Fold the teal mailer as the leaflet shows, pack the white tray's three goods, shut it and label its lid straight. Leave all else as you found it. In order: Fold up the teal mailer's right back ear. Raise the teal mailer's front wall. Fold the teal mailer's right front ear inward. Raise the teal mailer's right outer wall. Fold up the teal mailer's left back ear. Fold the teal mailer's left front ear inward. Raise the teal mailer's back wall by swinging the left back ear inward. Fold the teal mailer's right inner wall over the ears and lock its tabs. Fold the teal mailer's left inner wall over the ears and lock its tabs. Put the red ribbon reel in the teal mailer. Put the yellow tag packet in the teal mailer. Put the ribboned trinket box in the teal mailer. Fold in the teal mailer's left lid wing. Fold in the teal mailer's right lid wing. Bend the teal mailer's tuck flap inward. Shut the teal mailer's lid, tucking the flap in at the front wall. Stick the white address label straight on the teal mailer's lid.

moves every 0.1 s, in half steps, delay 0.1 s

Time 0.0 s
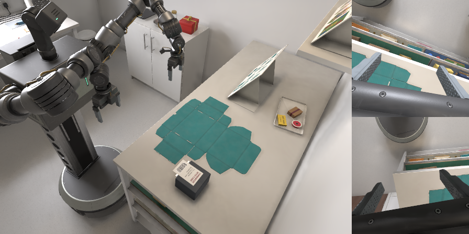C547 R431692429500600500550500586110e418610370 L507706526500600500550500587110e467608566

hold
R500494500 L500494500
R500482500e500482500 L500482500e500482500
R500464500e500464500 L500464500e500464500
R498452500e498452500 L498450500e498452500
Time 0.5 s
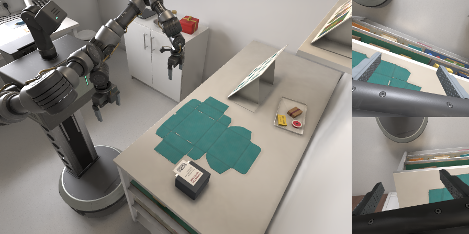C547 R431690429500600500550500586110e418609370 L507705526500600500550500587110e467607566

R498448498e496452500 L498446500e496452500
R498450498e498454498 L498450500e498454500
R500454500e500456500 L500456498e500456500
R500458500e500458500 L500458498e502458500
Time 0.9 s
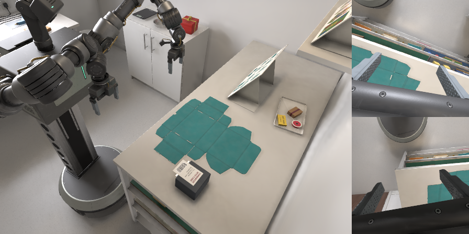C547 R431678429500600500550500586110e417599370 L506693526500600500550500587110e467597566

R500464500e502462502 L500464500e502460500
R500474500e506470502 L500474500e506468500
hold
hold
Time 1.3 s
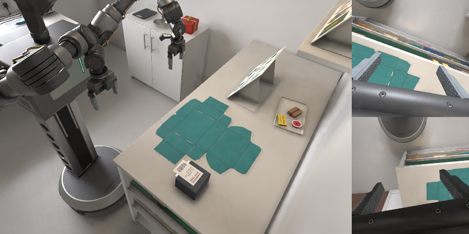C547 R431672429500600500550500586110e418591370 L507687526500600500550500587110e467589566

hold
hold
hold
R503510492500518500467e492490497 L486516499490512497494
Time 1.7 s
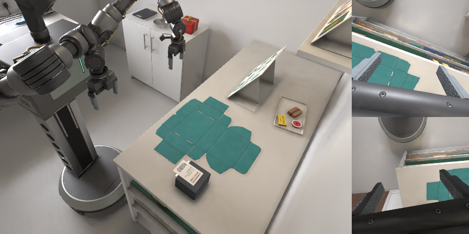C547 R431672429500600500550500586110e418590370 L507687526500600500550500587110e467588566

R507524482500536500460e486482493 L472534498480524493481
R512534473500552498460e493500484 L457552491469536490500
R514540471500562498460e505522476 L447560483461544486500e450588595
R516546465500572498500 L444568467459552483485e449588583
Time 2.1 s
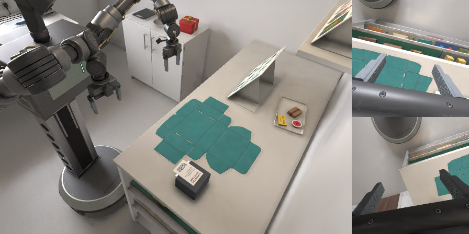C547 R433677425501600500573500569110e417589369 L500695524504598483566510574091e463598578

R519552455500584498500 L446572437456562475500e464588562
R521560449502592498460e502528470 L450576411458572469485e490596539
R523562449502594496460e500528470 L462574398468578464500e521618517
R525560450502594496460e504540466 L472566396480580463488
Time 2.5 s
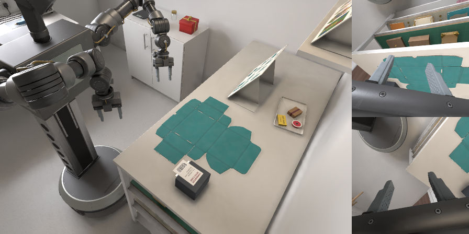C547 R437688417501600500598499522068e418597362 L490708513506589455591513538063e456618591

R523558454502592498460e508552463 L473556395490580467500
R521558453502590498461e506552464 L475548395498580470490e556712440
R521558453502592496500e502552466 L481540389504582470500e574694393
R521558451504592496500e500554464 L485532385508584467491e593638358
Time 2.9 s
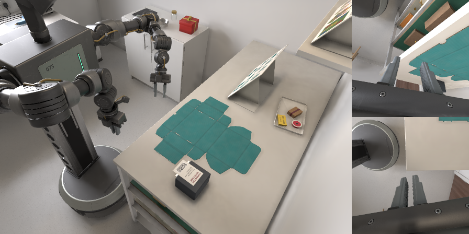C547 R442701406503600499586497449003e420606355 L484722489495583445596488474040e465656587

R521560451504592498500e498556464 L483524381512586467500e604574341
R521558451504592498500e496554466 L479516383514586469491e604518333
R521560453504594496500e494556468 L469508386516584469500e598484326
R521560451504596496500 L461506388516584467491e587458312
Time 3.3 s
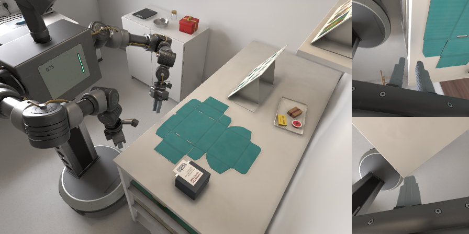C547 R446713397504600500543498410000e419618348 L481726467485589457564475427022e486674555

R519560451504594496500 L451504391518584467500e570438303
R519556453506590496500 L445504395520582467494e547422295
R516546463504574496500 L436506406522580465500e521414290
R512534473502552498500 L433510418520578465495e491408290
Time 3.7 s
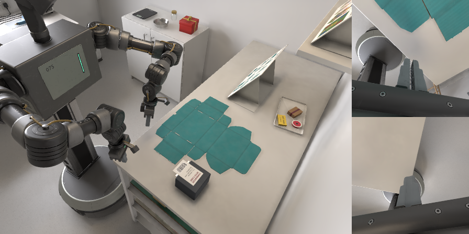C547 R451725387506600499476501403000e417630341 L471728444487597478504478402004e500663514

R505516486502528500500 L442510439516564471500e473414325
R502504496 L459508458513546477500e466428368
L479504479507524488500e475462427
Le491488477
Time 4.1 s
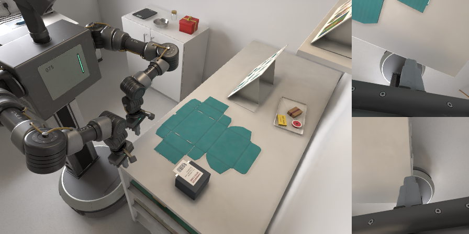C547 R452730383506600500453503412000e416635339 L460730430503600493456495410000e496646478

hold
hold
L498500500
B500500497
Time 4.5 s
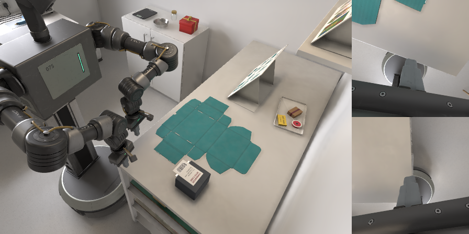C547 R452730384506600499453502412000e416634340 L459730429504600494453497412000e495644475

B500500492
B500500485
B500500479
R498500498 B500500473
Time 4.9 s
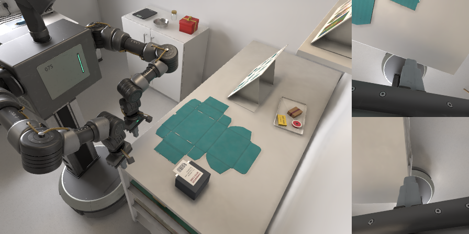C547 R450730382506600499451502413000e413634338 L458730427504600494451496413000e495644472

B500500467
R498500498500502498500 L498498498 B500500461
B500500456
R498500500500500500500 L500500498 B500500451
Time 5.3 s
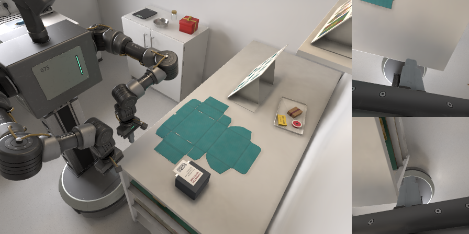C547 R440730372507600498441503419000e401634334 L453730416503600494442496419000e495644459

B500500446
B500500440
B500500436
B500500433
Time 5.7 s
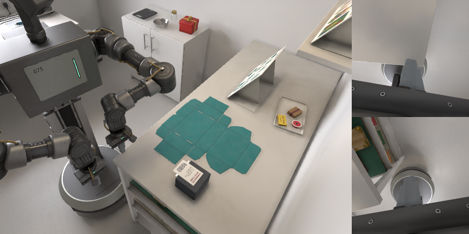C547 R423730360506600497428502430000e379634329 L444730401502600493429496430000e493644437

B500500429
L498498501 B500500426
B500500422
R497500499 B500500421
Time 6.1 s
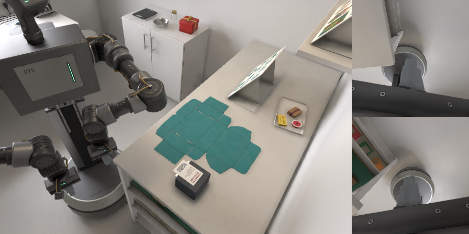C547 R399730348505600496415502447000e349634328 L428730384500600493415497447000e484644409

B500500418
B500500416
B500500415
B500500413
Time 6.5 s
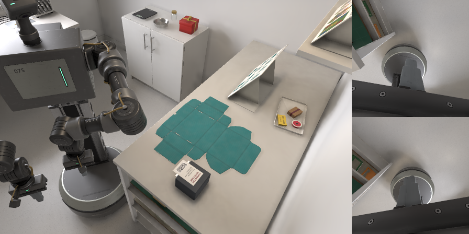C547 R369730342504600495405503470000e316635335 L406730370499600493405497470000e466644381

B500500413
L497500500 B500500415
B500500416
B500500418
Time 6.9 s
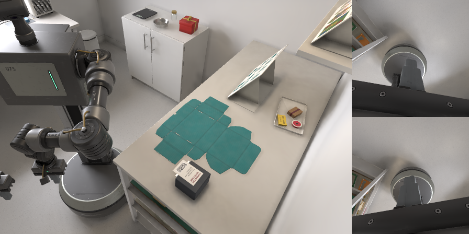C547 R337730344503600494400503496000e284635351 L379730362497600494400497495000e441644357

L502500501 B500500419
B500500419
B500500422
B500500426
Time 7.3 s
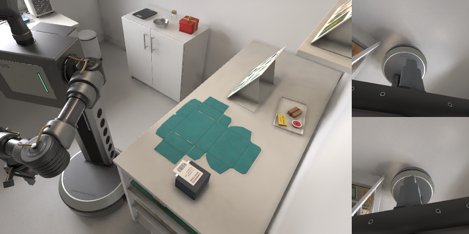C547 R308730354501600493402503520000e258635373 L354730360495600495402497520000e412644340

B500500429
B500500432
B500500436
B500500442
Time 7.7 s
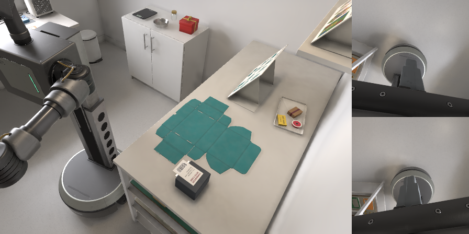C547 R286730368500600493409503540000e241635397 L332730364494600496408497540000e383644332

B500500445
B500500450
R502498498 L502498500 B500500456
B500500463
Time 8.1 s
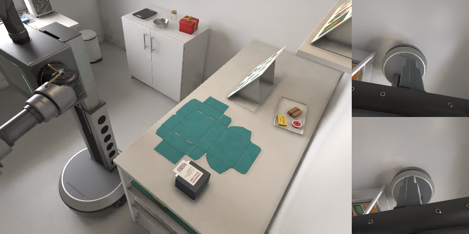C547 R271730381499600493416503554000e231635418 L316730370494600497416497554000e361644330

L502500500 B500500468
R502500500 B500500473
L502500500 B500500479
B500500486
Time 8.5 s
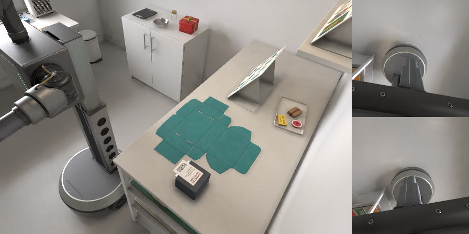C547 R264730389498600493422503562000e227634431 L307730375494600497421497562000e347644331

R502500500 B500500492
L502500499 B499500497
B495500500
L502500499 B488500501
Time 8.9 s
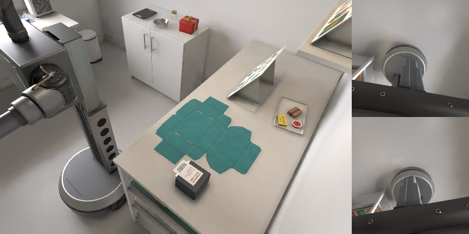C547 R263730391498600493423503564000e227635435 L306730376494600498423497563000e344644331

B480500501
B473500500
B466500500
B459500500
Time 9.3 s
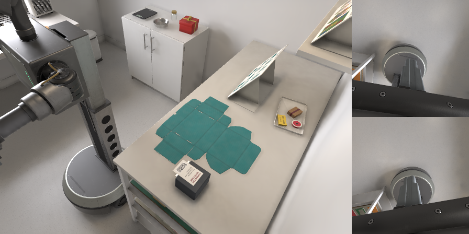C547 R268730397498600494423503564000e232635441 L311730381494600498423497563000e349644337

B454500501
B449500501
B443500500
B438500500
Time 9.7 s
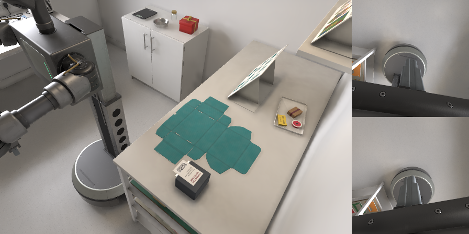C547 R281730411498600494423503563000e245635455 L324730396494600498423497563000e362644351

B436500500
B432500501
B431500501
B428500501
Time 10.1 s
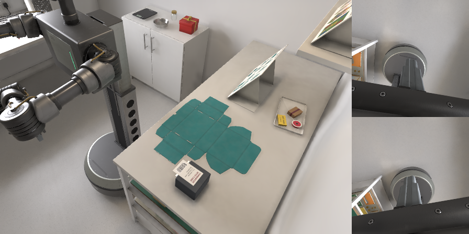C547 R302730435498600493423503563000e263635476 L345730420493600497423497563000e380644372

B427500500
B428500500
B429500500
B430500500
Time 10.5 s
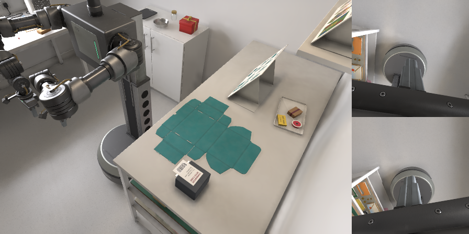C547 R323730459498600493423503563000e284635500 L366730444493600497422497563000e401644396

B432500500
B434500501
B439500501
B443500501
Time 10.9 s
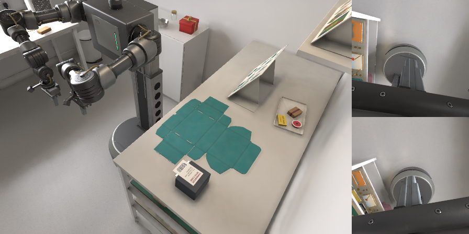C547 R342730481498600493423503563000e303635522 L385730465493600497422497563000e421644418

B448500500
B454500500
B459500500
B465500500
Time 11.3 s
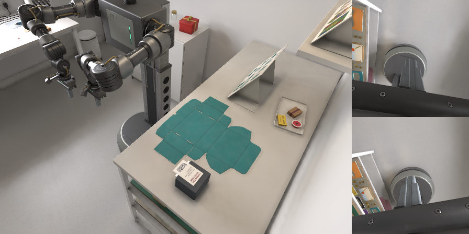C547 R356730497498600493422503563000e318635539 L400730482493600497422497563000e436644436

B472500500
B479500500
B487500500
B494500500
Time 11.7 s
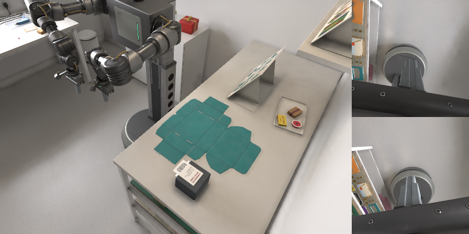C547 R364730506498600493422503563000e327635549 L407730490493600497422497563000e445644445

B499500503
B501500509
B501500517
B500500524
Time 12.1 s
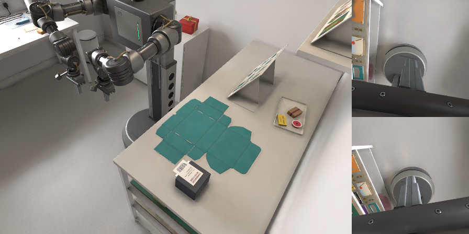C547 R365730504498600493421503562000e328635548 L409730490494600497421497562000e447644446

R504498499 B499500531
B500500538
R502500498 L502500500 B500500545
B500500551
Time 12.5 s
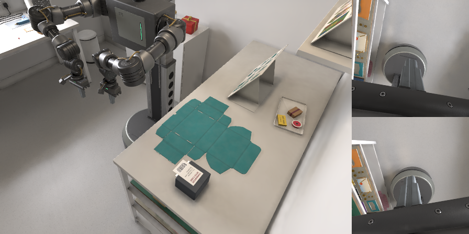C547 R374730495499600493416503554000e332635537 L418730485494600497416497553000e459644445

B500500556
B500500562
L502498500 B500500567
R502498500 B500500571
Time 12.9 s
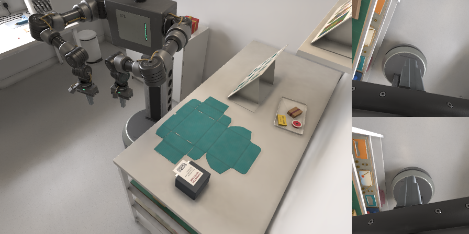C547 R390730481500600493407503538000e341635515 L436730479495600496407497538000e482644447

L502500500 B500500574
B500500579
B500500581
B500500583
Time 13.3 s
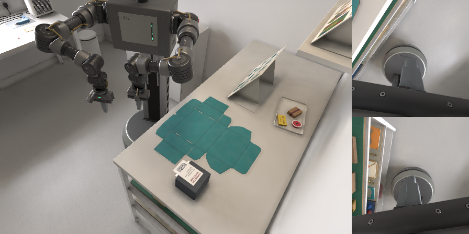C547 R415730467502600493401503516000e359634490 L460730476496600495401497516000e511644455

B500500584
B500500584
B500500584
B500500584
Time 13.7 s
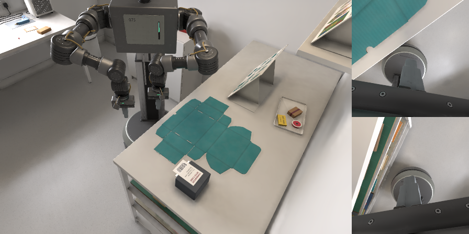C547 R445730459503600494400503491000e384634467 L486730478497600494401497490000e541644471

B500500581
B500500579
B500500577
B500500574
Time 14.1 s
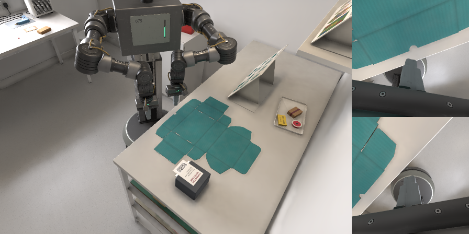C547 R471730458504600495405502470000e415634452 L508730486498600493405496469000e566644494

B500500569
B500500565
B500500560
B500500554
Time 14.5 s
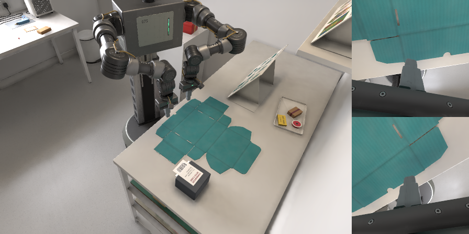C547 R500730464505600496415502448000e443634445 L528730500500600493415496448000e582644518

B500500548
R497500499 B500500542
B500500535
B500500528
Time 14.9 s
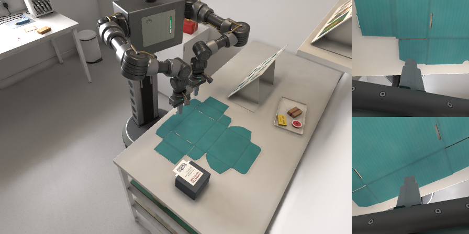C547 R515730470506600497423502437000e463634443 L539730510501600493423496437000e590644537

L499500498 B500500521
R497500499 B500500513
L497500497 B500500506
hold
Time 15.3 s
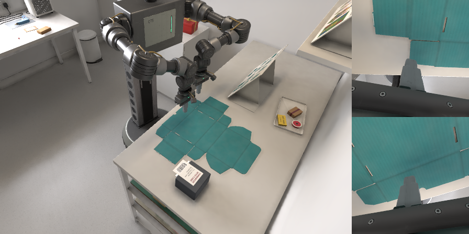C547 R521730473506600497426502432000e472635444 L543730514501600493426496432000e592644545

hold
hold
hold
E499500
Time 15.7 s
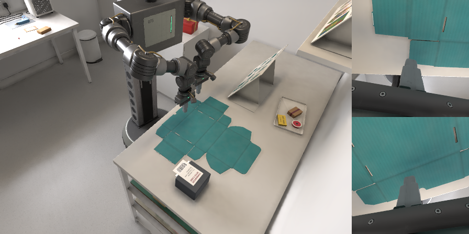C547 R521730473506600497426503432000e473635444 L542730514502600493427497432000e592644545

E486500
E458500
E425500
E400500
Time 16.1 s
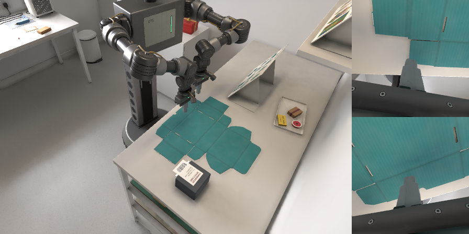C547 R521730473506600497426503432000e473635444 L542730514502600493426497432000e592644545

E391500
E402501
E432501
hold
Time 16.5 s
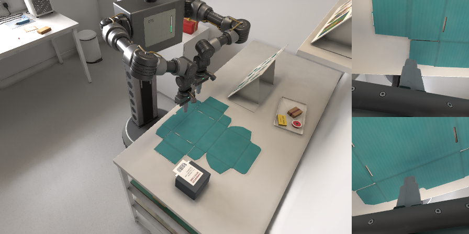C547 R521730473506600497426503432000e473635444 L542730514502600493426497432000e592644545

hold
hold
hold
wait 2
R485508490500498500500 L491508488500498500500e489494488
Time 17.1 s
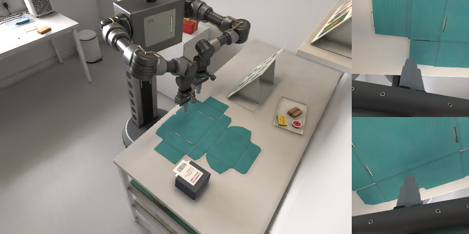C547 R521730473506600497426503432000e473635444 L543730514502600493426497432000e592644545

R470516479499494502500 L481516474500494500500e475484472
R460522470499490502500 L470522460499490502500e464480463
R453526466500490500500 L467526454499490502500e457488459
R452524463498490499500 L469522452499490502500
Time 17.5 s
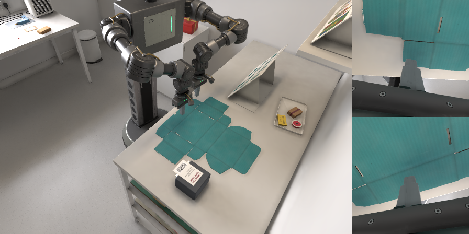C547 R517732471505600497428502430000e468636441 L540732510502600493428496430000e587642540

R450528467497490501500 L467526454501490503500
R453524466497490501500 L467524454499490502500
R455526467499490502500 L470526458499490502500
R461526471499492502500 L474526465500492500500
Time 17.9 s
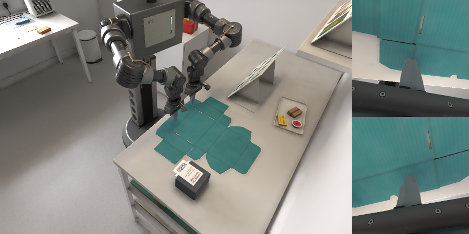C547 R506738462506600496434501425000e458639436 L532738499500600493435495425000e579645533

R472526480499494502500 L484526476500496500500
R488526493 L495526490
R500524500500498500500 L502524501499498502500
R499514497500496500500 L494514501499496502500
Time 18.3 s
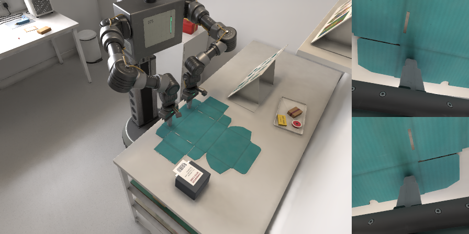C547 R500744458505600496438500422000e452643434 L529744494501600494437495422000e573649530

R494514491500494500500 L482514498500494500500
R487514480500490500500e484496495 L465514495502490501500
R480514471499486502500e481494493 L453514492501486503500
R479514470499488502500 L454514490501488503500
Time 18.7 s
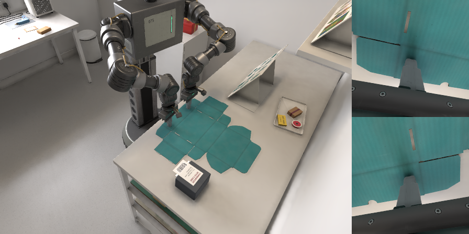C547 R500744457505600495441499419000e451642434 L528744494501600493440495420000e571650529

R482514477499492502500 L463514491500490504500
R487514483 L479514492
hold
hold
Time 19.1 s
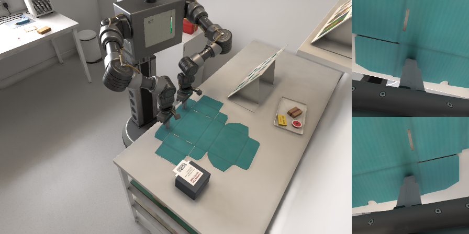C547 R497744454506600496447500415000e447642433 L521744493501600493447495415000e567651526

hold
R496492491497500498500 L494490494495500485510e465478481
R502470482495500492500 L503470488491500469536e437442465
R518454459495500490500 L533468462491500469500e449440473
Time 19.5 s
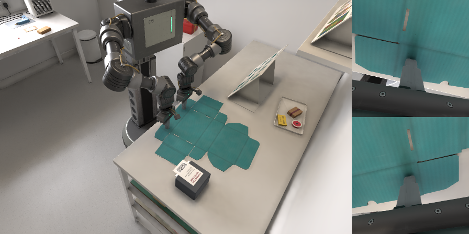C547 R497743453506600495447499415000e447641433 L521743492504600492447495415000e565650525

R536452438496500491500 L567480438494498480540e480464490
R556470417 L591488422496498491540
R565492406 L593496419498500499540
R561506401 L574512433500500500531
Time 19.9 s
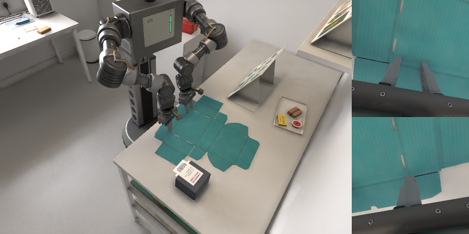C547 R503735441512599493447500415000e444635432 L532738481520597488447500415044e559641522

R556502398 L546524453
R551496402 L515532479498502499500
R552494405 L499534497
R554498409 L498524503
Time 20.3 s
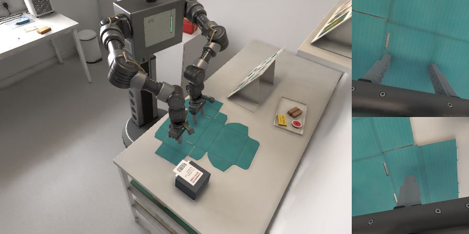C547 R515735420511599494447501415000e454637435 L543743470520597488447501415075e559645522

R554504413
R543522435
R529536461
R515530483
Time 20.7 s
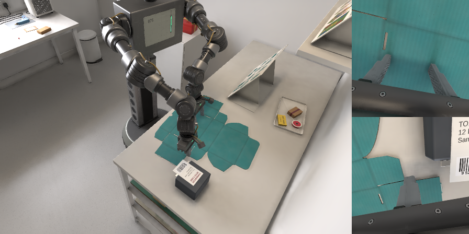C547 R525736403512599494447501415000e471644443 L543743470521597487447500415075e558645522

hold
R502502497
hold
hold
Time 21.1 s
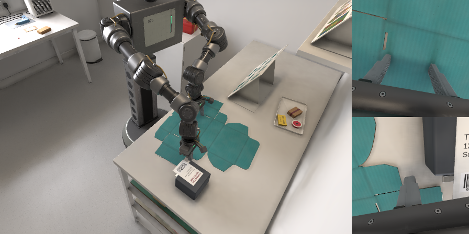C547 R527739401512599493447500415000e476649446 L543743470521597487447500415075e558645522

hold
hold
R503502499
R504504498
R504504498
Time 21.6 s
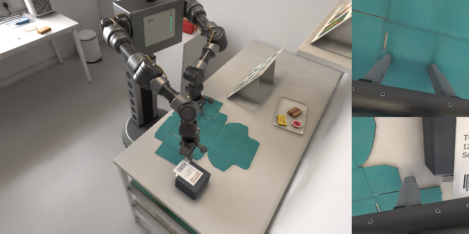C547 R527740401512599493447500415000e476649446 L543743470521597487447500415075e558645522

hold
hold
R502512501 L500524504
R503524502 L500528504
R503532502 L500530504
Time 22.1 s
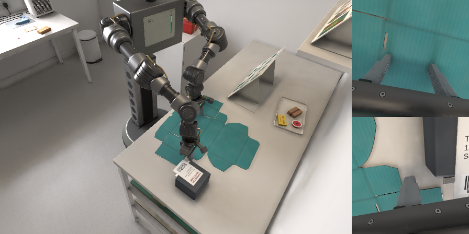C547 R527740401512599493447500415000e477649447 L543743470521597487447500415075e558646522

R504530500
R508518505
R511510512500500500500
R516510519
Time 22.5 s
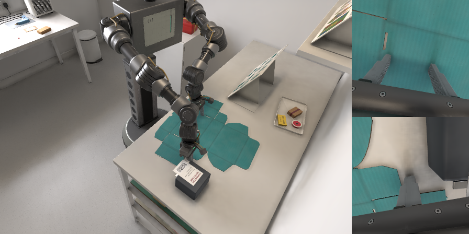C547 R528744402512599492447500415000e478653448 L543743470521597486447500415075e558646522

R518510521
R516508517
R513504510
R511496509 L500530504
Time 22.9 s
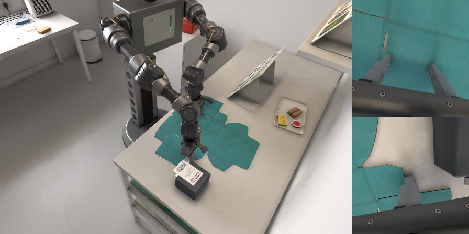C547 R529744404511599491446498416000e478652448 L543743470521597486447500415075e558646522

R513486510
R514478511
R515474514
R516470517 L500524504e504524505
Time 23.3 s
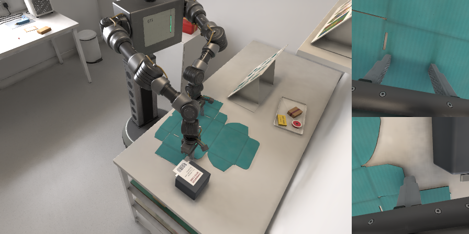C547 R529741404511599491446498416000e477649447 L543743470521597486447500415075e558646522

R518466521 L500520504e503524502
R523466531 L500518504e502520501
R528468539504500500500
R534482552505500503500 L499518502
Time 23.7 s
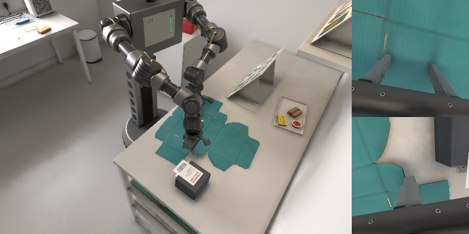C547 R531734407511599491447498415000e475643445 L543743470521597487447500415075e559647522

R538498559507498504500
R544512565507498504500
R487498468497502498500 L506502499500500500500
R469494443495502497500
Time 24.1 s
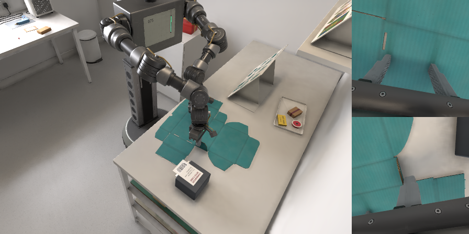C547 R538731418509599494447500415000e481641449 L542743471521597487447500415075e559647522

R477496462
hold
hold
hold
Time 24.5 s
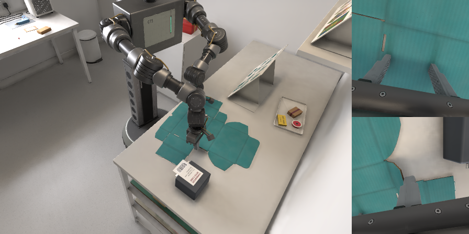C547 R534731411510599492446499416000e477640446 L543743470521597487447500415075e560647523

hold
L498510499
R502500501 L498514499
R510502514502498501500 L498516499
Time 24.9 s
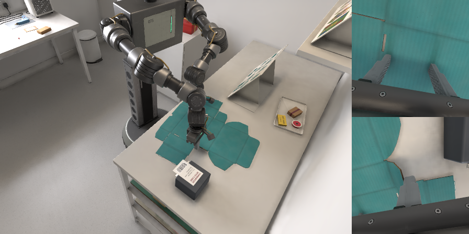C547 R534731411510599492446499416000e477640446 L543743470521597487447500415075e560647522

R518506528503496502500
R525508539503496502500
R529508544503498502500
R533512546504498505500
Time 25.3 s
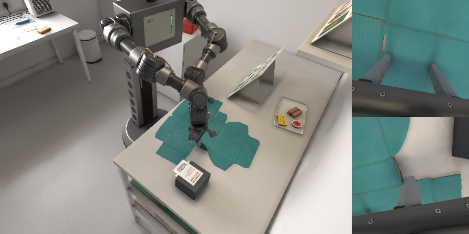C547 R536731415509599493448499415000e480640448 L543743470521597487447500415075e559647522

R531518545504500505500
R528530541502500504500
R524538534
R516540524502500501500
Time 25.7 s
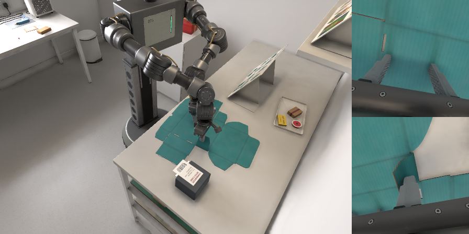C547 R543734426506600496448500414000e486643454 L543743470521597487447500415075e559647522

R509536512
R506530506
R503524502
hold
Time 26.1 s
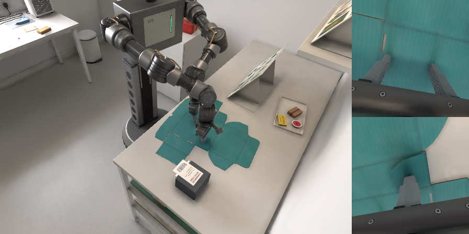C547 R546741430506600496448500414000e490649457 L543743470521597487447500415075e559647522

hold
R501506498
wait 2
R499486494503500499500
R493464493505502496500
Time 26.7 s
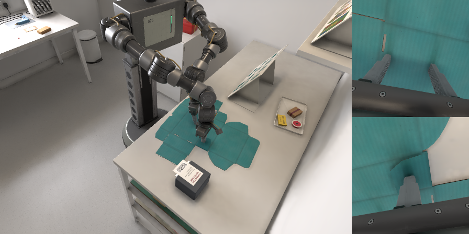C547 R546742430506600496448500414000e490649458 L543743470521597487447500415075e559647522

R472444496508522495500
R450438504511544497500
R437452515515564502500
R430474525515576507500e428488453
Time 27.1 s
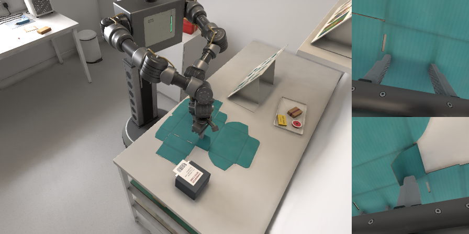C547 R540732431508600500436505424000e480642448 L543743470521597487447500415075e559647522

R424486531514582508500e426486456
R422488534512584507500e422482459
R414494543510582506500e417484460
R408502553507574507500e419492468
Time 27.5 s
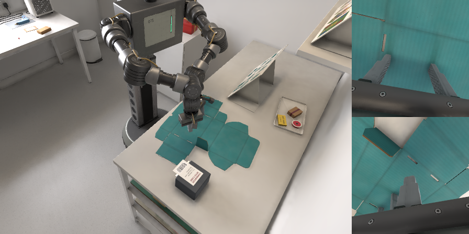C547 R525727437506600505404507471000e464638439 L543743470521597487447500415075e559647522

R410512562503564507500e429494474
R411522567500554507500e442504483
R413522568497548508500
R411522567497546508500e466506491 Le499510502
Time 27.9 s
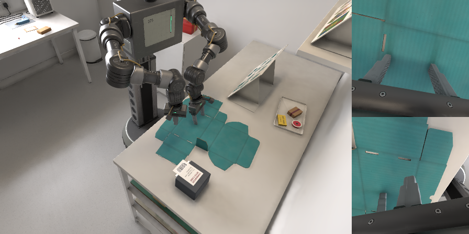C547 R506729450505600504402504518000e449637433 L543743470521597487447500415075e559647522

R415522565496544507500e478496493
R420526561496540507500e488506497 Le499510502
R450540539500524504500e494526499
R481548512501510503500
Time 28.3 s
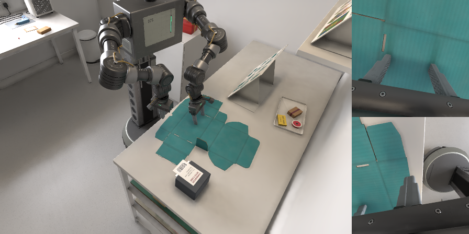C547 R488733464501600499412501548000e443639432 L543743470522597486447500415075e559648522

R497536498
hold
hold
R501502498
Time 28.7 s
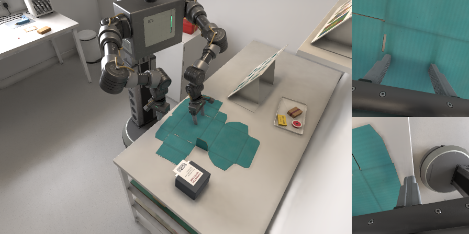C547 R485739465500600499414500552000e443643432 L543743470521597487447500415075e559648522

hold
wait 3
R502502497
hold
hold
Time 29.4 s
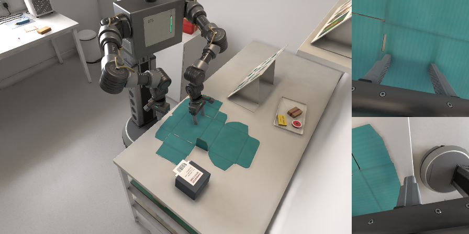C547 R485740466500600499414500552000e443644432 L543743470521597487447500415075e559648522

hold
R503512495 L498520499
R507524493 L498524499
R507532493
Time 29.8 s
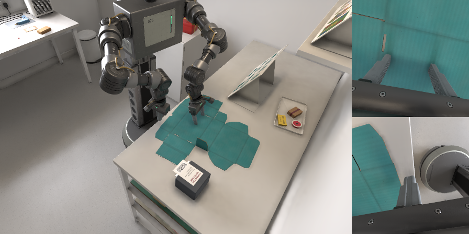C547 R486741465500600499414500552000e443644432 L543743470522597486447500415075e559648522

R508532491503498499500 L498526499
R514520490
R517508487
R525510483
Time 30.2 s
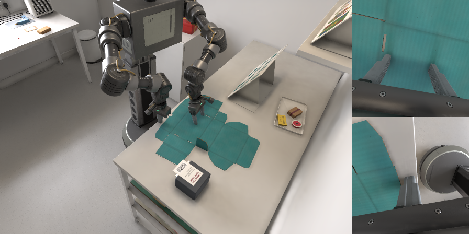C547 R487745464500600501414499551000e444648432 L543743470522597486447500415075e559648522

R526510481 L498526499
R521508485
R514502490
R512494489
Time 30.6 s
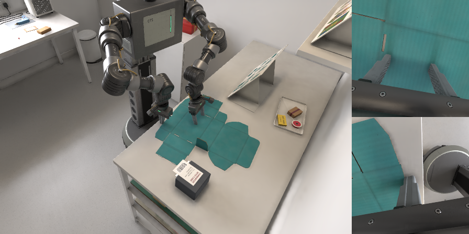C547 R489745463499600501414499551000e445648433 L543743470522597486447500415075e559648522

R514484490
R514474492
R516468493
R521464489 L499520502
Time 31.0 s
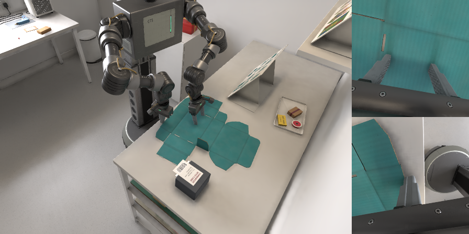C547 R490741462499600501414499551000e445646433 L543743470522597486448500415075e559648522

R527460486 L499516502
R538458481
R538466477
R547476470e523476505
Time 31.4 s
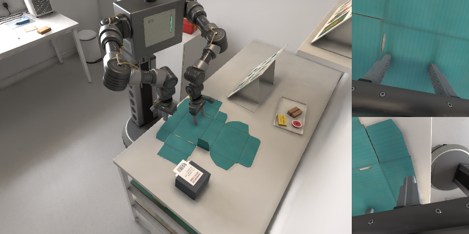C547 R495733459500600501414500551000e447640433 L543743470521597487448500415075e559648522

R554490466500500496500e523486505
R561500463504500486500e501502498
R563510464506500475500e479518492
R552520466506500471500
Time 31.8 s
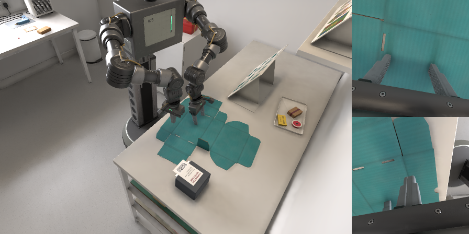C547 R505731453504600502414503551000e450637434 L543743470522597487448500415075e559648522

R540526473507498474500
R524522484
R509510494501500494500
hold
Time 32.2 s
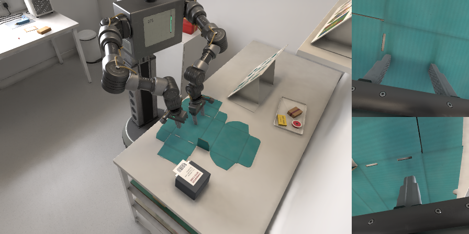C547 R514735448520598506415515550000e445643432 L543743470522597487448500415075e560648523

hold
hold
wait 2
R500502500
hold
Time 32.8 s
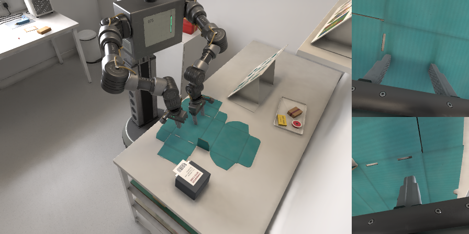C547 R514735448521598506415515551000e444643432 L543743470522597487448500415075e559648522

hold
hold
R483492504
R462482512501500503510
R436478519501500506509
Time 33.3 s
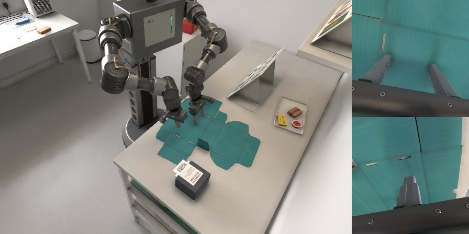C547 R512734449521598506415515551000e443643432 L543743470521597487448500415075e559648522

R420482523505500508532
R404496518508500514500
R400508509509500520540e449490494
R399516489511500521540e446494497
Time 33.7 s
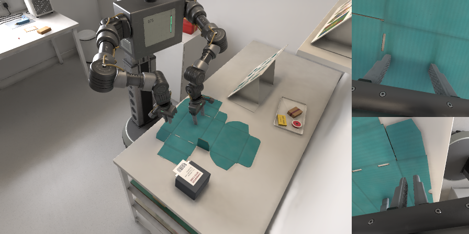C547 R499731453517598508415511551013e431640430 L543743470522597487448500415075e559648522

R402516472510500518540e438498501
R421512465508500514540e449496499
R446510469505500510529
R475504480
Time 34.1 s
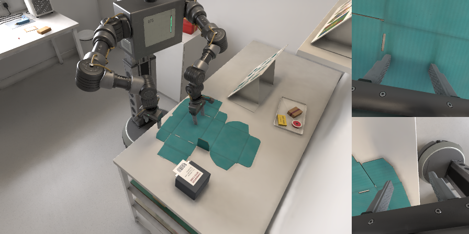C547 R476734449503599515414495551078e420639430 L543743470522597487448500415075e559648522

hold
hold
hold
hold
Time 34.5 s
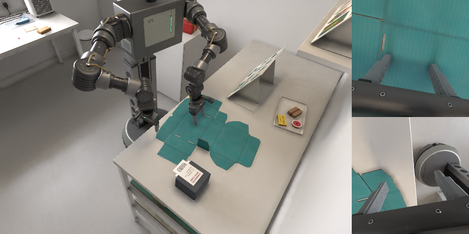C547 R473734447501599516414493551092e418639430 L543743470522597487448500415075e559648522

hold
R504502498
hold
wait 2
R514504511497498501460
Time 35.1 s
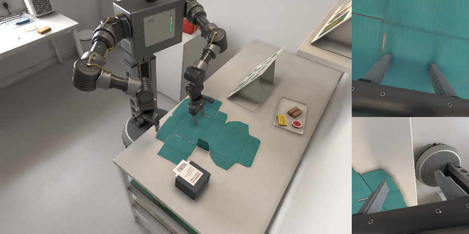C547 R473734447501599516414493551092e418639430 L543743470522597487448500415075e559648522

R531508526493496500460
R542512538488496500460
R546514543486498500460
R540518546487498502460
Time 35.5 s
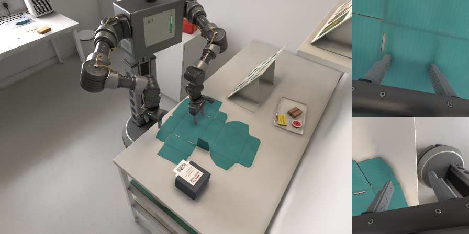C547 R479736453501600509413496550063e425640430 L543743470522597487448500415075e559648522

R531518541490498501460
R524518536491500499460
R521516530493500500500e553506509
R514510518e536498506
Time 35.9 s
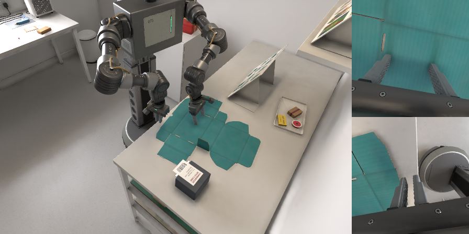C547 R485739462500600502413500549006e438643431 L543743470522597487448500415075e559648522

Re511500502
hold
hold
hold
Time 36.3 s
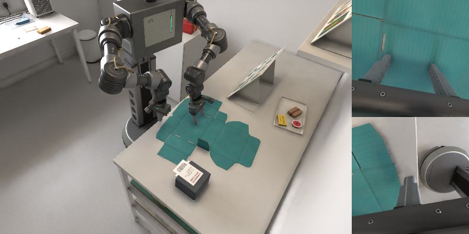C547 R486740463500600501413500549000e442644432 L543743470522597487448500415075e559648522

hold
R504512498 L497522501
R505524496 L497526501
R506532494
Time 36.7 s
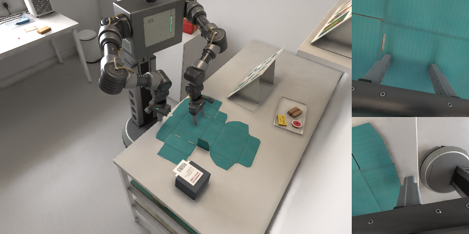C547 R487741464500600501413500549000e442644432 L543743470522597486448500415075e559648522

R507532493 L497528501
R512518491
R519508488
R527508484
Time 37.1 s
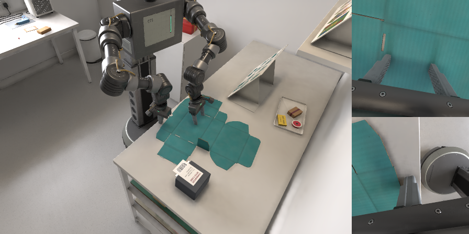C547 R488745463500600500413499549000e444648432 L543743470522596486448500415075e559648522

R525508483 L497528501
R518506486
R511502490
R514494490
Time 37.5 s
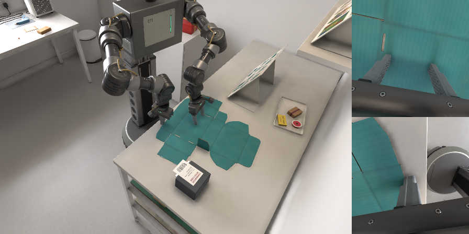C547 R490745462499600501413499549000e445648433 L543743470522596486448500415075e559648522

R514484490
R516476489
R519470488 L497526501
R523466486 L497522501
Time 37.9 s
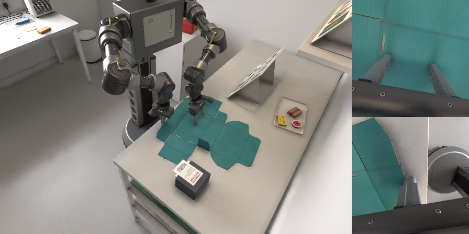C547 R491742461499600501413498549000e446646433 L543743470522597486448500415075e559648522

R528462485 L497518501
R538460481 L499516502
R546460479e520464505
R556470474500500496500
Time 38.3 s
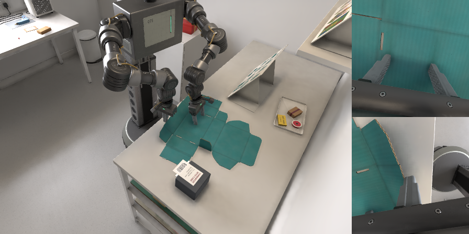C547 R495734458499600501413499549000e447640433 L543743470522597486448500415075e559648522

R564486469500500493500
R569502465503500483500
R571512462507500474500
R560528464508500472500
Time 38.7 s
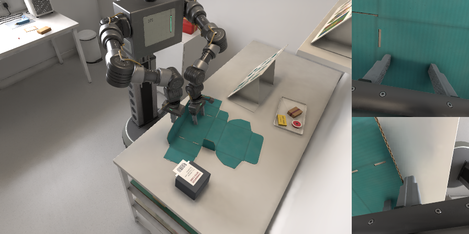C547 R507730452506600503413504549000e450637434 L543743470522597486447500415075e559648522

R544530471505500473500
R525522483
R510514492500500493500
hold
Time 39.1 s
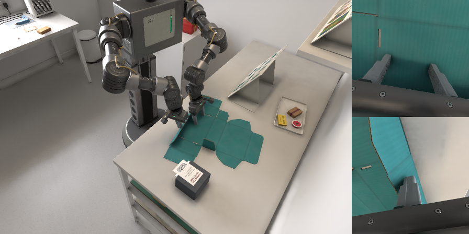C547 R514734448521598506414515548000e445643432 L543743470522597486447500415075e559648523

R502506497500500500500
hold
R503504495
R511502493500494500500
R518500490500490500500
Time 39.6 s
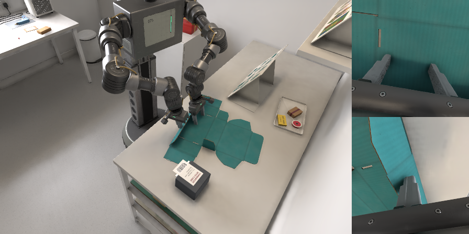C547 R515735448521597506414516548000e445644432 L543743470522597486447500415075e559648522

R522498488500490500500
R522496488500492500500
hold
R509492494
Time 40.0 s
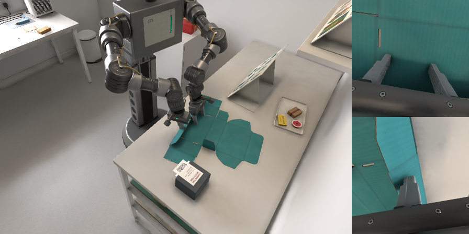C547 R517735446519598509410513542000e448643433 L543743470522597487447500415075e559648523

R490486496
R467480501498500499508
R438480509501502503500e447478486
R418486515503506507518e437480487 L493516500500502500500
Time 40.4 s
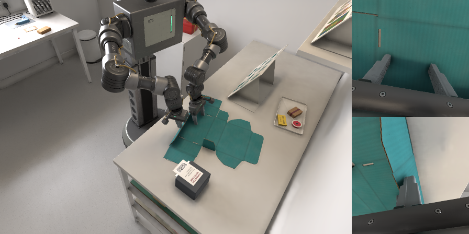C547 R513732447519598508410514542000e444642432 L543743470521597487447500415075e559648522

R407498520504510509500e435490488 L483516501502508501500
R405506523504512512517e439498492 L470516503502514501500
R405508528506514513500e442498495 L460516503502516501500
R404508525506512513519 L455516505502518501500
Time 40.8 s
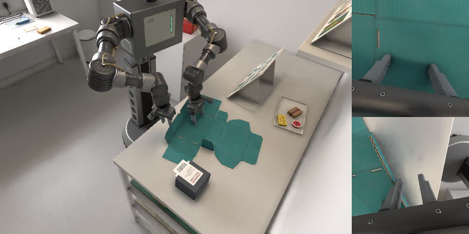C547 R494731452514599510413507549031e432639430 L541743470521597485443500418075e559648522

R408506516507510511500 L457516504502518504500
R419508501505508510529 L462516504502514504500
R431508485505504510500 L477516502502508504500
R443508474506502509528
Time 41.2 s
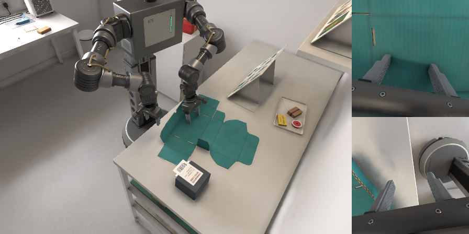C547 R476733454507599512417499555071e419640430 L535743471520596483436500423075e557647521

R453508473505500508500
R464508478503500507500
R481504488
R496502495502500501500
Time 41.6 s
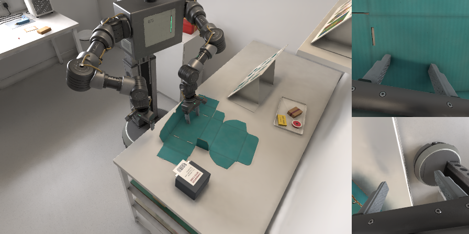C547 R467734450502599515417493555092e411640431 L534743471520597483436500424075e556647521

R501500498
hold
hold
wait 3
R517504484498496499500 L492522502
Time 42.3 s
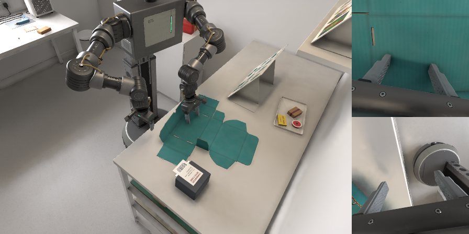C547 R466734449502599516417493555092e411640431 L534743471520597483436500424075e556647521

R535506470498492499500 L493528500
R552508455499488497500 L493530500
R562510446499488497500e557496495
R571512447498490496500e562496499 Le496520500
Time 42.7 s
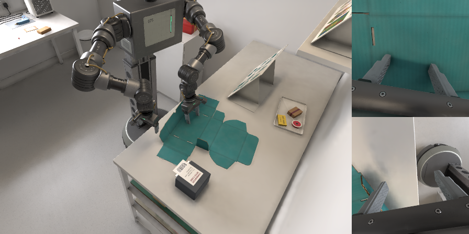C547 R474735443502599515414494550092e416640430 L534743471520596483436500424075e556648521

R577510456497490493500e565498498
R582514478497494493500e567506502
R586514502498498496500e572512505
R578514534498500496500e562516506
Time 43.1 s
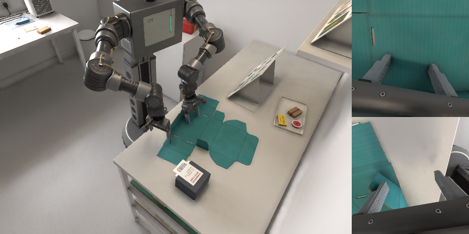C547 R488735436506599513411500546092e429640430 L534743471520596483436500424075e556648521

R563512553499500497484
R548510558501498498500
R530504550501498498465
R519502538
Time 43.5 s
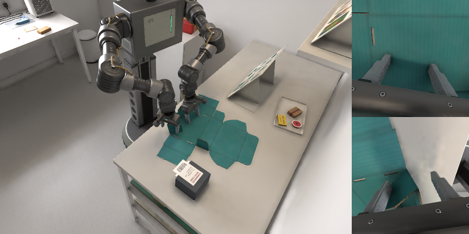C547 R502736447509599511411503546071e440642431 L534743471520597483436500424075e556648521

R514502527500500500475
R512502515
R513502506500500500490
R512502500502500501490
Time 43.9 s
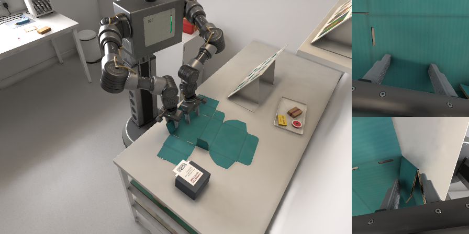C547 R504736453509599510411503546035e444643432 L534743471520597483436500424075e556648521

R510502499502500501490
R508502498501500498490
R507502497501500498490
R505502496502500501490 L493524500
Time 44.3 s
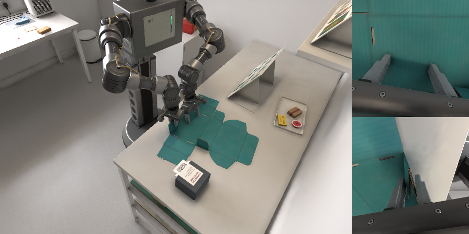C547 R506736453510599511411504546015e445643432 L534743471520597483436500424075e556648521

R504502498502500501493 L493516500
hold
L493516500502502501500
hold
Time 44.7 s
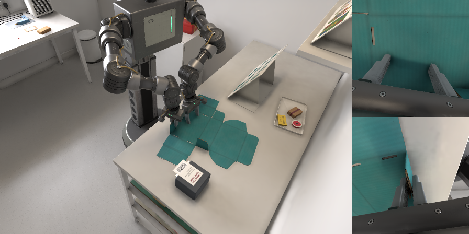C547 R507736453510599511411504546010e446643432 L534743471519597484435500424075e556647521

R498502499502498501497
R498502499
R498502499502498501497
R498500499502500501523
R505494496
R512484496502498501540
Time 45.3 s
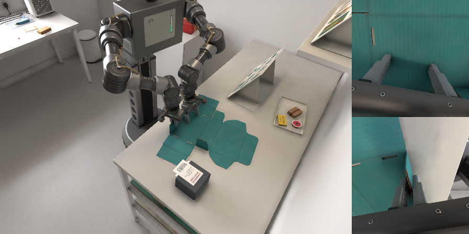C547 R507736453510599511411504546010e445643433 L534743471519597484435500424075e556647521

R519468496499498502540
R520454494499500502525
R511430483497494501500e503444502
R498416461493484500481
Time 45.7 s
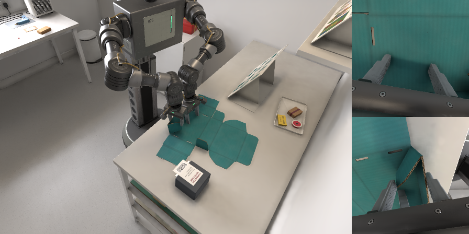C547 R510730452509599511411503546062e448639433 L534743471519597483435500424075e556647521

R479438424488468497500
R464482391486454496478
R458502375487446494500
R459500373486442496484
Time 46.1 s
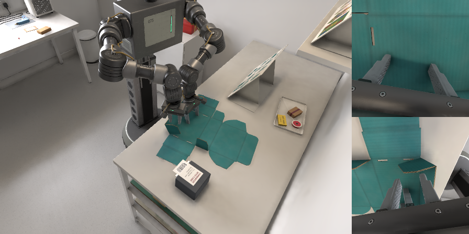C547 R507718442509599506405507530037e442629432 L534743471519597483435500424075e556648521

R468510381485430498500e488486500
R479528390486418500495
R486542397486410503500
R491550405487406506494
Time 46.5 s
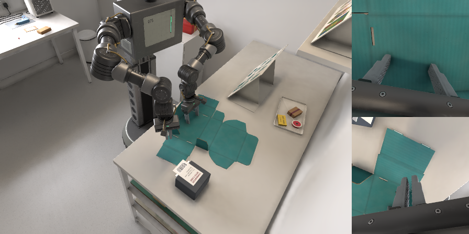C547 R499720414510599501403510476006e439627432 L534743471519597483435500424075e556648521

R495560414490408508500e562550510
R495568429494414510500e569570515 Le496504500
R496574457498434511500e567574518
R501566484501458510500e557564522
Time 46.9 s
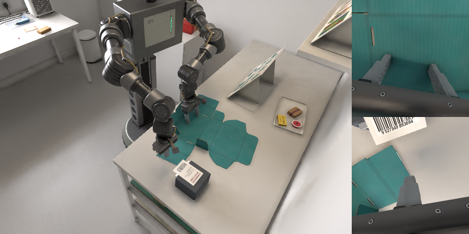C547 R497731396505600499438503422000e451636434 L534743471519597483435500424075e556647521

R503542499500480507500
hold
hold
hold
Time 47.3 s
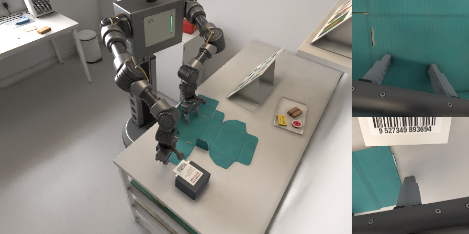C547 R497740394500600500454500411000e459645437 L534743471519597484435500424075e556647521

hold
hold
R501504498
R501506498
hold
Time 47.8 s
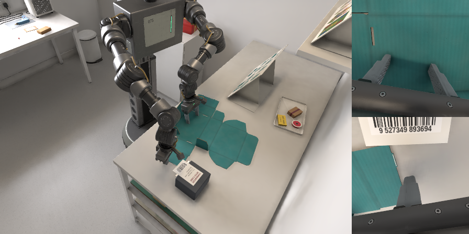C547 R497740395500600500454500411000e459645437 L534743471519597483435500424075e556647521

hold
hold
R502514501 L497520501
R503526502 L497522501
R503532502 L497524501
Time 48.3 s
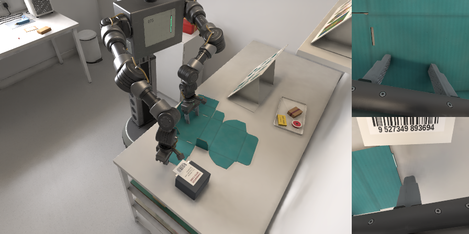C547 R497741395500600500454500411000e459646437 L534743471519597483435500424075e556647521

R503532502
R506520506
R510512511
R513512517
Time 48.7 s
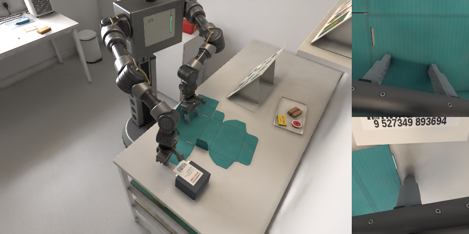C547 R498745396500600499454499411000e460649437 L534743471520597483435500424075e555647521

R514512523
R513510517
R510506511
R507498507
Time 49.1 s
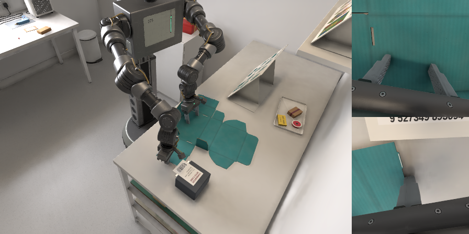C547 R499745398500600499454499411000e459648437 L534743471520597483435500424075e556647521

R509486508
R510474511
R514468516
R517464522 L497520501
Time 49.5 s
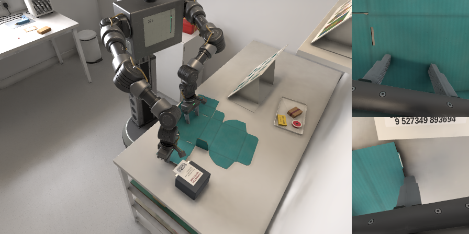C547 R499741399499600498454498411000e458645436 L534743471519597483435500424075e556647521

R520462529 L497516501
R525464539
R531470552
R539486566
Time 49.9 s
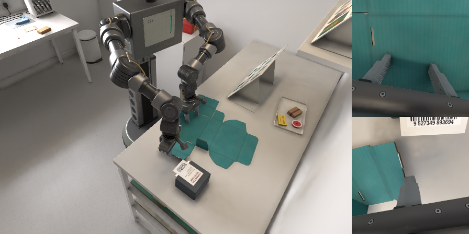C547 R501732403499600498454498411000e455638435 L534743471519597484435500424075e556647521

R543508574
R541526570
R533528556
R506532513503500499500
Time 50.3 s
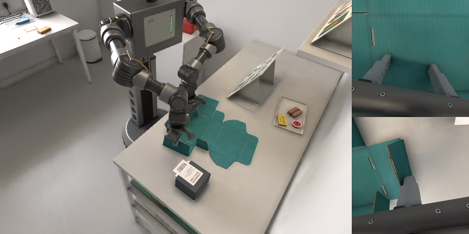C547 R509733417500600499454499411000e457637436 L534743471519597484435500424075e556647521

R484534469
R478536456
R485536467
R493524484
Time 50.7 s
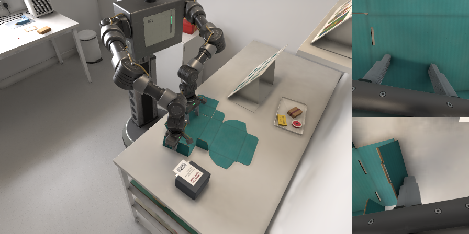C547 R507738414500600500454500411000e457641436 L534743471519597483435500424075e556647521

R500510493
hold
hold
R499518497 L497520501
R501532498 L497522501
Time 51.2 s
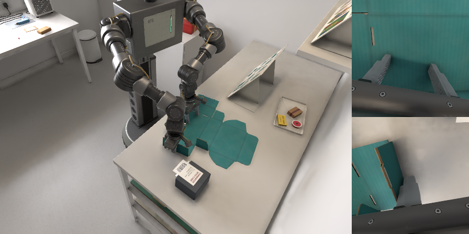C547 R506741412500600500454500411000e458643436 L534743471519597484435500424075e556647521

R506528509 L497524501
R513510517
R511494516
R506484509
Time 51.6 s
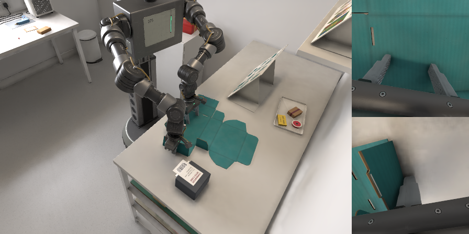C547 R507745413500600500454500411000e459646437 L534743471519597483435500424075e556647521

R508474510
R509470512504500498500
R513466517510500492500 L497520501
R516464524515498483500 L497516501
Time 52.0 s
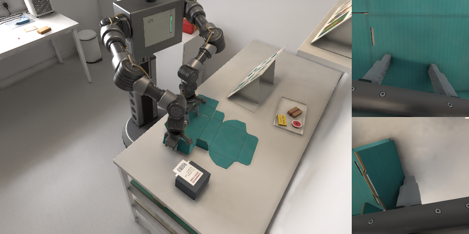C547 R507740414500600499454499411000e457642436 L534743471519597483435500424075e556647521

R521466534523496470500
R526474545531496458500
R530484554533492450500
R504502498500500500500 L502502497500500500500
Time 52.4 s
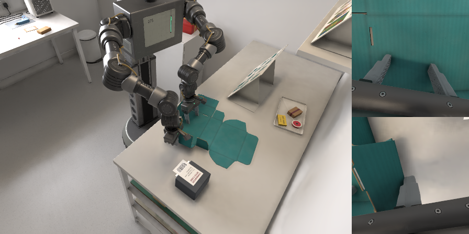C547 R510732419519597513457520412000e444640432 L533743471519597483435500424074e556647521

R490504470 L507502497
hold
L503502502
R496496500
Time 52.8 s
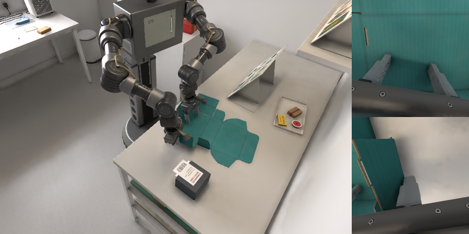C547 R511732419519597513457520412000e444641432 L534743471519597484435500424075e556647521

hold
hold
hold
L502506501
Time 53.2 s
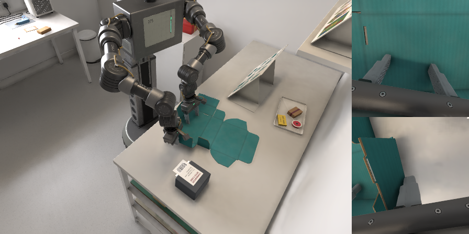C547 R510732419519597513457520412000e444641432 L533743470519597483435500424075e556647521

R502500504 L502510501
R509500512505498496500
R514498523508498491500
R520498532512496484500
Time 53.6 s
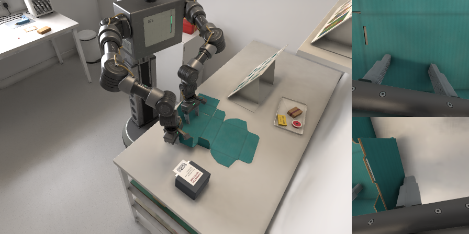C547 R510731420520597514457521412000e444641432 L534743470519597483435500424075e556647521

R523500538515494476500
R526504542518492471500
R526508545517492468500
R525514546515492469500
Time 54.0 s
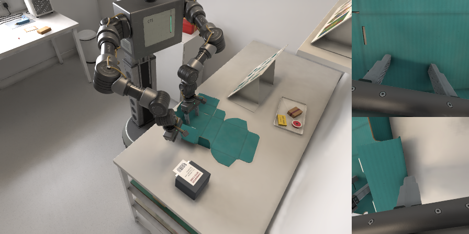C547 R514728425534591522464535413000e436643431 L534743471520597483435500424075e556647521

R525522544512492472500
R514528530507494485500
R508532517
hold
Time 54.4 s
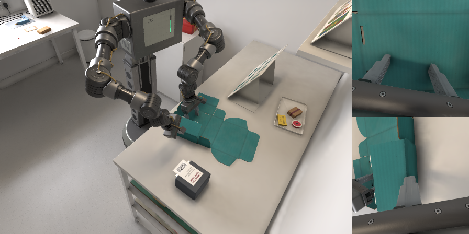C547 R517725431550581531476547415000e427648430 L533743471520597483435500424076e556647521

hold
R499500497500500500500 L503510499
hold
hold
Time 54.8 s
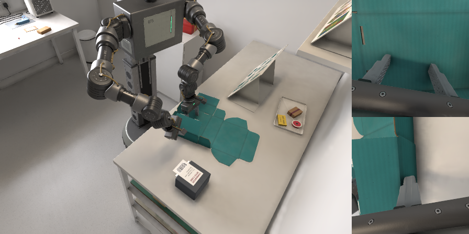C547 R518730432549581531476547415000e428650430 L533743471519597484435500424076e556647521

R500488496497502505500 L501510498
R502466489491504511510
R505436484483506515507
R506414483477508521515 L501510498
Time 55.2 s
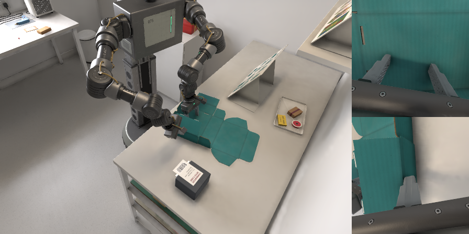C547 R517726432547584528473544414000e429647430 L533743471519597484435500424075e556647521

R508402491472510525500e539406505
R512404503470510526521e554404512 L501510498500500500487
R518438521473508521500e553432514 L506502499505494508500
R524478536482506514510e555466513 L511490502509484515463
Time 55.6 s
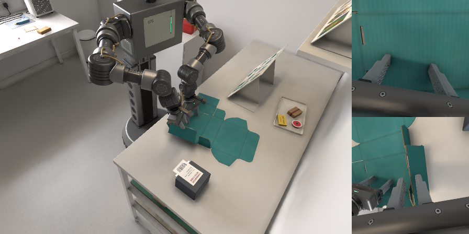C547 R519707430534594509462522410027e436630431 L533743471519597484435500424075e556647521

R526510542489504510500e548490511 L525470506516472524500
R526512542491502506511 L536450513520464529479
R523512543492502505500 L557460533516470524500
R523512543492502505512 L575484554508486514490e584476543
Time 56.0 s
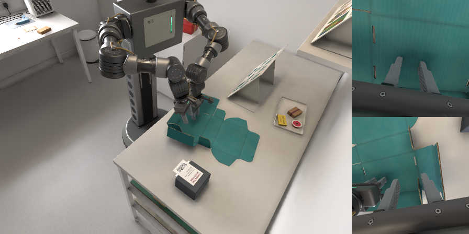C547 R524706438527596498458509410048e446625434 L538738472506600496450500413028e562645523

R524524545491502506500 L589498565e590474552
R527542547491502506500 L592498564502500501492e584478555
R520570536492502505500 L590500563
R507598516 L587498564500500500491
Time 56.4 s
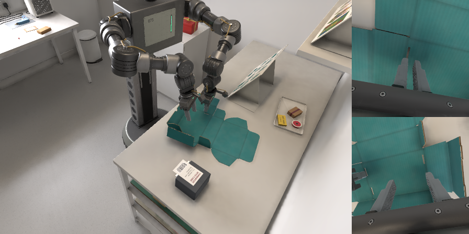C547 R529711447523597491456502410060e457626437 L555735484500600500455500410009e579640534

R500608500 L586496558
R497614498500500500503 L586502556
R498596499 L568516538
R500572500 L546530512
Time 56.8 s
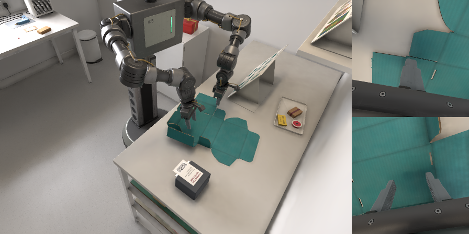C547 R530733449521597490456500410060e462641438 L574735497500600499455499410000e594639547

R500550500 L523528498
R498540499 L507514497
R498524499 L499502497
hold
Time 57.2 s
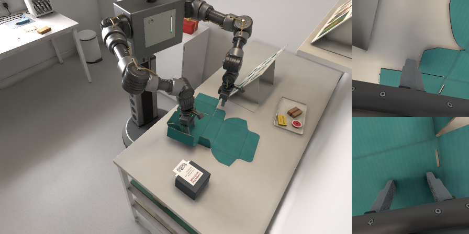C547 R530743449521597490456500410063e463649439 L580740498500600500455500410000e596642550

hold
hold
hold
hold
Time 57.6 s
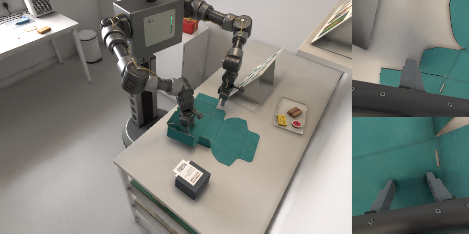C547 R530743449522597489456500410063e463649439 L580740498500600499455500410000e596642549

hold
L501502494
hold
hold
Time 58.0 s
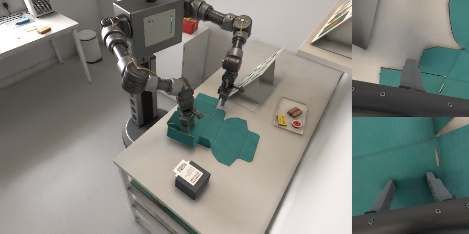C547 R530743449522597489456500410063e463649439 L580740498500600499455500410000e596642549

hold
R498526499 L503514495502498501500
R498528499 L501526494
R498530499 L501532494
L503530495501498498500
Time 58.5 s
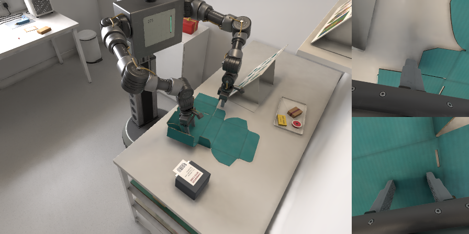C547 R530743449522597489456500410063e463649439 L580742498500600500456500410000e595644548

L500520488
L494510480
L491512473
R498530499 L490512470
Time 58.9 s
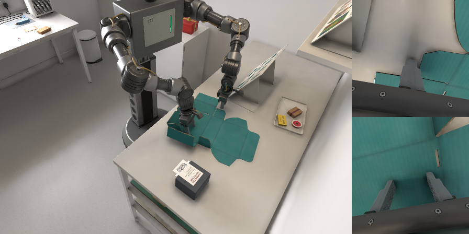C547 R530743449522597489456500410063e463650439 L580745497501600501457501410000e593646547

L491510473
R498530499 L494506480
L494498482
L493488481
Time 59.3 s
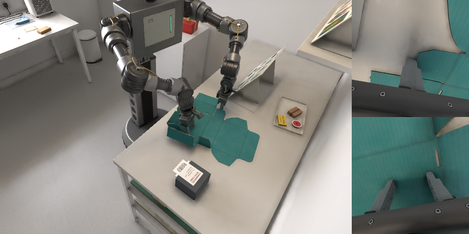C547 R530743449522597489456500410063e463650439 L579745495501600502457502410000e591646544

L494478480e499476497
L492474479
R498526499 L490474478
R498522499 L490476475
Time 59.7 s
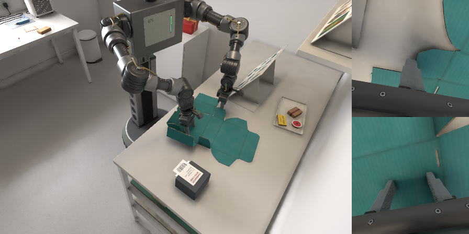C547 R530743449522597489455500410063e463649439 L579741494501600502457502410000e591642544

L487474471
L485472467
R500522500 L482476461
L479482454
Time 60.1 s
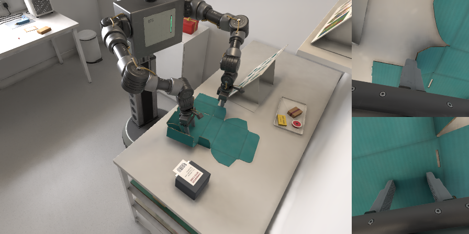C547 R530743449522597489455500411063e463649439 L577734491501600502457502410000e589638542

L474494444
R498522499 L469508433
L470522432
R498522499 L474514436
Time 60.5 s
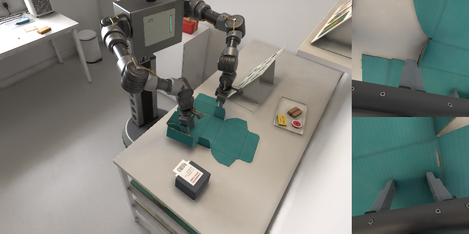C547 R530743449522597489455500411063e463649439 L572731482501600501457501410000e582638535

L477524443
L478536449
L485542460
L493542474
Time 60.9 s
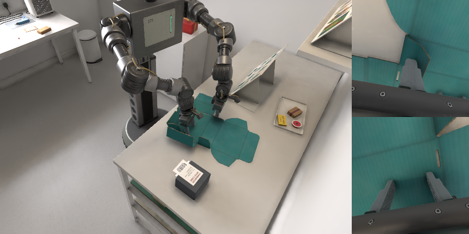C547 R530743449522597489455500411063e463649439 L567735472500600501457501410000e568643526

L498534485
L500526493
L500516496
hold
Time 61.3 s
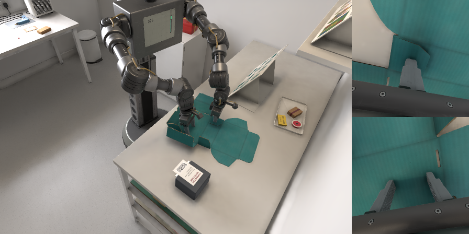C547 R530743449522597489455500411063e463649439 L565742467500600500457501410000e561649523

hold
L503490502497500501500
L503468511494496499510
L488442530491480499500
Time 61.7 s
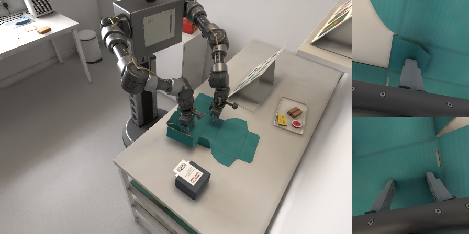C547 R530743449522597489455500411063e463649439 L565742467501600499457500410000e563648524

L468428548491460504526
L449438560493436507500e575462549
Re503506502 L433458566497420512523e549464538
L422468572500416514500e538466530
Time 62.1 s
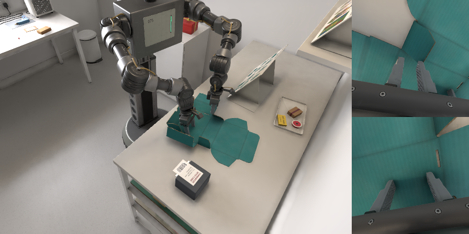C547 R530743449522597489455500411063e463649439 L559729477501600493483493402026e580639534

L419472574502418515515e524470522
L414480578502422515500e517488515
L412488577505430515513e501496503
L410492573506436513500e491496492
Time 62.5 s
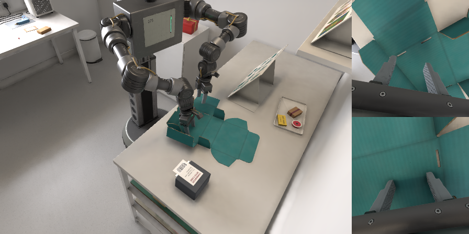C547 R530743449522597489455500411063e463649439 L544723490496599491535492407054e586634539

L407496574507440511512e477484481
L406490576507442511500e465478473
L409492575507444511510
L426528562505454510500
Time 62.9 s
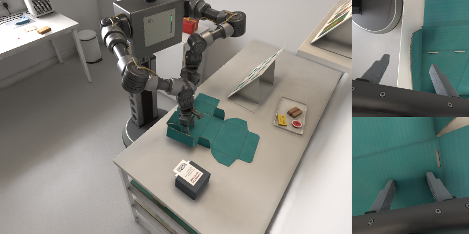C547 R530743449522597489455500411063e463649439 L523720509492599490576500436079e582631536

L449568544505468508500
L476578523506482506500
L496562507502494504500
L503536499
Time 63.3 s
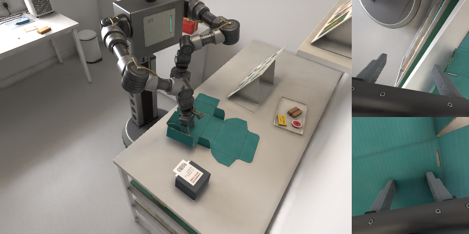C547 R530743449522597489455500411063e463649439 L511730519489599491590506457089e576641531

L501514498502502501503
L502502497502500501500
hold
hold
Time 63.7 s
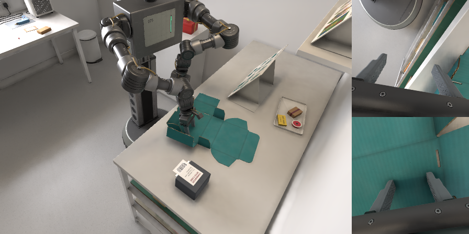C547 R530743449522597489455500411063e463649439 L511734519488599491590507457092e576646532

hold
hold
R500526500 L525506490499502497500
R500530500 L548510483498502496500
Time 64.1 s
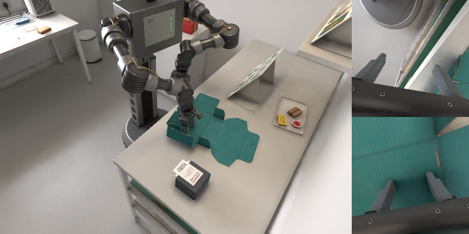C547 R530743449522597489455500411063e463649439 L511734519488599491590507457092e576646532

L569512472498502496500
L576512460499502494500e536494529
L572514441497502493500e522490518
L556514424499500494500
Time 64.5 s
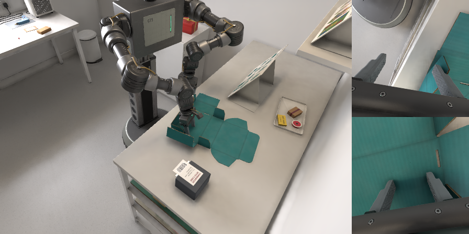C547 R530743449522597489455500411063e463649439 L525735513493599489590501455092e583645537

L526516413500500496500
L499512410499500497485
L481506425498500499500
L476502440498500499468
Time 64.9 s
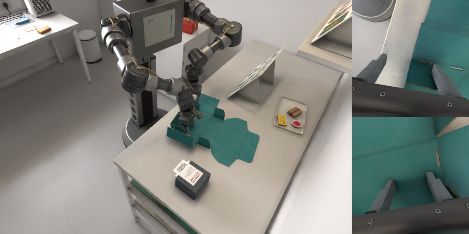C547 R530743449522597489455500411063e463649439 L528737497496599487590498455082e580644534

L479502454
L487502464498500499476
L494502475
L499502483500500500490
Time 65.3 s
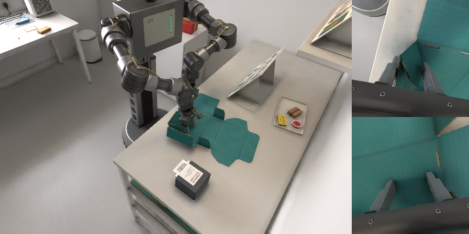C547 R530743449522597489455500411063e463649439 L524737489497599486589496455039e573645529

L504502486502500501490
L506502487502500501490
L506502487500500500490
L505502489500500500490
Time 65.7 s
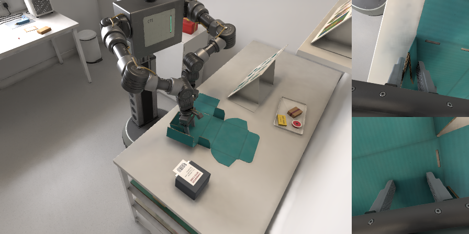C547 R530743449522597489455500411063e463649439 L524736487497599487589497455020e571644528

R500526500 L505502492500500500490
R500522500 L503502495500500500492
hold
hold
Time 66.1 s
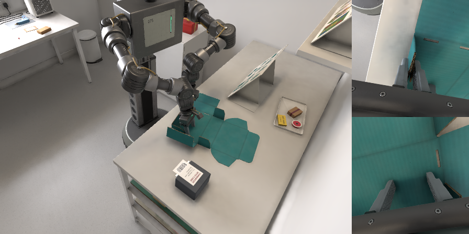C547 R530743449522597489455500411063e463649439 L525736486498599486590496456010e571644528

L505496492501500503520
L511488486501500503540
R498522499 L516476482502500501540e501474498
L518466483503500499540e501466498
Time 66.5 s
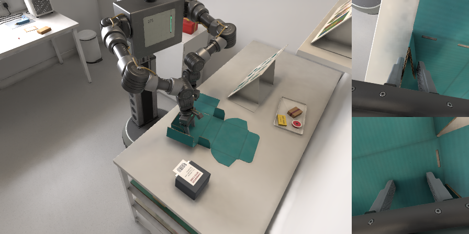C547 R530743449522597489455500411063e463649439 L525734484497599486590497456034e572643528

R500522500 L514434485e503444502
L517410487502500497527
L560436488500500493500
L608480489499500490516
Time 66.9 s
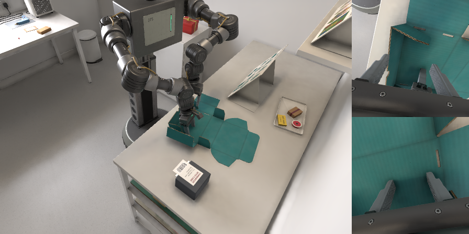C547 R530743449522597489455500411063e464648439 L529720482499599487589495455082e572632529

L634500489500500488500
L633500486498500487514
L625500484497500489500
L621508483497500489500
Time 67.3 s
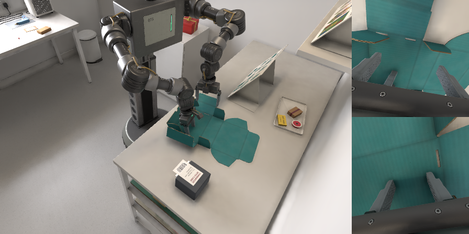C547 R530743449522597489455500411063e463648439 L555718480507599486589487455110e581629535

L592542482e516522512
L551578482500500500500e497548493
L517580487503500502500
L501562494
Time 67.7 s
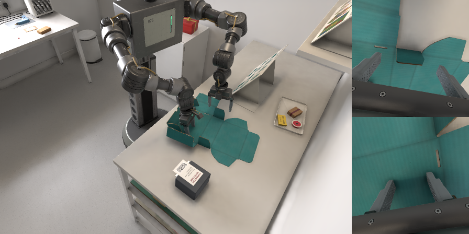C547 R530743449522597489455500411063e463649439 L571728477510598486588485455110e585633538

L496534500499498502500
hold
L501504498500500500500
hold
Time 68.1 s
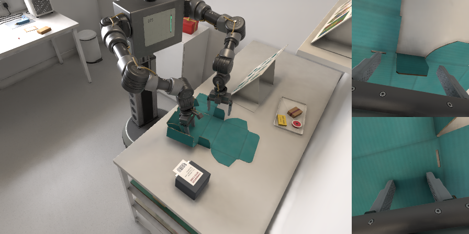C547 R530743449522597489455500411063e463648439 L571734477509599486589485456110e584639537

L500506496
R500526500 L499520497501500503500
R500528500 L496534502502498504500
L490534505
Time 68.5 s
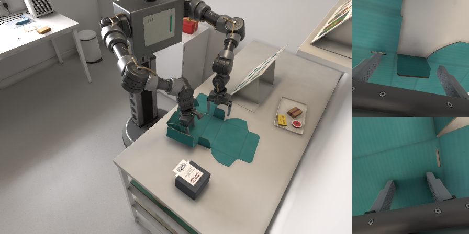C547 R530743449522597489455500411063e463649439 L570736477509599486589486456110e584640537

R500530500 L484520507501500503500
L482500506502500504500
L485482505504500505500
L483472504504500509500
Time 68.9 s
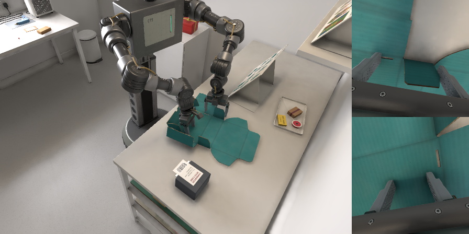C547 R530743449522597489455500411063e463649439 L567738479507599488589488456110e584643537

L477466507508500514500
L469462512511500521500
R500530500500500500500 L463458514511502524500e506474509
L455462519514502527500e507474507
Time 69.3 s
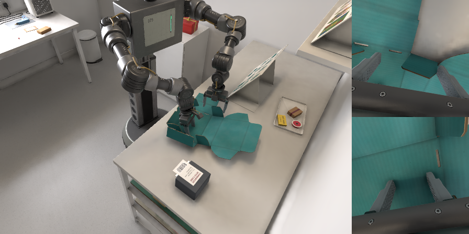C547 R530743449522597489456500410063e463649439 L563730481497600492590499457110e585638538

L447466521515502528500e502488504
R499530497 L441478522513502525500e505500503
L445494524510500518500e501508503
R501530498 L452508524509500512500
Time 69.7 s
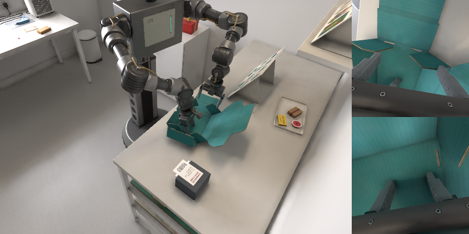C547 R530743449522597489456500410062e463649439 L552722486483599499589515456110e586634540

R499530497 L460518520505500508500
L471526513501500498500
R501530498 L482528506499500494483
L497528498499500494500
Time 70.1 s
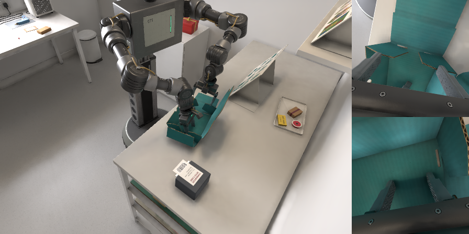C547 R530743449523597489456500410062e463649439 L545723489482598499589515457109e586636540

L507528493499502497463
L515528488501502498500
L516524486499500497462
L512524489498500492500
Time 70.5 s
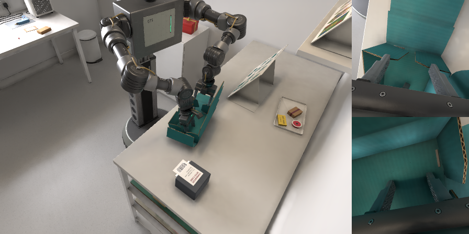C547 R530743449522597489456500410062e463649439 L546726489489599496590508456070e585636539

L508524491495502490486
L504524493496502491500
L502528497499500497497
L500532496500500500500
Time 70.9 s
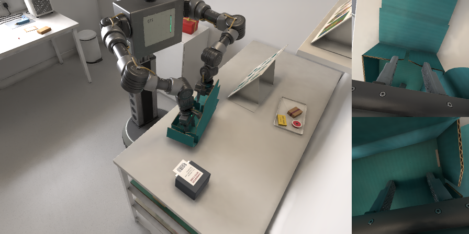C547 R530743449522597489456500410062e463649439 L547728488497600492590500456046e584637537

L499536497
R499530497 L498536496
hold
hold
R499508497
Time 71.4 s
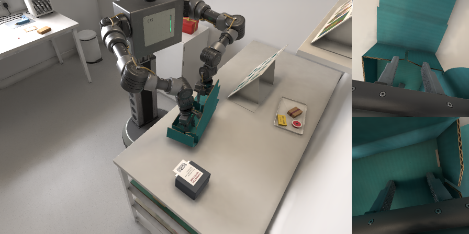C547 R530743449523597489456500410062e463649439 L547728487498600490590497457045e584637537

R499484497
R499452497
R503424495
R505418496
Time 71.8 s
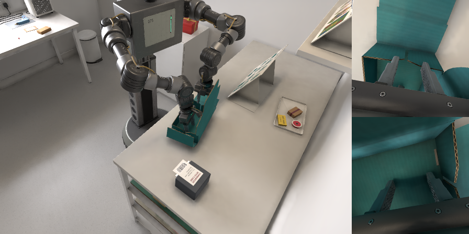C547 R529741450522597489456500410063e462646438 L547728487499600491590497457044e584637537

R505418496
R498420485504498498500e478438493
R489422469508498495507
R473434448512496491500
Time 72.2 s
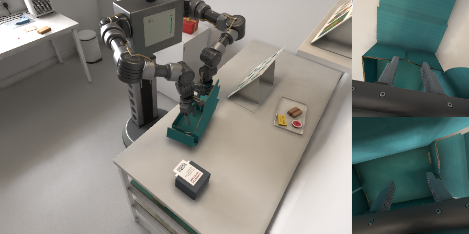C547 R529720449523597489456501410063e460634437 L547728487499600491590497457044e583637537

R465446431515494488513
R457464417518492486500
R459480411522490483504 L498536499
R462506406524490480500
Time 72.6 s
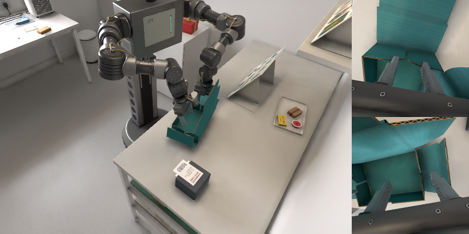C547 R522708437531595500460513409076e442628432 L547728487499600491590497457044e584637537

R465526405524490480504
R464532400526490481500
R466536403526488481500
R480558431526488481500
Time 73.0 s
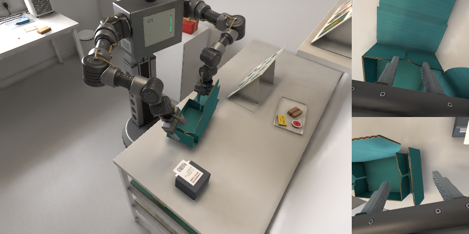C547 R513710418543588519470534411084e428635430 L547728487499600491590497457044e584637537

R496580465525488483500
R506582487521492485500
R507564497516494489500 L497536498
R506536499
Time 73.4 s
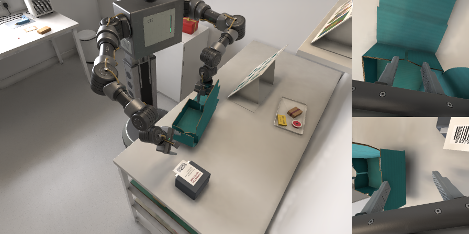C547 R510723410552577538483552417084e435647431 L547728487499600491590497457044e584637537

hold
R503506495
hold
hold
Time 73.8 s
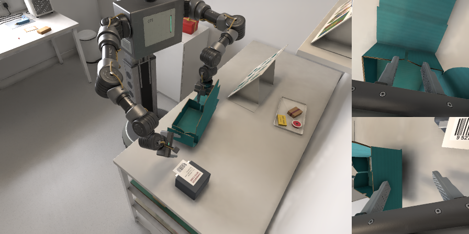C547 R510727410553574541486556418084e437650431 L547728487499600491590497457044e583637537

hold
R504506493
R508508491 L498536499
hold
hold
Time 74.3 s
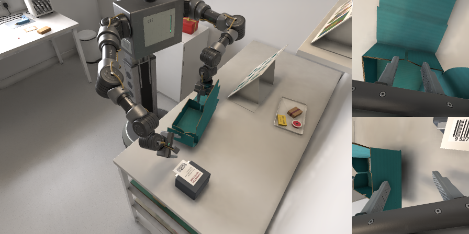C547 R511727410553574541485555418084e438650432 L547728487499600491590497457044e584637537

hold
R511502509
R519498526
R527490543
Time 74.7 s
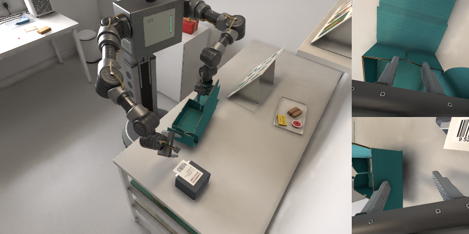C547 R511727411553574541485555418084e438650432 L547728487499600491590497457044e584637537

R531484552
R533492556500500500500
R532504555
R531512552499502502500
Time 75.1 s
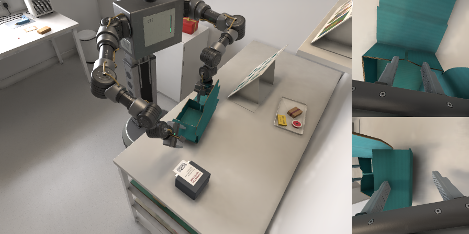C547 R518724423553575540485555418084e432650431 L547728487499600491590497457044e584637537

R529514548496502502493
R524516545493502503500
R517516541491504506486e494500501
R505514538488506509500e488494500
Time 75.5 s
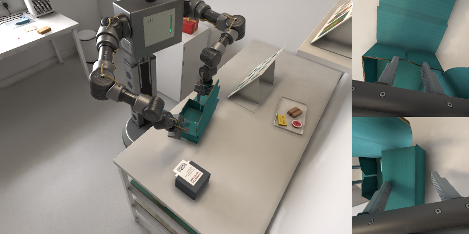C547 R522726434553577536483551416072e431652431 L547728487499600491590497457044e584637537

R498512534483508508492e490490496
R499516525474512512500e501488498
R503520514468514518495e523486500
R508526503467514519500
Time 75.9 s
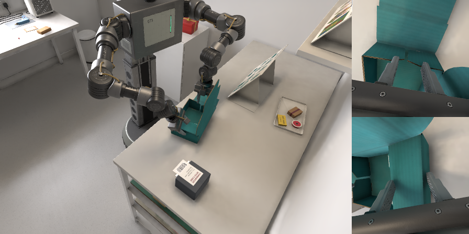C547 R522728441549585519472535411060e429650431 L547728487499600490590497457044e584637537

R512532496468514518496
R515538491472512515500 L501536503506502506500
R519542488475510513497
R518542486484508511500
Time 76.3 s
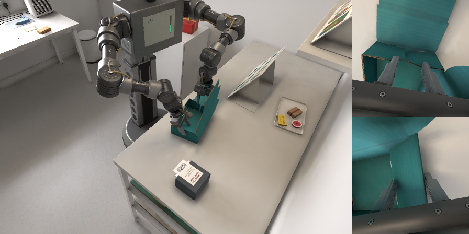C547 R523732441541591496462513409055e438649431 L547728487499599490590497456045e583637537

R519544484490506508497
R519542484492504505500
R519540484493502503487
R511524483496502502500
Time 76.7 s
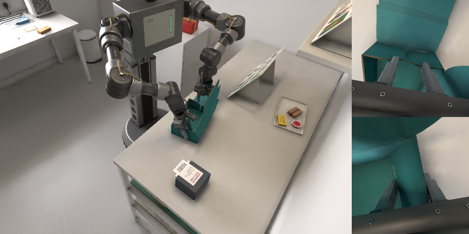C547 R526739439535593485457502410050e447652434 L547728487499599490590497456045e583637537

R506510483499502502490 L500536504
R502506478500500500490
R500504474501500498490
R496502472501502498490
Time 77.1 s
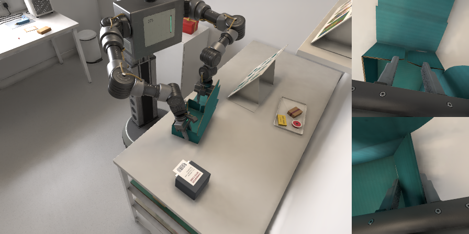C547 R527741437533593484457499410038e449653434 L547728487498599490590497456045e583637537

R492500471499502497490
R493500474499502497500 L501536503
L501536503
hold
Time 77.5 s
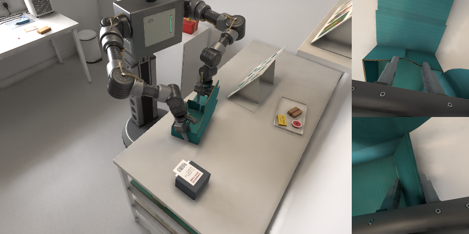C547 R526742435532593484457499410037e449653434 L547728487498599490590497456045e583637537

hold
R498500485503500495500
R500500486507498493500 L501536506
R500500486511496490500
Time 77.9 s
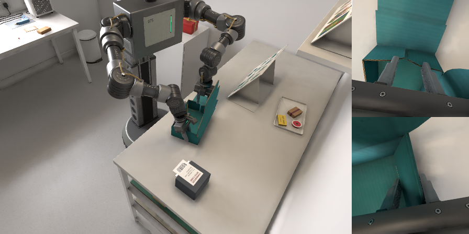C547 R526742435532593484457500410036e449653434 L547728486498599490590497456045e583637537

R500500486514494490500
R498502487515494488500
R500502488512494484500
R503504488508496486500
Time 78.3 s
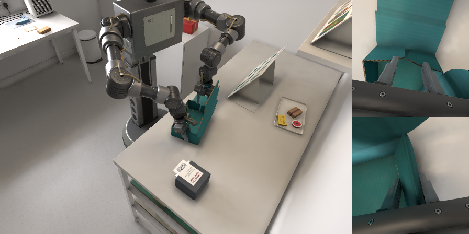C547 R526741435534594491459506409036e447653434 L547728487498599490590497456046e583637537

R503504488505496489490
R502506489498500492500
R502506489493502496500
R502506489492502497490
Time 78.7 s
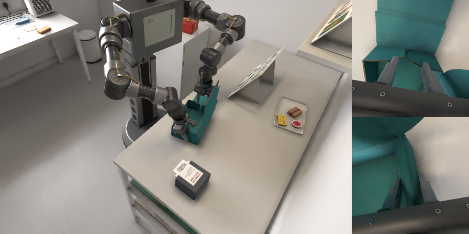C547 R526741435535593492459507409032e445653433 L547728487498599490590497456046e583637537

R504506490492504497490
R504506490491504499490
R504504493491504499490
R505504496495504497490
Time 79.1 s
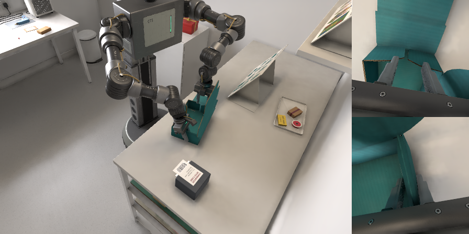C547 R525741434533593486458501409024e447653434 L547728487498599490590497456046e583637537

R505504496498502496490
R507504497498502496490
R506504499498502496490
hold
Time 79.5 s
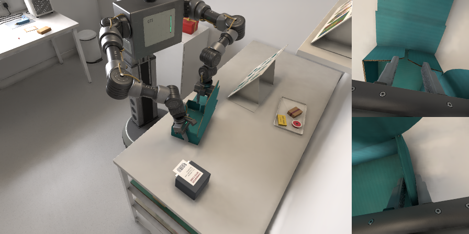C547 R525741433532593485457500410021e448653434 L547728487499600490590497456045e583637537

L501536506
hold
hold
R506504499500498496490
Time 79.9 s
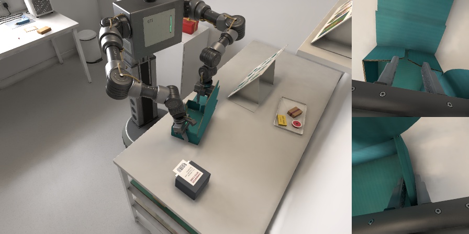C547 R525741433533593484456500410019e447653434 L547728487499600490590497456045e583637537

R505504496506496494500
R503504495510494492491
R503504492511494490492
R503502492511494490492
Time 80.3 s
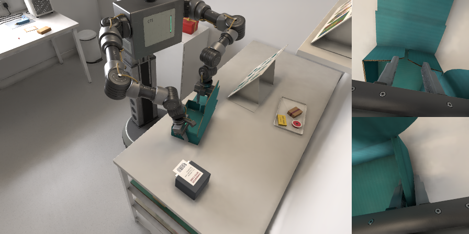C547 R525741433534593489458505409015e446653433 L547728487498599490590497456045e583637537

R503504492507496493493
R503504495499500497493 L501536506
R504504498493502500500
R506504501492504502500
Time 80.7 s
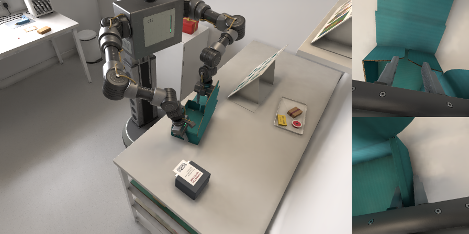C547 R525741433536593491459507409013e444654433 L547728487498599490590497456045e583637537

R508504505489506503494
R510504506492506502494
R510504506496504500495
R512506507498502499495
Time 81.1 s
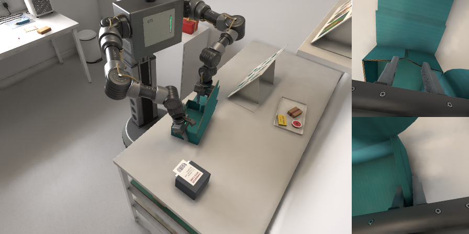C547 R524741433533593484457500410010e446653434 L547728487499600490590497456045e584637537

R513506506499502497495
hold
hold
hold
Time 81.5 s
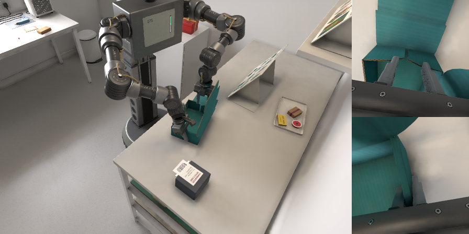C547 R524741432533593484457500410009e446653434 L547728487499600490590497456045e583637537

R512506503498502499504 L501526503504500505503
R510506499498502499506 L502518501503500502504
R507506497 L503510499
R504506493 L502502497502500501500
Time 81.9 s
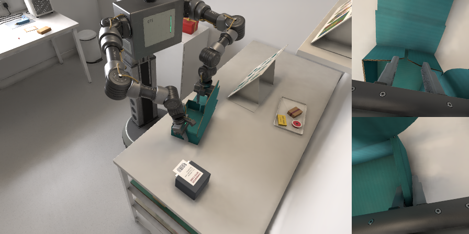C547 R525741432533593484457500410010e446653434 L547728487500600490590496456045e583637537

L503502495
R501508494499502497500 L500502496
R500512496495502492500
R501518494492502486500
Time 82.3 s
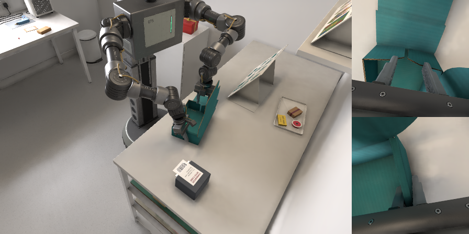C547 R525741432534593484457500410009e446653433 L547727486499600491590497456049e583636536

R501526494490502482500
R501530494489502479500 L499504497
R500532496
hold
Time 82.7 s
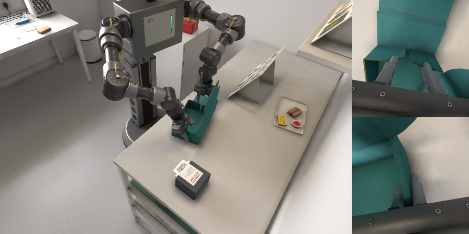C547 R526741432539590482457501410010e443654433 L547727487499600491590497456049e583636536

hold
R498532496
R498532496492500486510
R497536493492500486503 L499510497502500501500
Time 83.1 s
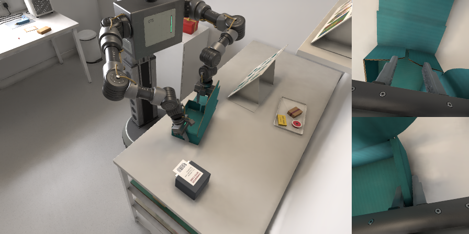C547 R526741432539590482457500410010e443655433 L547727486499600491590497456049e583636536

R496542491 L500518500502500504497
L499526502
R495542492 L500530504505502503500
Re474528500 L498530503
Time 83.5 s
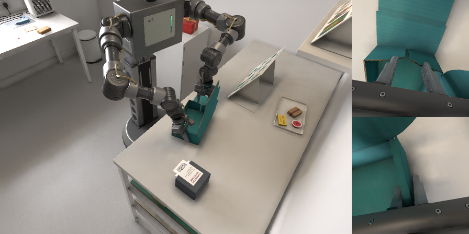C547 R526741431539590481456500410013e443655433 L547728487498599490590497456048e583637537

L496530502
hold
L496530502
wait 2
R495546492
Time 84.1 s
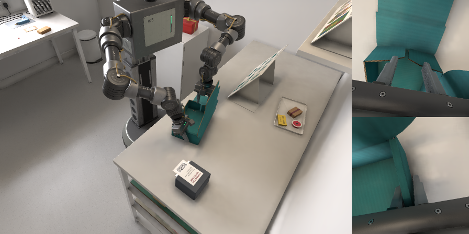C547 R526742431538590481456500410013e443654433 L547728487498599490590497456048e583637537

R495548492
R495550492
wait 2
R500536493496496491500 L497522501505500503500
R504522493499496497504 L498516499503500502500
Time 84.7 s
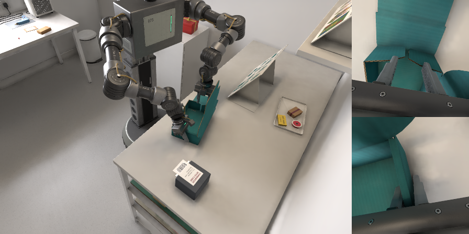C547 R525742431538591481456500410013e444654433 L547728487498599490590497456048e583637537

R510506492500494500500 L500508496
R516494489502494501500 L502502497502500501500
R514494492 L504502498
R507496497
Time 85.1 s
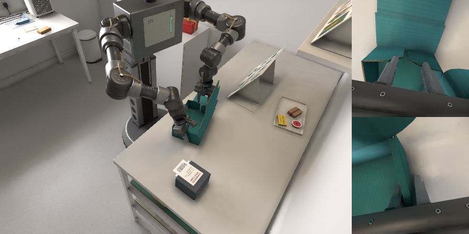C547 R526742431533593485458500409017e448652434 L547727486499600490590497456046e584637537

hold
L499504502
Le498496499
hold
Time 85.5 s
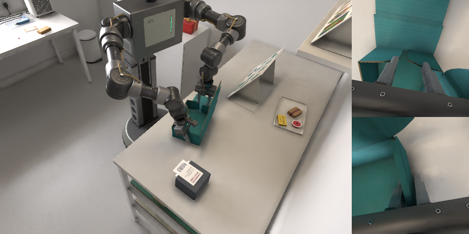C547 R527741431534593485459500409017e447652434 L548727486499600490590497456046e584636537

hold
hold
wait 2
R499500502
R496498502 L500504500
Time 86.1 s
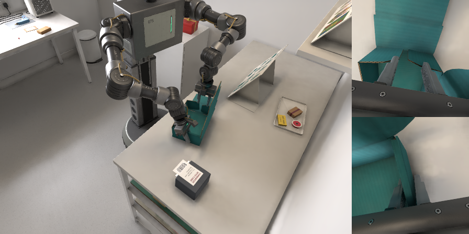C547 R527741431535593485459500409017e447652434 L548727486499600490590497456046e584636537

R496498502
hold
hold
L500504500500498500497
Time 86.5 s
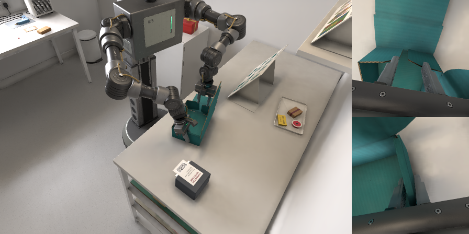C547 R526740431535593485459500409017e446652433 L548727486499600490590497456046e584636537

R502502497500498500500 L501506498499496497500
R506502494500496500500 L502506497500492493494
R510504492499494502500 L501508494498490492500
R509502494499494502500 L503506492498488492500
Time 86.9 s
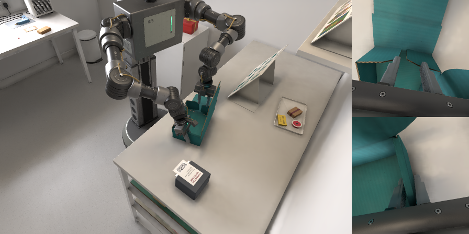C547 R527741430535593485461500408017e447652433 L548727486502599490591494459040e582636536

R505502496 L503506495
hold
R501502498
L502506501500500500500
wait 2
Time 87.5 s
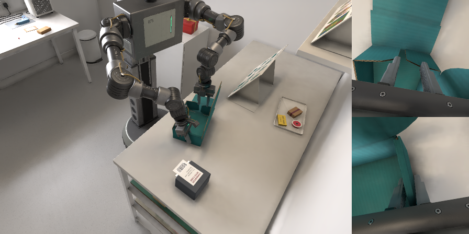C547 R528741430535593486463500407017e448652434 L548727485506599489593491463040e581635535

R505502496500498500483
R509502494500494500500
R507502493
L501508498
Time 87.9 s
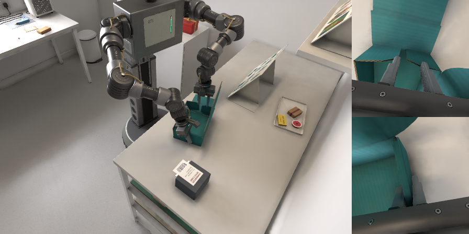C547 R529741429535593487465500406009e448652434 L548727485506599489593490463040e581635535

hold
hold
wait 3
R501506498499502497506
R500514496498502492500
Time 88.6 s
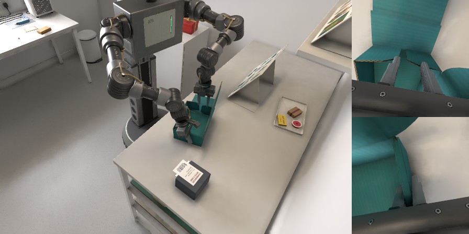C547 R529741429535593487466500406009e449652434 L548727485506599489593491463040e581636535

R502520497496502488500
R502526497496500488500
R502532497495500485500
R502538497493500484500
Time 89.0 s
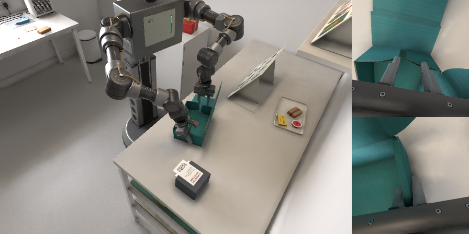C547 R529741429538591486465500406009e446653434 L548727485506599488593490464040e581636535

hold
R499538497
R499538497496500488500
hold
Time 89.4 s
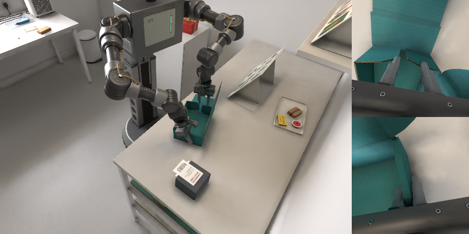C547 R530741429541590484465500406009e445654433 L548727485506599488593490464040e581636535

hold
hold
hold
hold
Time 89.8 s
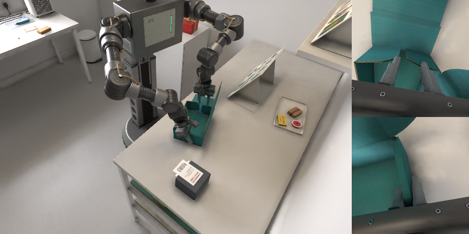C547 R530741429541590484465500406009e445654433 L548727485506599488593490464040e581636535

hold
hold
hold
hold
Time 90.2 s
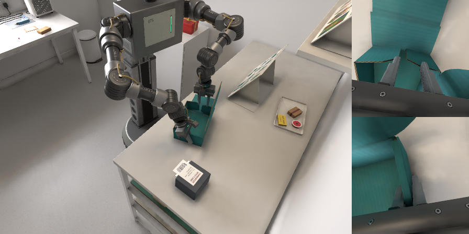C547 R530741429541590484465500406009e445654433 L548727485506599488593490464039e581636535

hold
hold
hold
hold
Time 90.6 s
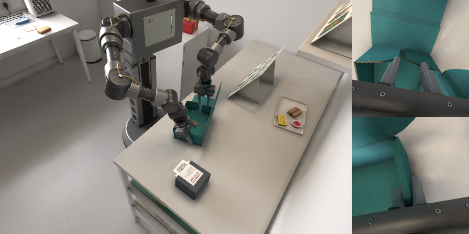C547 R530741429541590484465500406009e445654433 L548727485506599488593490464039e581636535

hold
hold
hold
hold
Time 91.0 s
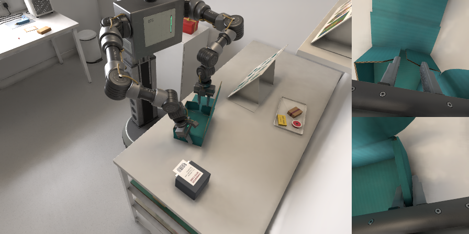C547 R530741429540590484465500406010e445654434 L548728485506599488593490463039e580636535

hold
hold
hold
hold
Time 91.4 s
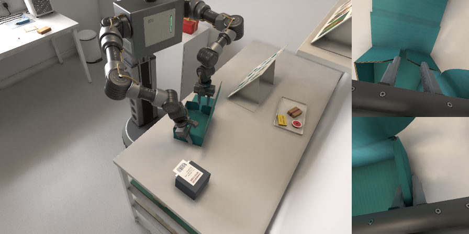C547 R530741429540590484465500406010e445654434 L548728485506599488593490463039e580636535

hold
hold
L499494497502500504504
L498484496503498507520
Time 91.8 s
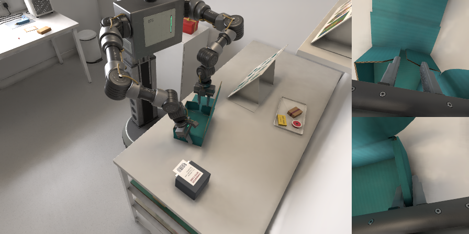C547 R530741429540590484465500406010e445654434 L548728485506599488593490463039e580636535

L488484497506494513500
L478494498507494519500
L483500497506496513500
hold
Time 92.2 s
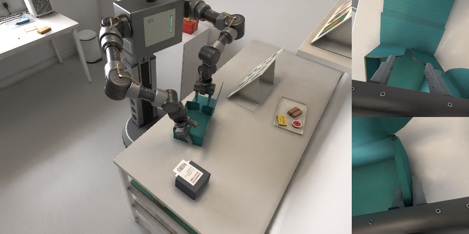C547 R530742429540590484464500407010e445654434 L546725486500600491594497466059e582635536

hold
hold
hold
hold
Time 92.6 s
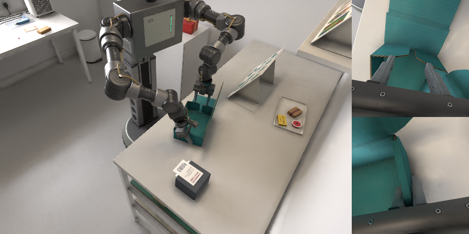C547 R530742428540590484464500407010e445654434 L545724486496600493594501467059e582636536

hold
hold
L501506494
hold
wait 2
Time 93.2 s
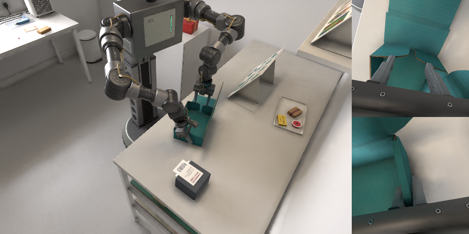C547 R530742428540590484464500407010e445654434 L545725486496600493594501467059e582636536

L504510493
L507516493501500498494
L506518490499502497500
L501516487498502499489
L500518486500500500500
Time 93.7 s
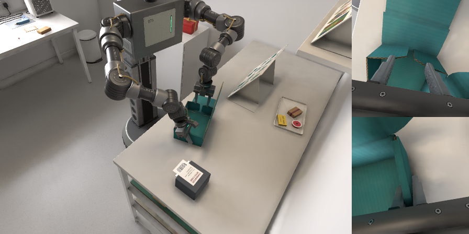C547 R530742428540590484464500407010e445654434 L545727485497600492594500466058e582637535

L498520485
L498520487
hold
hold
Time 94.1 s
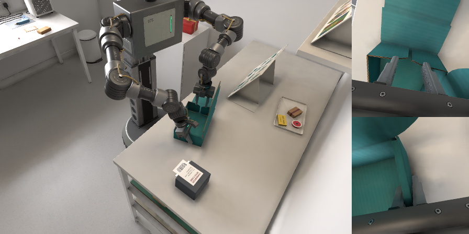C547 R530742428540590484464500407010e446654434 L545727484497600492594500466047e580638534

hold
R502528497 L500494493
R506522494 L501470498503504499487
R506520494 L505462534504524490500e503442507
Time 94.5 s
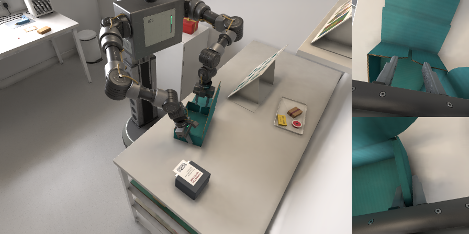C547 R530742428540590484464500407010e445654434 L545726483497600492594500466048e580637534

R508520495496496488500 L511470580505546480471e509426515
L516488607508564476500e515440521
L521502610510574480490e520464524
L533516591510584487500e534486533
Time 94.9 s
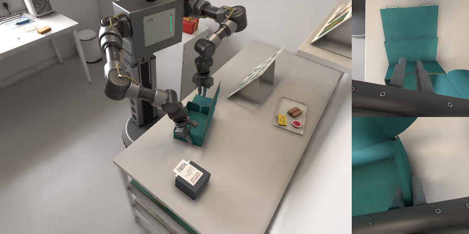C547 R530741428541590484464500407010e445654434 L546721498507600494580491440019e582625537

L541528575512588496495e541502540
L543534564513590501500e547510546
L542534561512590503495
L538546557511588505500
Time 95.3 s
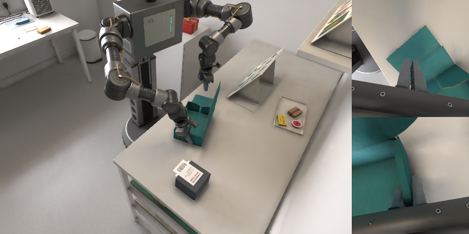C547 R530742428540590484464500407010e445654433 L553725515510599496529493405004e590624545

L533560546511580509500
L520564524510560511500
L511558505506540509500
L503536495503520507500
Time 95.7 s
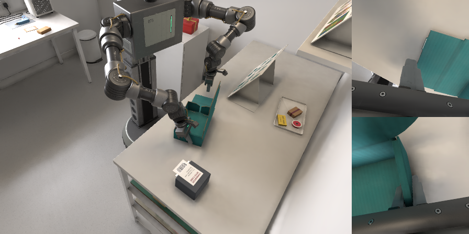C547 R530741428541590484465500406010e445654433 L560737526502600500471500404000e599632554

L500514496501506503500
hold
hold
hold
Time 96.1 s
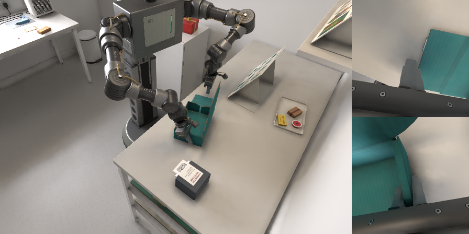C547 R530741428541590484465500406010e445654434 L560740526500600500466500406000e600636555

hold
hold
L500500496
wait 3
L501514494
L500526493e495514492
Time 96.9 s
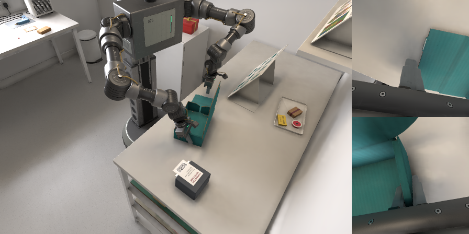C547 R530741428541590484465500406010e445654433 L560740525500600500466500406000e600636555

L497532493e491520488
L497530493500498500500
L497518489
L496510481
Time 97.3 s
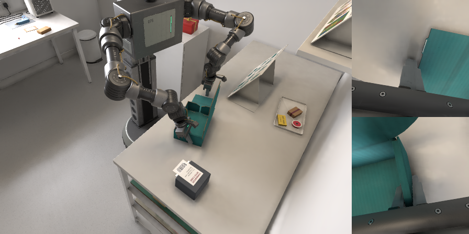C547 R530741428541590484465500406010e445654433 L559745525500600500466500406000e599639553

R506522494 L493510474
L491510469
L494508475
R504522493 L497504479
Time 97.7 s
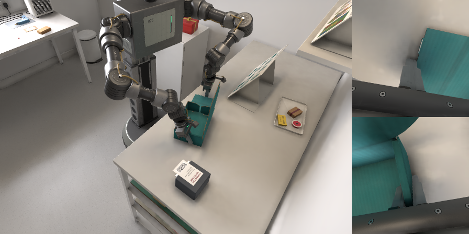C547 R530741429541590484465499406010e445654433 L558745523500600501467501406000e597639551

L497496479
L497484479
L496472481
R506522501 L492464479
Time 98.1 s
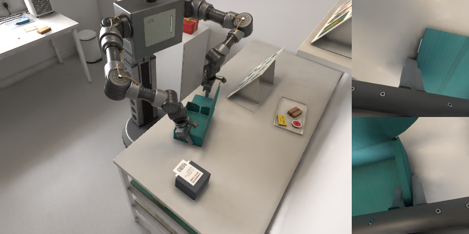C547 R530741428541590484465499406010e445654433 L558744522501600502467502406000e597638550

L490462475
R508522503 L490460468
L485462456
L480466441
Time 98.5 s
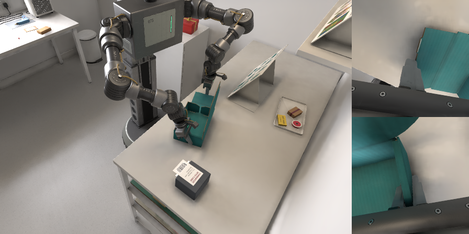C547 R530741427541590484465499406010e445654433 L557736519501600502466502406000e596633550

L475482426e466484464
L472502417e458500455
L476520421e456514454
L479526435
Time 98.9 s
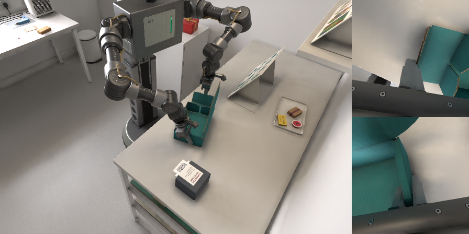C547 R530741428541590484465500406010e445654433 L554730509500600501467501406000e589629543

L496532483
L512532526
L519538542
L515542533
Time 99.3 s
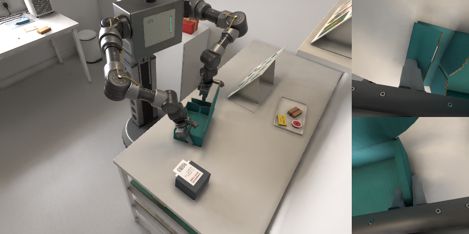C547 R530741428541590484465500406010e445654433 L551736502500600500467500406000e586633539

L508542517
L503536502
L498522487
L494508475
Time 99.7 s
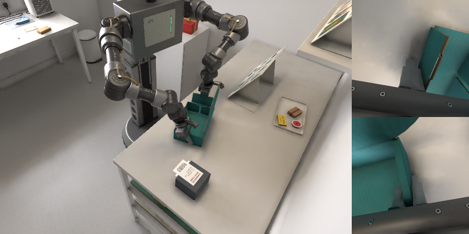C547 R530741428541590484465500406010e445654433 L553744507500600500467500406000e589639542

L495494478
L498480485
R504522500 L498466487
L497462482494500501500
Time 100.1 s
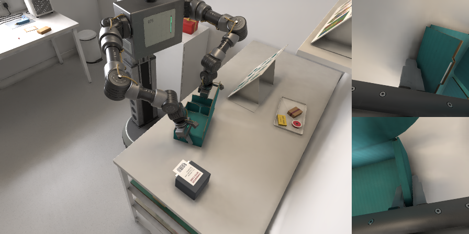C547 R530741428541590484465500406010e445654433 L552744505500600501467501406000e587639540

L494458472479500499500
L488458462464502497500e520466522
L483466447448504493500
L479476435436508489510
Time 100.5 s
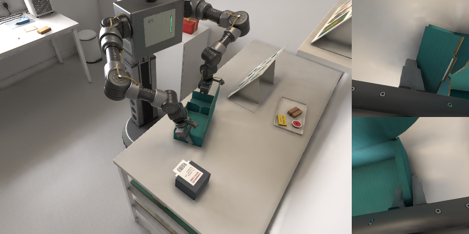C547 R530741427541590484465499406010e445654433 L551734502502599488466490407000e589633543

L473492429437510484507
L480498441445512482534
L497494475461510487500
R505524503 L515488510475506494540
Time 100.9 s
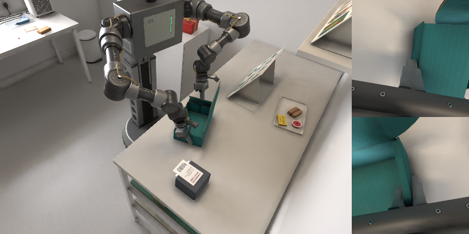C547 R530741427541590484465500406010e445654433 L547731490510585448457457421000e590637543

L525486525484504499540
L522488525487504502540
L520482522489506503540e544504558
L516478517489504503540e534500554
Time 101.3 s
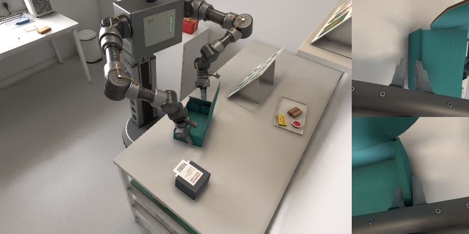C547 R530741427541590484465500406010e445654433 L551728494510576436453447429024e598641553

L509484508494502501540e520500532
L503496502499502502532e510502514
Re486518500 Le504502505
L500502496500500500500
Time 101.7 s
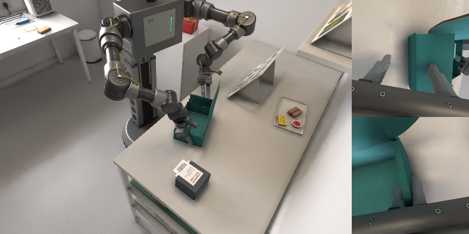C547 R530741428541590484466500406010e445654433 L552725497507573432452443433082e603641560

hold
hold
R506524501
hold
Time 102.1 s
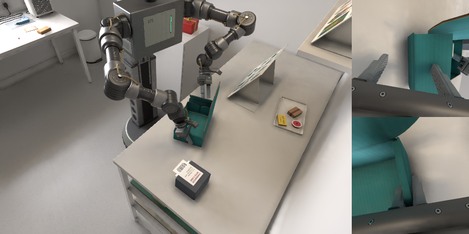C547 R530741428542590484466500406010e445654433 L552725496508573432452443433085e603641560

L502504497
hold
hold
hold
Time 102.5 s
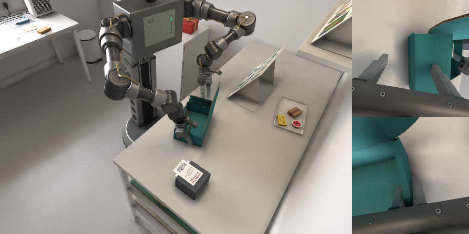C547 R530741428542590484466500406010e445654433 L552725496508573432452443433085e603641560

L494502480503498499500
L487502461506498499500
L482504446506498499500
L479506442507496497493
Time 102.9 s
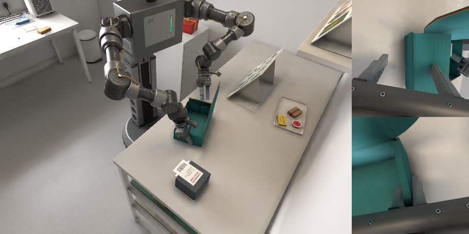C547 R530741428542590485466500406010e445654433 L550725492509575434452445432085e600639555

L480510445509496496500
L478512451511496497489
L472512461514494497500
L469510471519492493492
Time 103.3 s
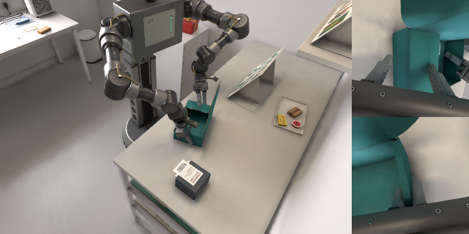C547 R530741428542590485466500406010e445654433 L546726483512578438453449428070e590637543

L477512481528488489500e413478432
L488516485536486487495e411480438
L502522489539484487500e418490449
L511528493538484488496
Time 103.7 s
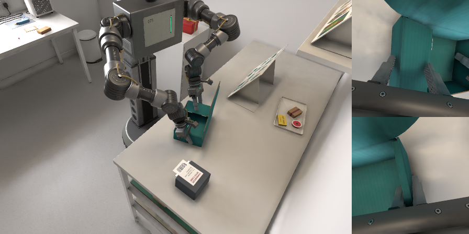C547 R530741428542590485466500406010e445654433 L541729478523588458457471415058e573634530

R504524500 L514534492533486488500
L517538492527488491500
L520540494518492494497
L522540495511496497495
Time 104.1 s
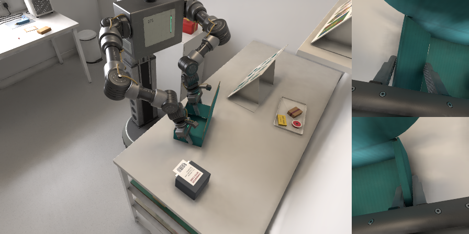C547 R530741428542590484466500406010e445654433 L544735478533593482465494406053e560636522

L521540492508498498500
L522536490507498497487
L517522499
R505524503 L513510501498500499480
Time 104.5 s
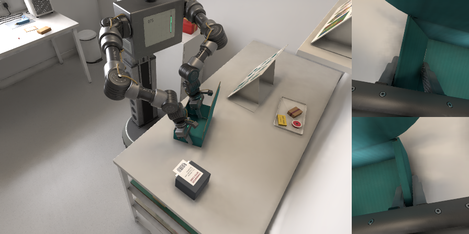C547 R530741427541590484464499407010e445654433 L547741478535593488466501406042e556642521

L512506507
R507524504 L514504511498498499490
L515502514499498497490
L517500515499500497490
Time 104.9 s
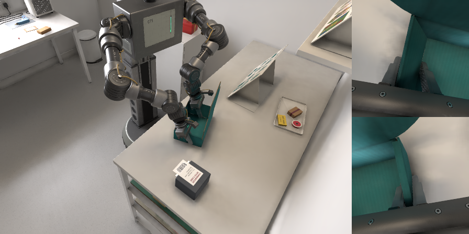C547 R530741428542590484465500406010e445654433 L548741479534593489467501406037e558642522

hold
hold
hold
hold
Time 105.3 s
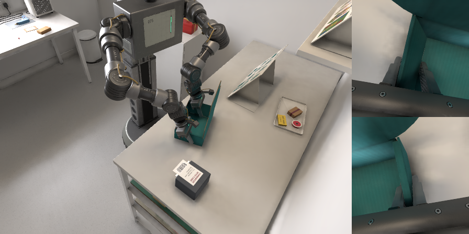C547 R531741429542589484465500406010e446654433 L548741480534593489468501405035e559642522

L510500504495504497490
L511500502491504499500
L509500501487506499500
R498526492 L510500499485506498490
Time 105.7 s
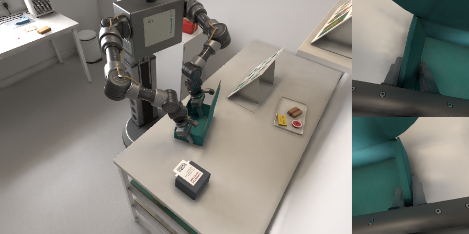C547 R531741429542589484465500406010e445654433 L548741481532594487466498406032e561642523

L508502498485506498500
L508502495485506498490
R497526493 L508504495488506497490
L506504494492504497490
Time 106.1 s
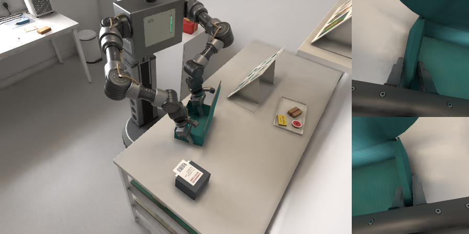C547 R531741429542589484464500407010e445654433 L549741481530593480465491407026e565641525

L503504495499502494490
L501504494503500492490
L501502494504498493490
L501502491506498494491
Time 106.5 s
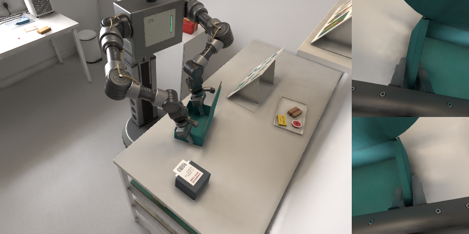C547 R531741428542589484464500407010e445654433 L549741482532593482465494407017e565641525

L501502491506498494492
L499502490506496494493
L499502490503496495494
R499524497 L499502490501498498494
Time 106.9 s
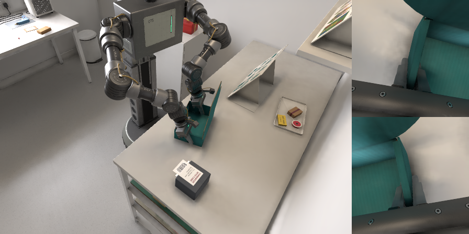C547 R530741428541589483464499407010e445654433 L549741482534593488466500406011e562642523

L499504490499498497494
hold
hold
hold
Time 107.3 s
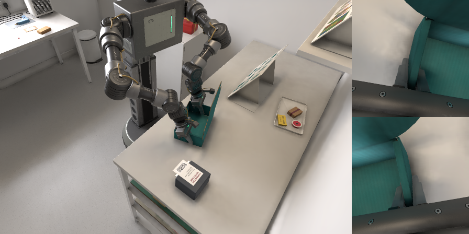C547 R530741428541589483464499407010e445654433 L549741482534593488466500406009e561642523

R503524499 L499502490
L501502491
L502502497497500498500
L504500500494500499500
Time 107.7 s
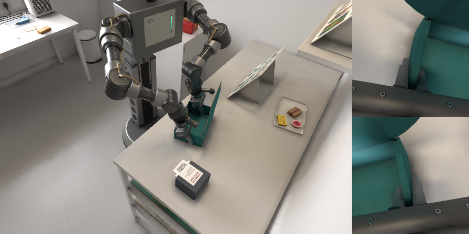C547 R530741428541590483464499407010e445654433 L549741482534593488466500406009e562642523

R501524498 L506500501
L506500499
L505502496
L504502493499500497500
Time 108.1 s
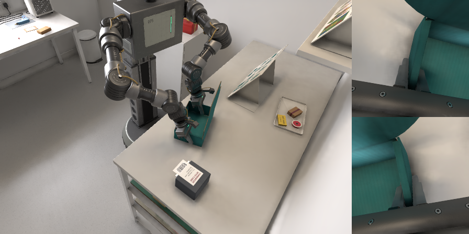C547 R530741428542589484464500407010e445654433 L549741482534593487466499406009e562642523

L504502490501498498500
L503502488
L500502488
hold
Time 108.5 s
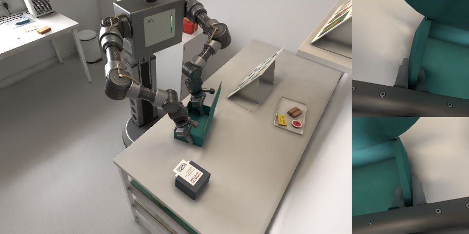C547 R530741428541590483464499407010e446654433 L550741482534593487466500406009e562642523

R500524500
L499502490499498497500
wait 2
L501506494500498496506
L502510497500498493500e485498493
L504516498497498489500
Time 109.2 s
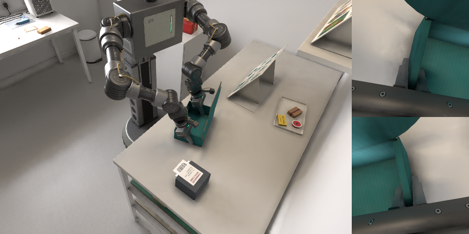C547 R530741428541589483464499407010e445654433 L549741482534593487466500406009e562642523

L502524497496498483500
L503532495496498481500
R503524499 L504536498495498478500
L504536498
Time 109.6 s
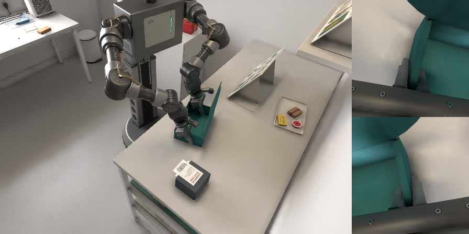C547 R530741428541590483464499407010e445655433 L550742482538591486467499406010e559642522

R501524498 L502536497
hold
hold
R503512499499498494500 L504520498499500490500
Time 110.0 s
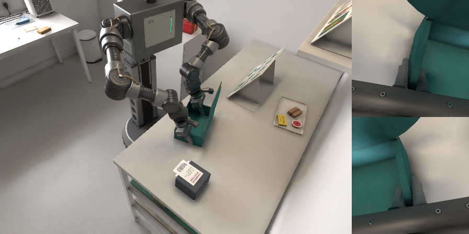C547 R530741428541590483464499407010e445655433 L550742482538591486467500406009e559642522

R501502498500500500500 L504506498501500498500
R495498497500504500500 L503502492501502498500
R485498493499508497500 L501500487499506497500
R469496493499512497500 L497500482499510497500
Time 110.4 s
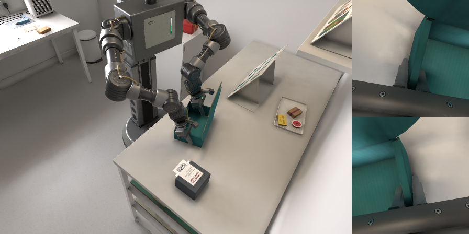C547 R530741427540590483463499407010e445654433 L550742481537592486465500406010e560642522

R454498490498518499500 L491500473499516497500
R440498486500524500500 L485500463501522498500e492506495
R431498486500528500500 L484500454501528498500e490516496
R423498487500532500500 L480500450500530500500e490516496
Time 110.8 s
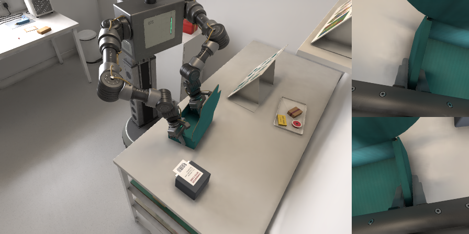C547 R521740425538590478451500413010e438654432 L548741476536591481453500412010e559641522

R418500489499536502500 L476502445500534500500e492522497
R415500489499536502500 L473502441500534500500e484522495
R418500491500536500500 L471502440500534500500e484526495
R422502494500534500500 L471502440498532499500e478522493
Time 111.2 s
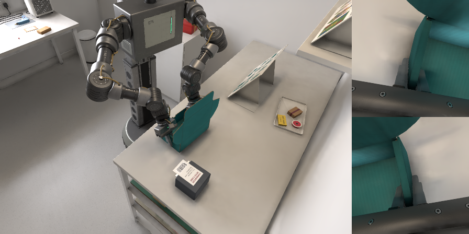C547 R502740422530589467428499431010e427653431 L543741463528592472430500429009e557645521

R432502495502530501500 L473504445498528499500e476522492
R441502496500526500500 L476504452498524499500e475522494
R453504499499522502500 L479506461498520499500
R466504498499516502500 L486506470498514499500
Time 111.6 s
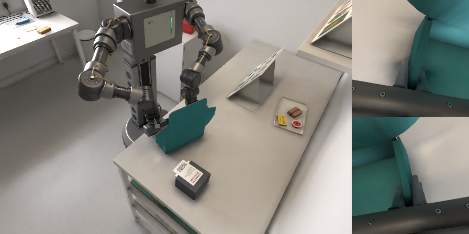C547 R488740421523590462415500448010e418653431 L537741452522592466416500445009e553649520

R478506498499508502500 L490508482498506499500
R489510498 L496514491498502499500
R498516499 L500518496
R501514498497500501500 L503518499
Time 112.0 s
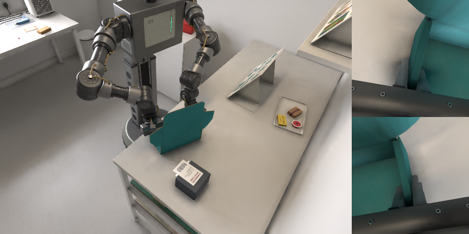C547 R484741421520590462412500453010e417653431 L535742449519592466413500451010e550650519

R500512500
R500512500497500498500
hold
hold
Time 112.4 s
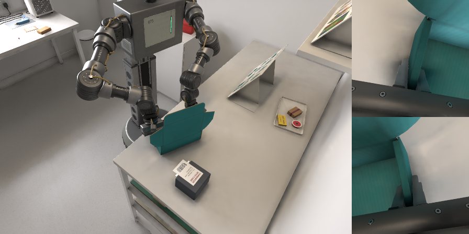C547 R484741421520590462412500453010e417653431 L535742449518592466413499451009e549651519

R500512500496500500521 L502514501495498497520
R500508500496500500525 L503512499495498497524
R503496499497500498500 L506500494494500494500
R503476499496500495513 L508482491491502492524
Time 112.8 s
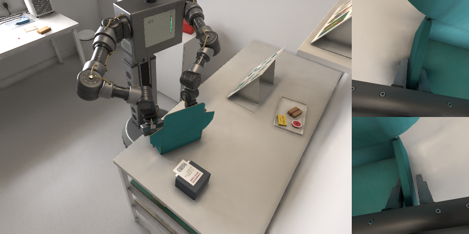C547 R484741421519590462412499453024e417653431 L535742449518592466413499451013e550651519

R499448509499500497500 L504458498492504495500
R493420522504502500500 L495430511498502499504
R487400532510508499500e498418496 L485398528505502503500
R477398530513520494492e490394501 L489386536508500505507
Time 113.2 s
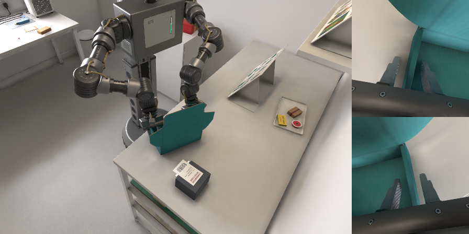C547 R484729424520591464411501454037e416647430 L535731449520591464412500453041e553645520

R456428515517544480500e445430508 L549426531
R439466500521566466487e400480518 L612484520503496499508
R434486492525576459500 L644512514500494500500
R440486491526576458491 L641512512498494499507
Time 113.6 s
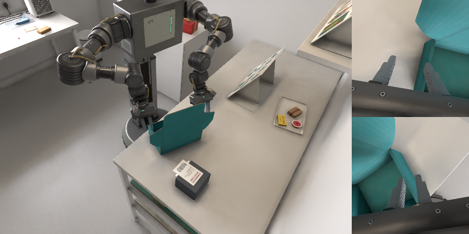C547 R474716426524591467403522489021e405634432 L548719455519592466412501452056e563633524

R439484495529576457500 L636508516
R438482497529576457495 L632506519497496498508
R441480496531574458500 L630504518497496498500
R445482494532570461495 L625506514498496499503
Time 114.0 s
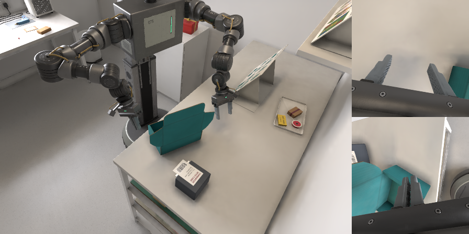C547 R461713425535588470425546547004e380638441 L577721458521591465414500449071e579634534

R455488496528556470500 L600504510498496499500
R467492496521540478500 L570504508
R484494499510520487500 L534500502
R493498500 L513500501
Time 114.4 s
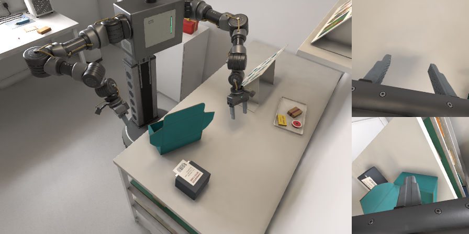C547 R452710424542586471458547577000e364640451 L596722460522591465415500447074e587636540

hold
hold
hold
hold
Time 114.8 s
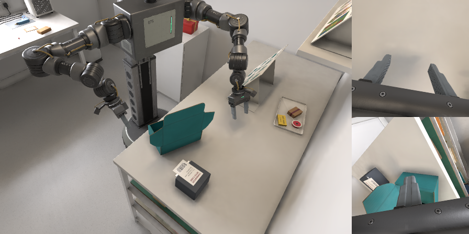C547 R452710424543586471459547578000e362640452 L596722460522591465415500447074e588636541

L497498501
R501498503 L496498502
L498498503
hold
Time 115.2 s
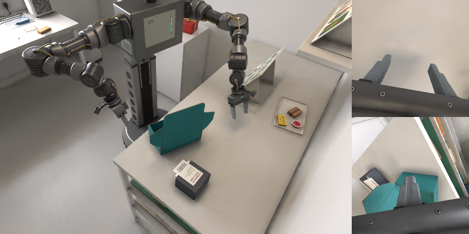C547 R452710424543586471459547578000e362640452 L596722460522591465415500447074e588636541

R500500500
hold
R500500500
B500500499
R502500501 L501500503 B500500498
L502500504e501490503 B500500496
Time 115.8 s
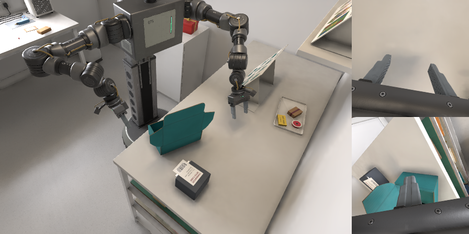C547 R452710424543586471459547578000e362640452 L596722460522591465415500447074e588636541

R504500500 L504500505498498499500e502490504 B500500495
R507500500 L503498507e505500503 B501500494
R509500501500498500500 L506500509500498500500e507502507 B501500493
R513500501 L510502511 B501500492
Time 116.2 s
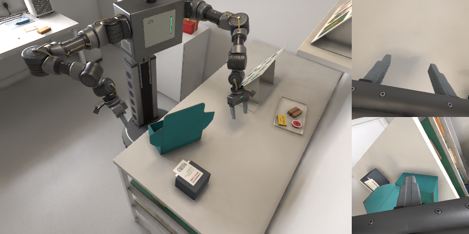C547 R451710424542586470460547578000e362640453 L595721459523591464415500447074e588635540

R516500500500496500500 L512502514500496500500 B500500491
R516498500 L512498519500496500500 B500500490
R516498500500496500500 L514498520500496500500 B501500489
R521498500500496500500 L516498521500496500500 B501500488
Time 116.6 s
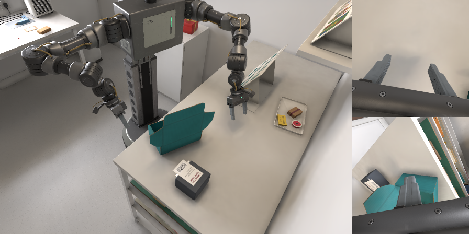C547 R450710424542586470460547579000e361640453 L594722458522591464415500448074e589635539

R525500500500496500500 L518502521500496500500 B501500487
R525500500500496500500 L521502525500496500500 B501500485
R527500501500494500500 L522500527500494500500 B501500484
R529500501500494500500 L521500529502494501500 B501500484
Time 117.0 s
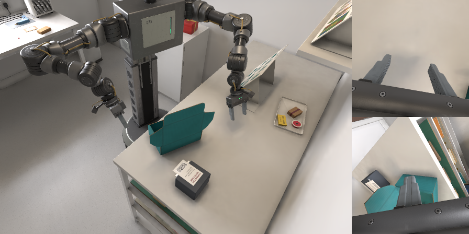C547 R449710424542586470461547579000e360639454 L593722457522591464414500449074e592634537

R531500500500494500500 L524500532502494501500 B501500483
R536500500500494500500e531490477 L528500534500494500500 B501500482
R538500500500492500500 L529500533500492500500 B501500481
R539498500500492500500 L530500536500492500500 B502500480
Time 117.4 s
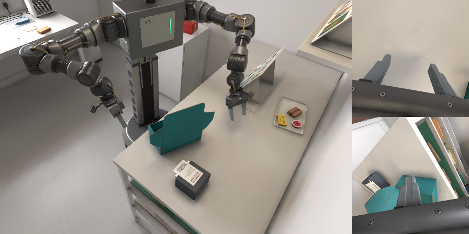C547 R447710425541586470461547579000e359638454 L592722457521591464414500450074e595633535

R538500499500492500500 L530500537500492500500 B502500480
R542500498500492500500 L533500540500492500500 B501500479
R543500500500492500500 L533500541500492500500 B501500479
R544498502500492500500 L535498543500492500500 B502500478
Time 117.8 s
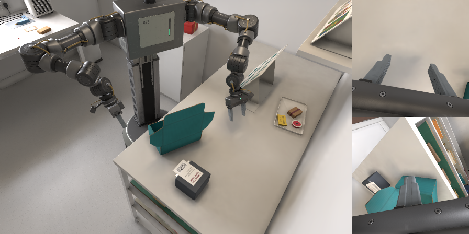C547 R447710424541586470461547579000e359637455 L591722456521591464414500450074e598633532

R545498499500492500500 L536498543500492500500 B502500477
R547500497500492500500 L536500542500492500500e526488534 B501500477
R549500499500490500500e540492475 L538500546500490500500e527490534 B501500476
R548500500500490500500e536492478 L536500546500490500500 B502500476
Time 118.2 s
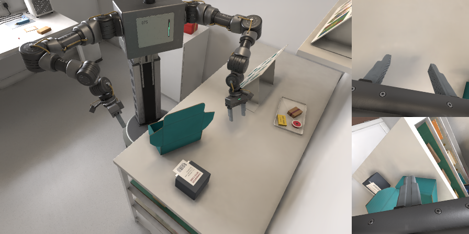C547 R446710424541586469462547580000e358637456 L591722455521591463413500450074e601632530

R550498500501490498500e541496474 L538500548500490500500 B502500475
R552500499500490500500e542498474 L541502548502490501500 B502500475
R552500498498490500500e541498475 L542500547500490500500 B502500475
R551500499500490500500e545496475 L542500550500490500500 B502500475
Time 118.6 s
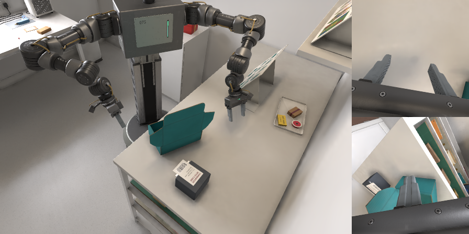C547 R446710425541586469462547580000e358636457 L590721455521591464413500451074e604631527

R553500499500490500500 L541500551500490500500 B501500475
R553498498500490500500 L542498550500490500500 B501500475
R555498499500490500500 L542496550500490500500 B502500475
R553500500500490500500 L541500550502490500500 B502500475
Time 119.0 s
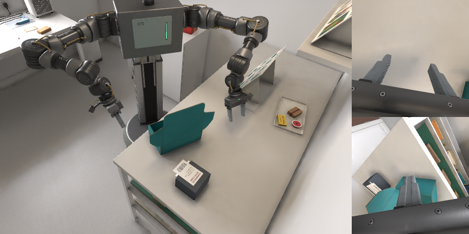C547 R445710425541586469462547580000e359635459 L590722455521591463413500451074e608631525

R555500499500490500500 L542502550502490500500 B502500475
R553500498500490498500 L543502549500490500500 B502500475
R552498499500490498500 L542500550500488500500e526496542 B502500476
R552500500500490500500 L541500551500490500500e525494542 B501500476
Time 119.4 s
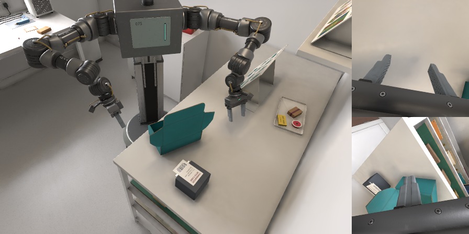C547 R445710425541586469462546580000e359636461 L590721454521591464413500451074e611632523

R554500499498490500500 L539500550500490500500 B501500476
R550502500498490500500 L540500547500490500500 B502500477
R550498499500490500500 L539500547500490500500 B502500477
R550498498500490500500 L538500544500490500500 B501500478
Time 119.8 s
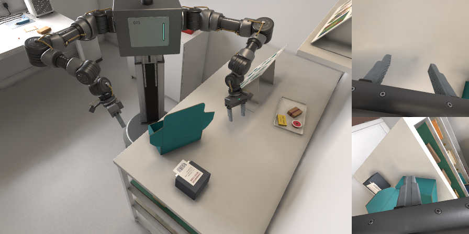C547 R446710425541586469463547580000e360636464 L590722455521591463413500451074e613631521

R548498497500490500500 L539500545502490500500 B501500478
R546498500500490500500 L538498547500490500500 B502500479
R546500500500492500500e537494484 L536500544500492500500 B502500480
R546502497500492500500 L535500542500492500500 B501500481
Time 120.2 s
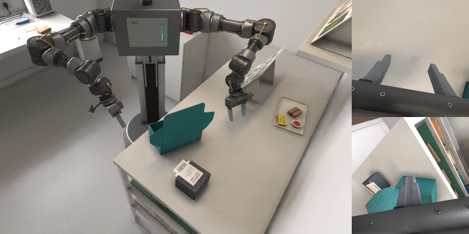C547 R446710425541586469462547580000e361636466 L591721455521591464413500450074e615632520

R544500498500492500500 L533500539500492500500 B501500481
R542498500500492500500 L532500539500492500500 B501500482
R540498499500492500500 L530500537500492500500 B501500484
R538500499500492500500 L531500534500492500500 B501500485
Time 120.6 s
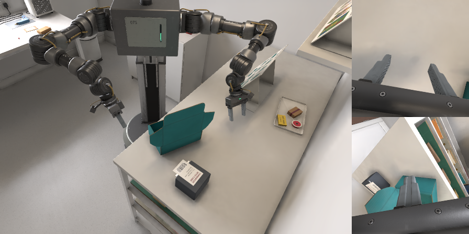C547 R447710425541586470461547580000e363635468 L592721456521591464413500450074e616634521

R536500499500494498500 L529500534502492500500 B501500485
R534500499500494498500 L525500531502494500500 B501500486
R530500499500494500500 L523498529500494498500 B501500487
R528500499500494500500 L523498528500494498500 B501500488
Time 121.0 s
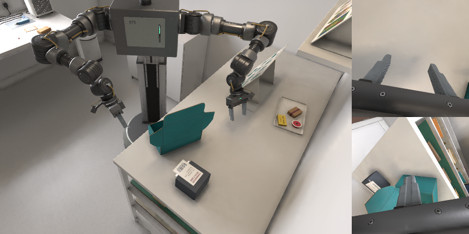C547 R448710425542586470461547579000e364636469 L592722457521591464414500449074e617635522

R526500499500494500500 L523500526500494500500 B501500489
R527500501 L521500524 B501500490
R524498499498496500500 L516500521500496500500 B501500491
R522500497498496500500 L514500520500496500500 B500500492
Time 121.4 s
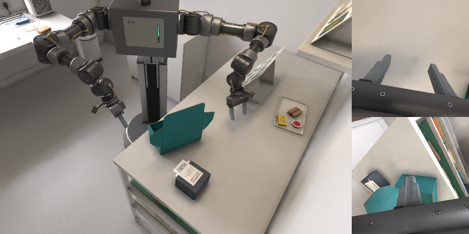C547 R449710425542586470461547579000e365636470 L593721457521591464414500449074e618637523

R518500498500496500500 L514500517500496500500 B500500494
R516500500 L514500517500496500500 B500500495
R515498501500498500500 L512500516 B501500496
R512500499500498500500e508490498 L509500510500498500500
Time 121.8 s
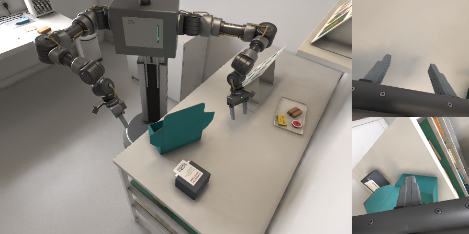C547 R450710424542586470460547579000e367636471 L594721458522591464414500448074e619638525

R508500498500498500500e508492498 L508500506500498500500e502498508 B500500499
R506500501500498500500 L506500507500498500500
R504498501
R504500501 L502500508
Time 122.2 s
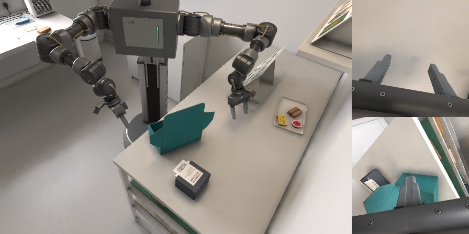C547 R451710424542586471460547579000e368635471 L595721459522591464415500448074e619638526

hold
L502500500
hold
hold
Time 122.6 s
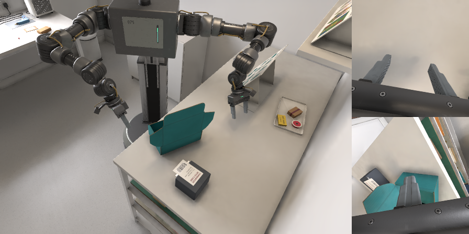C547 R452710424542586471459547578000e369636471 L595721460522591464415500447074e619639527

hold
E506499
E526497
E556494
E590491
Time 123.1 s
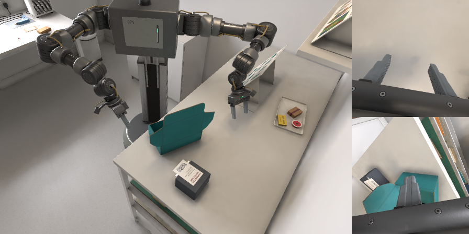C547 R452710424542586471459547578000e369636471 L595721460522591464415500447074e619639527

E619489
E638487
E645487
E639487
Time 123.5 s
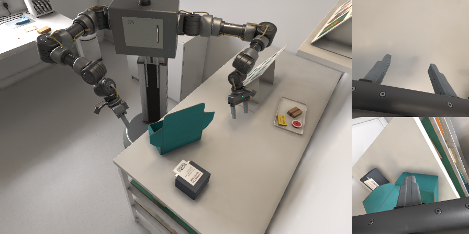C547 R452710424542586471459547578000e369636471 L595721460522591464415500447074e619639527

E620489
E590492
E554495
hold
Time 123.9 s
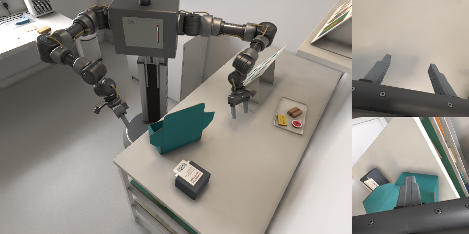C547 R452710424542586471459547578000e369636471 L595721460522591464415500447074e619639527

hold
hold
hold
hold
hold
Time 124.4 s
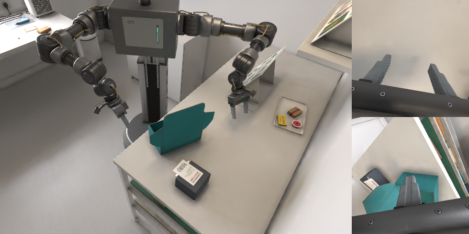C547 R452710424542586471459547578000e369636471 L595721460522591464415500447074e619639527

L520492502500496500500
L547484503500492500500
L579476505501488502500
L603470506501486502500
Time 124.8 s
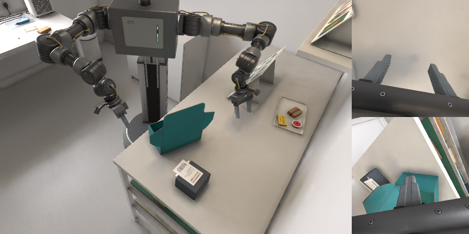C547 R452710424542586471459547578000e369636471 L602719460523591465417500444074e620640530

L622474506501482502500
L626484508500480500500
L630494507500480500500
L629502506502480499503
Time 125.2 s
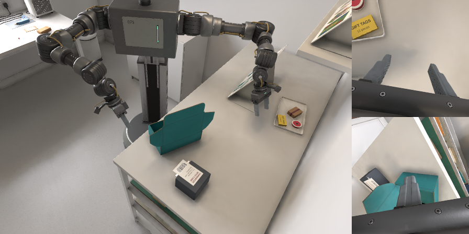C547 R452710424542586471459547578000e369636471 L627715462526592469425499434074e622643540

L630508507500480497500
L627516507499480498500
L627524507499480498500
L624530507500480497500
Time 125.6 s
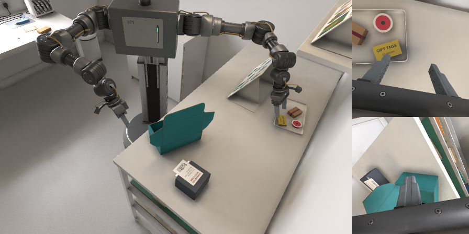C547 R452710424542586471459547578000e369636471 L654718463529592474435499424077e622643541

L620540505500482497500
L609546504500484497500
L588538503500486497500
L560526500500490497500
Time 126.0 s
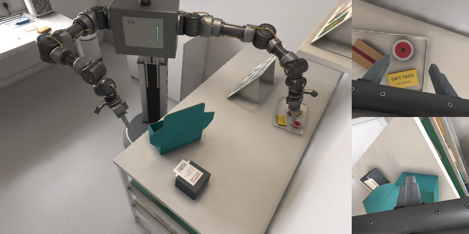C547 R452710424542586471459547578000e369636471 L678726465533592478445500416077e620642528

L528514500
hold
L500498500499500498500
hold
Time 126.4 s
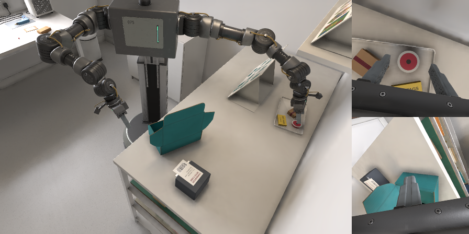C547 R452710424542586471459547578000e369636471 L684729465534592479448500415077e617644520

L499504498
L500524497
L500546500
L500552500
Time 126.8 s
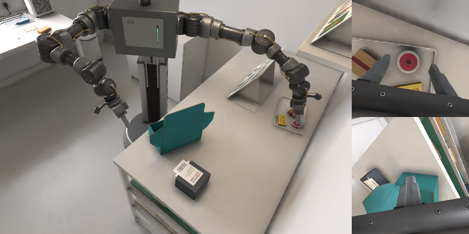C547 R452710424542586471459547578000e369636471 L684732465535591479448500415077e617645519

L500546500
L500536500
L498526501500500500475
L498514501
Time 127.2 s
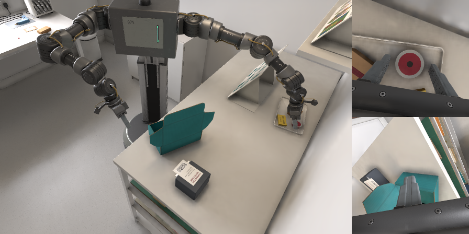C547 R452710424542586471459547578000e369636471 L684741465535591479448500415077e615650516

hold
L500498500
hold
hold
hold
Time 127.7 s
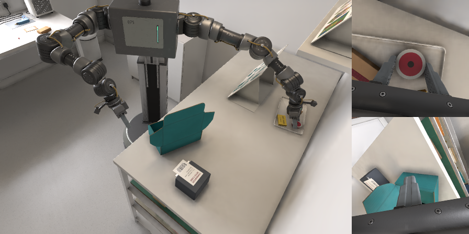C547 R452710424542586471459547578000e369636471 L684742465534591479448500415055e615652515

hold
hold
L500498500
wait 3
L501476502
L501450502498498501500
L481432492497492505500
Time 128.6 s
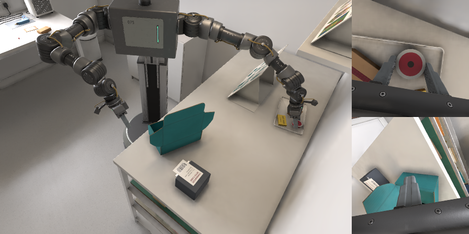C547 R452710424542586471459547578000e369636471 L684739465534592479448500415055e615651516

L452428480496484514500
L414442462493474524500
L387458450494470528500
L374466448497474528500
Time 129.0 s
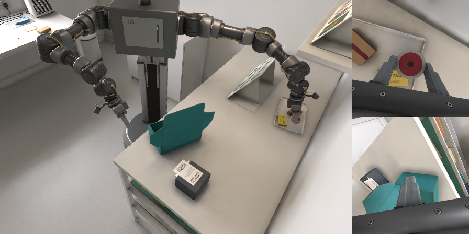C547 R452710424542586471459547578000e369636471 L672726460526594479461491408055e617643520

Re501500502 L371464453500482526500e495476488
L370464462503490523500
L367462467506496521500
L367464480508502516500
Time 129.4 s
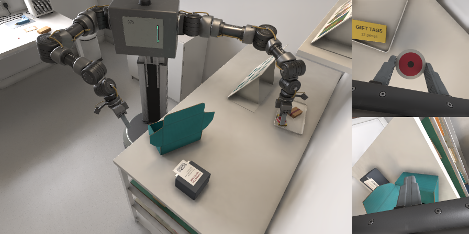C547 R452710424542586471459547578000e369636471 L646719451512598482473486405055e617638519

L365462487510510512500
L366462494510514510500e490474482
L367464498512516508500e486458473
L366464507512520505500e483456470
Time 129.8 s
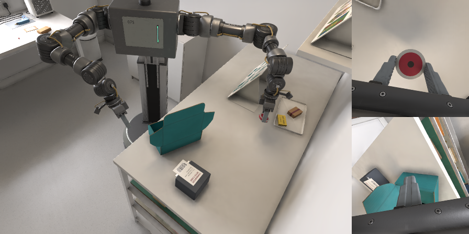C547 R452710424542586471459547578000e369636471 L618711448504599488468490406055e616635516

L365466515513524503500e483456473
L367470524511528501500e481456474
L369472530510532500500e476456468
L373474537509534495500e468448461
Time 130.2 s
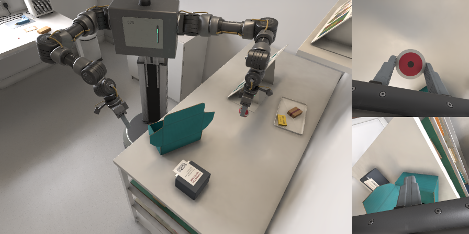C547 R452710424542586471459547578000e369636471 L591704451502600495451496413055e612626510

L373476544509538492500e462446454
L381482564511542488500e452438451
L386488575510544484500e443440443
L386492547504540479500e410438416
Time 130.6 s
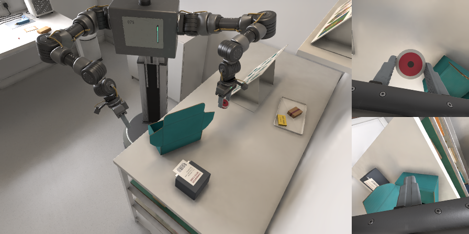C547 R452710424542586471459547578000e369636471 L569700460507600499432504427055e604614502

L379496504494536477500e364426391
L378514465485532479500e339444386
L381532450480528482500e339482394
L388540445480522491500e359514414
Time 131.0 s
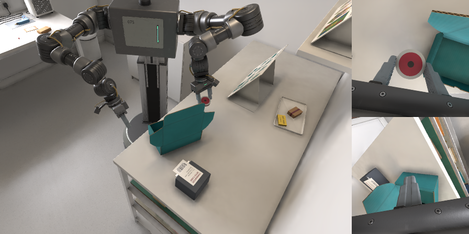C547 R452710424542586471459547578000e369636471 L542700461525596488415515449055e579601481

L398540444477516498500e381526434
L408534438476510502500e403530451
L417526434475504505500e418530463
L416524429475500507500e426530470
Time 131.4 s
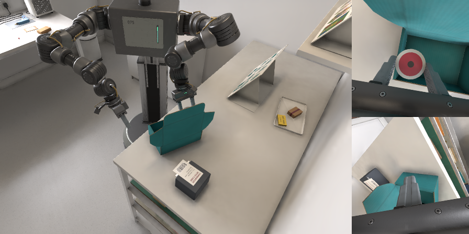C547 R452710424542586471459547578000e369636471 L523707450526593473411511455055e552605466

L420528431478498508500e430534475
L451550447485500504500e457552476
L488572463493500504500e488566479
L509584477e510582481
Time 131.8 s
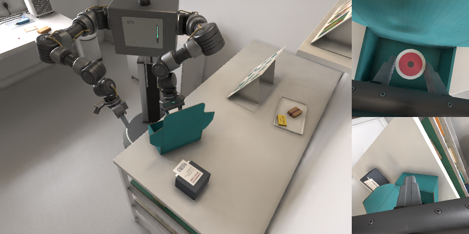C547 R451710424543586471460547578000e369636471 L508716436522589459411501455055e538613461

L516582479e514578486
L516580482
L512574483
L507558486e512560495
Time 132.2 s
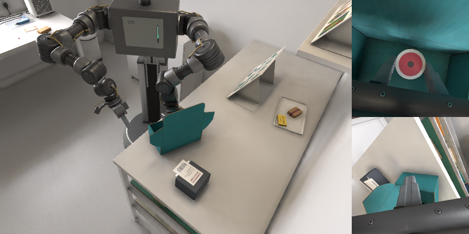C547 R452710424542586471459547578000e369636471 L511733432521589459411500454055e540628457

L505540491e517552499
L506526495e516536500
L505518496
L502510499
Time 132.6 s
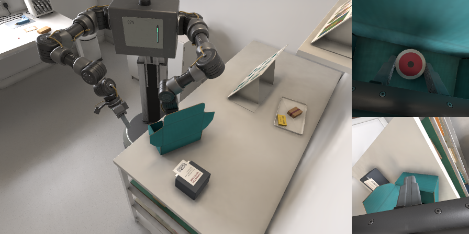C547 R452710424542586471459547578000e369636471 L512741430521588459411500454055e542639457

hold
hold
hold
L500498500500500500510
hold
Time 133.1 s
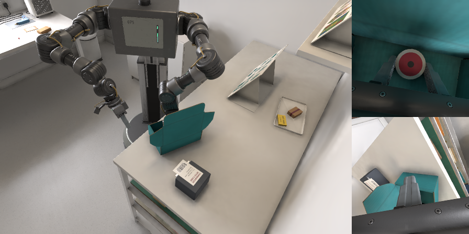C547 R452710424542586471459547578000e369636471 L512742429521588458411500454055e543640457

L498498501
L498496501
L498480504
L496460511
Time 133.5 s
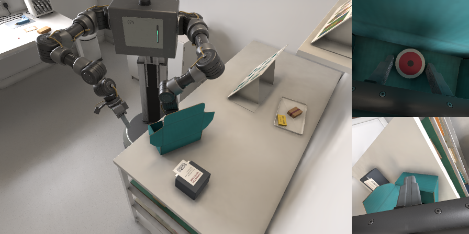C547 R452710424542586471459547578000e369636471 L512741430521588459411500454065e542639457

L491436518
L489416522
L486394524e476396512
L486382527502498496503e462370520
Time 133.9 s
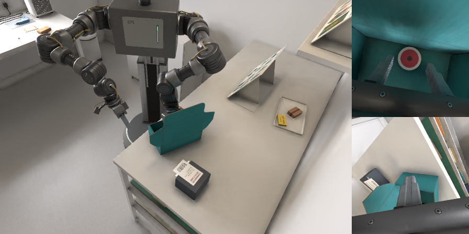C547 R452710424542586471459547578000e369636471 L511732432521588458411500455065e543630458

L483374524505494493500e454362532
L482370520505492491504e455370542
L490366519507488489500e459368557
L501366520506484492503e477380563
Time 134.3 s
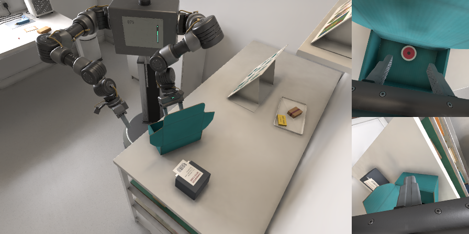C547 R452710424542586471459547578000e369636471 L507704437525588460412504452069e535603464

L516366520505478496500e498382577
L534370513503472503500e523398579
L559382493499466514500e571428571
L584404473496464524505e611462556
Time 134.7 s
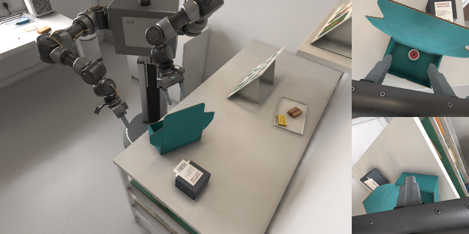C547 R452710424543586471459547578000e369636471 L509679441533588466419508442072e534579479

L605446455497466528500e627498538
L619478444496466529500e629524528
L623508448496470527500e621542522
L622526460496474521500e607548521
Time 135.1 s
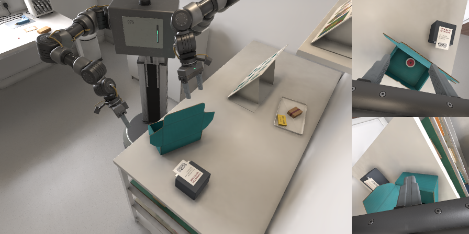C547 R452710424542586471459547578000e368636471 L530662433523593472439492422077e559577488

L622536470498478517500
L623540477499478514503e595566515
L622548491500480510500e586568517
L620558505502482506504e573560523
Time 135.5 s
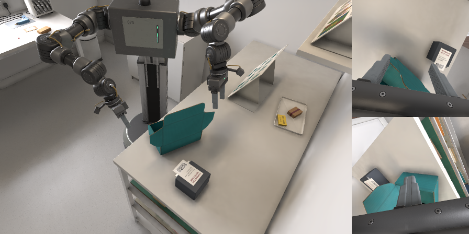C547 R452710424543586471459547578000e368636471 L556669426514596475455483412077e581588492

L617562513504484505500e564560525
L615562517505484503500e562564525
L615562520507486502500e556564524
L614562523506486501500e549560525
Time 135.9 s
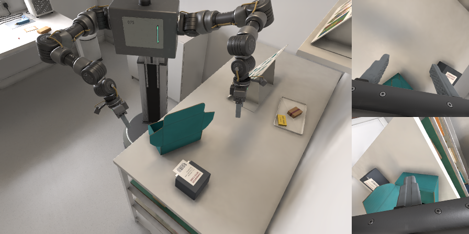C547 R452710424542586471459547578000e369636471 L581682428513597479467485407081e595602497

L613566534506488501500
L605566546507490499503e545560536
L604568554507492499500e542562535
L601566554507494499500e538562536
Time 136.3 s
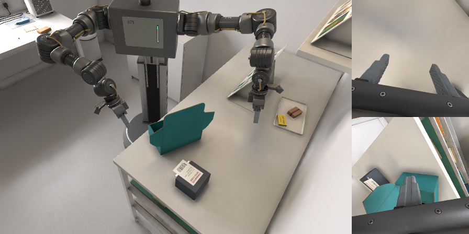C547 R452710424542586471459547578000e369636471 L602694433513598485474488404081e605614503

L601566554507494499500e532556536
L602568556507494496500e527554532
L602562558506496495500e525552537
L600556565503498495503e526550544
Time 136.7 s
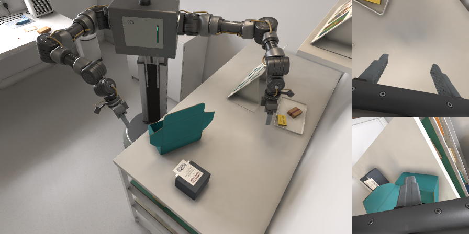C547 R452710424542586471459547578000e368636471 L626710446514599492480495402084e612627510

L602552571502500493500e525546549
L601550573501502492500e521540548
Re499500498 L600548571502502490500e516536541
L593546566501500492500
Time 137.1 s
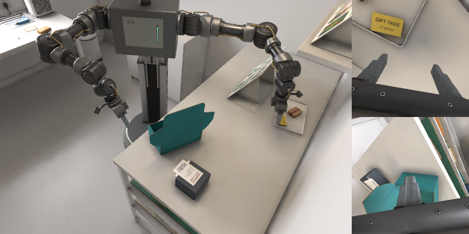C547 R452710424542586471459547578000e368636471 L648722461518598494480498402087e617636520

L574536553501500492500
L552524535
L527510517
L508502506
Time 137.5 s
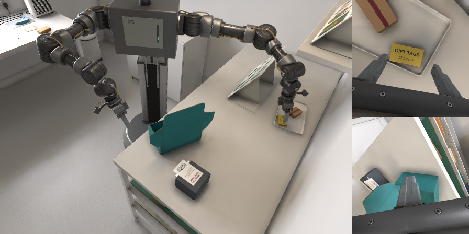C547 R452710424542586471459547578000e368636471 L664730472523597495479500402087e619641524

hold
hold
hold
hold
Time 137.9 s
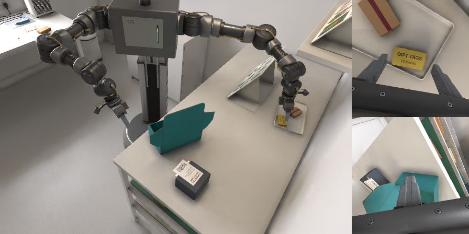C547 R452710424542586471459547578000e368636471 L665730473523597495479500402087e619641525

L502522499
L503542497500498500500
L504548499
L504542499
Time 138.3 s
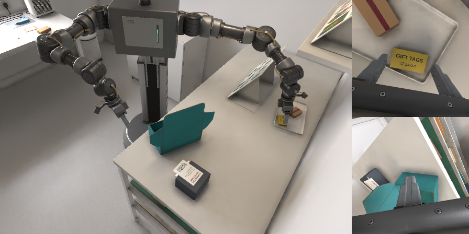C547 R452710424542586471459547578000e369636471 L666736473523597495480500402087e618642523

L502534499
L500526500500500500489
hold
hold
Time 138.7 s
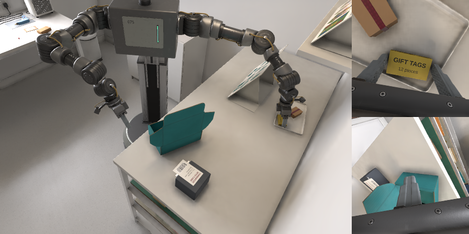C547 R452710424542586471459547578000e369636471 L666742472523597495480500402083e617645519

L498498501
hold
hold
hold
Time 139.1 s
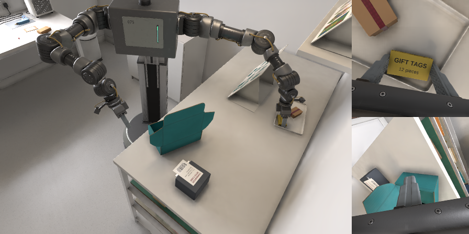C547 R452710424542586471459547578000e369636471 L666742472523597495480500402079e617645519

L503476500
L501452502
L479434494500502503500
L447434486501504507500
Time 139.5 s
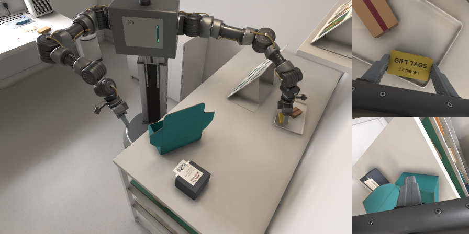C547 R452710424542586471459547578000e369636471 L666738472523597495480500402079e617643521

L410450473500506513500
L384472466500508516500
L372476460500512516500
L372470460498514517500
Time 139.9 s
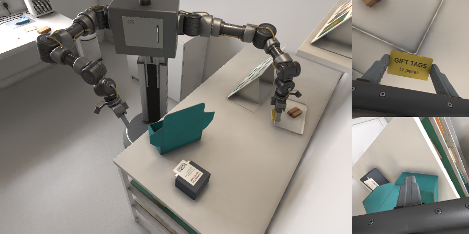C547 R452710424542586471459547578000e369636471 L646727467515599494475498403079e619640526

L373458459494516515500
L378450458492518512500
L379448460490518510500
L379448462490520510500
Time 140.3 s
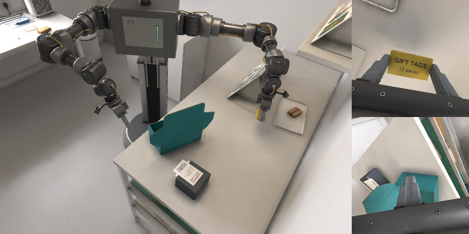C547 R452710424542586471459547578000e369636471 L621718458505599488464491407079e619638525

L376448472492524509500
L376446485494526508500
L374446495495528507500e491478476
L373450503497530503500e487466469
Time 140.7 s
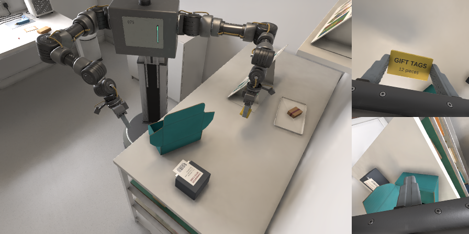C547 R452710424542586471459547578000e369636471 L599708453499598482451484414079e618636522

L374460526502532499500e483450467
L379472548506534495500e477442462
L383484565514536489500e463430442
L383494565519536479500e433408405
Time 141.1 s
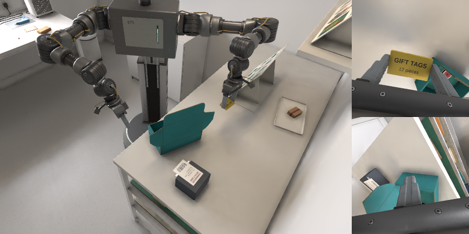C547 R452710424542586471459547578000e369636471 L574699458496598482433484427079e614627516

L384506528515530475500e389402368
L381516484508524475500e361424353
L377530469500522482500e357462364
L378540474495522488500e364492384
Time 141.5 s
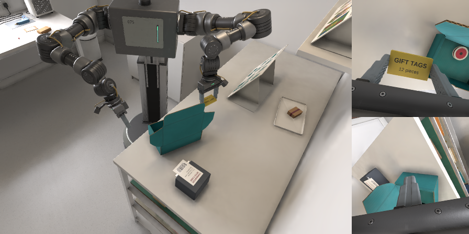C547 R452710424542586471459547578000e369636471 L550699463510599491418503443079e594609491

L386542477492516496500e377508410
L394538475488510502500e393516430
L401534470488506505500e406522445
L407536468489504506500e414528454
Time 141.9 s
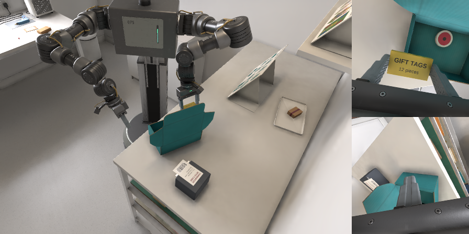C547 R452710424542586471459547578000e369636471 L523708457514598483412504453079e567609471

L439554473
L476572481495500504500
L503582487497500503500
L511582491
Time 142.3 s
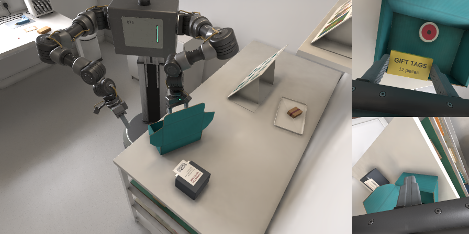C547 R452710424543586471460547578000e369636471 L512721451511597479411500454079e555618463

L511578491
L505574491
L502560493
L502540496
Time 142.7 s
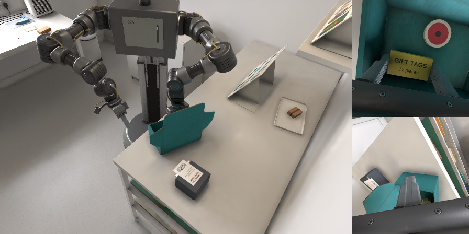C547 R452710424542586471459547578000e369636471 L514737449511597479411500454079e555632460

L503526497
L503518497
L500508500
hold
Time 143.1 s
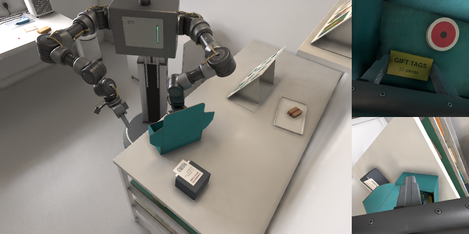C547 R452710424542586471459547578000e368636471 L514742449511597478411500454079e555638460

hold
hold
L500498500500500500510
L500498500500500500506
L500498500
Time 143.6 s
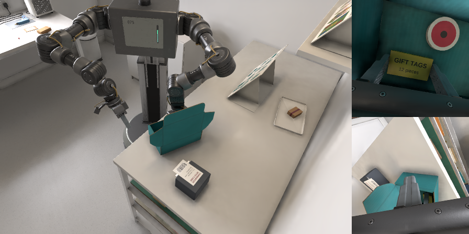C547 R452710424542586471459547578000e369636471 L514743449511597478411500454084e555638460

L500496500
L500480503
L497460505
L494432508
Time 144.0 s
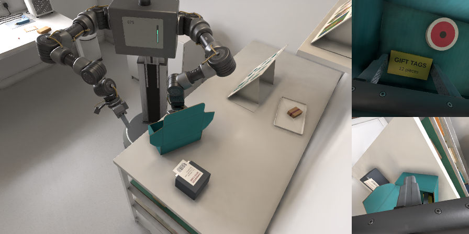C547 R452710424542586471459547578000e369636471 L514742449511597478411500454085e555637460

L492410512
L503394523505498503500
L523392538514496507497
L557412560523492512500e603436560
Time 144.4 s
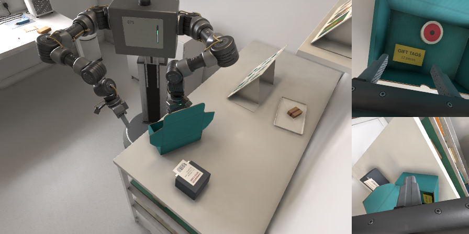C547 R452710424543586471459547578000e369636471 L513723452510597479411499454085e557624462

L589440577531488519500e643462587
L604448580533480525500e665488613
L603448576532472526497e661506630
L605458574530462524500e644526641
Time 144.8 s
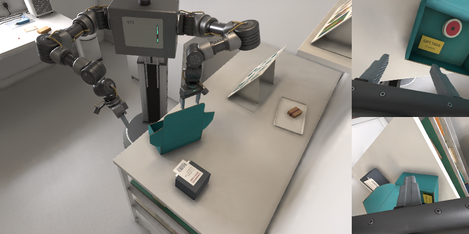C547 R452710424543586471459547578000e368636471 L529708466499600498416498446082e584615479

L608476569528450521500e625544646
L614500536525436518500
L622520498521424513496
L625538467516422507500
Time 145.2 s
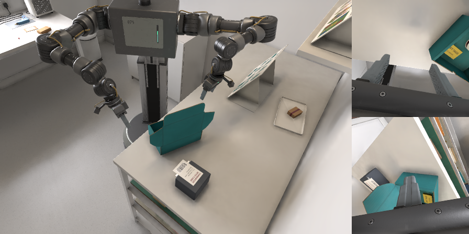C547 R452710424543586471459547578000e368636471 L548702478482598512435497424079e611623508

L624546455511430501500
L622548457506438495500
L624544463504444489500
L631540467500450484500e504510515
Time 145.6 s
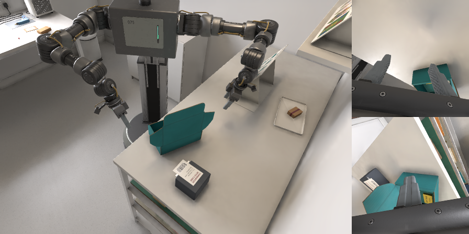C547 R452710424542586471459547578000e368636471 L574709471471595509481504402075e617633521

L636538471500454482497
L638538482499460480500
L640540494499464477496
L640538510503470475500
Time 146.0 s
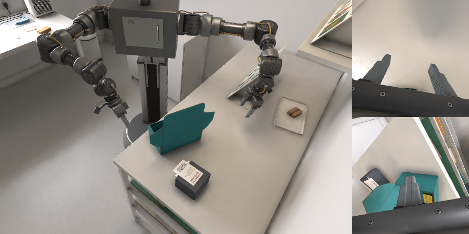C547 R452710424542586471459547578000e368636471 L604718464480598501520505402074e618635522

L639536521504474473500
L639536528503474472500
L639534531503476472500
L640524538505480468500
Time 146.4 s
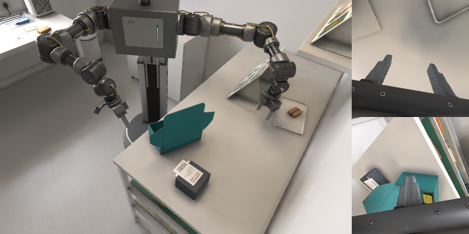C547 R452710424542586471459547578000e368636471 L632725467496600500540501408071e618637522

L640512545505486465497
L638502555505488465497
Re499500498 L639496559506490464500e502518506
L633494559506492464500e498524501
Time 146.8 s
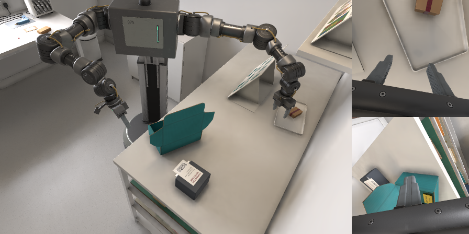C547 R452710424542586471459547578000e368636471 L660728475518598503550494413068e618639522

L629494557508492465500
L605494546507492471500
L572494531505496478500
L540496517
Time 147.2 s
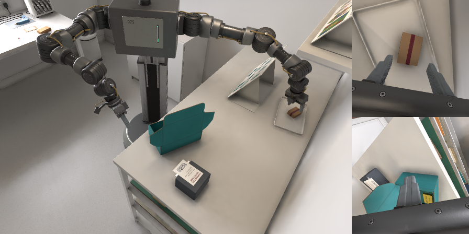C547 R452710424542586471459547578000e368636471 L685727486538592509553487416068e617643520

L515496509501500494500
L504498505
hold
L501504502
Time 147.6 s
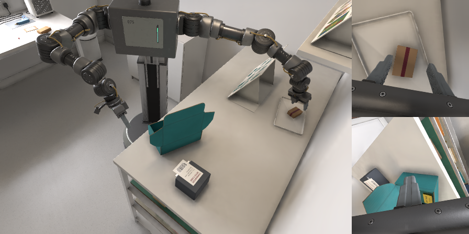C547 R452710424542586471459547578000e369636471 L690727488543590510552485416068e617644519

L499518498
L499534498500498500500
L499540498
L499536498
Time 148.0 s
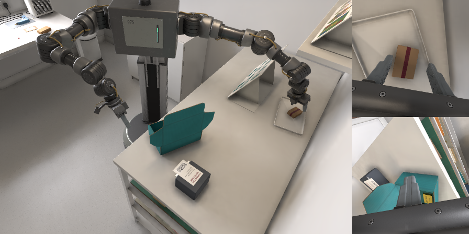C547 R452710424542586471459547578000e369636471 L690731488543590511553485416068e616646518

L500530500
L498526501
L498524501
L500522500500500500480
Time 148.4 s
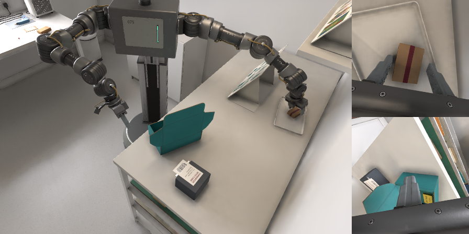C547 R452710424542586471459547578000e369636471 L690738488543590511553485417068e615651515

L500512500
L499502498
hold
hold
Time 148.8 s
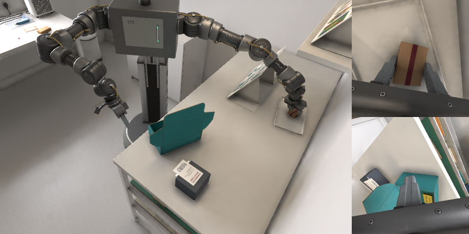C547 R452710424542586471459547578000e369636471 L690741488543590511553485417052e614653513

hold
hold
L503476503
L501450502
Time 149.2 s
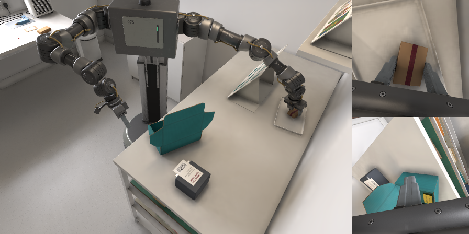C547 R452710424542586471459547578000e369636471 L690740488543590511553485417052e614653513

L480436488497502505500
L451436468495504509500
L420456444493506516500
L397476424491508523500
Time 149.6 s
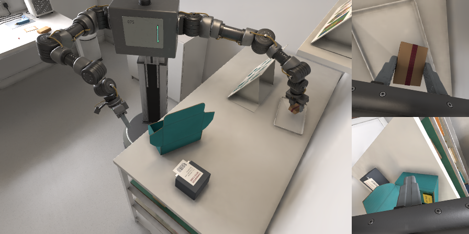C547 R452710424542586471459547578000e369636471 L683728484539592507552485416052e617644520

L388486416489508527500
L385484416489508527500
L386482420489508527500
Re501500502 L384480419489510527500e490484472
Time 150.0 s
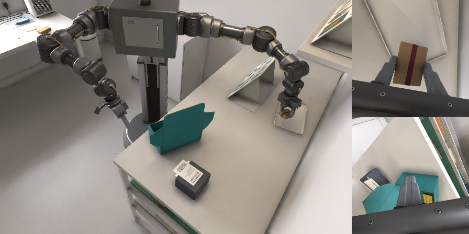C547 R452710424542586471459547578000e369636471 L664725469524597499550487414052e617641519

L386482418490510529500e488484463
L385482416490510529500e485488460
L383478423489510527500e486492470
L380468433490510526500
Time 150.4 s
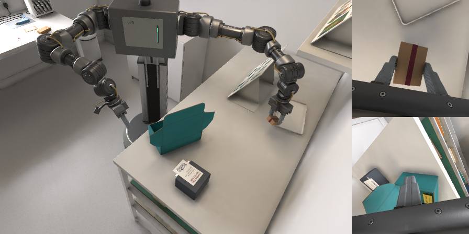C547 R452710424542586471459547578000e369636471 L637720450503599490545490411052e614638513

L379452457495512525500
Re501500502 L377438476498514523500e496468495
L380432490499514521500e497456503
L380430492499514521500e492458494
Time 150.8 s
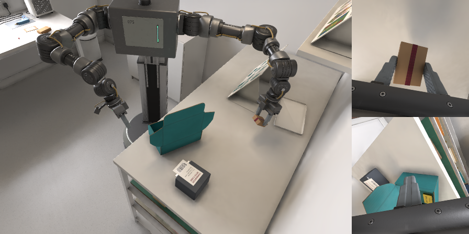C547 R452710424542586471459547578000e369635471 L615711442487598486540492408052e613634510

L380430490502514522500e490458490
L380432490501516520500e485460481
L379430498501518517500e487464487
L381430510501518517500e489464493
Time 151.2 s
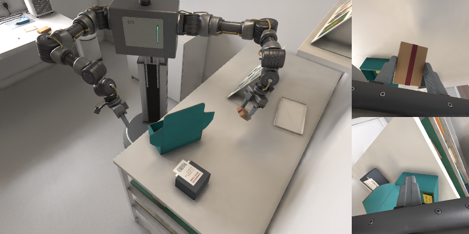C547 R452710424542586471459547578000e369636471 L587695439471595489529498404052e611625509

L385428527501520514500e493466501
L391428540500520510500e494460508
L393428549499522508500e494462508
L394432556499524506500e492464506
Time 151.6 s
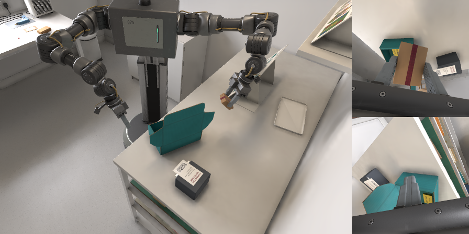C547 R452710424542586471459547578000e369635471 L564680445462592493515499401052e609618509

L400444577499528496500e492466506
L403464587495532484500e484452503
L408512549486540467500e450436458
L408556498480550454500
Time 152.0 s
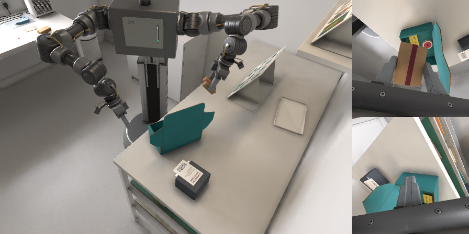C547 R452710424542586471459547578000e369635471 L544670460468595497494495400052e607609510

L408578457479552452500
L410578434480550457500
L411574436482550463500
L411568449483550467500e348500400
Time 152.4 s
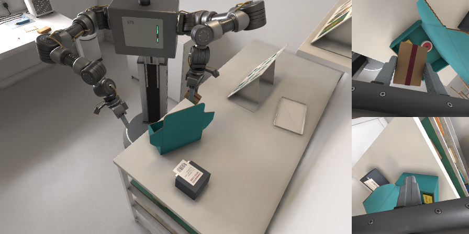C547 R452710424542586471460547579000e369635471 L525686451499599489456490411052e583598486

L412562466484546474500e358510422
L411558477488542479500e367518438
L412558481489540480500
L413556486490538482500
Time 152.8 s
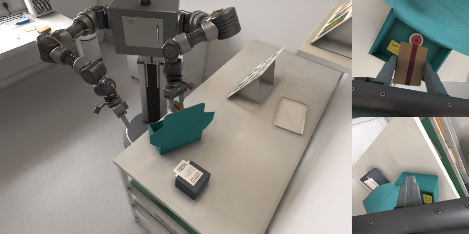C547 R452710424542586471459547578000e369635471 L509697445511597479430493429052e553600469

L413554489490536485500
L419554489490534485500
L450564489494522489500
L483576486496512495500
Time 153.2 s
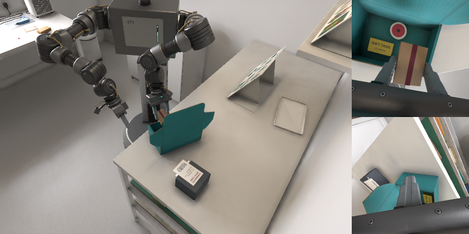C547 R452710424542586471459547578000e369635471 L489711442517593468412499452052e527608462

L507582484
L514582483
L513578484
L507572486
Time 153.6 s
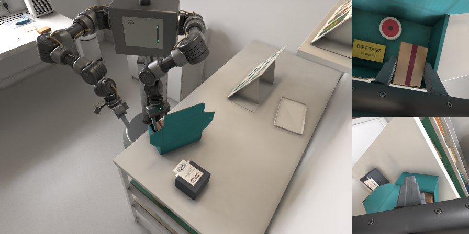C547 R452710424542586471459547578000e369635471 L490726439517593467411500454052e523622458

L505556491
L504540492
L503526495
L503518497e506526498
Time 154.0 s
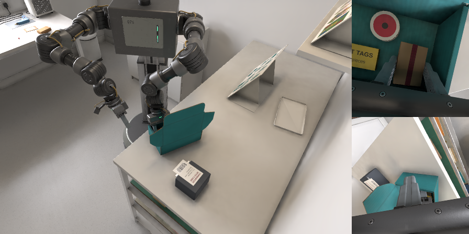C547 R452710424542586471459547578000e369635471 L491739436517593466411500454052e523632456

hold
L500502500
hold
hold
R481500508500506500500 L500500500500500500510
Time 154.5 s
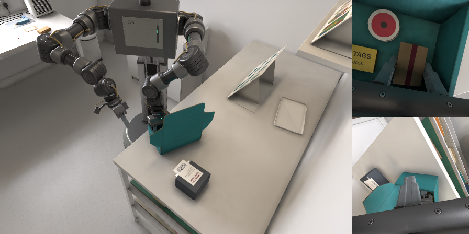C547 R452710424542586471459547578000e369636471 L491740436517593466411500454051e524635456

R457500517500512500500
R426502530498518501500
R402502539498524501500 L498496501
R387502546497528500500e404500547 L497480505
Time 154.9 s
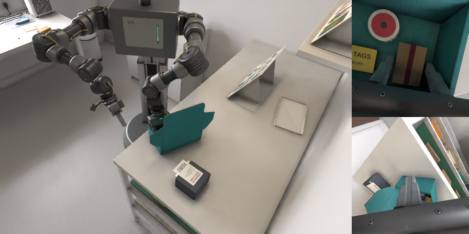C547 R444710427540586467465547581000e361636473 L491740435517593466411500454061e524635456

R383502547497530500500e407498553 L496458508
R384504548496530501500e410498561 L493434514
R384504548494530499500e411504568 L491416518501498502500
R387500546496528498500e415504573 L490402519500492510500
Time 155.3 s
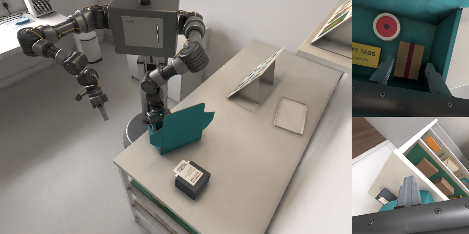C547 R420711437532585457483549585000e341636485 L490733437517593466411500454061e525629456

R393502543496526498500e422506575 L489406522499482524504
R417502534496522498500e441502564 L492436519500464544500
R447502523497516500500e463504543 L497470515504450561508
R476500509 L500488510510442572500
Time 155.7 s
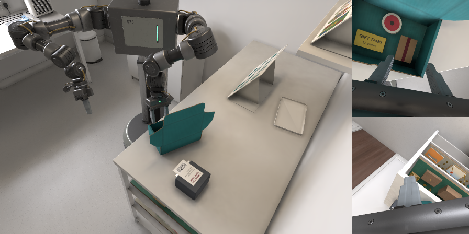C547 R400711445525583450499552585000e325637500 L488715441508594467416489446064e535616459

L501490507516442573504
R500502500 L499488511523444572500
L497484513527448568500
L496484511524458555500
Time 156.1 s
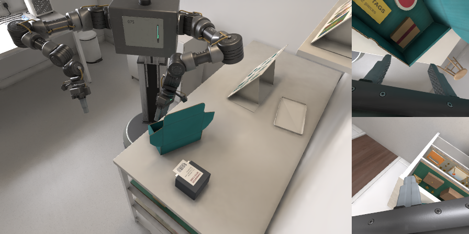C547 R395711447522582448503553585000e322637503 L488712444469591472465462415073e566626465

L498490507520470540500
L498496501512486521500
L499500498504496507500
hold
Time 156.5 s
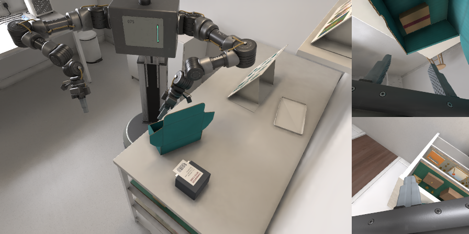C547 R395711447522582448503553585000e322637503 L488709445449583475496469405073e581634473

hold
hold
hold
hold
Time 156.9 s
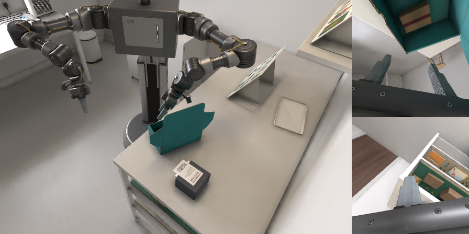C547 R394711447522582448503553585000e322637503 L487709445449582475496469405073e581635473

L503502500
hold
hold
hold
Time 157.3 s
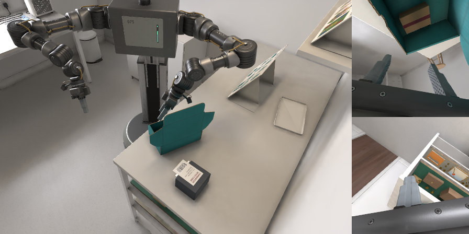C547 R395711447522582448503553585000e322637503 L488710445449582475496469405073e582635473

B500500503
B500500513
B500500528
R504500499 B500500543
L506500501 B500500555
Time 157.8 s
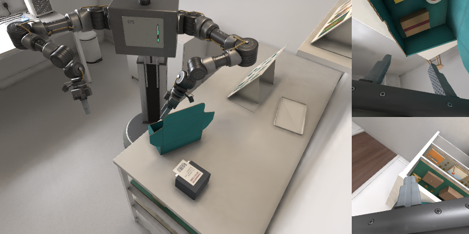C547 R399711445524582449500553585000e325637498 L492710446450582473500469405073e585635478

R506498498 B500500564
B500500570
B500500571
R501500502 B500500570
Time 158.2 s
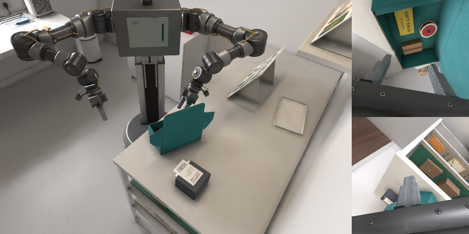C547 R425711435533582454484553583000e342637473 L516710454456582464518469407073e601635502

B500500567
B500500562
R498500501 B500500553
B500500540
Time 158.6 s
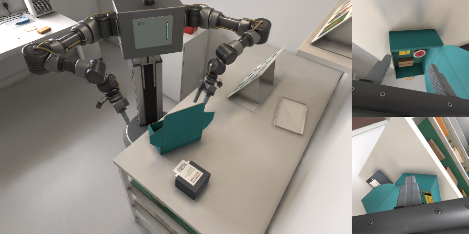C547 R451711430541582461469553579000e365637450 L537710465463582457534469411073e613635531

R496500501 B500500525
B500500511
R494500499 L495500497
hold
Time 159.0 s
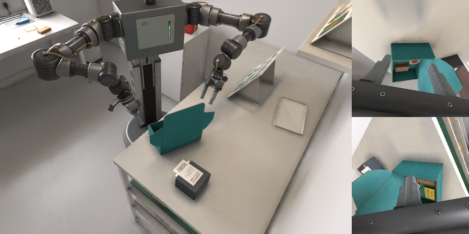C547 R466711430545582465461553575000e376637442 L548710474468582453544469416073e616635544

hold
hold
hold
E494501
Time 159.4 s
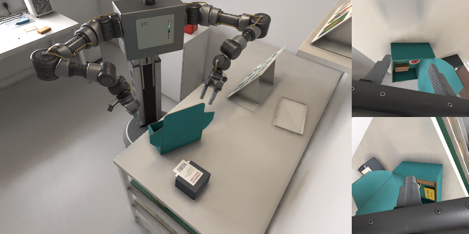C547 R466711429545582466461553575000e375637442 L547710473468582453544469416073e616635544

E475503
E444506
E410509
E382512
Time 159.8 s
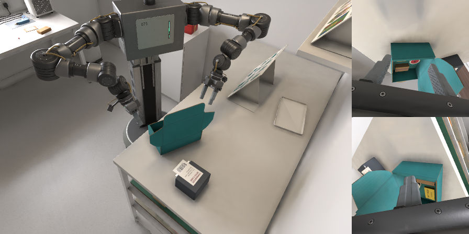C547 R466711429545582465461553575000e375637442 L547710473468582453543469416073e616635544

E364514
E357515
E364514
E384512
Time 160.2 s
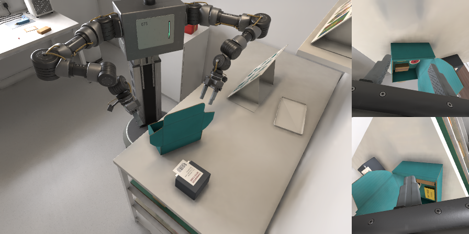C547 R466711429545582465461553575000e375637442 L547710473468582453543469416073e616635544

E414509
E449506
hold
hold
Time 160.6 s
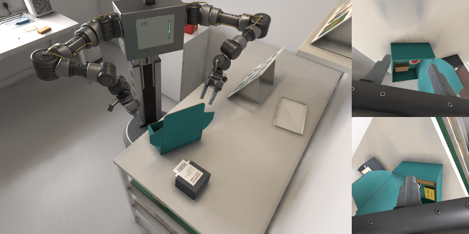C547 R466711429545582465461553575000e375637442 L547710473468582453543469416073e616635544

hold
hold
hold
hold
R519510506498500499500 L504502487499502510500
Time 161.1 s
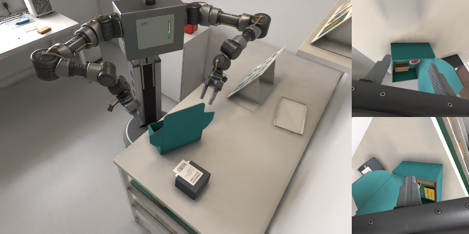C547 R466711429545582465461553575000e375637442 L547710473468582453543469416073e616635544

R539520510495500496500 L509504471498504520500
R555532513493500496500 L518508455496508532500
R558538510493500496500 L523508447492510539500
R541544503 L524508451492510537500
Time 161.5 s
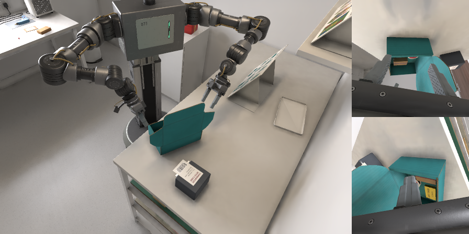C547 R474716432547580463462556573000e382641440 L550711466453575453545475414073e617640547

R516542495 L515504465493506527500
R502534494 L506500481
R498526499 L500498494499500504500
R499520502 L498498499
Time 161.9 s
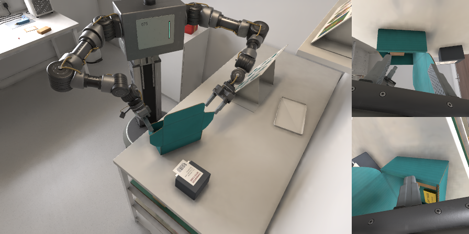C547 R478724431547579462462557573000e387648439 L553712460440564453545479413073e618648549

R501520503
R501520503
R499520502
R499520502503500503500
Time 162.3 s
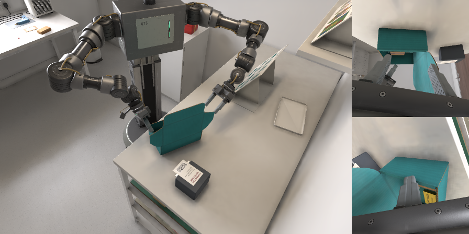C547 R478725431548578461463559572000e386651439 L552711461440564453545479413073e618648549

hold
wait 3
L502500494
L500502494
L500502494
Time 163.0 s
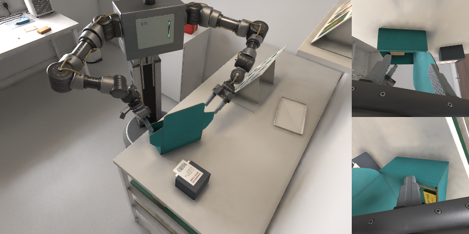C547 R478725431548578460464559572000e386651439 L552711460440564453545479413073e618648549

hold
hold
L511500478498500499500
L525498455494500498500
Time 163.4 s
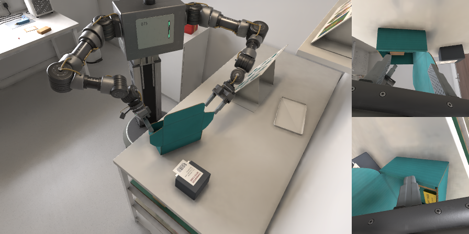C547 R478725431548578460464559572000e386651439 L552711460440564453545479413073e617648548

L542498427491498495500e484494464
L556498409487498494500e479492455
L569494396484500491500
L568496398486500491500
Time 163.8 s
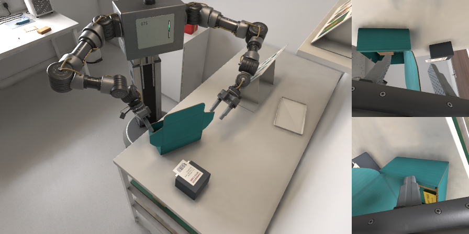C547 R478725431548578460464559572000e386651439 L560711447442563448545472415073e614647541

L523496407489500494500
L470500421
L434502452502498501500
L427506485510498503500
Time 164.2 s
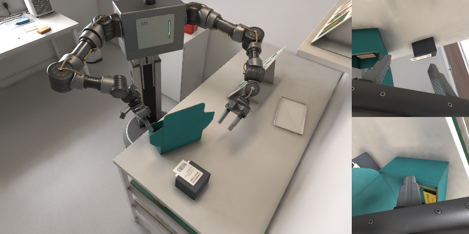C547 R478725431548578460464559572000e386651439 L565710428444561444543464417073e606648529

L442510525517498507500
L457510549522500511500e509494511
L456512553523500514500e510496509
L444510539523500514503
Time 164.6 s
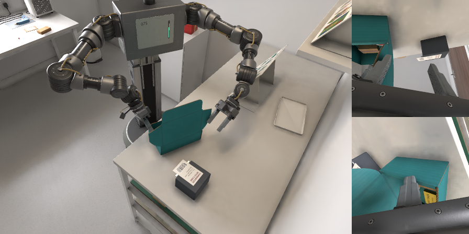C547 R478725431548578461464559572000e386651439 L553711431442564450545474415073e604648526

L436510511520500510503
L428508490518502510495
L436508476516500509500
L455506471512500508460
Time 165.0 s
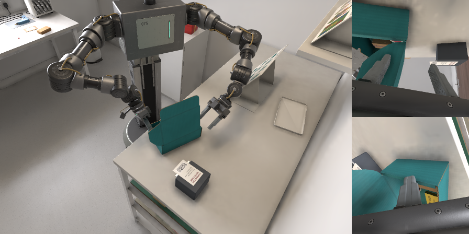C547 R478725431548578460463559572000e386651439 L541713436436566460546491412071e602649523

L473506473509500505460
L484504478507498504460
L492502487503498503460
hold
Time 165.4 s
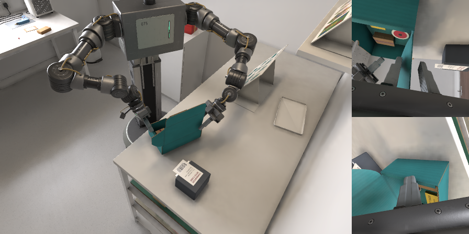C547 R478725431548578460464559572000e386651439 L534714432433566465547499411026e595650516

hold
hold
hold
hold
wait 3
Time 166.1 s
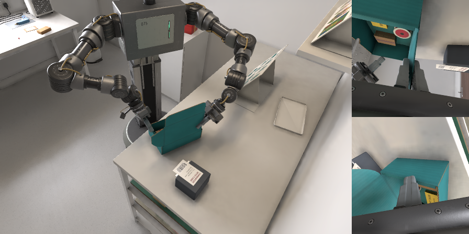C547 R478725431548578461464559572000e386651439 L533714432433565466546501411007e594650516

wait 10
L504500493498498499533
L506498494498498499534
L512494502498496499500
L516492509498494499533
L517494518
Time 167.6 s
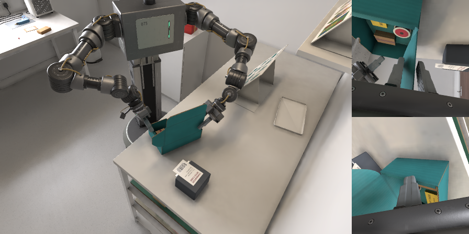C547 R478725431549578461464559572000e386651439 L534713432433565465546500411025e595650516

R495516503e507496498 L518492523500498500505
R491498508505496504500 L533482529499498496500
R487476508512490502523 L553470538496498492500
R476456488528484492500 L578454546495498488500e550452562
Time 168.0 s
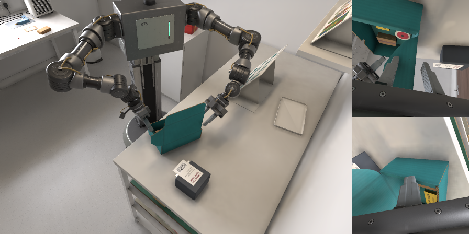C547 R477724432548579463462557573000e386649439 L540710438435566462549498413044e601648522

R465448464541478482540 L590446554493498483489e554442568
R457456442555476473540 L552466569492496472500e544448566
R455470431560474469540e455510521 L499496584491496463475
R459476430556478470536e489522507 L460522586491494455500
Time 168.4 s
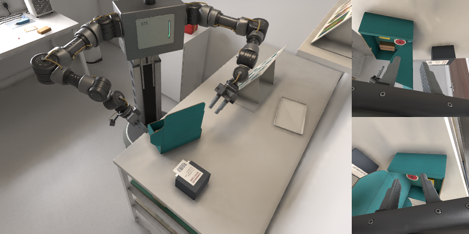C547 R471715424562578497457538582046e371644444 L553702451447573457550485415032e612638536

R468480448546482475500 L438538577491490449483
R481484469530488484500 L423550551488486444500
L417556518485484441500
L423556492483484448493e353508336
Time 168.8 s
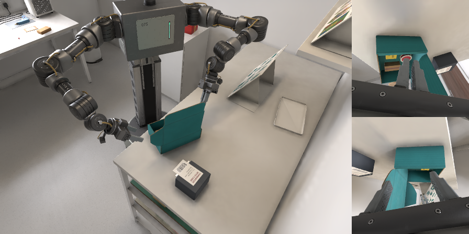C547 R465711414572565525452521585075e372647444 L540710464481583448547461421006e609634532

R498502499501500498500 L438554478485488462500e358524371
L462552480491492476500e397536421
L490544486e453534468
L504536495499498497500
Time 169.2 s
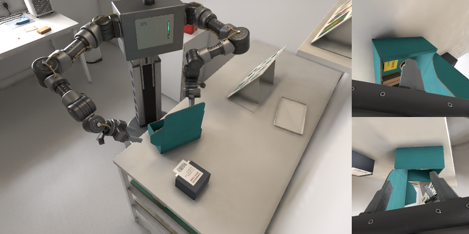C547 R464712414573564526452521585075e373647444 L529720461505580440541444428000e582637506

L504528499
L500524500
L496526499
L498528499
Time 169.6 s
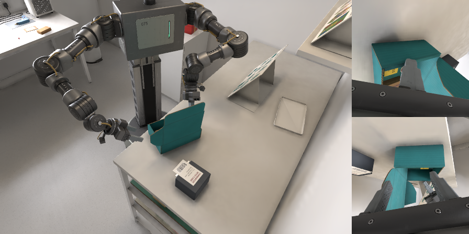C547 R464711414573564525452521585075e373647444 L530725460506579439541442430000e581642505

hold
hold
hold
hold
hold
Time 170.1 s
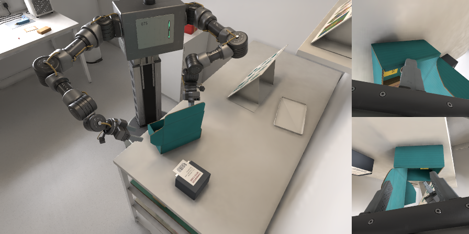C547 R464711415573564525452521585075e373647444 L530725460507578438541441431000e581643505

hold
R502504492
R503504490
hold
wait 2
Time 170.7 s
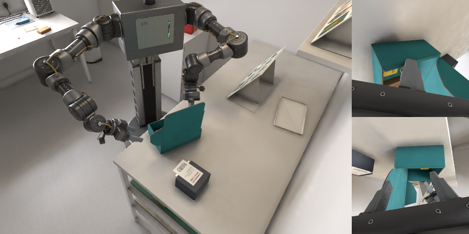C547 R465711414573564525452521585075e373647444 L530725460507578437541441431000e581643505

R505502483498502499500
R512500464494504498500
R528498433491504495500
R543498405487502494500
R550498384486500491500
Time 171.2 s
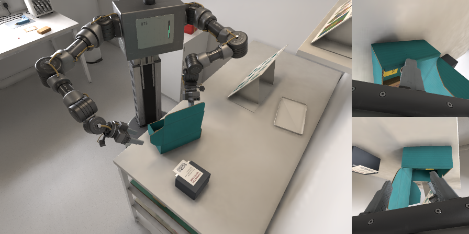C547 R467711407574563521454525585075e377648442 L530725460507578437541441431000e581643505

R550498382486500491500
R567498423489502494500
R584498472492502498500
R576504520499502502500
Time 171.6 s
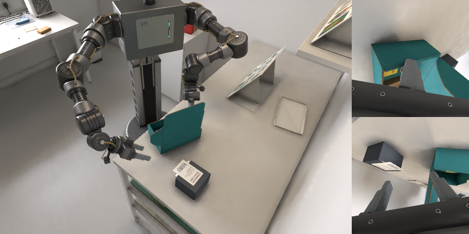C547 R478710387578561516455536582075e400648436 L530725460507578438541441430000e581643505

R552508548507500504500
R512512561517500507500
R483512562524500512500
R485512567525500512500
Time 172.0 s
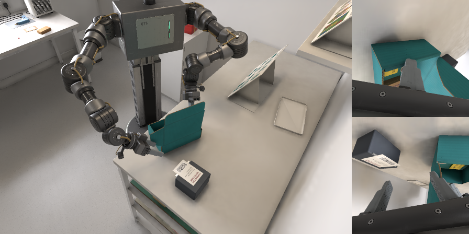C547 R488710395576562518455531584075e401649436 L530725460507578438541441431000e581643505

R501512570524500512500
R525510560522500511500e507500498
R542508547520500510494e531498495
R550506533517500507500e542500492
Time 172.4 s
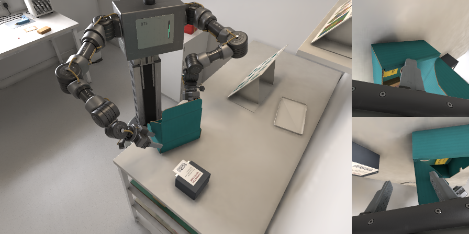C547 R488712409571565528453513587074e398650437 L529725460506578438540441430000e581643505

R548508520515500507460
R536508507511500506460 L503528499506500500500
R525506502507500504460
R513506498506500502460
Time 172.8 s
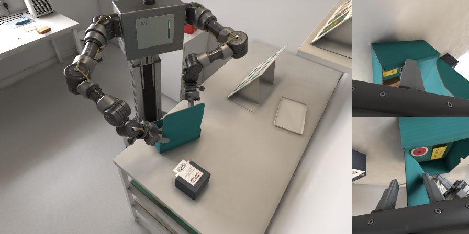C547 R496713414567566534453502588041e406650436 L529725460506578437541441430000e581643505

hold
hold
hold
R502504492
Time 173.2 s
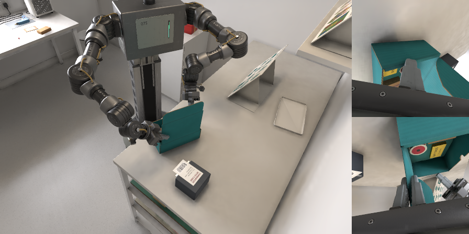C547 R498713415566565536452500588007e409650436 L529725460506578437541441430000e581643505

hold
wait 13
R501504492498502499533
R499502491498502499535
R490498491
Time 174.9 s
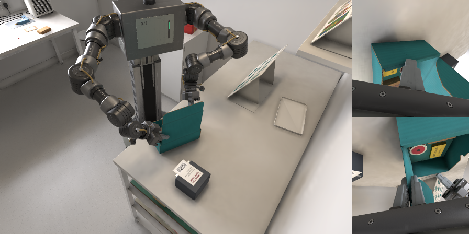C547 R498713415566565536452500588010e409650436 L529725460506578437541441430000e582643505

R483494493500502500520
R473490492
R462486488499502502500
R441476475493502502500
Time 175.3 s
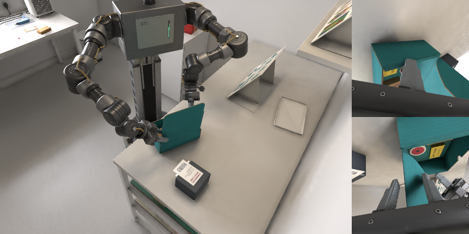C547 R495712414567565535453501588045e405649436 L529725460506578437541441430000e582643505

R420464460489502503500
R408444454487500502500
R421426458488500505497
R484412484494500506500
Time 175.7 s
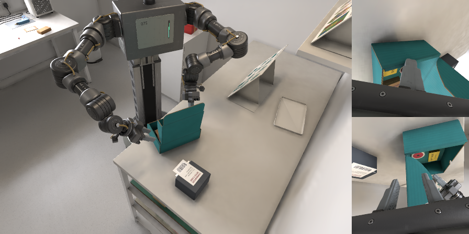C547 R478703408566569529454507589045e393642437 L529725460506578437541441430000e582643505

R553406513501500509500
R583402524507498511500
R581402522507500511496
R577428522506500508500e565446500
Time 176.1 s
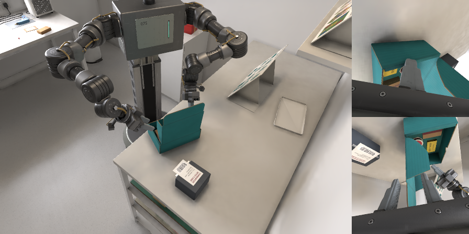C547 R482683409563573528454505588042e397629437 L529725460506578437541441430000e581643505

R578460527505500506500e561466500
R573502527
R565534527502500501495
R557548524
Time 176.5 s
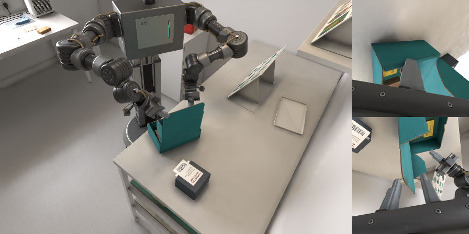C547 R498672415559575530454501589038e409622437 L529725460506578437541441430000e582643505

R556544522502500501497
R550536520
R543530516500500500470
R525520508
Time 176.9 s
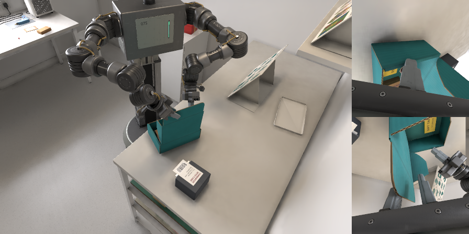C547 R509681421559575531454500589030e416628436 L529725460506578438541441430000e582643505

R509510499
hold
R502502494499500497500
R501504496488500492500
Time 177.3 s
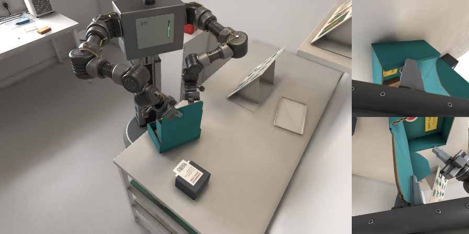C547 R512683422559575531454500589003e418630436 L529725460506578437541441430000e582643505

R500506500475500486500
R497508503459500478500
R497508503448500471500
R499510504445500470500e417536505
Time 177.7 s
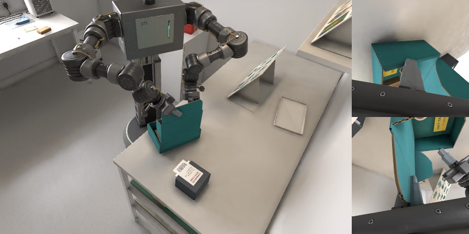C547 R511683423564574521454515588003e408633435 L529725460506578437541441430000e582643505

R499510502443500469500
R499512502443500469500
R499512502443498469500
R502514501441498469500
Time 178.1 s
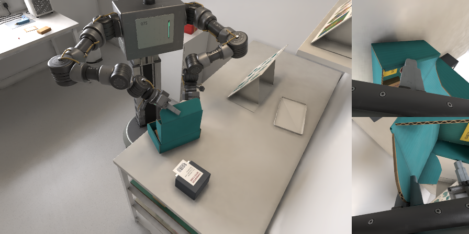C547 R510684425580559490464562570003e393641437 L529725460506578437541441430000e582643505

R504514501443498467500
R504514501443498467500e466596527
R504514499445498470500e480596529
R506514495445498470500e490600532
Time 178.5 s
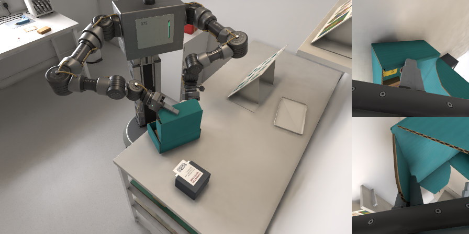C547 R509686427591531471481591536003e383659442 L529725460506578438541441430000e582643505

R504514495443500469500e501600536
R504514493443500469500e514590534
R504512493445502470500e524580531
R504510493453502475500
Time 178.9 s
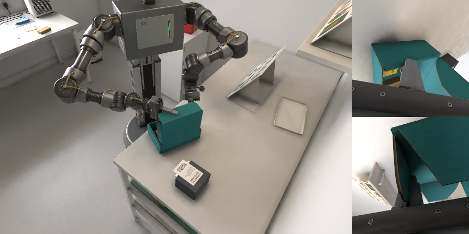C547 R509689427594497466502600496003e382679449 L529725460506578438541441430000e582643505

R504508493464502480500
R502504492479502487500
hold
R502500494
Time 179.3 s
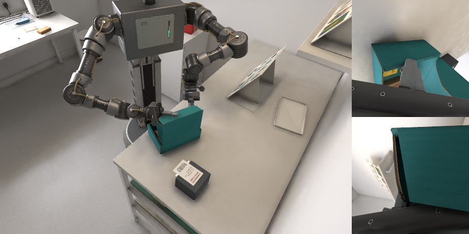C547 R510691427592476470515594471003e387688452 L529725460506578438541441430000e582643505

hold
R502500494499502497532
hold
R499500496501502498534
R500506500513500506500
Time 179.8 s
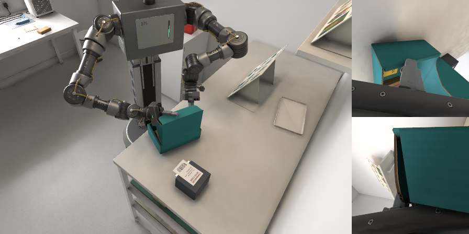C547 R509690427592475470516594470014e387688452 L529725460506578437541441430000e582643505

R499502504527500515511
R499492510541498523500
R495488515552496529503
R486480517557494531500e466400468
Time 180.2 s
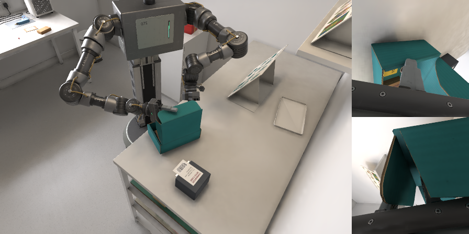C547 R509689429594489467507599487039e383683451 L529725460506578437541441430000e582643505

R476470516560494530500e466380468
R469462513558494529500
R467458511557492531503
R480460502558496535500
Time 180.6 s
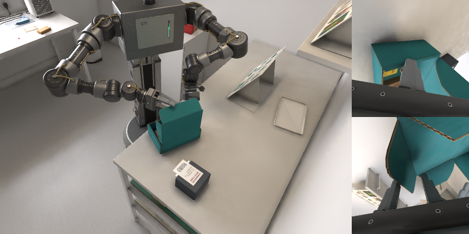C547 R504682433594521473486595528042e376660445 L529725460506578437541441430000e582643505

R497462491557502539500
R515466480552508542500
R528472471549512545500
R538482468541516549500e619392481
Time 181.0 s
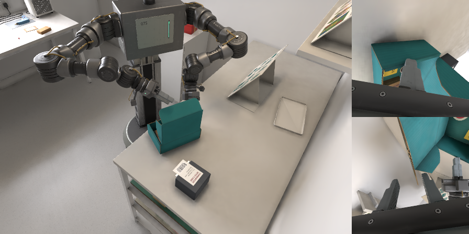C547 R502674433584552486466571561045e381637440 L529725460506578437541441430000e582643505

R542498467531520554500
R545516470513524559500
R545530472500524559500
R539534477492520550500
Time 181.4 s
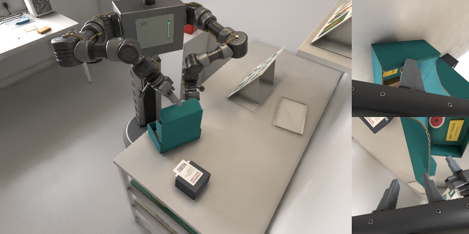C547 R509672427557582491455540580045e409616438 L529725460506578437541441430000e581643505

R529528482492516539500
R514518488495508523500
hold
R501506492
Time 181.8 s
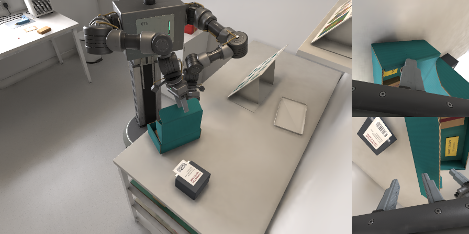C547 R515676424530594482454531584045e434608443 L529725460506578437541441430000e581643505

hold
hold
hold
R506506495
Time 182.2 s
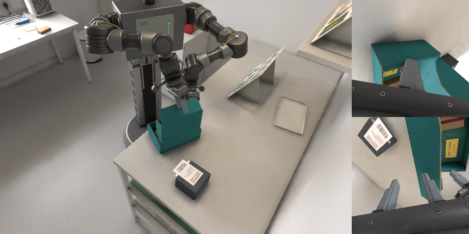C547 R515676424530594482454531583045e435608443 L529725460506578437541441430000e582643505

hold
hold
hold
R496514505
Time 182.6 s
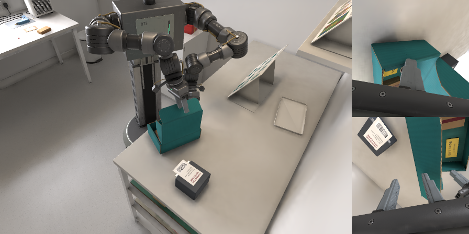C547 R515677424530594482454531583045e435608443 L529725460506578437541441430000e582643505

R491526516
R486534525502502501500
R482536530504502501500
R477540539507500504500
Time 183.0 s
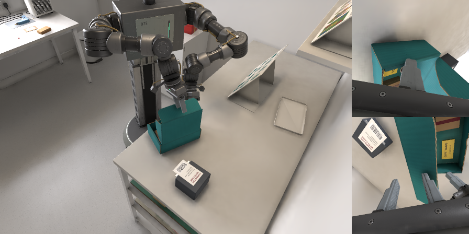C547 R513681429530594482455531584045e433610442 L529725460506578437541441430000e582643505

R476540543511500506500e487510494
R476540543513500506500
R476540543511500506500
R478546537510500507500
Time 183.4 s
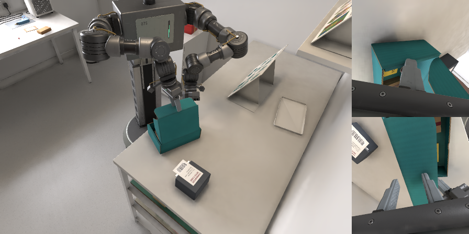C547 R507689438527596488454523586045e430613440 L529725460506578437541441430000e582643505

R483548528509500505500
R486550525507500504500
R487548521
R491544514496500499500
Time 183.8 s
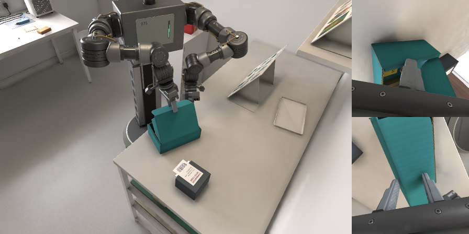C547 R503698446524597493454517587045e429619439 L529725460506578437541441430000e582643505

R496540507487500494500
R497540501482500490500
R501538498480500490500
R501536496482500490500
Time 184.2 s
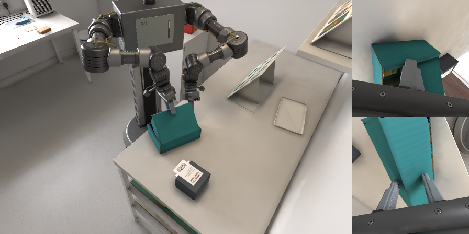C547 R502705449528595484455528585046e428624438 L529725460506578437541441431000e582643505

R502534494485498493500
R502530492489500494500
R506528489
R506526489494500498500
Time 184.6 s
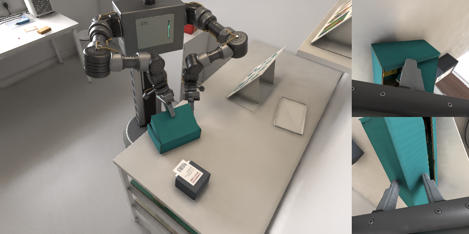C547 R502711449533591476456537582046e429629437 L529725460506578437541441431000e582643505

R506526489493500496500
R505526491489500494500e506516500
R502524494487500494503e508514501
R501524498491500495500e506516500
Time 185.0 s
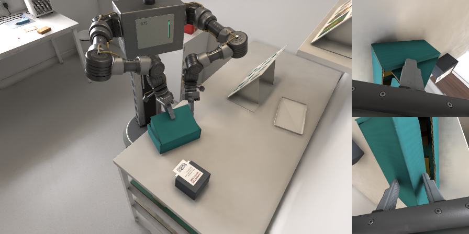C547 R502715449535590472457542580046e430633437 L529725460506578437541441430000e582643505

R500522500500500500510
R497516503518500510500
R496508507536500520504
R495510509545500525500
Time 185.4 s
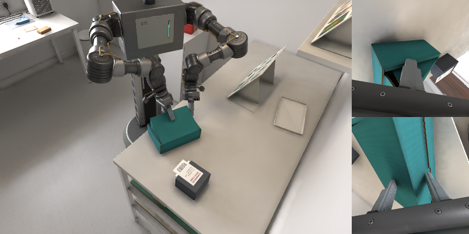C547 R501719451532592477456536582061e430635437 L529725460506578437541441430000e582643505

R495518509541500522500
R496526507532500517500
R499530504522500511500
R500532500515500507500
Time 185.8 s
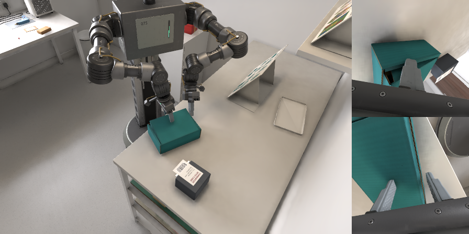C547 R499722453519598501453508588061e430636437 L529725460506578437541441430000e582643505

R501530498513500506500
R501522496
hold
hold
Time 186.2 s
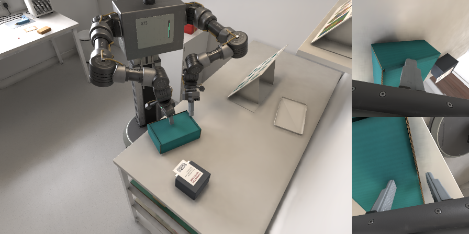C547 R499726454516598508453501588060e432639437 L529725460506578437541441430000e582643505

R503488497 L500508506508502502500
R503468497 L500488513509504505500
R504442493499498497500e490456499 L498458508510508514500
R503428484496494492496e481444500 L494430494514510523500
R507434446489486482500e453458496 L490420465520510538500
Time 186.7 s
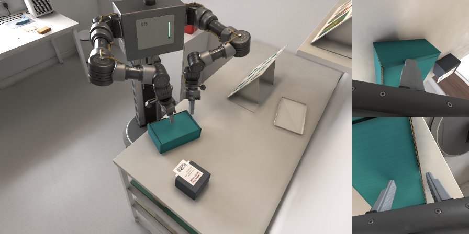C547 R500720453516598508452501588060e431635437 L529721461501581441541446427000e585640508

R512452403484480470493 L489422436524512550500
R514472376480476462500 L488420419524514556500
R513486372477476461497 L489422423523514553500e519490519
R513496374473476460500 L492434441520510544500
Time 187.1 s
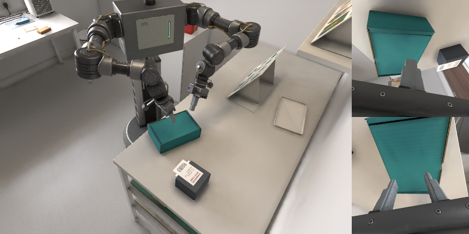C547 R502709436534594501443519580053e419630436 L527705451470584455548472417000e597635517

R514504376468476461497 L493450462513506531500
R515516379466478462500 L495476484507504517500
R515526381466480462500e468558502 L498492493
R512542389469484467500
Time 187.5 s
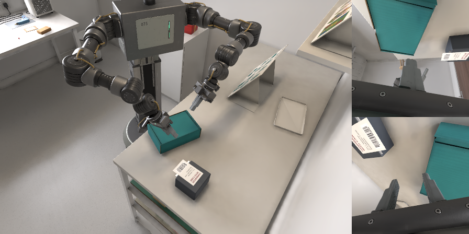C547 R505709410559580491440550562047e407639435 L526694442449579466547493412000e596634517

R511548401470486469497
R508542429476490478500
R505530451482494484500
R503516478
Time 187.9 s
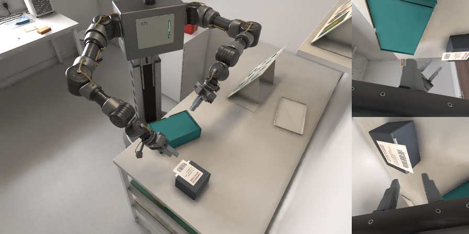C547 R507718389575564484447573543044e406652436 L526694441448579466547493412000e596634517

R502508494497500497500
R502500501
hold
hold
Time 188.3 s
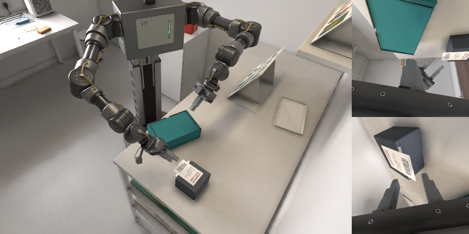C547 R507720386578560482449577539044e407655436 L526694441448579466547493412000e596634517

hold
R499500502 L499500502
R498498506 L501500504
R498496506 L501500504
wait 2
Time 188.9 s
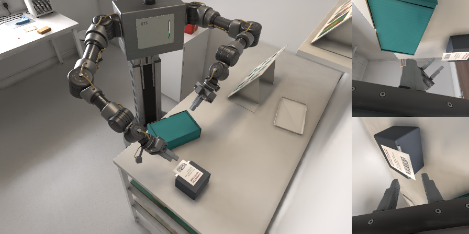C547 R507719387578560482449577540044e406655436 L526694442448579466547493412000e596634517

L500500500
hold
R506510494
R514520488
R524524483
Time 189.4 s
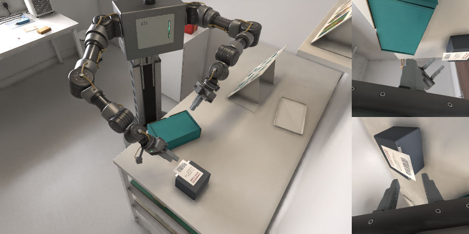C547 R508720386578560482449577540044e407655436 L526694442449579466547493412000e596634517

R528520479
R528514479
R525504481500500500478
R517496486
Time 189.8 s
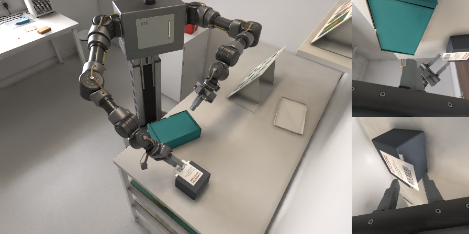C547 R513724382578560483449577540044e416658437 L526694442448579466547493412000e596634517

R506492495500500500460
R501490498498500499471
R498492499
R497494501500500500500
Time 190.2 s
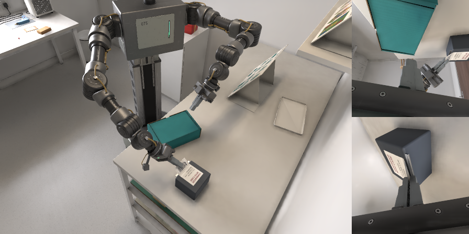C547 R515722381578560482450577539000e420658437 L526694442448579466547493412000e596634517

hold
hold
hold
hold
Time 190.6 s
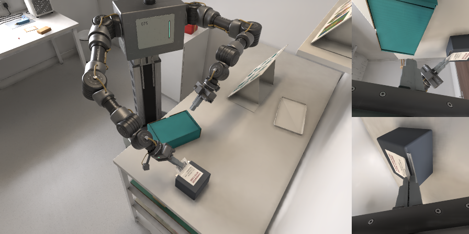C547 R515722381578560482450577539000e419658437 L526694442448579466547493412000e596634517

R497486501
R500468500
R503452497
R508444496
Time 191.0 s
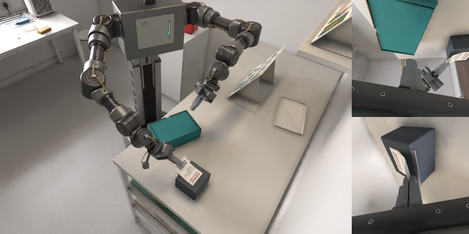C547 R515718380578560482449577539000e418656437 L526694442448579466547493412000e596634517

R512432489
R515420486
R510414507500504500500e488440492
R499424542501510503500e456444492
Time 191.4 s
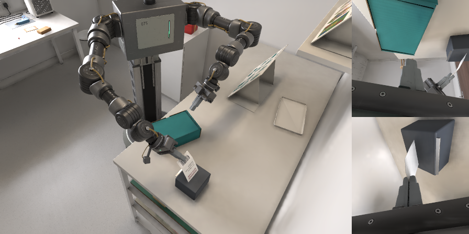C547 R517703378578560482450577540000e419648436 L526694442448579466547493412000e596634517

R483460581501516503500e425472497
R470500606500518500500e415500502 Le498500499
R464522621500520500500e418512506
R464516619500522500500e439508506
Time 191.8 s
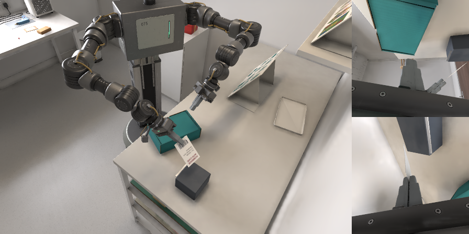C547 R513697396575561473454576545000e406641435 L526694442448579466547493412000e596634517

R469512618500522500500e463502505
R469512618502522501500
R469508618501522498500
R468510614501520498500 L498504499
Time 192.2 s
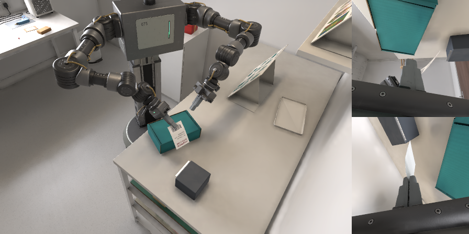C547 R506699420569561461462576552000e397642436 L526694442448579466547493412000e596634517

R473514597500516500500e535496494 L487520494
R481524572500512500500e544496495 L476542488
R492538539500508500500e528518496 L462572480500498500500
R495548515e502542501 L454588473
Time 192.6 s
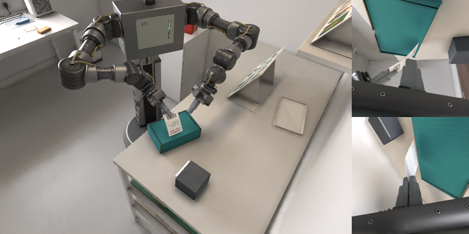C547 R501703439565560454469577556000e402642436 L523700440448579466547493412000e594637515

R492544512e490548505 L455580475
R485538520 L466558483
R485534527 L482530492
R488536525
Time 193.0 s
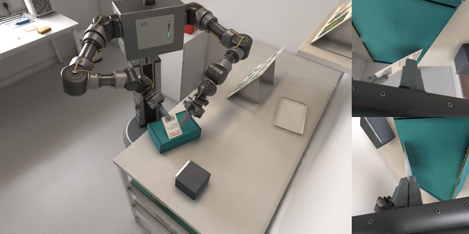C547 R499711442565560453469577556000e401651436 L514715436449579466548493412000e587647509

R492534518
R494534511
R498530508
R498526506
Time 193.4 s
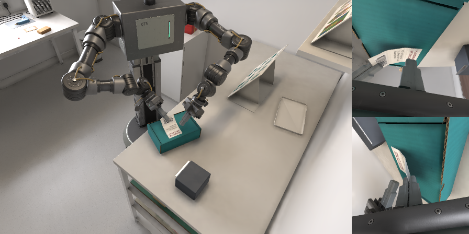C547 R498718445565560453469577556000e397662439 L514716436449579466548493412000e586648509

R499516504
hold
hold
hold
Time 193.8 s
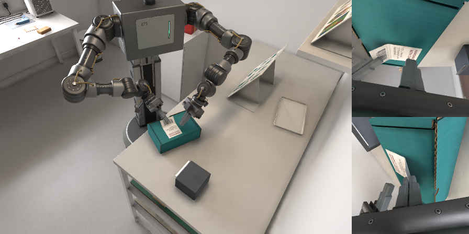C547 R497722446565560453469577556000e394667441 L514716436449579466548493412000e586648509

R500500500
L498500499
L484508491
L466518481
L452524474
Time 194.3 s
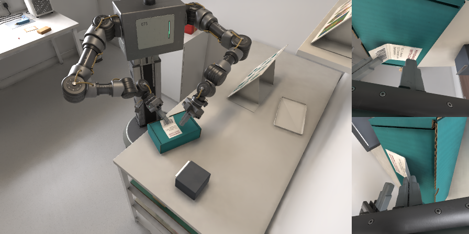C547 R497722446565560453469577556000e394667441 L513716435449579466548493412000e585648508

L448526473
L462526480
L484526491
L496526499
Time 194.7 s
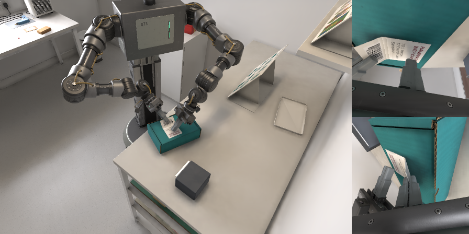C547 R497722446565560453469577556000e394667441 L504722430449579466548493412000e576652502

R502498501500500500510 L501522503
R501498503500500500508 L501516503
R500498500502500501514
R500496500
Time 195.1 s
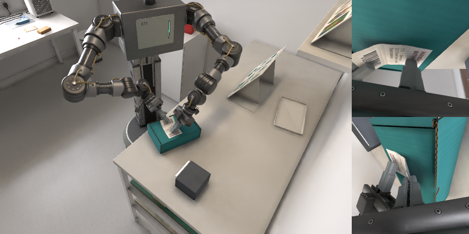C547 R497721446565560453469577556010e394667441 L503724430448578465548492413000e575655502

R501494498
hold
hold
R496494507
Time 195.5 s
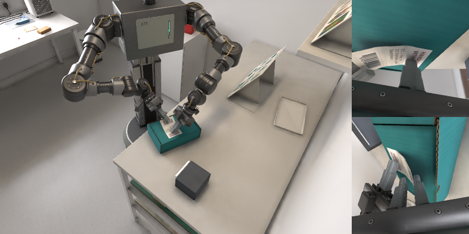C547 R497720446565560453469577556014e395665440 L503724430448578465548492413000e575655503

R491486516
R486480523500500500503
R480474523502498501507
R460468508507498504500
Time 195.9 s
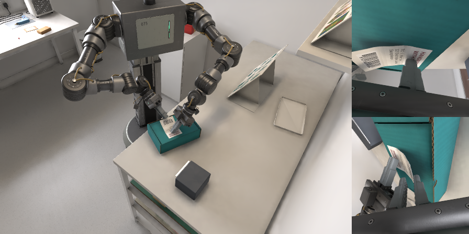C547 R495718450565560453469577557016e396662439 L503724430448578465548492413000e575655503

R436464490512500508506e478384489
R423462480516502509500 L501500503
R422462481518502510503 L499488504e504484501
R435466486514500509500 L490486520e510484503
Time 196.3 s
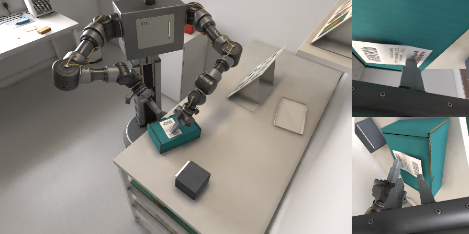C547 R486711450563565457467573560027e391643437 L503724430448578465548493413000e575654503

R454474492510500507500 L480492536
R478486497 L481502540
L486508531
L493516515
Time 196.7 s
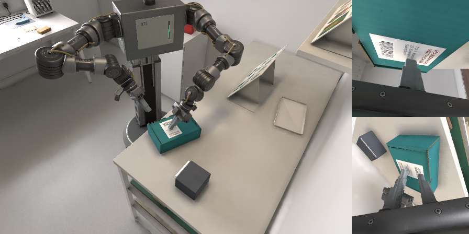C547 R474704447559572463463565567030e381633441 L500723436449579465548493413000e577653503

R501502498 L497520501
L498514499
L499510502
L499498504
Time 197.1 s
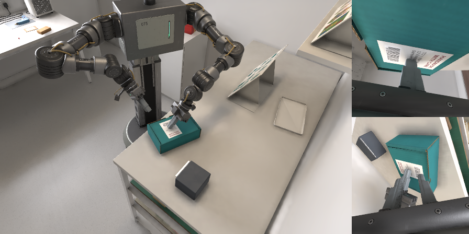C547 R474705448559572463463565567030e381633441 L499724437449578465548493413000e578655504

L495484509
L486478525
L478486541
L478500541
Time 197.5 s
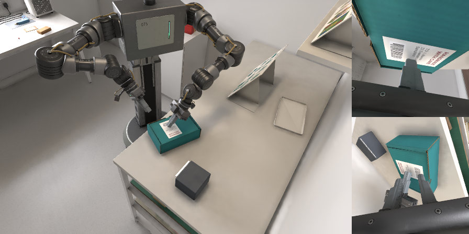C547 R474705447559572463463564567030e381633441 L498722439449579466548493413000e579654504

L485512529e503506503
L492522512
L497524501
L500516500
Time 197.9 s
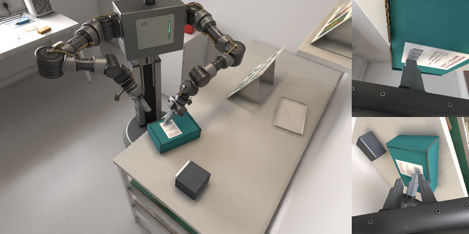C547 R474705447559572463463565567030e381633441 L495724446449579466548493413000e579655505

L502510501
R500500500
hold
hold
hold
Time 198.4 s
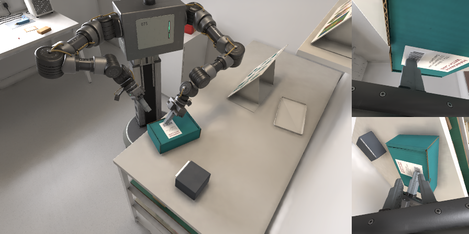C547 R474705448559572463463565567030e381633441 L495725445448578465548493413000e579656505

hold
R499500496
hold
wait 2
L500490500
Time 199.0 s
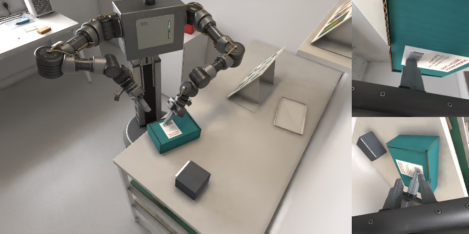C547 R473704447559572463463565567030e380633441 L495725445448578465548493413000e579656505

L502470501501500498510
L520448510499498496508
L543442528501498492515
L568444543502498488500e547434525
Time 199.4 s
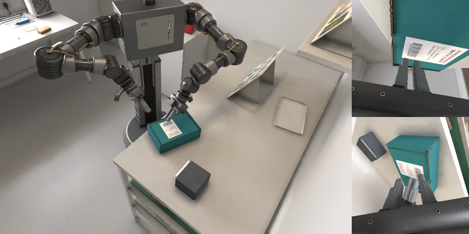C547 R473705447559572463463564567030e380633441 L497718447451580465549492413006e581652506

L582452553503500484520
L587456555502500482500
L586456554502498482510
L584454554501498484500
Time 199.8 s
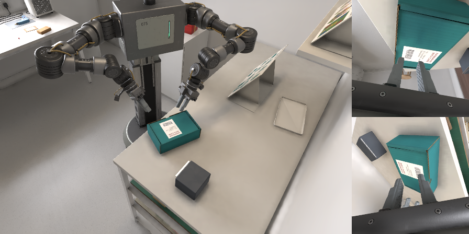C547 R474705447559572463463565567030e380633441 L514708458460585465548487413032e592640513

L578456552503498484504
L563464541502498486500
L542476528503500490500
L521488513
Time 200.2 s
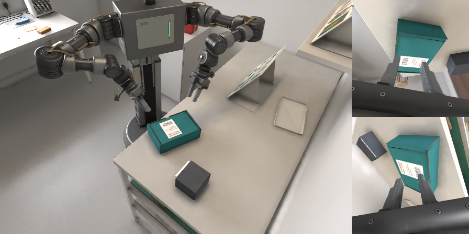C547 R474704447559572463463565567030e380633441 L528699467470589465548483414040e601629522

hold
L500500500500500500500
hold
hold
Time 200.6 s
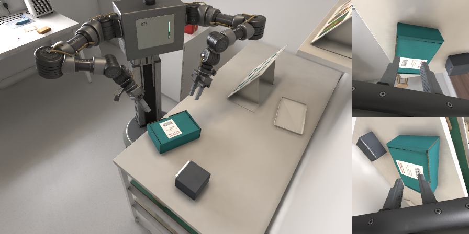C547 R473705447559572463463564567030e380633441 L530698468470589466548483414040e602628524

hold
hold
hold
hold
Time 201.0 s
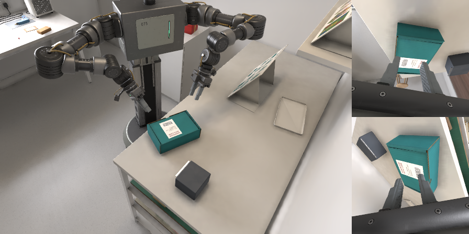C547 R473705447559572463463565567030e380633441 L530698468470589466548483414040e602628524

hold
hold
hold
hold
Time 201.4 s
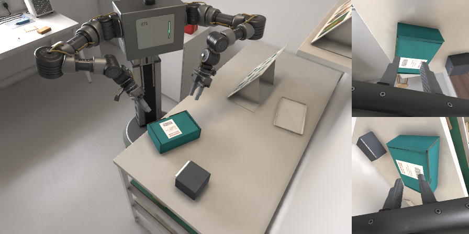C547 R473705447559572463463565567030e380633441 L530698468470589466548483414040e602628524

done
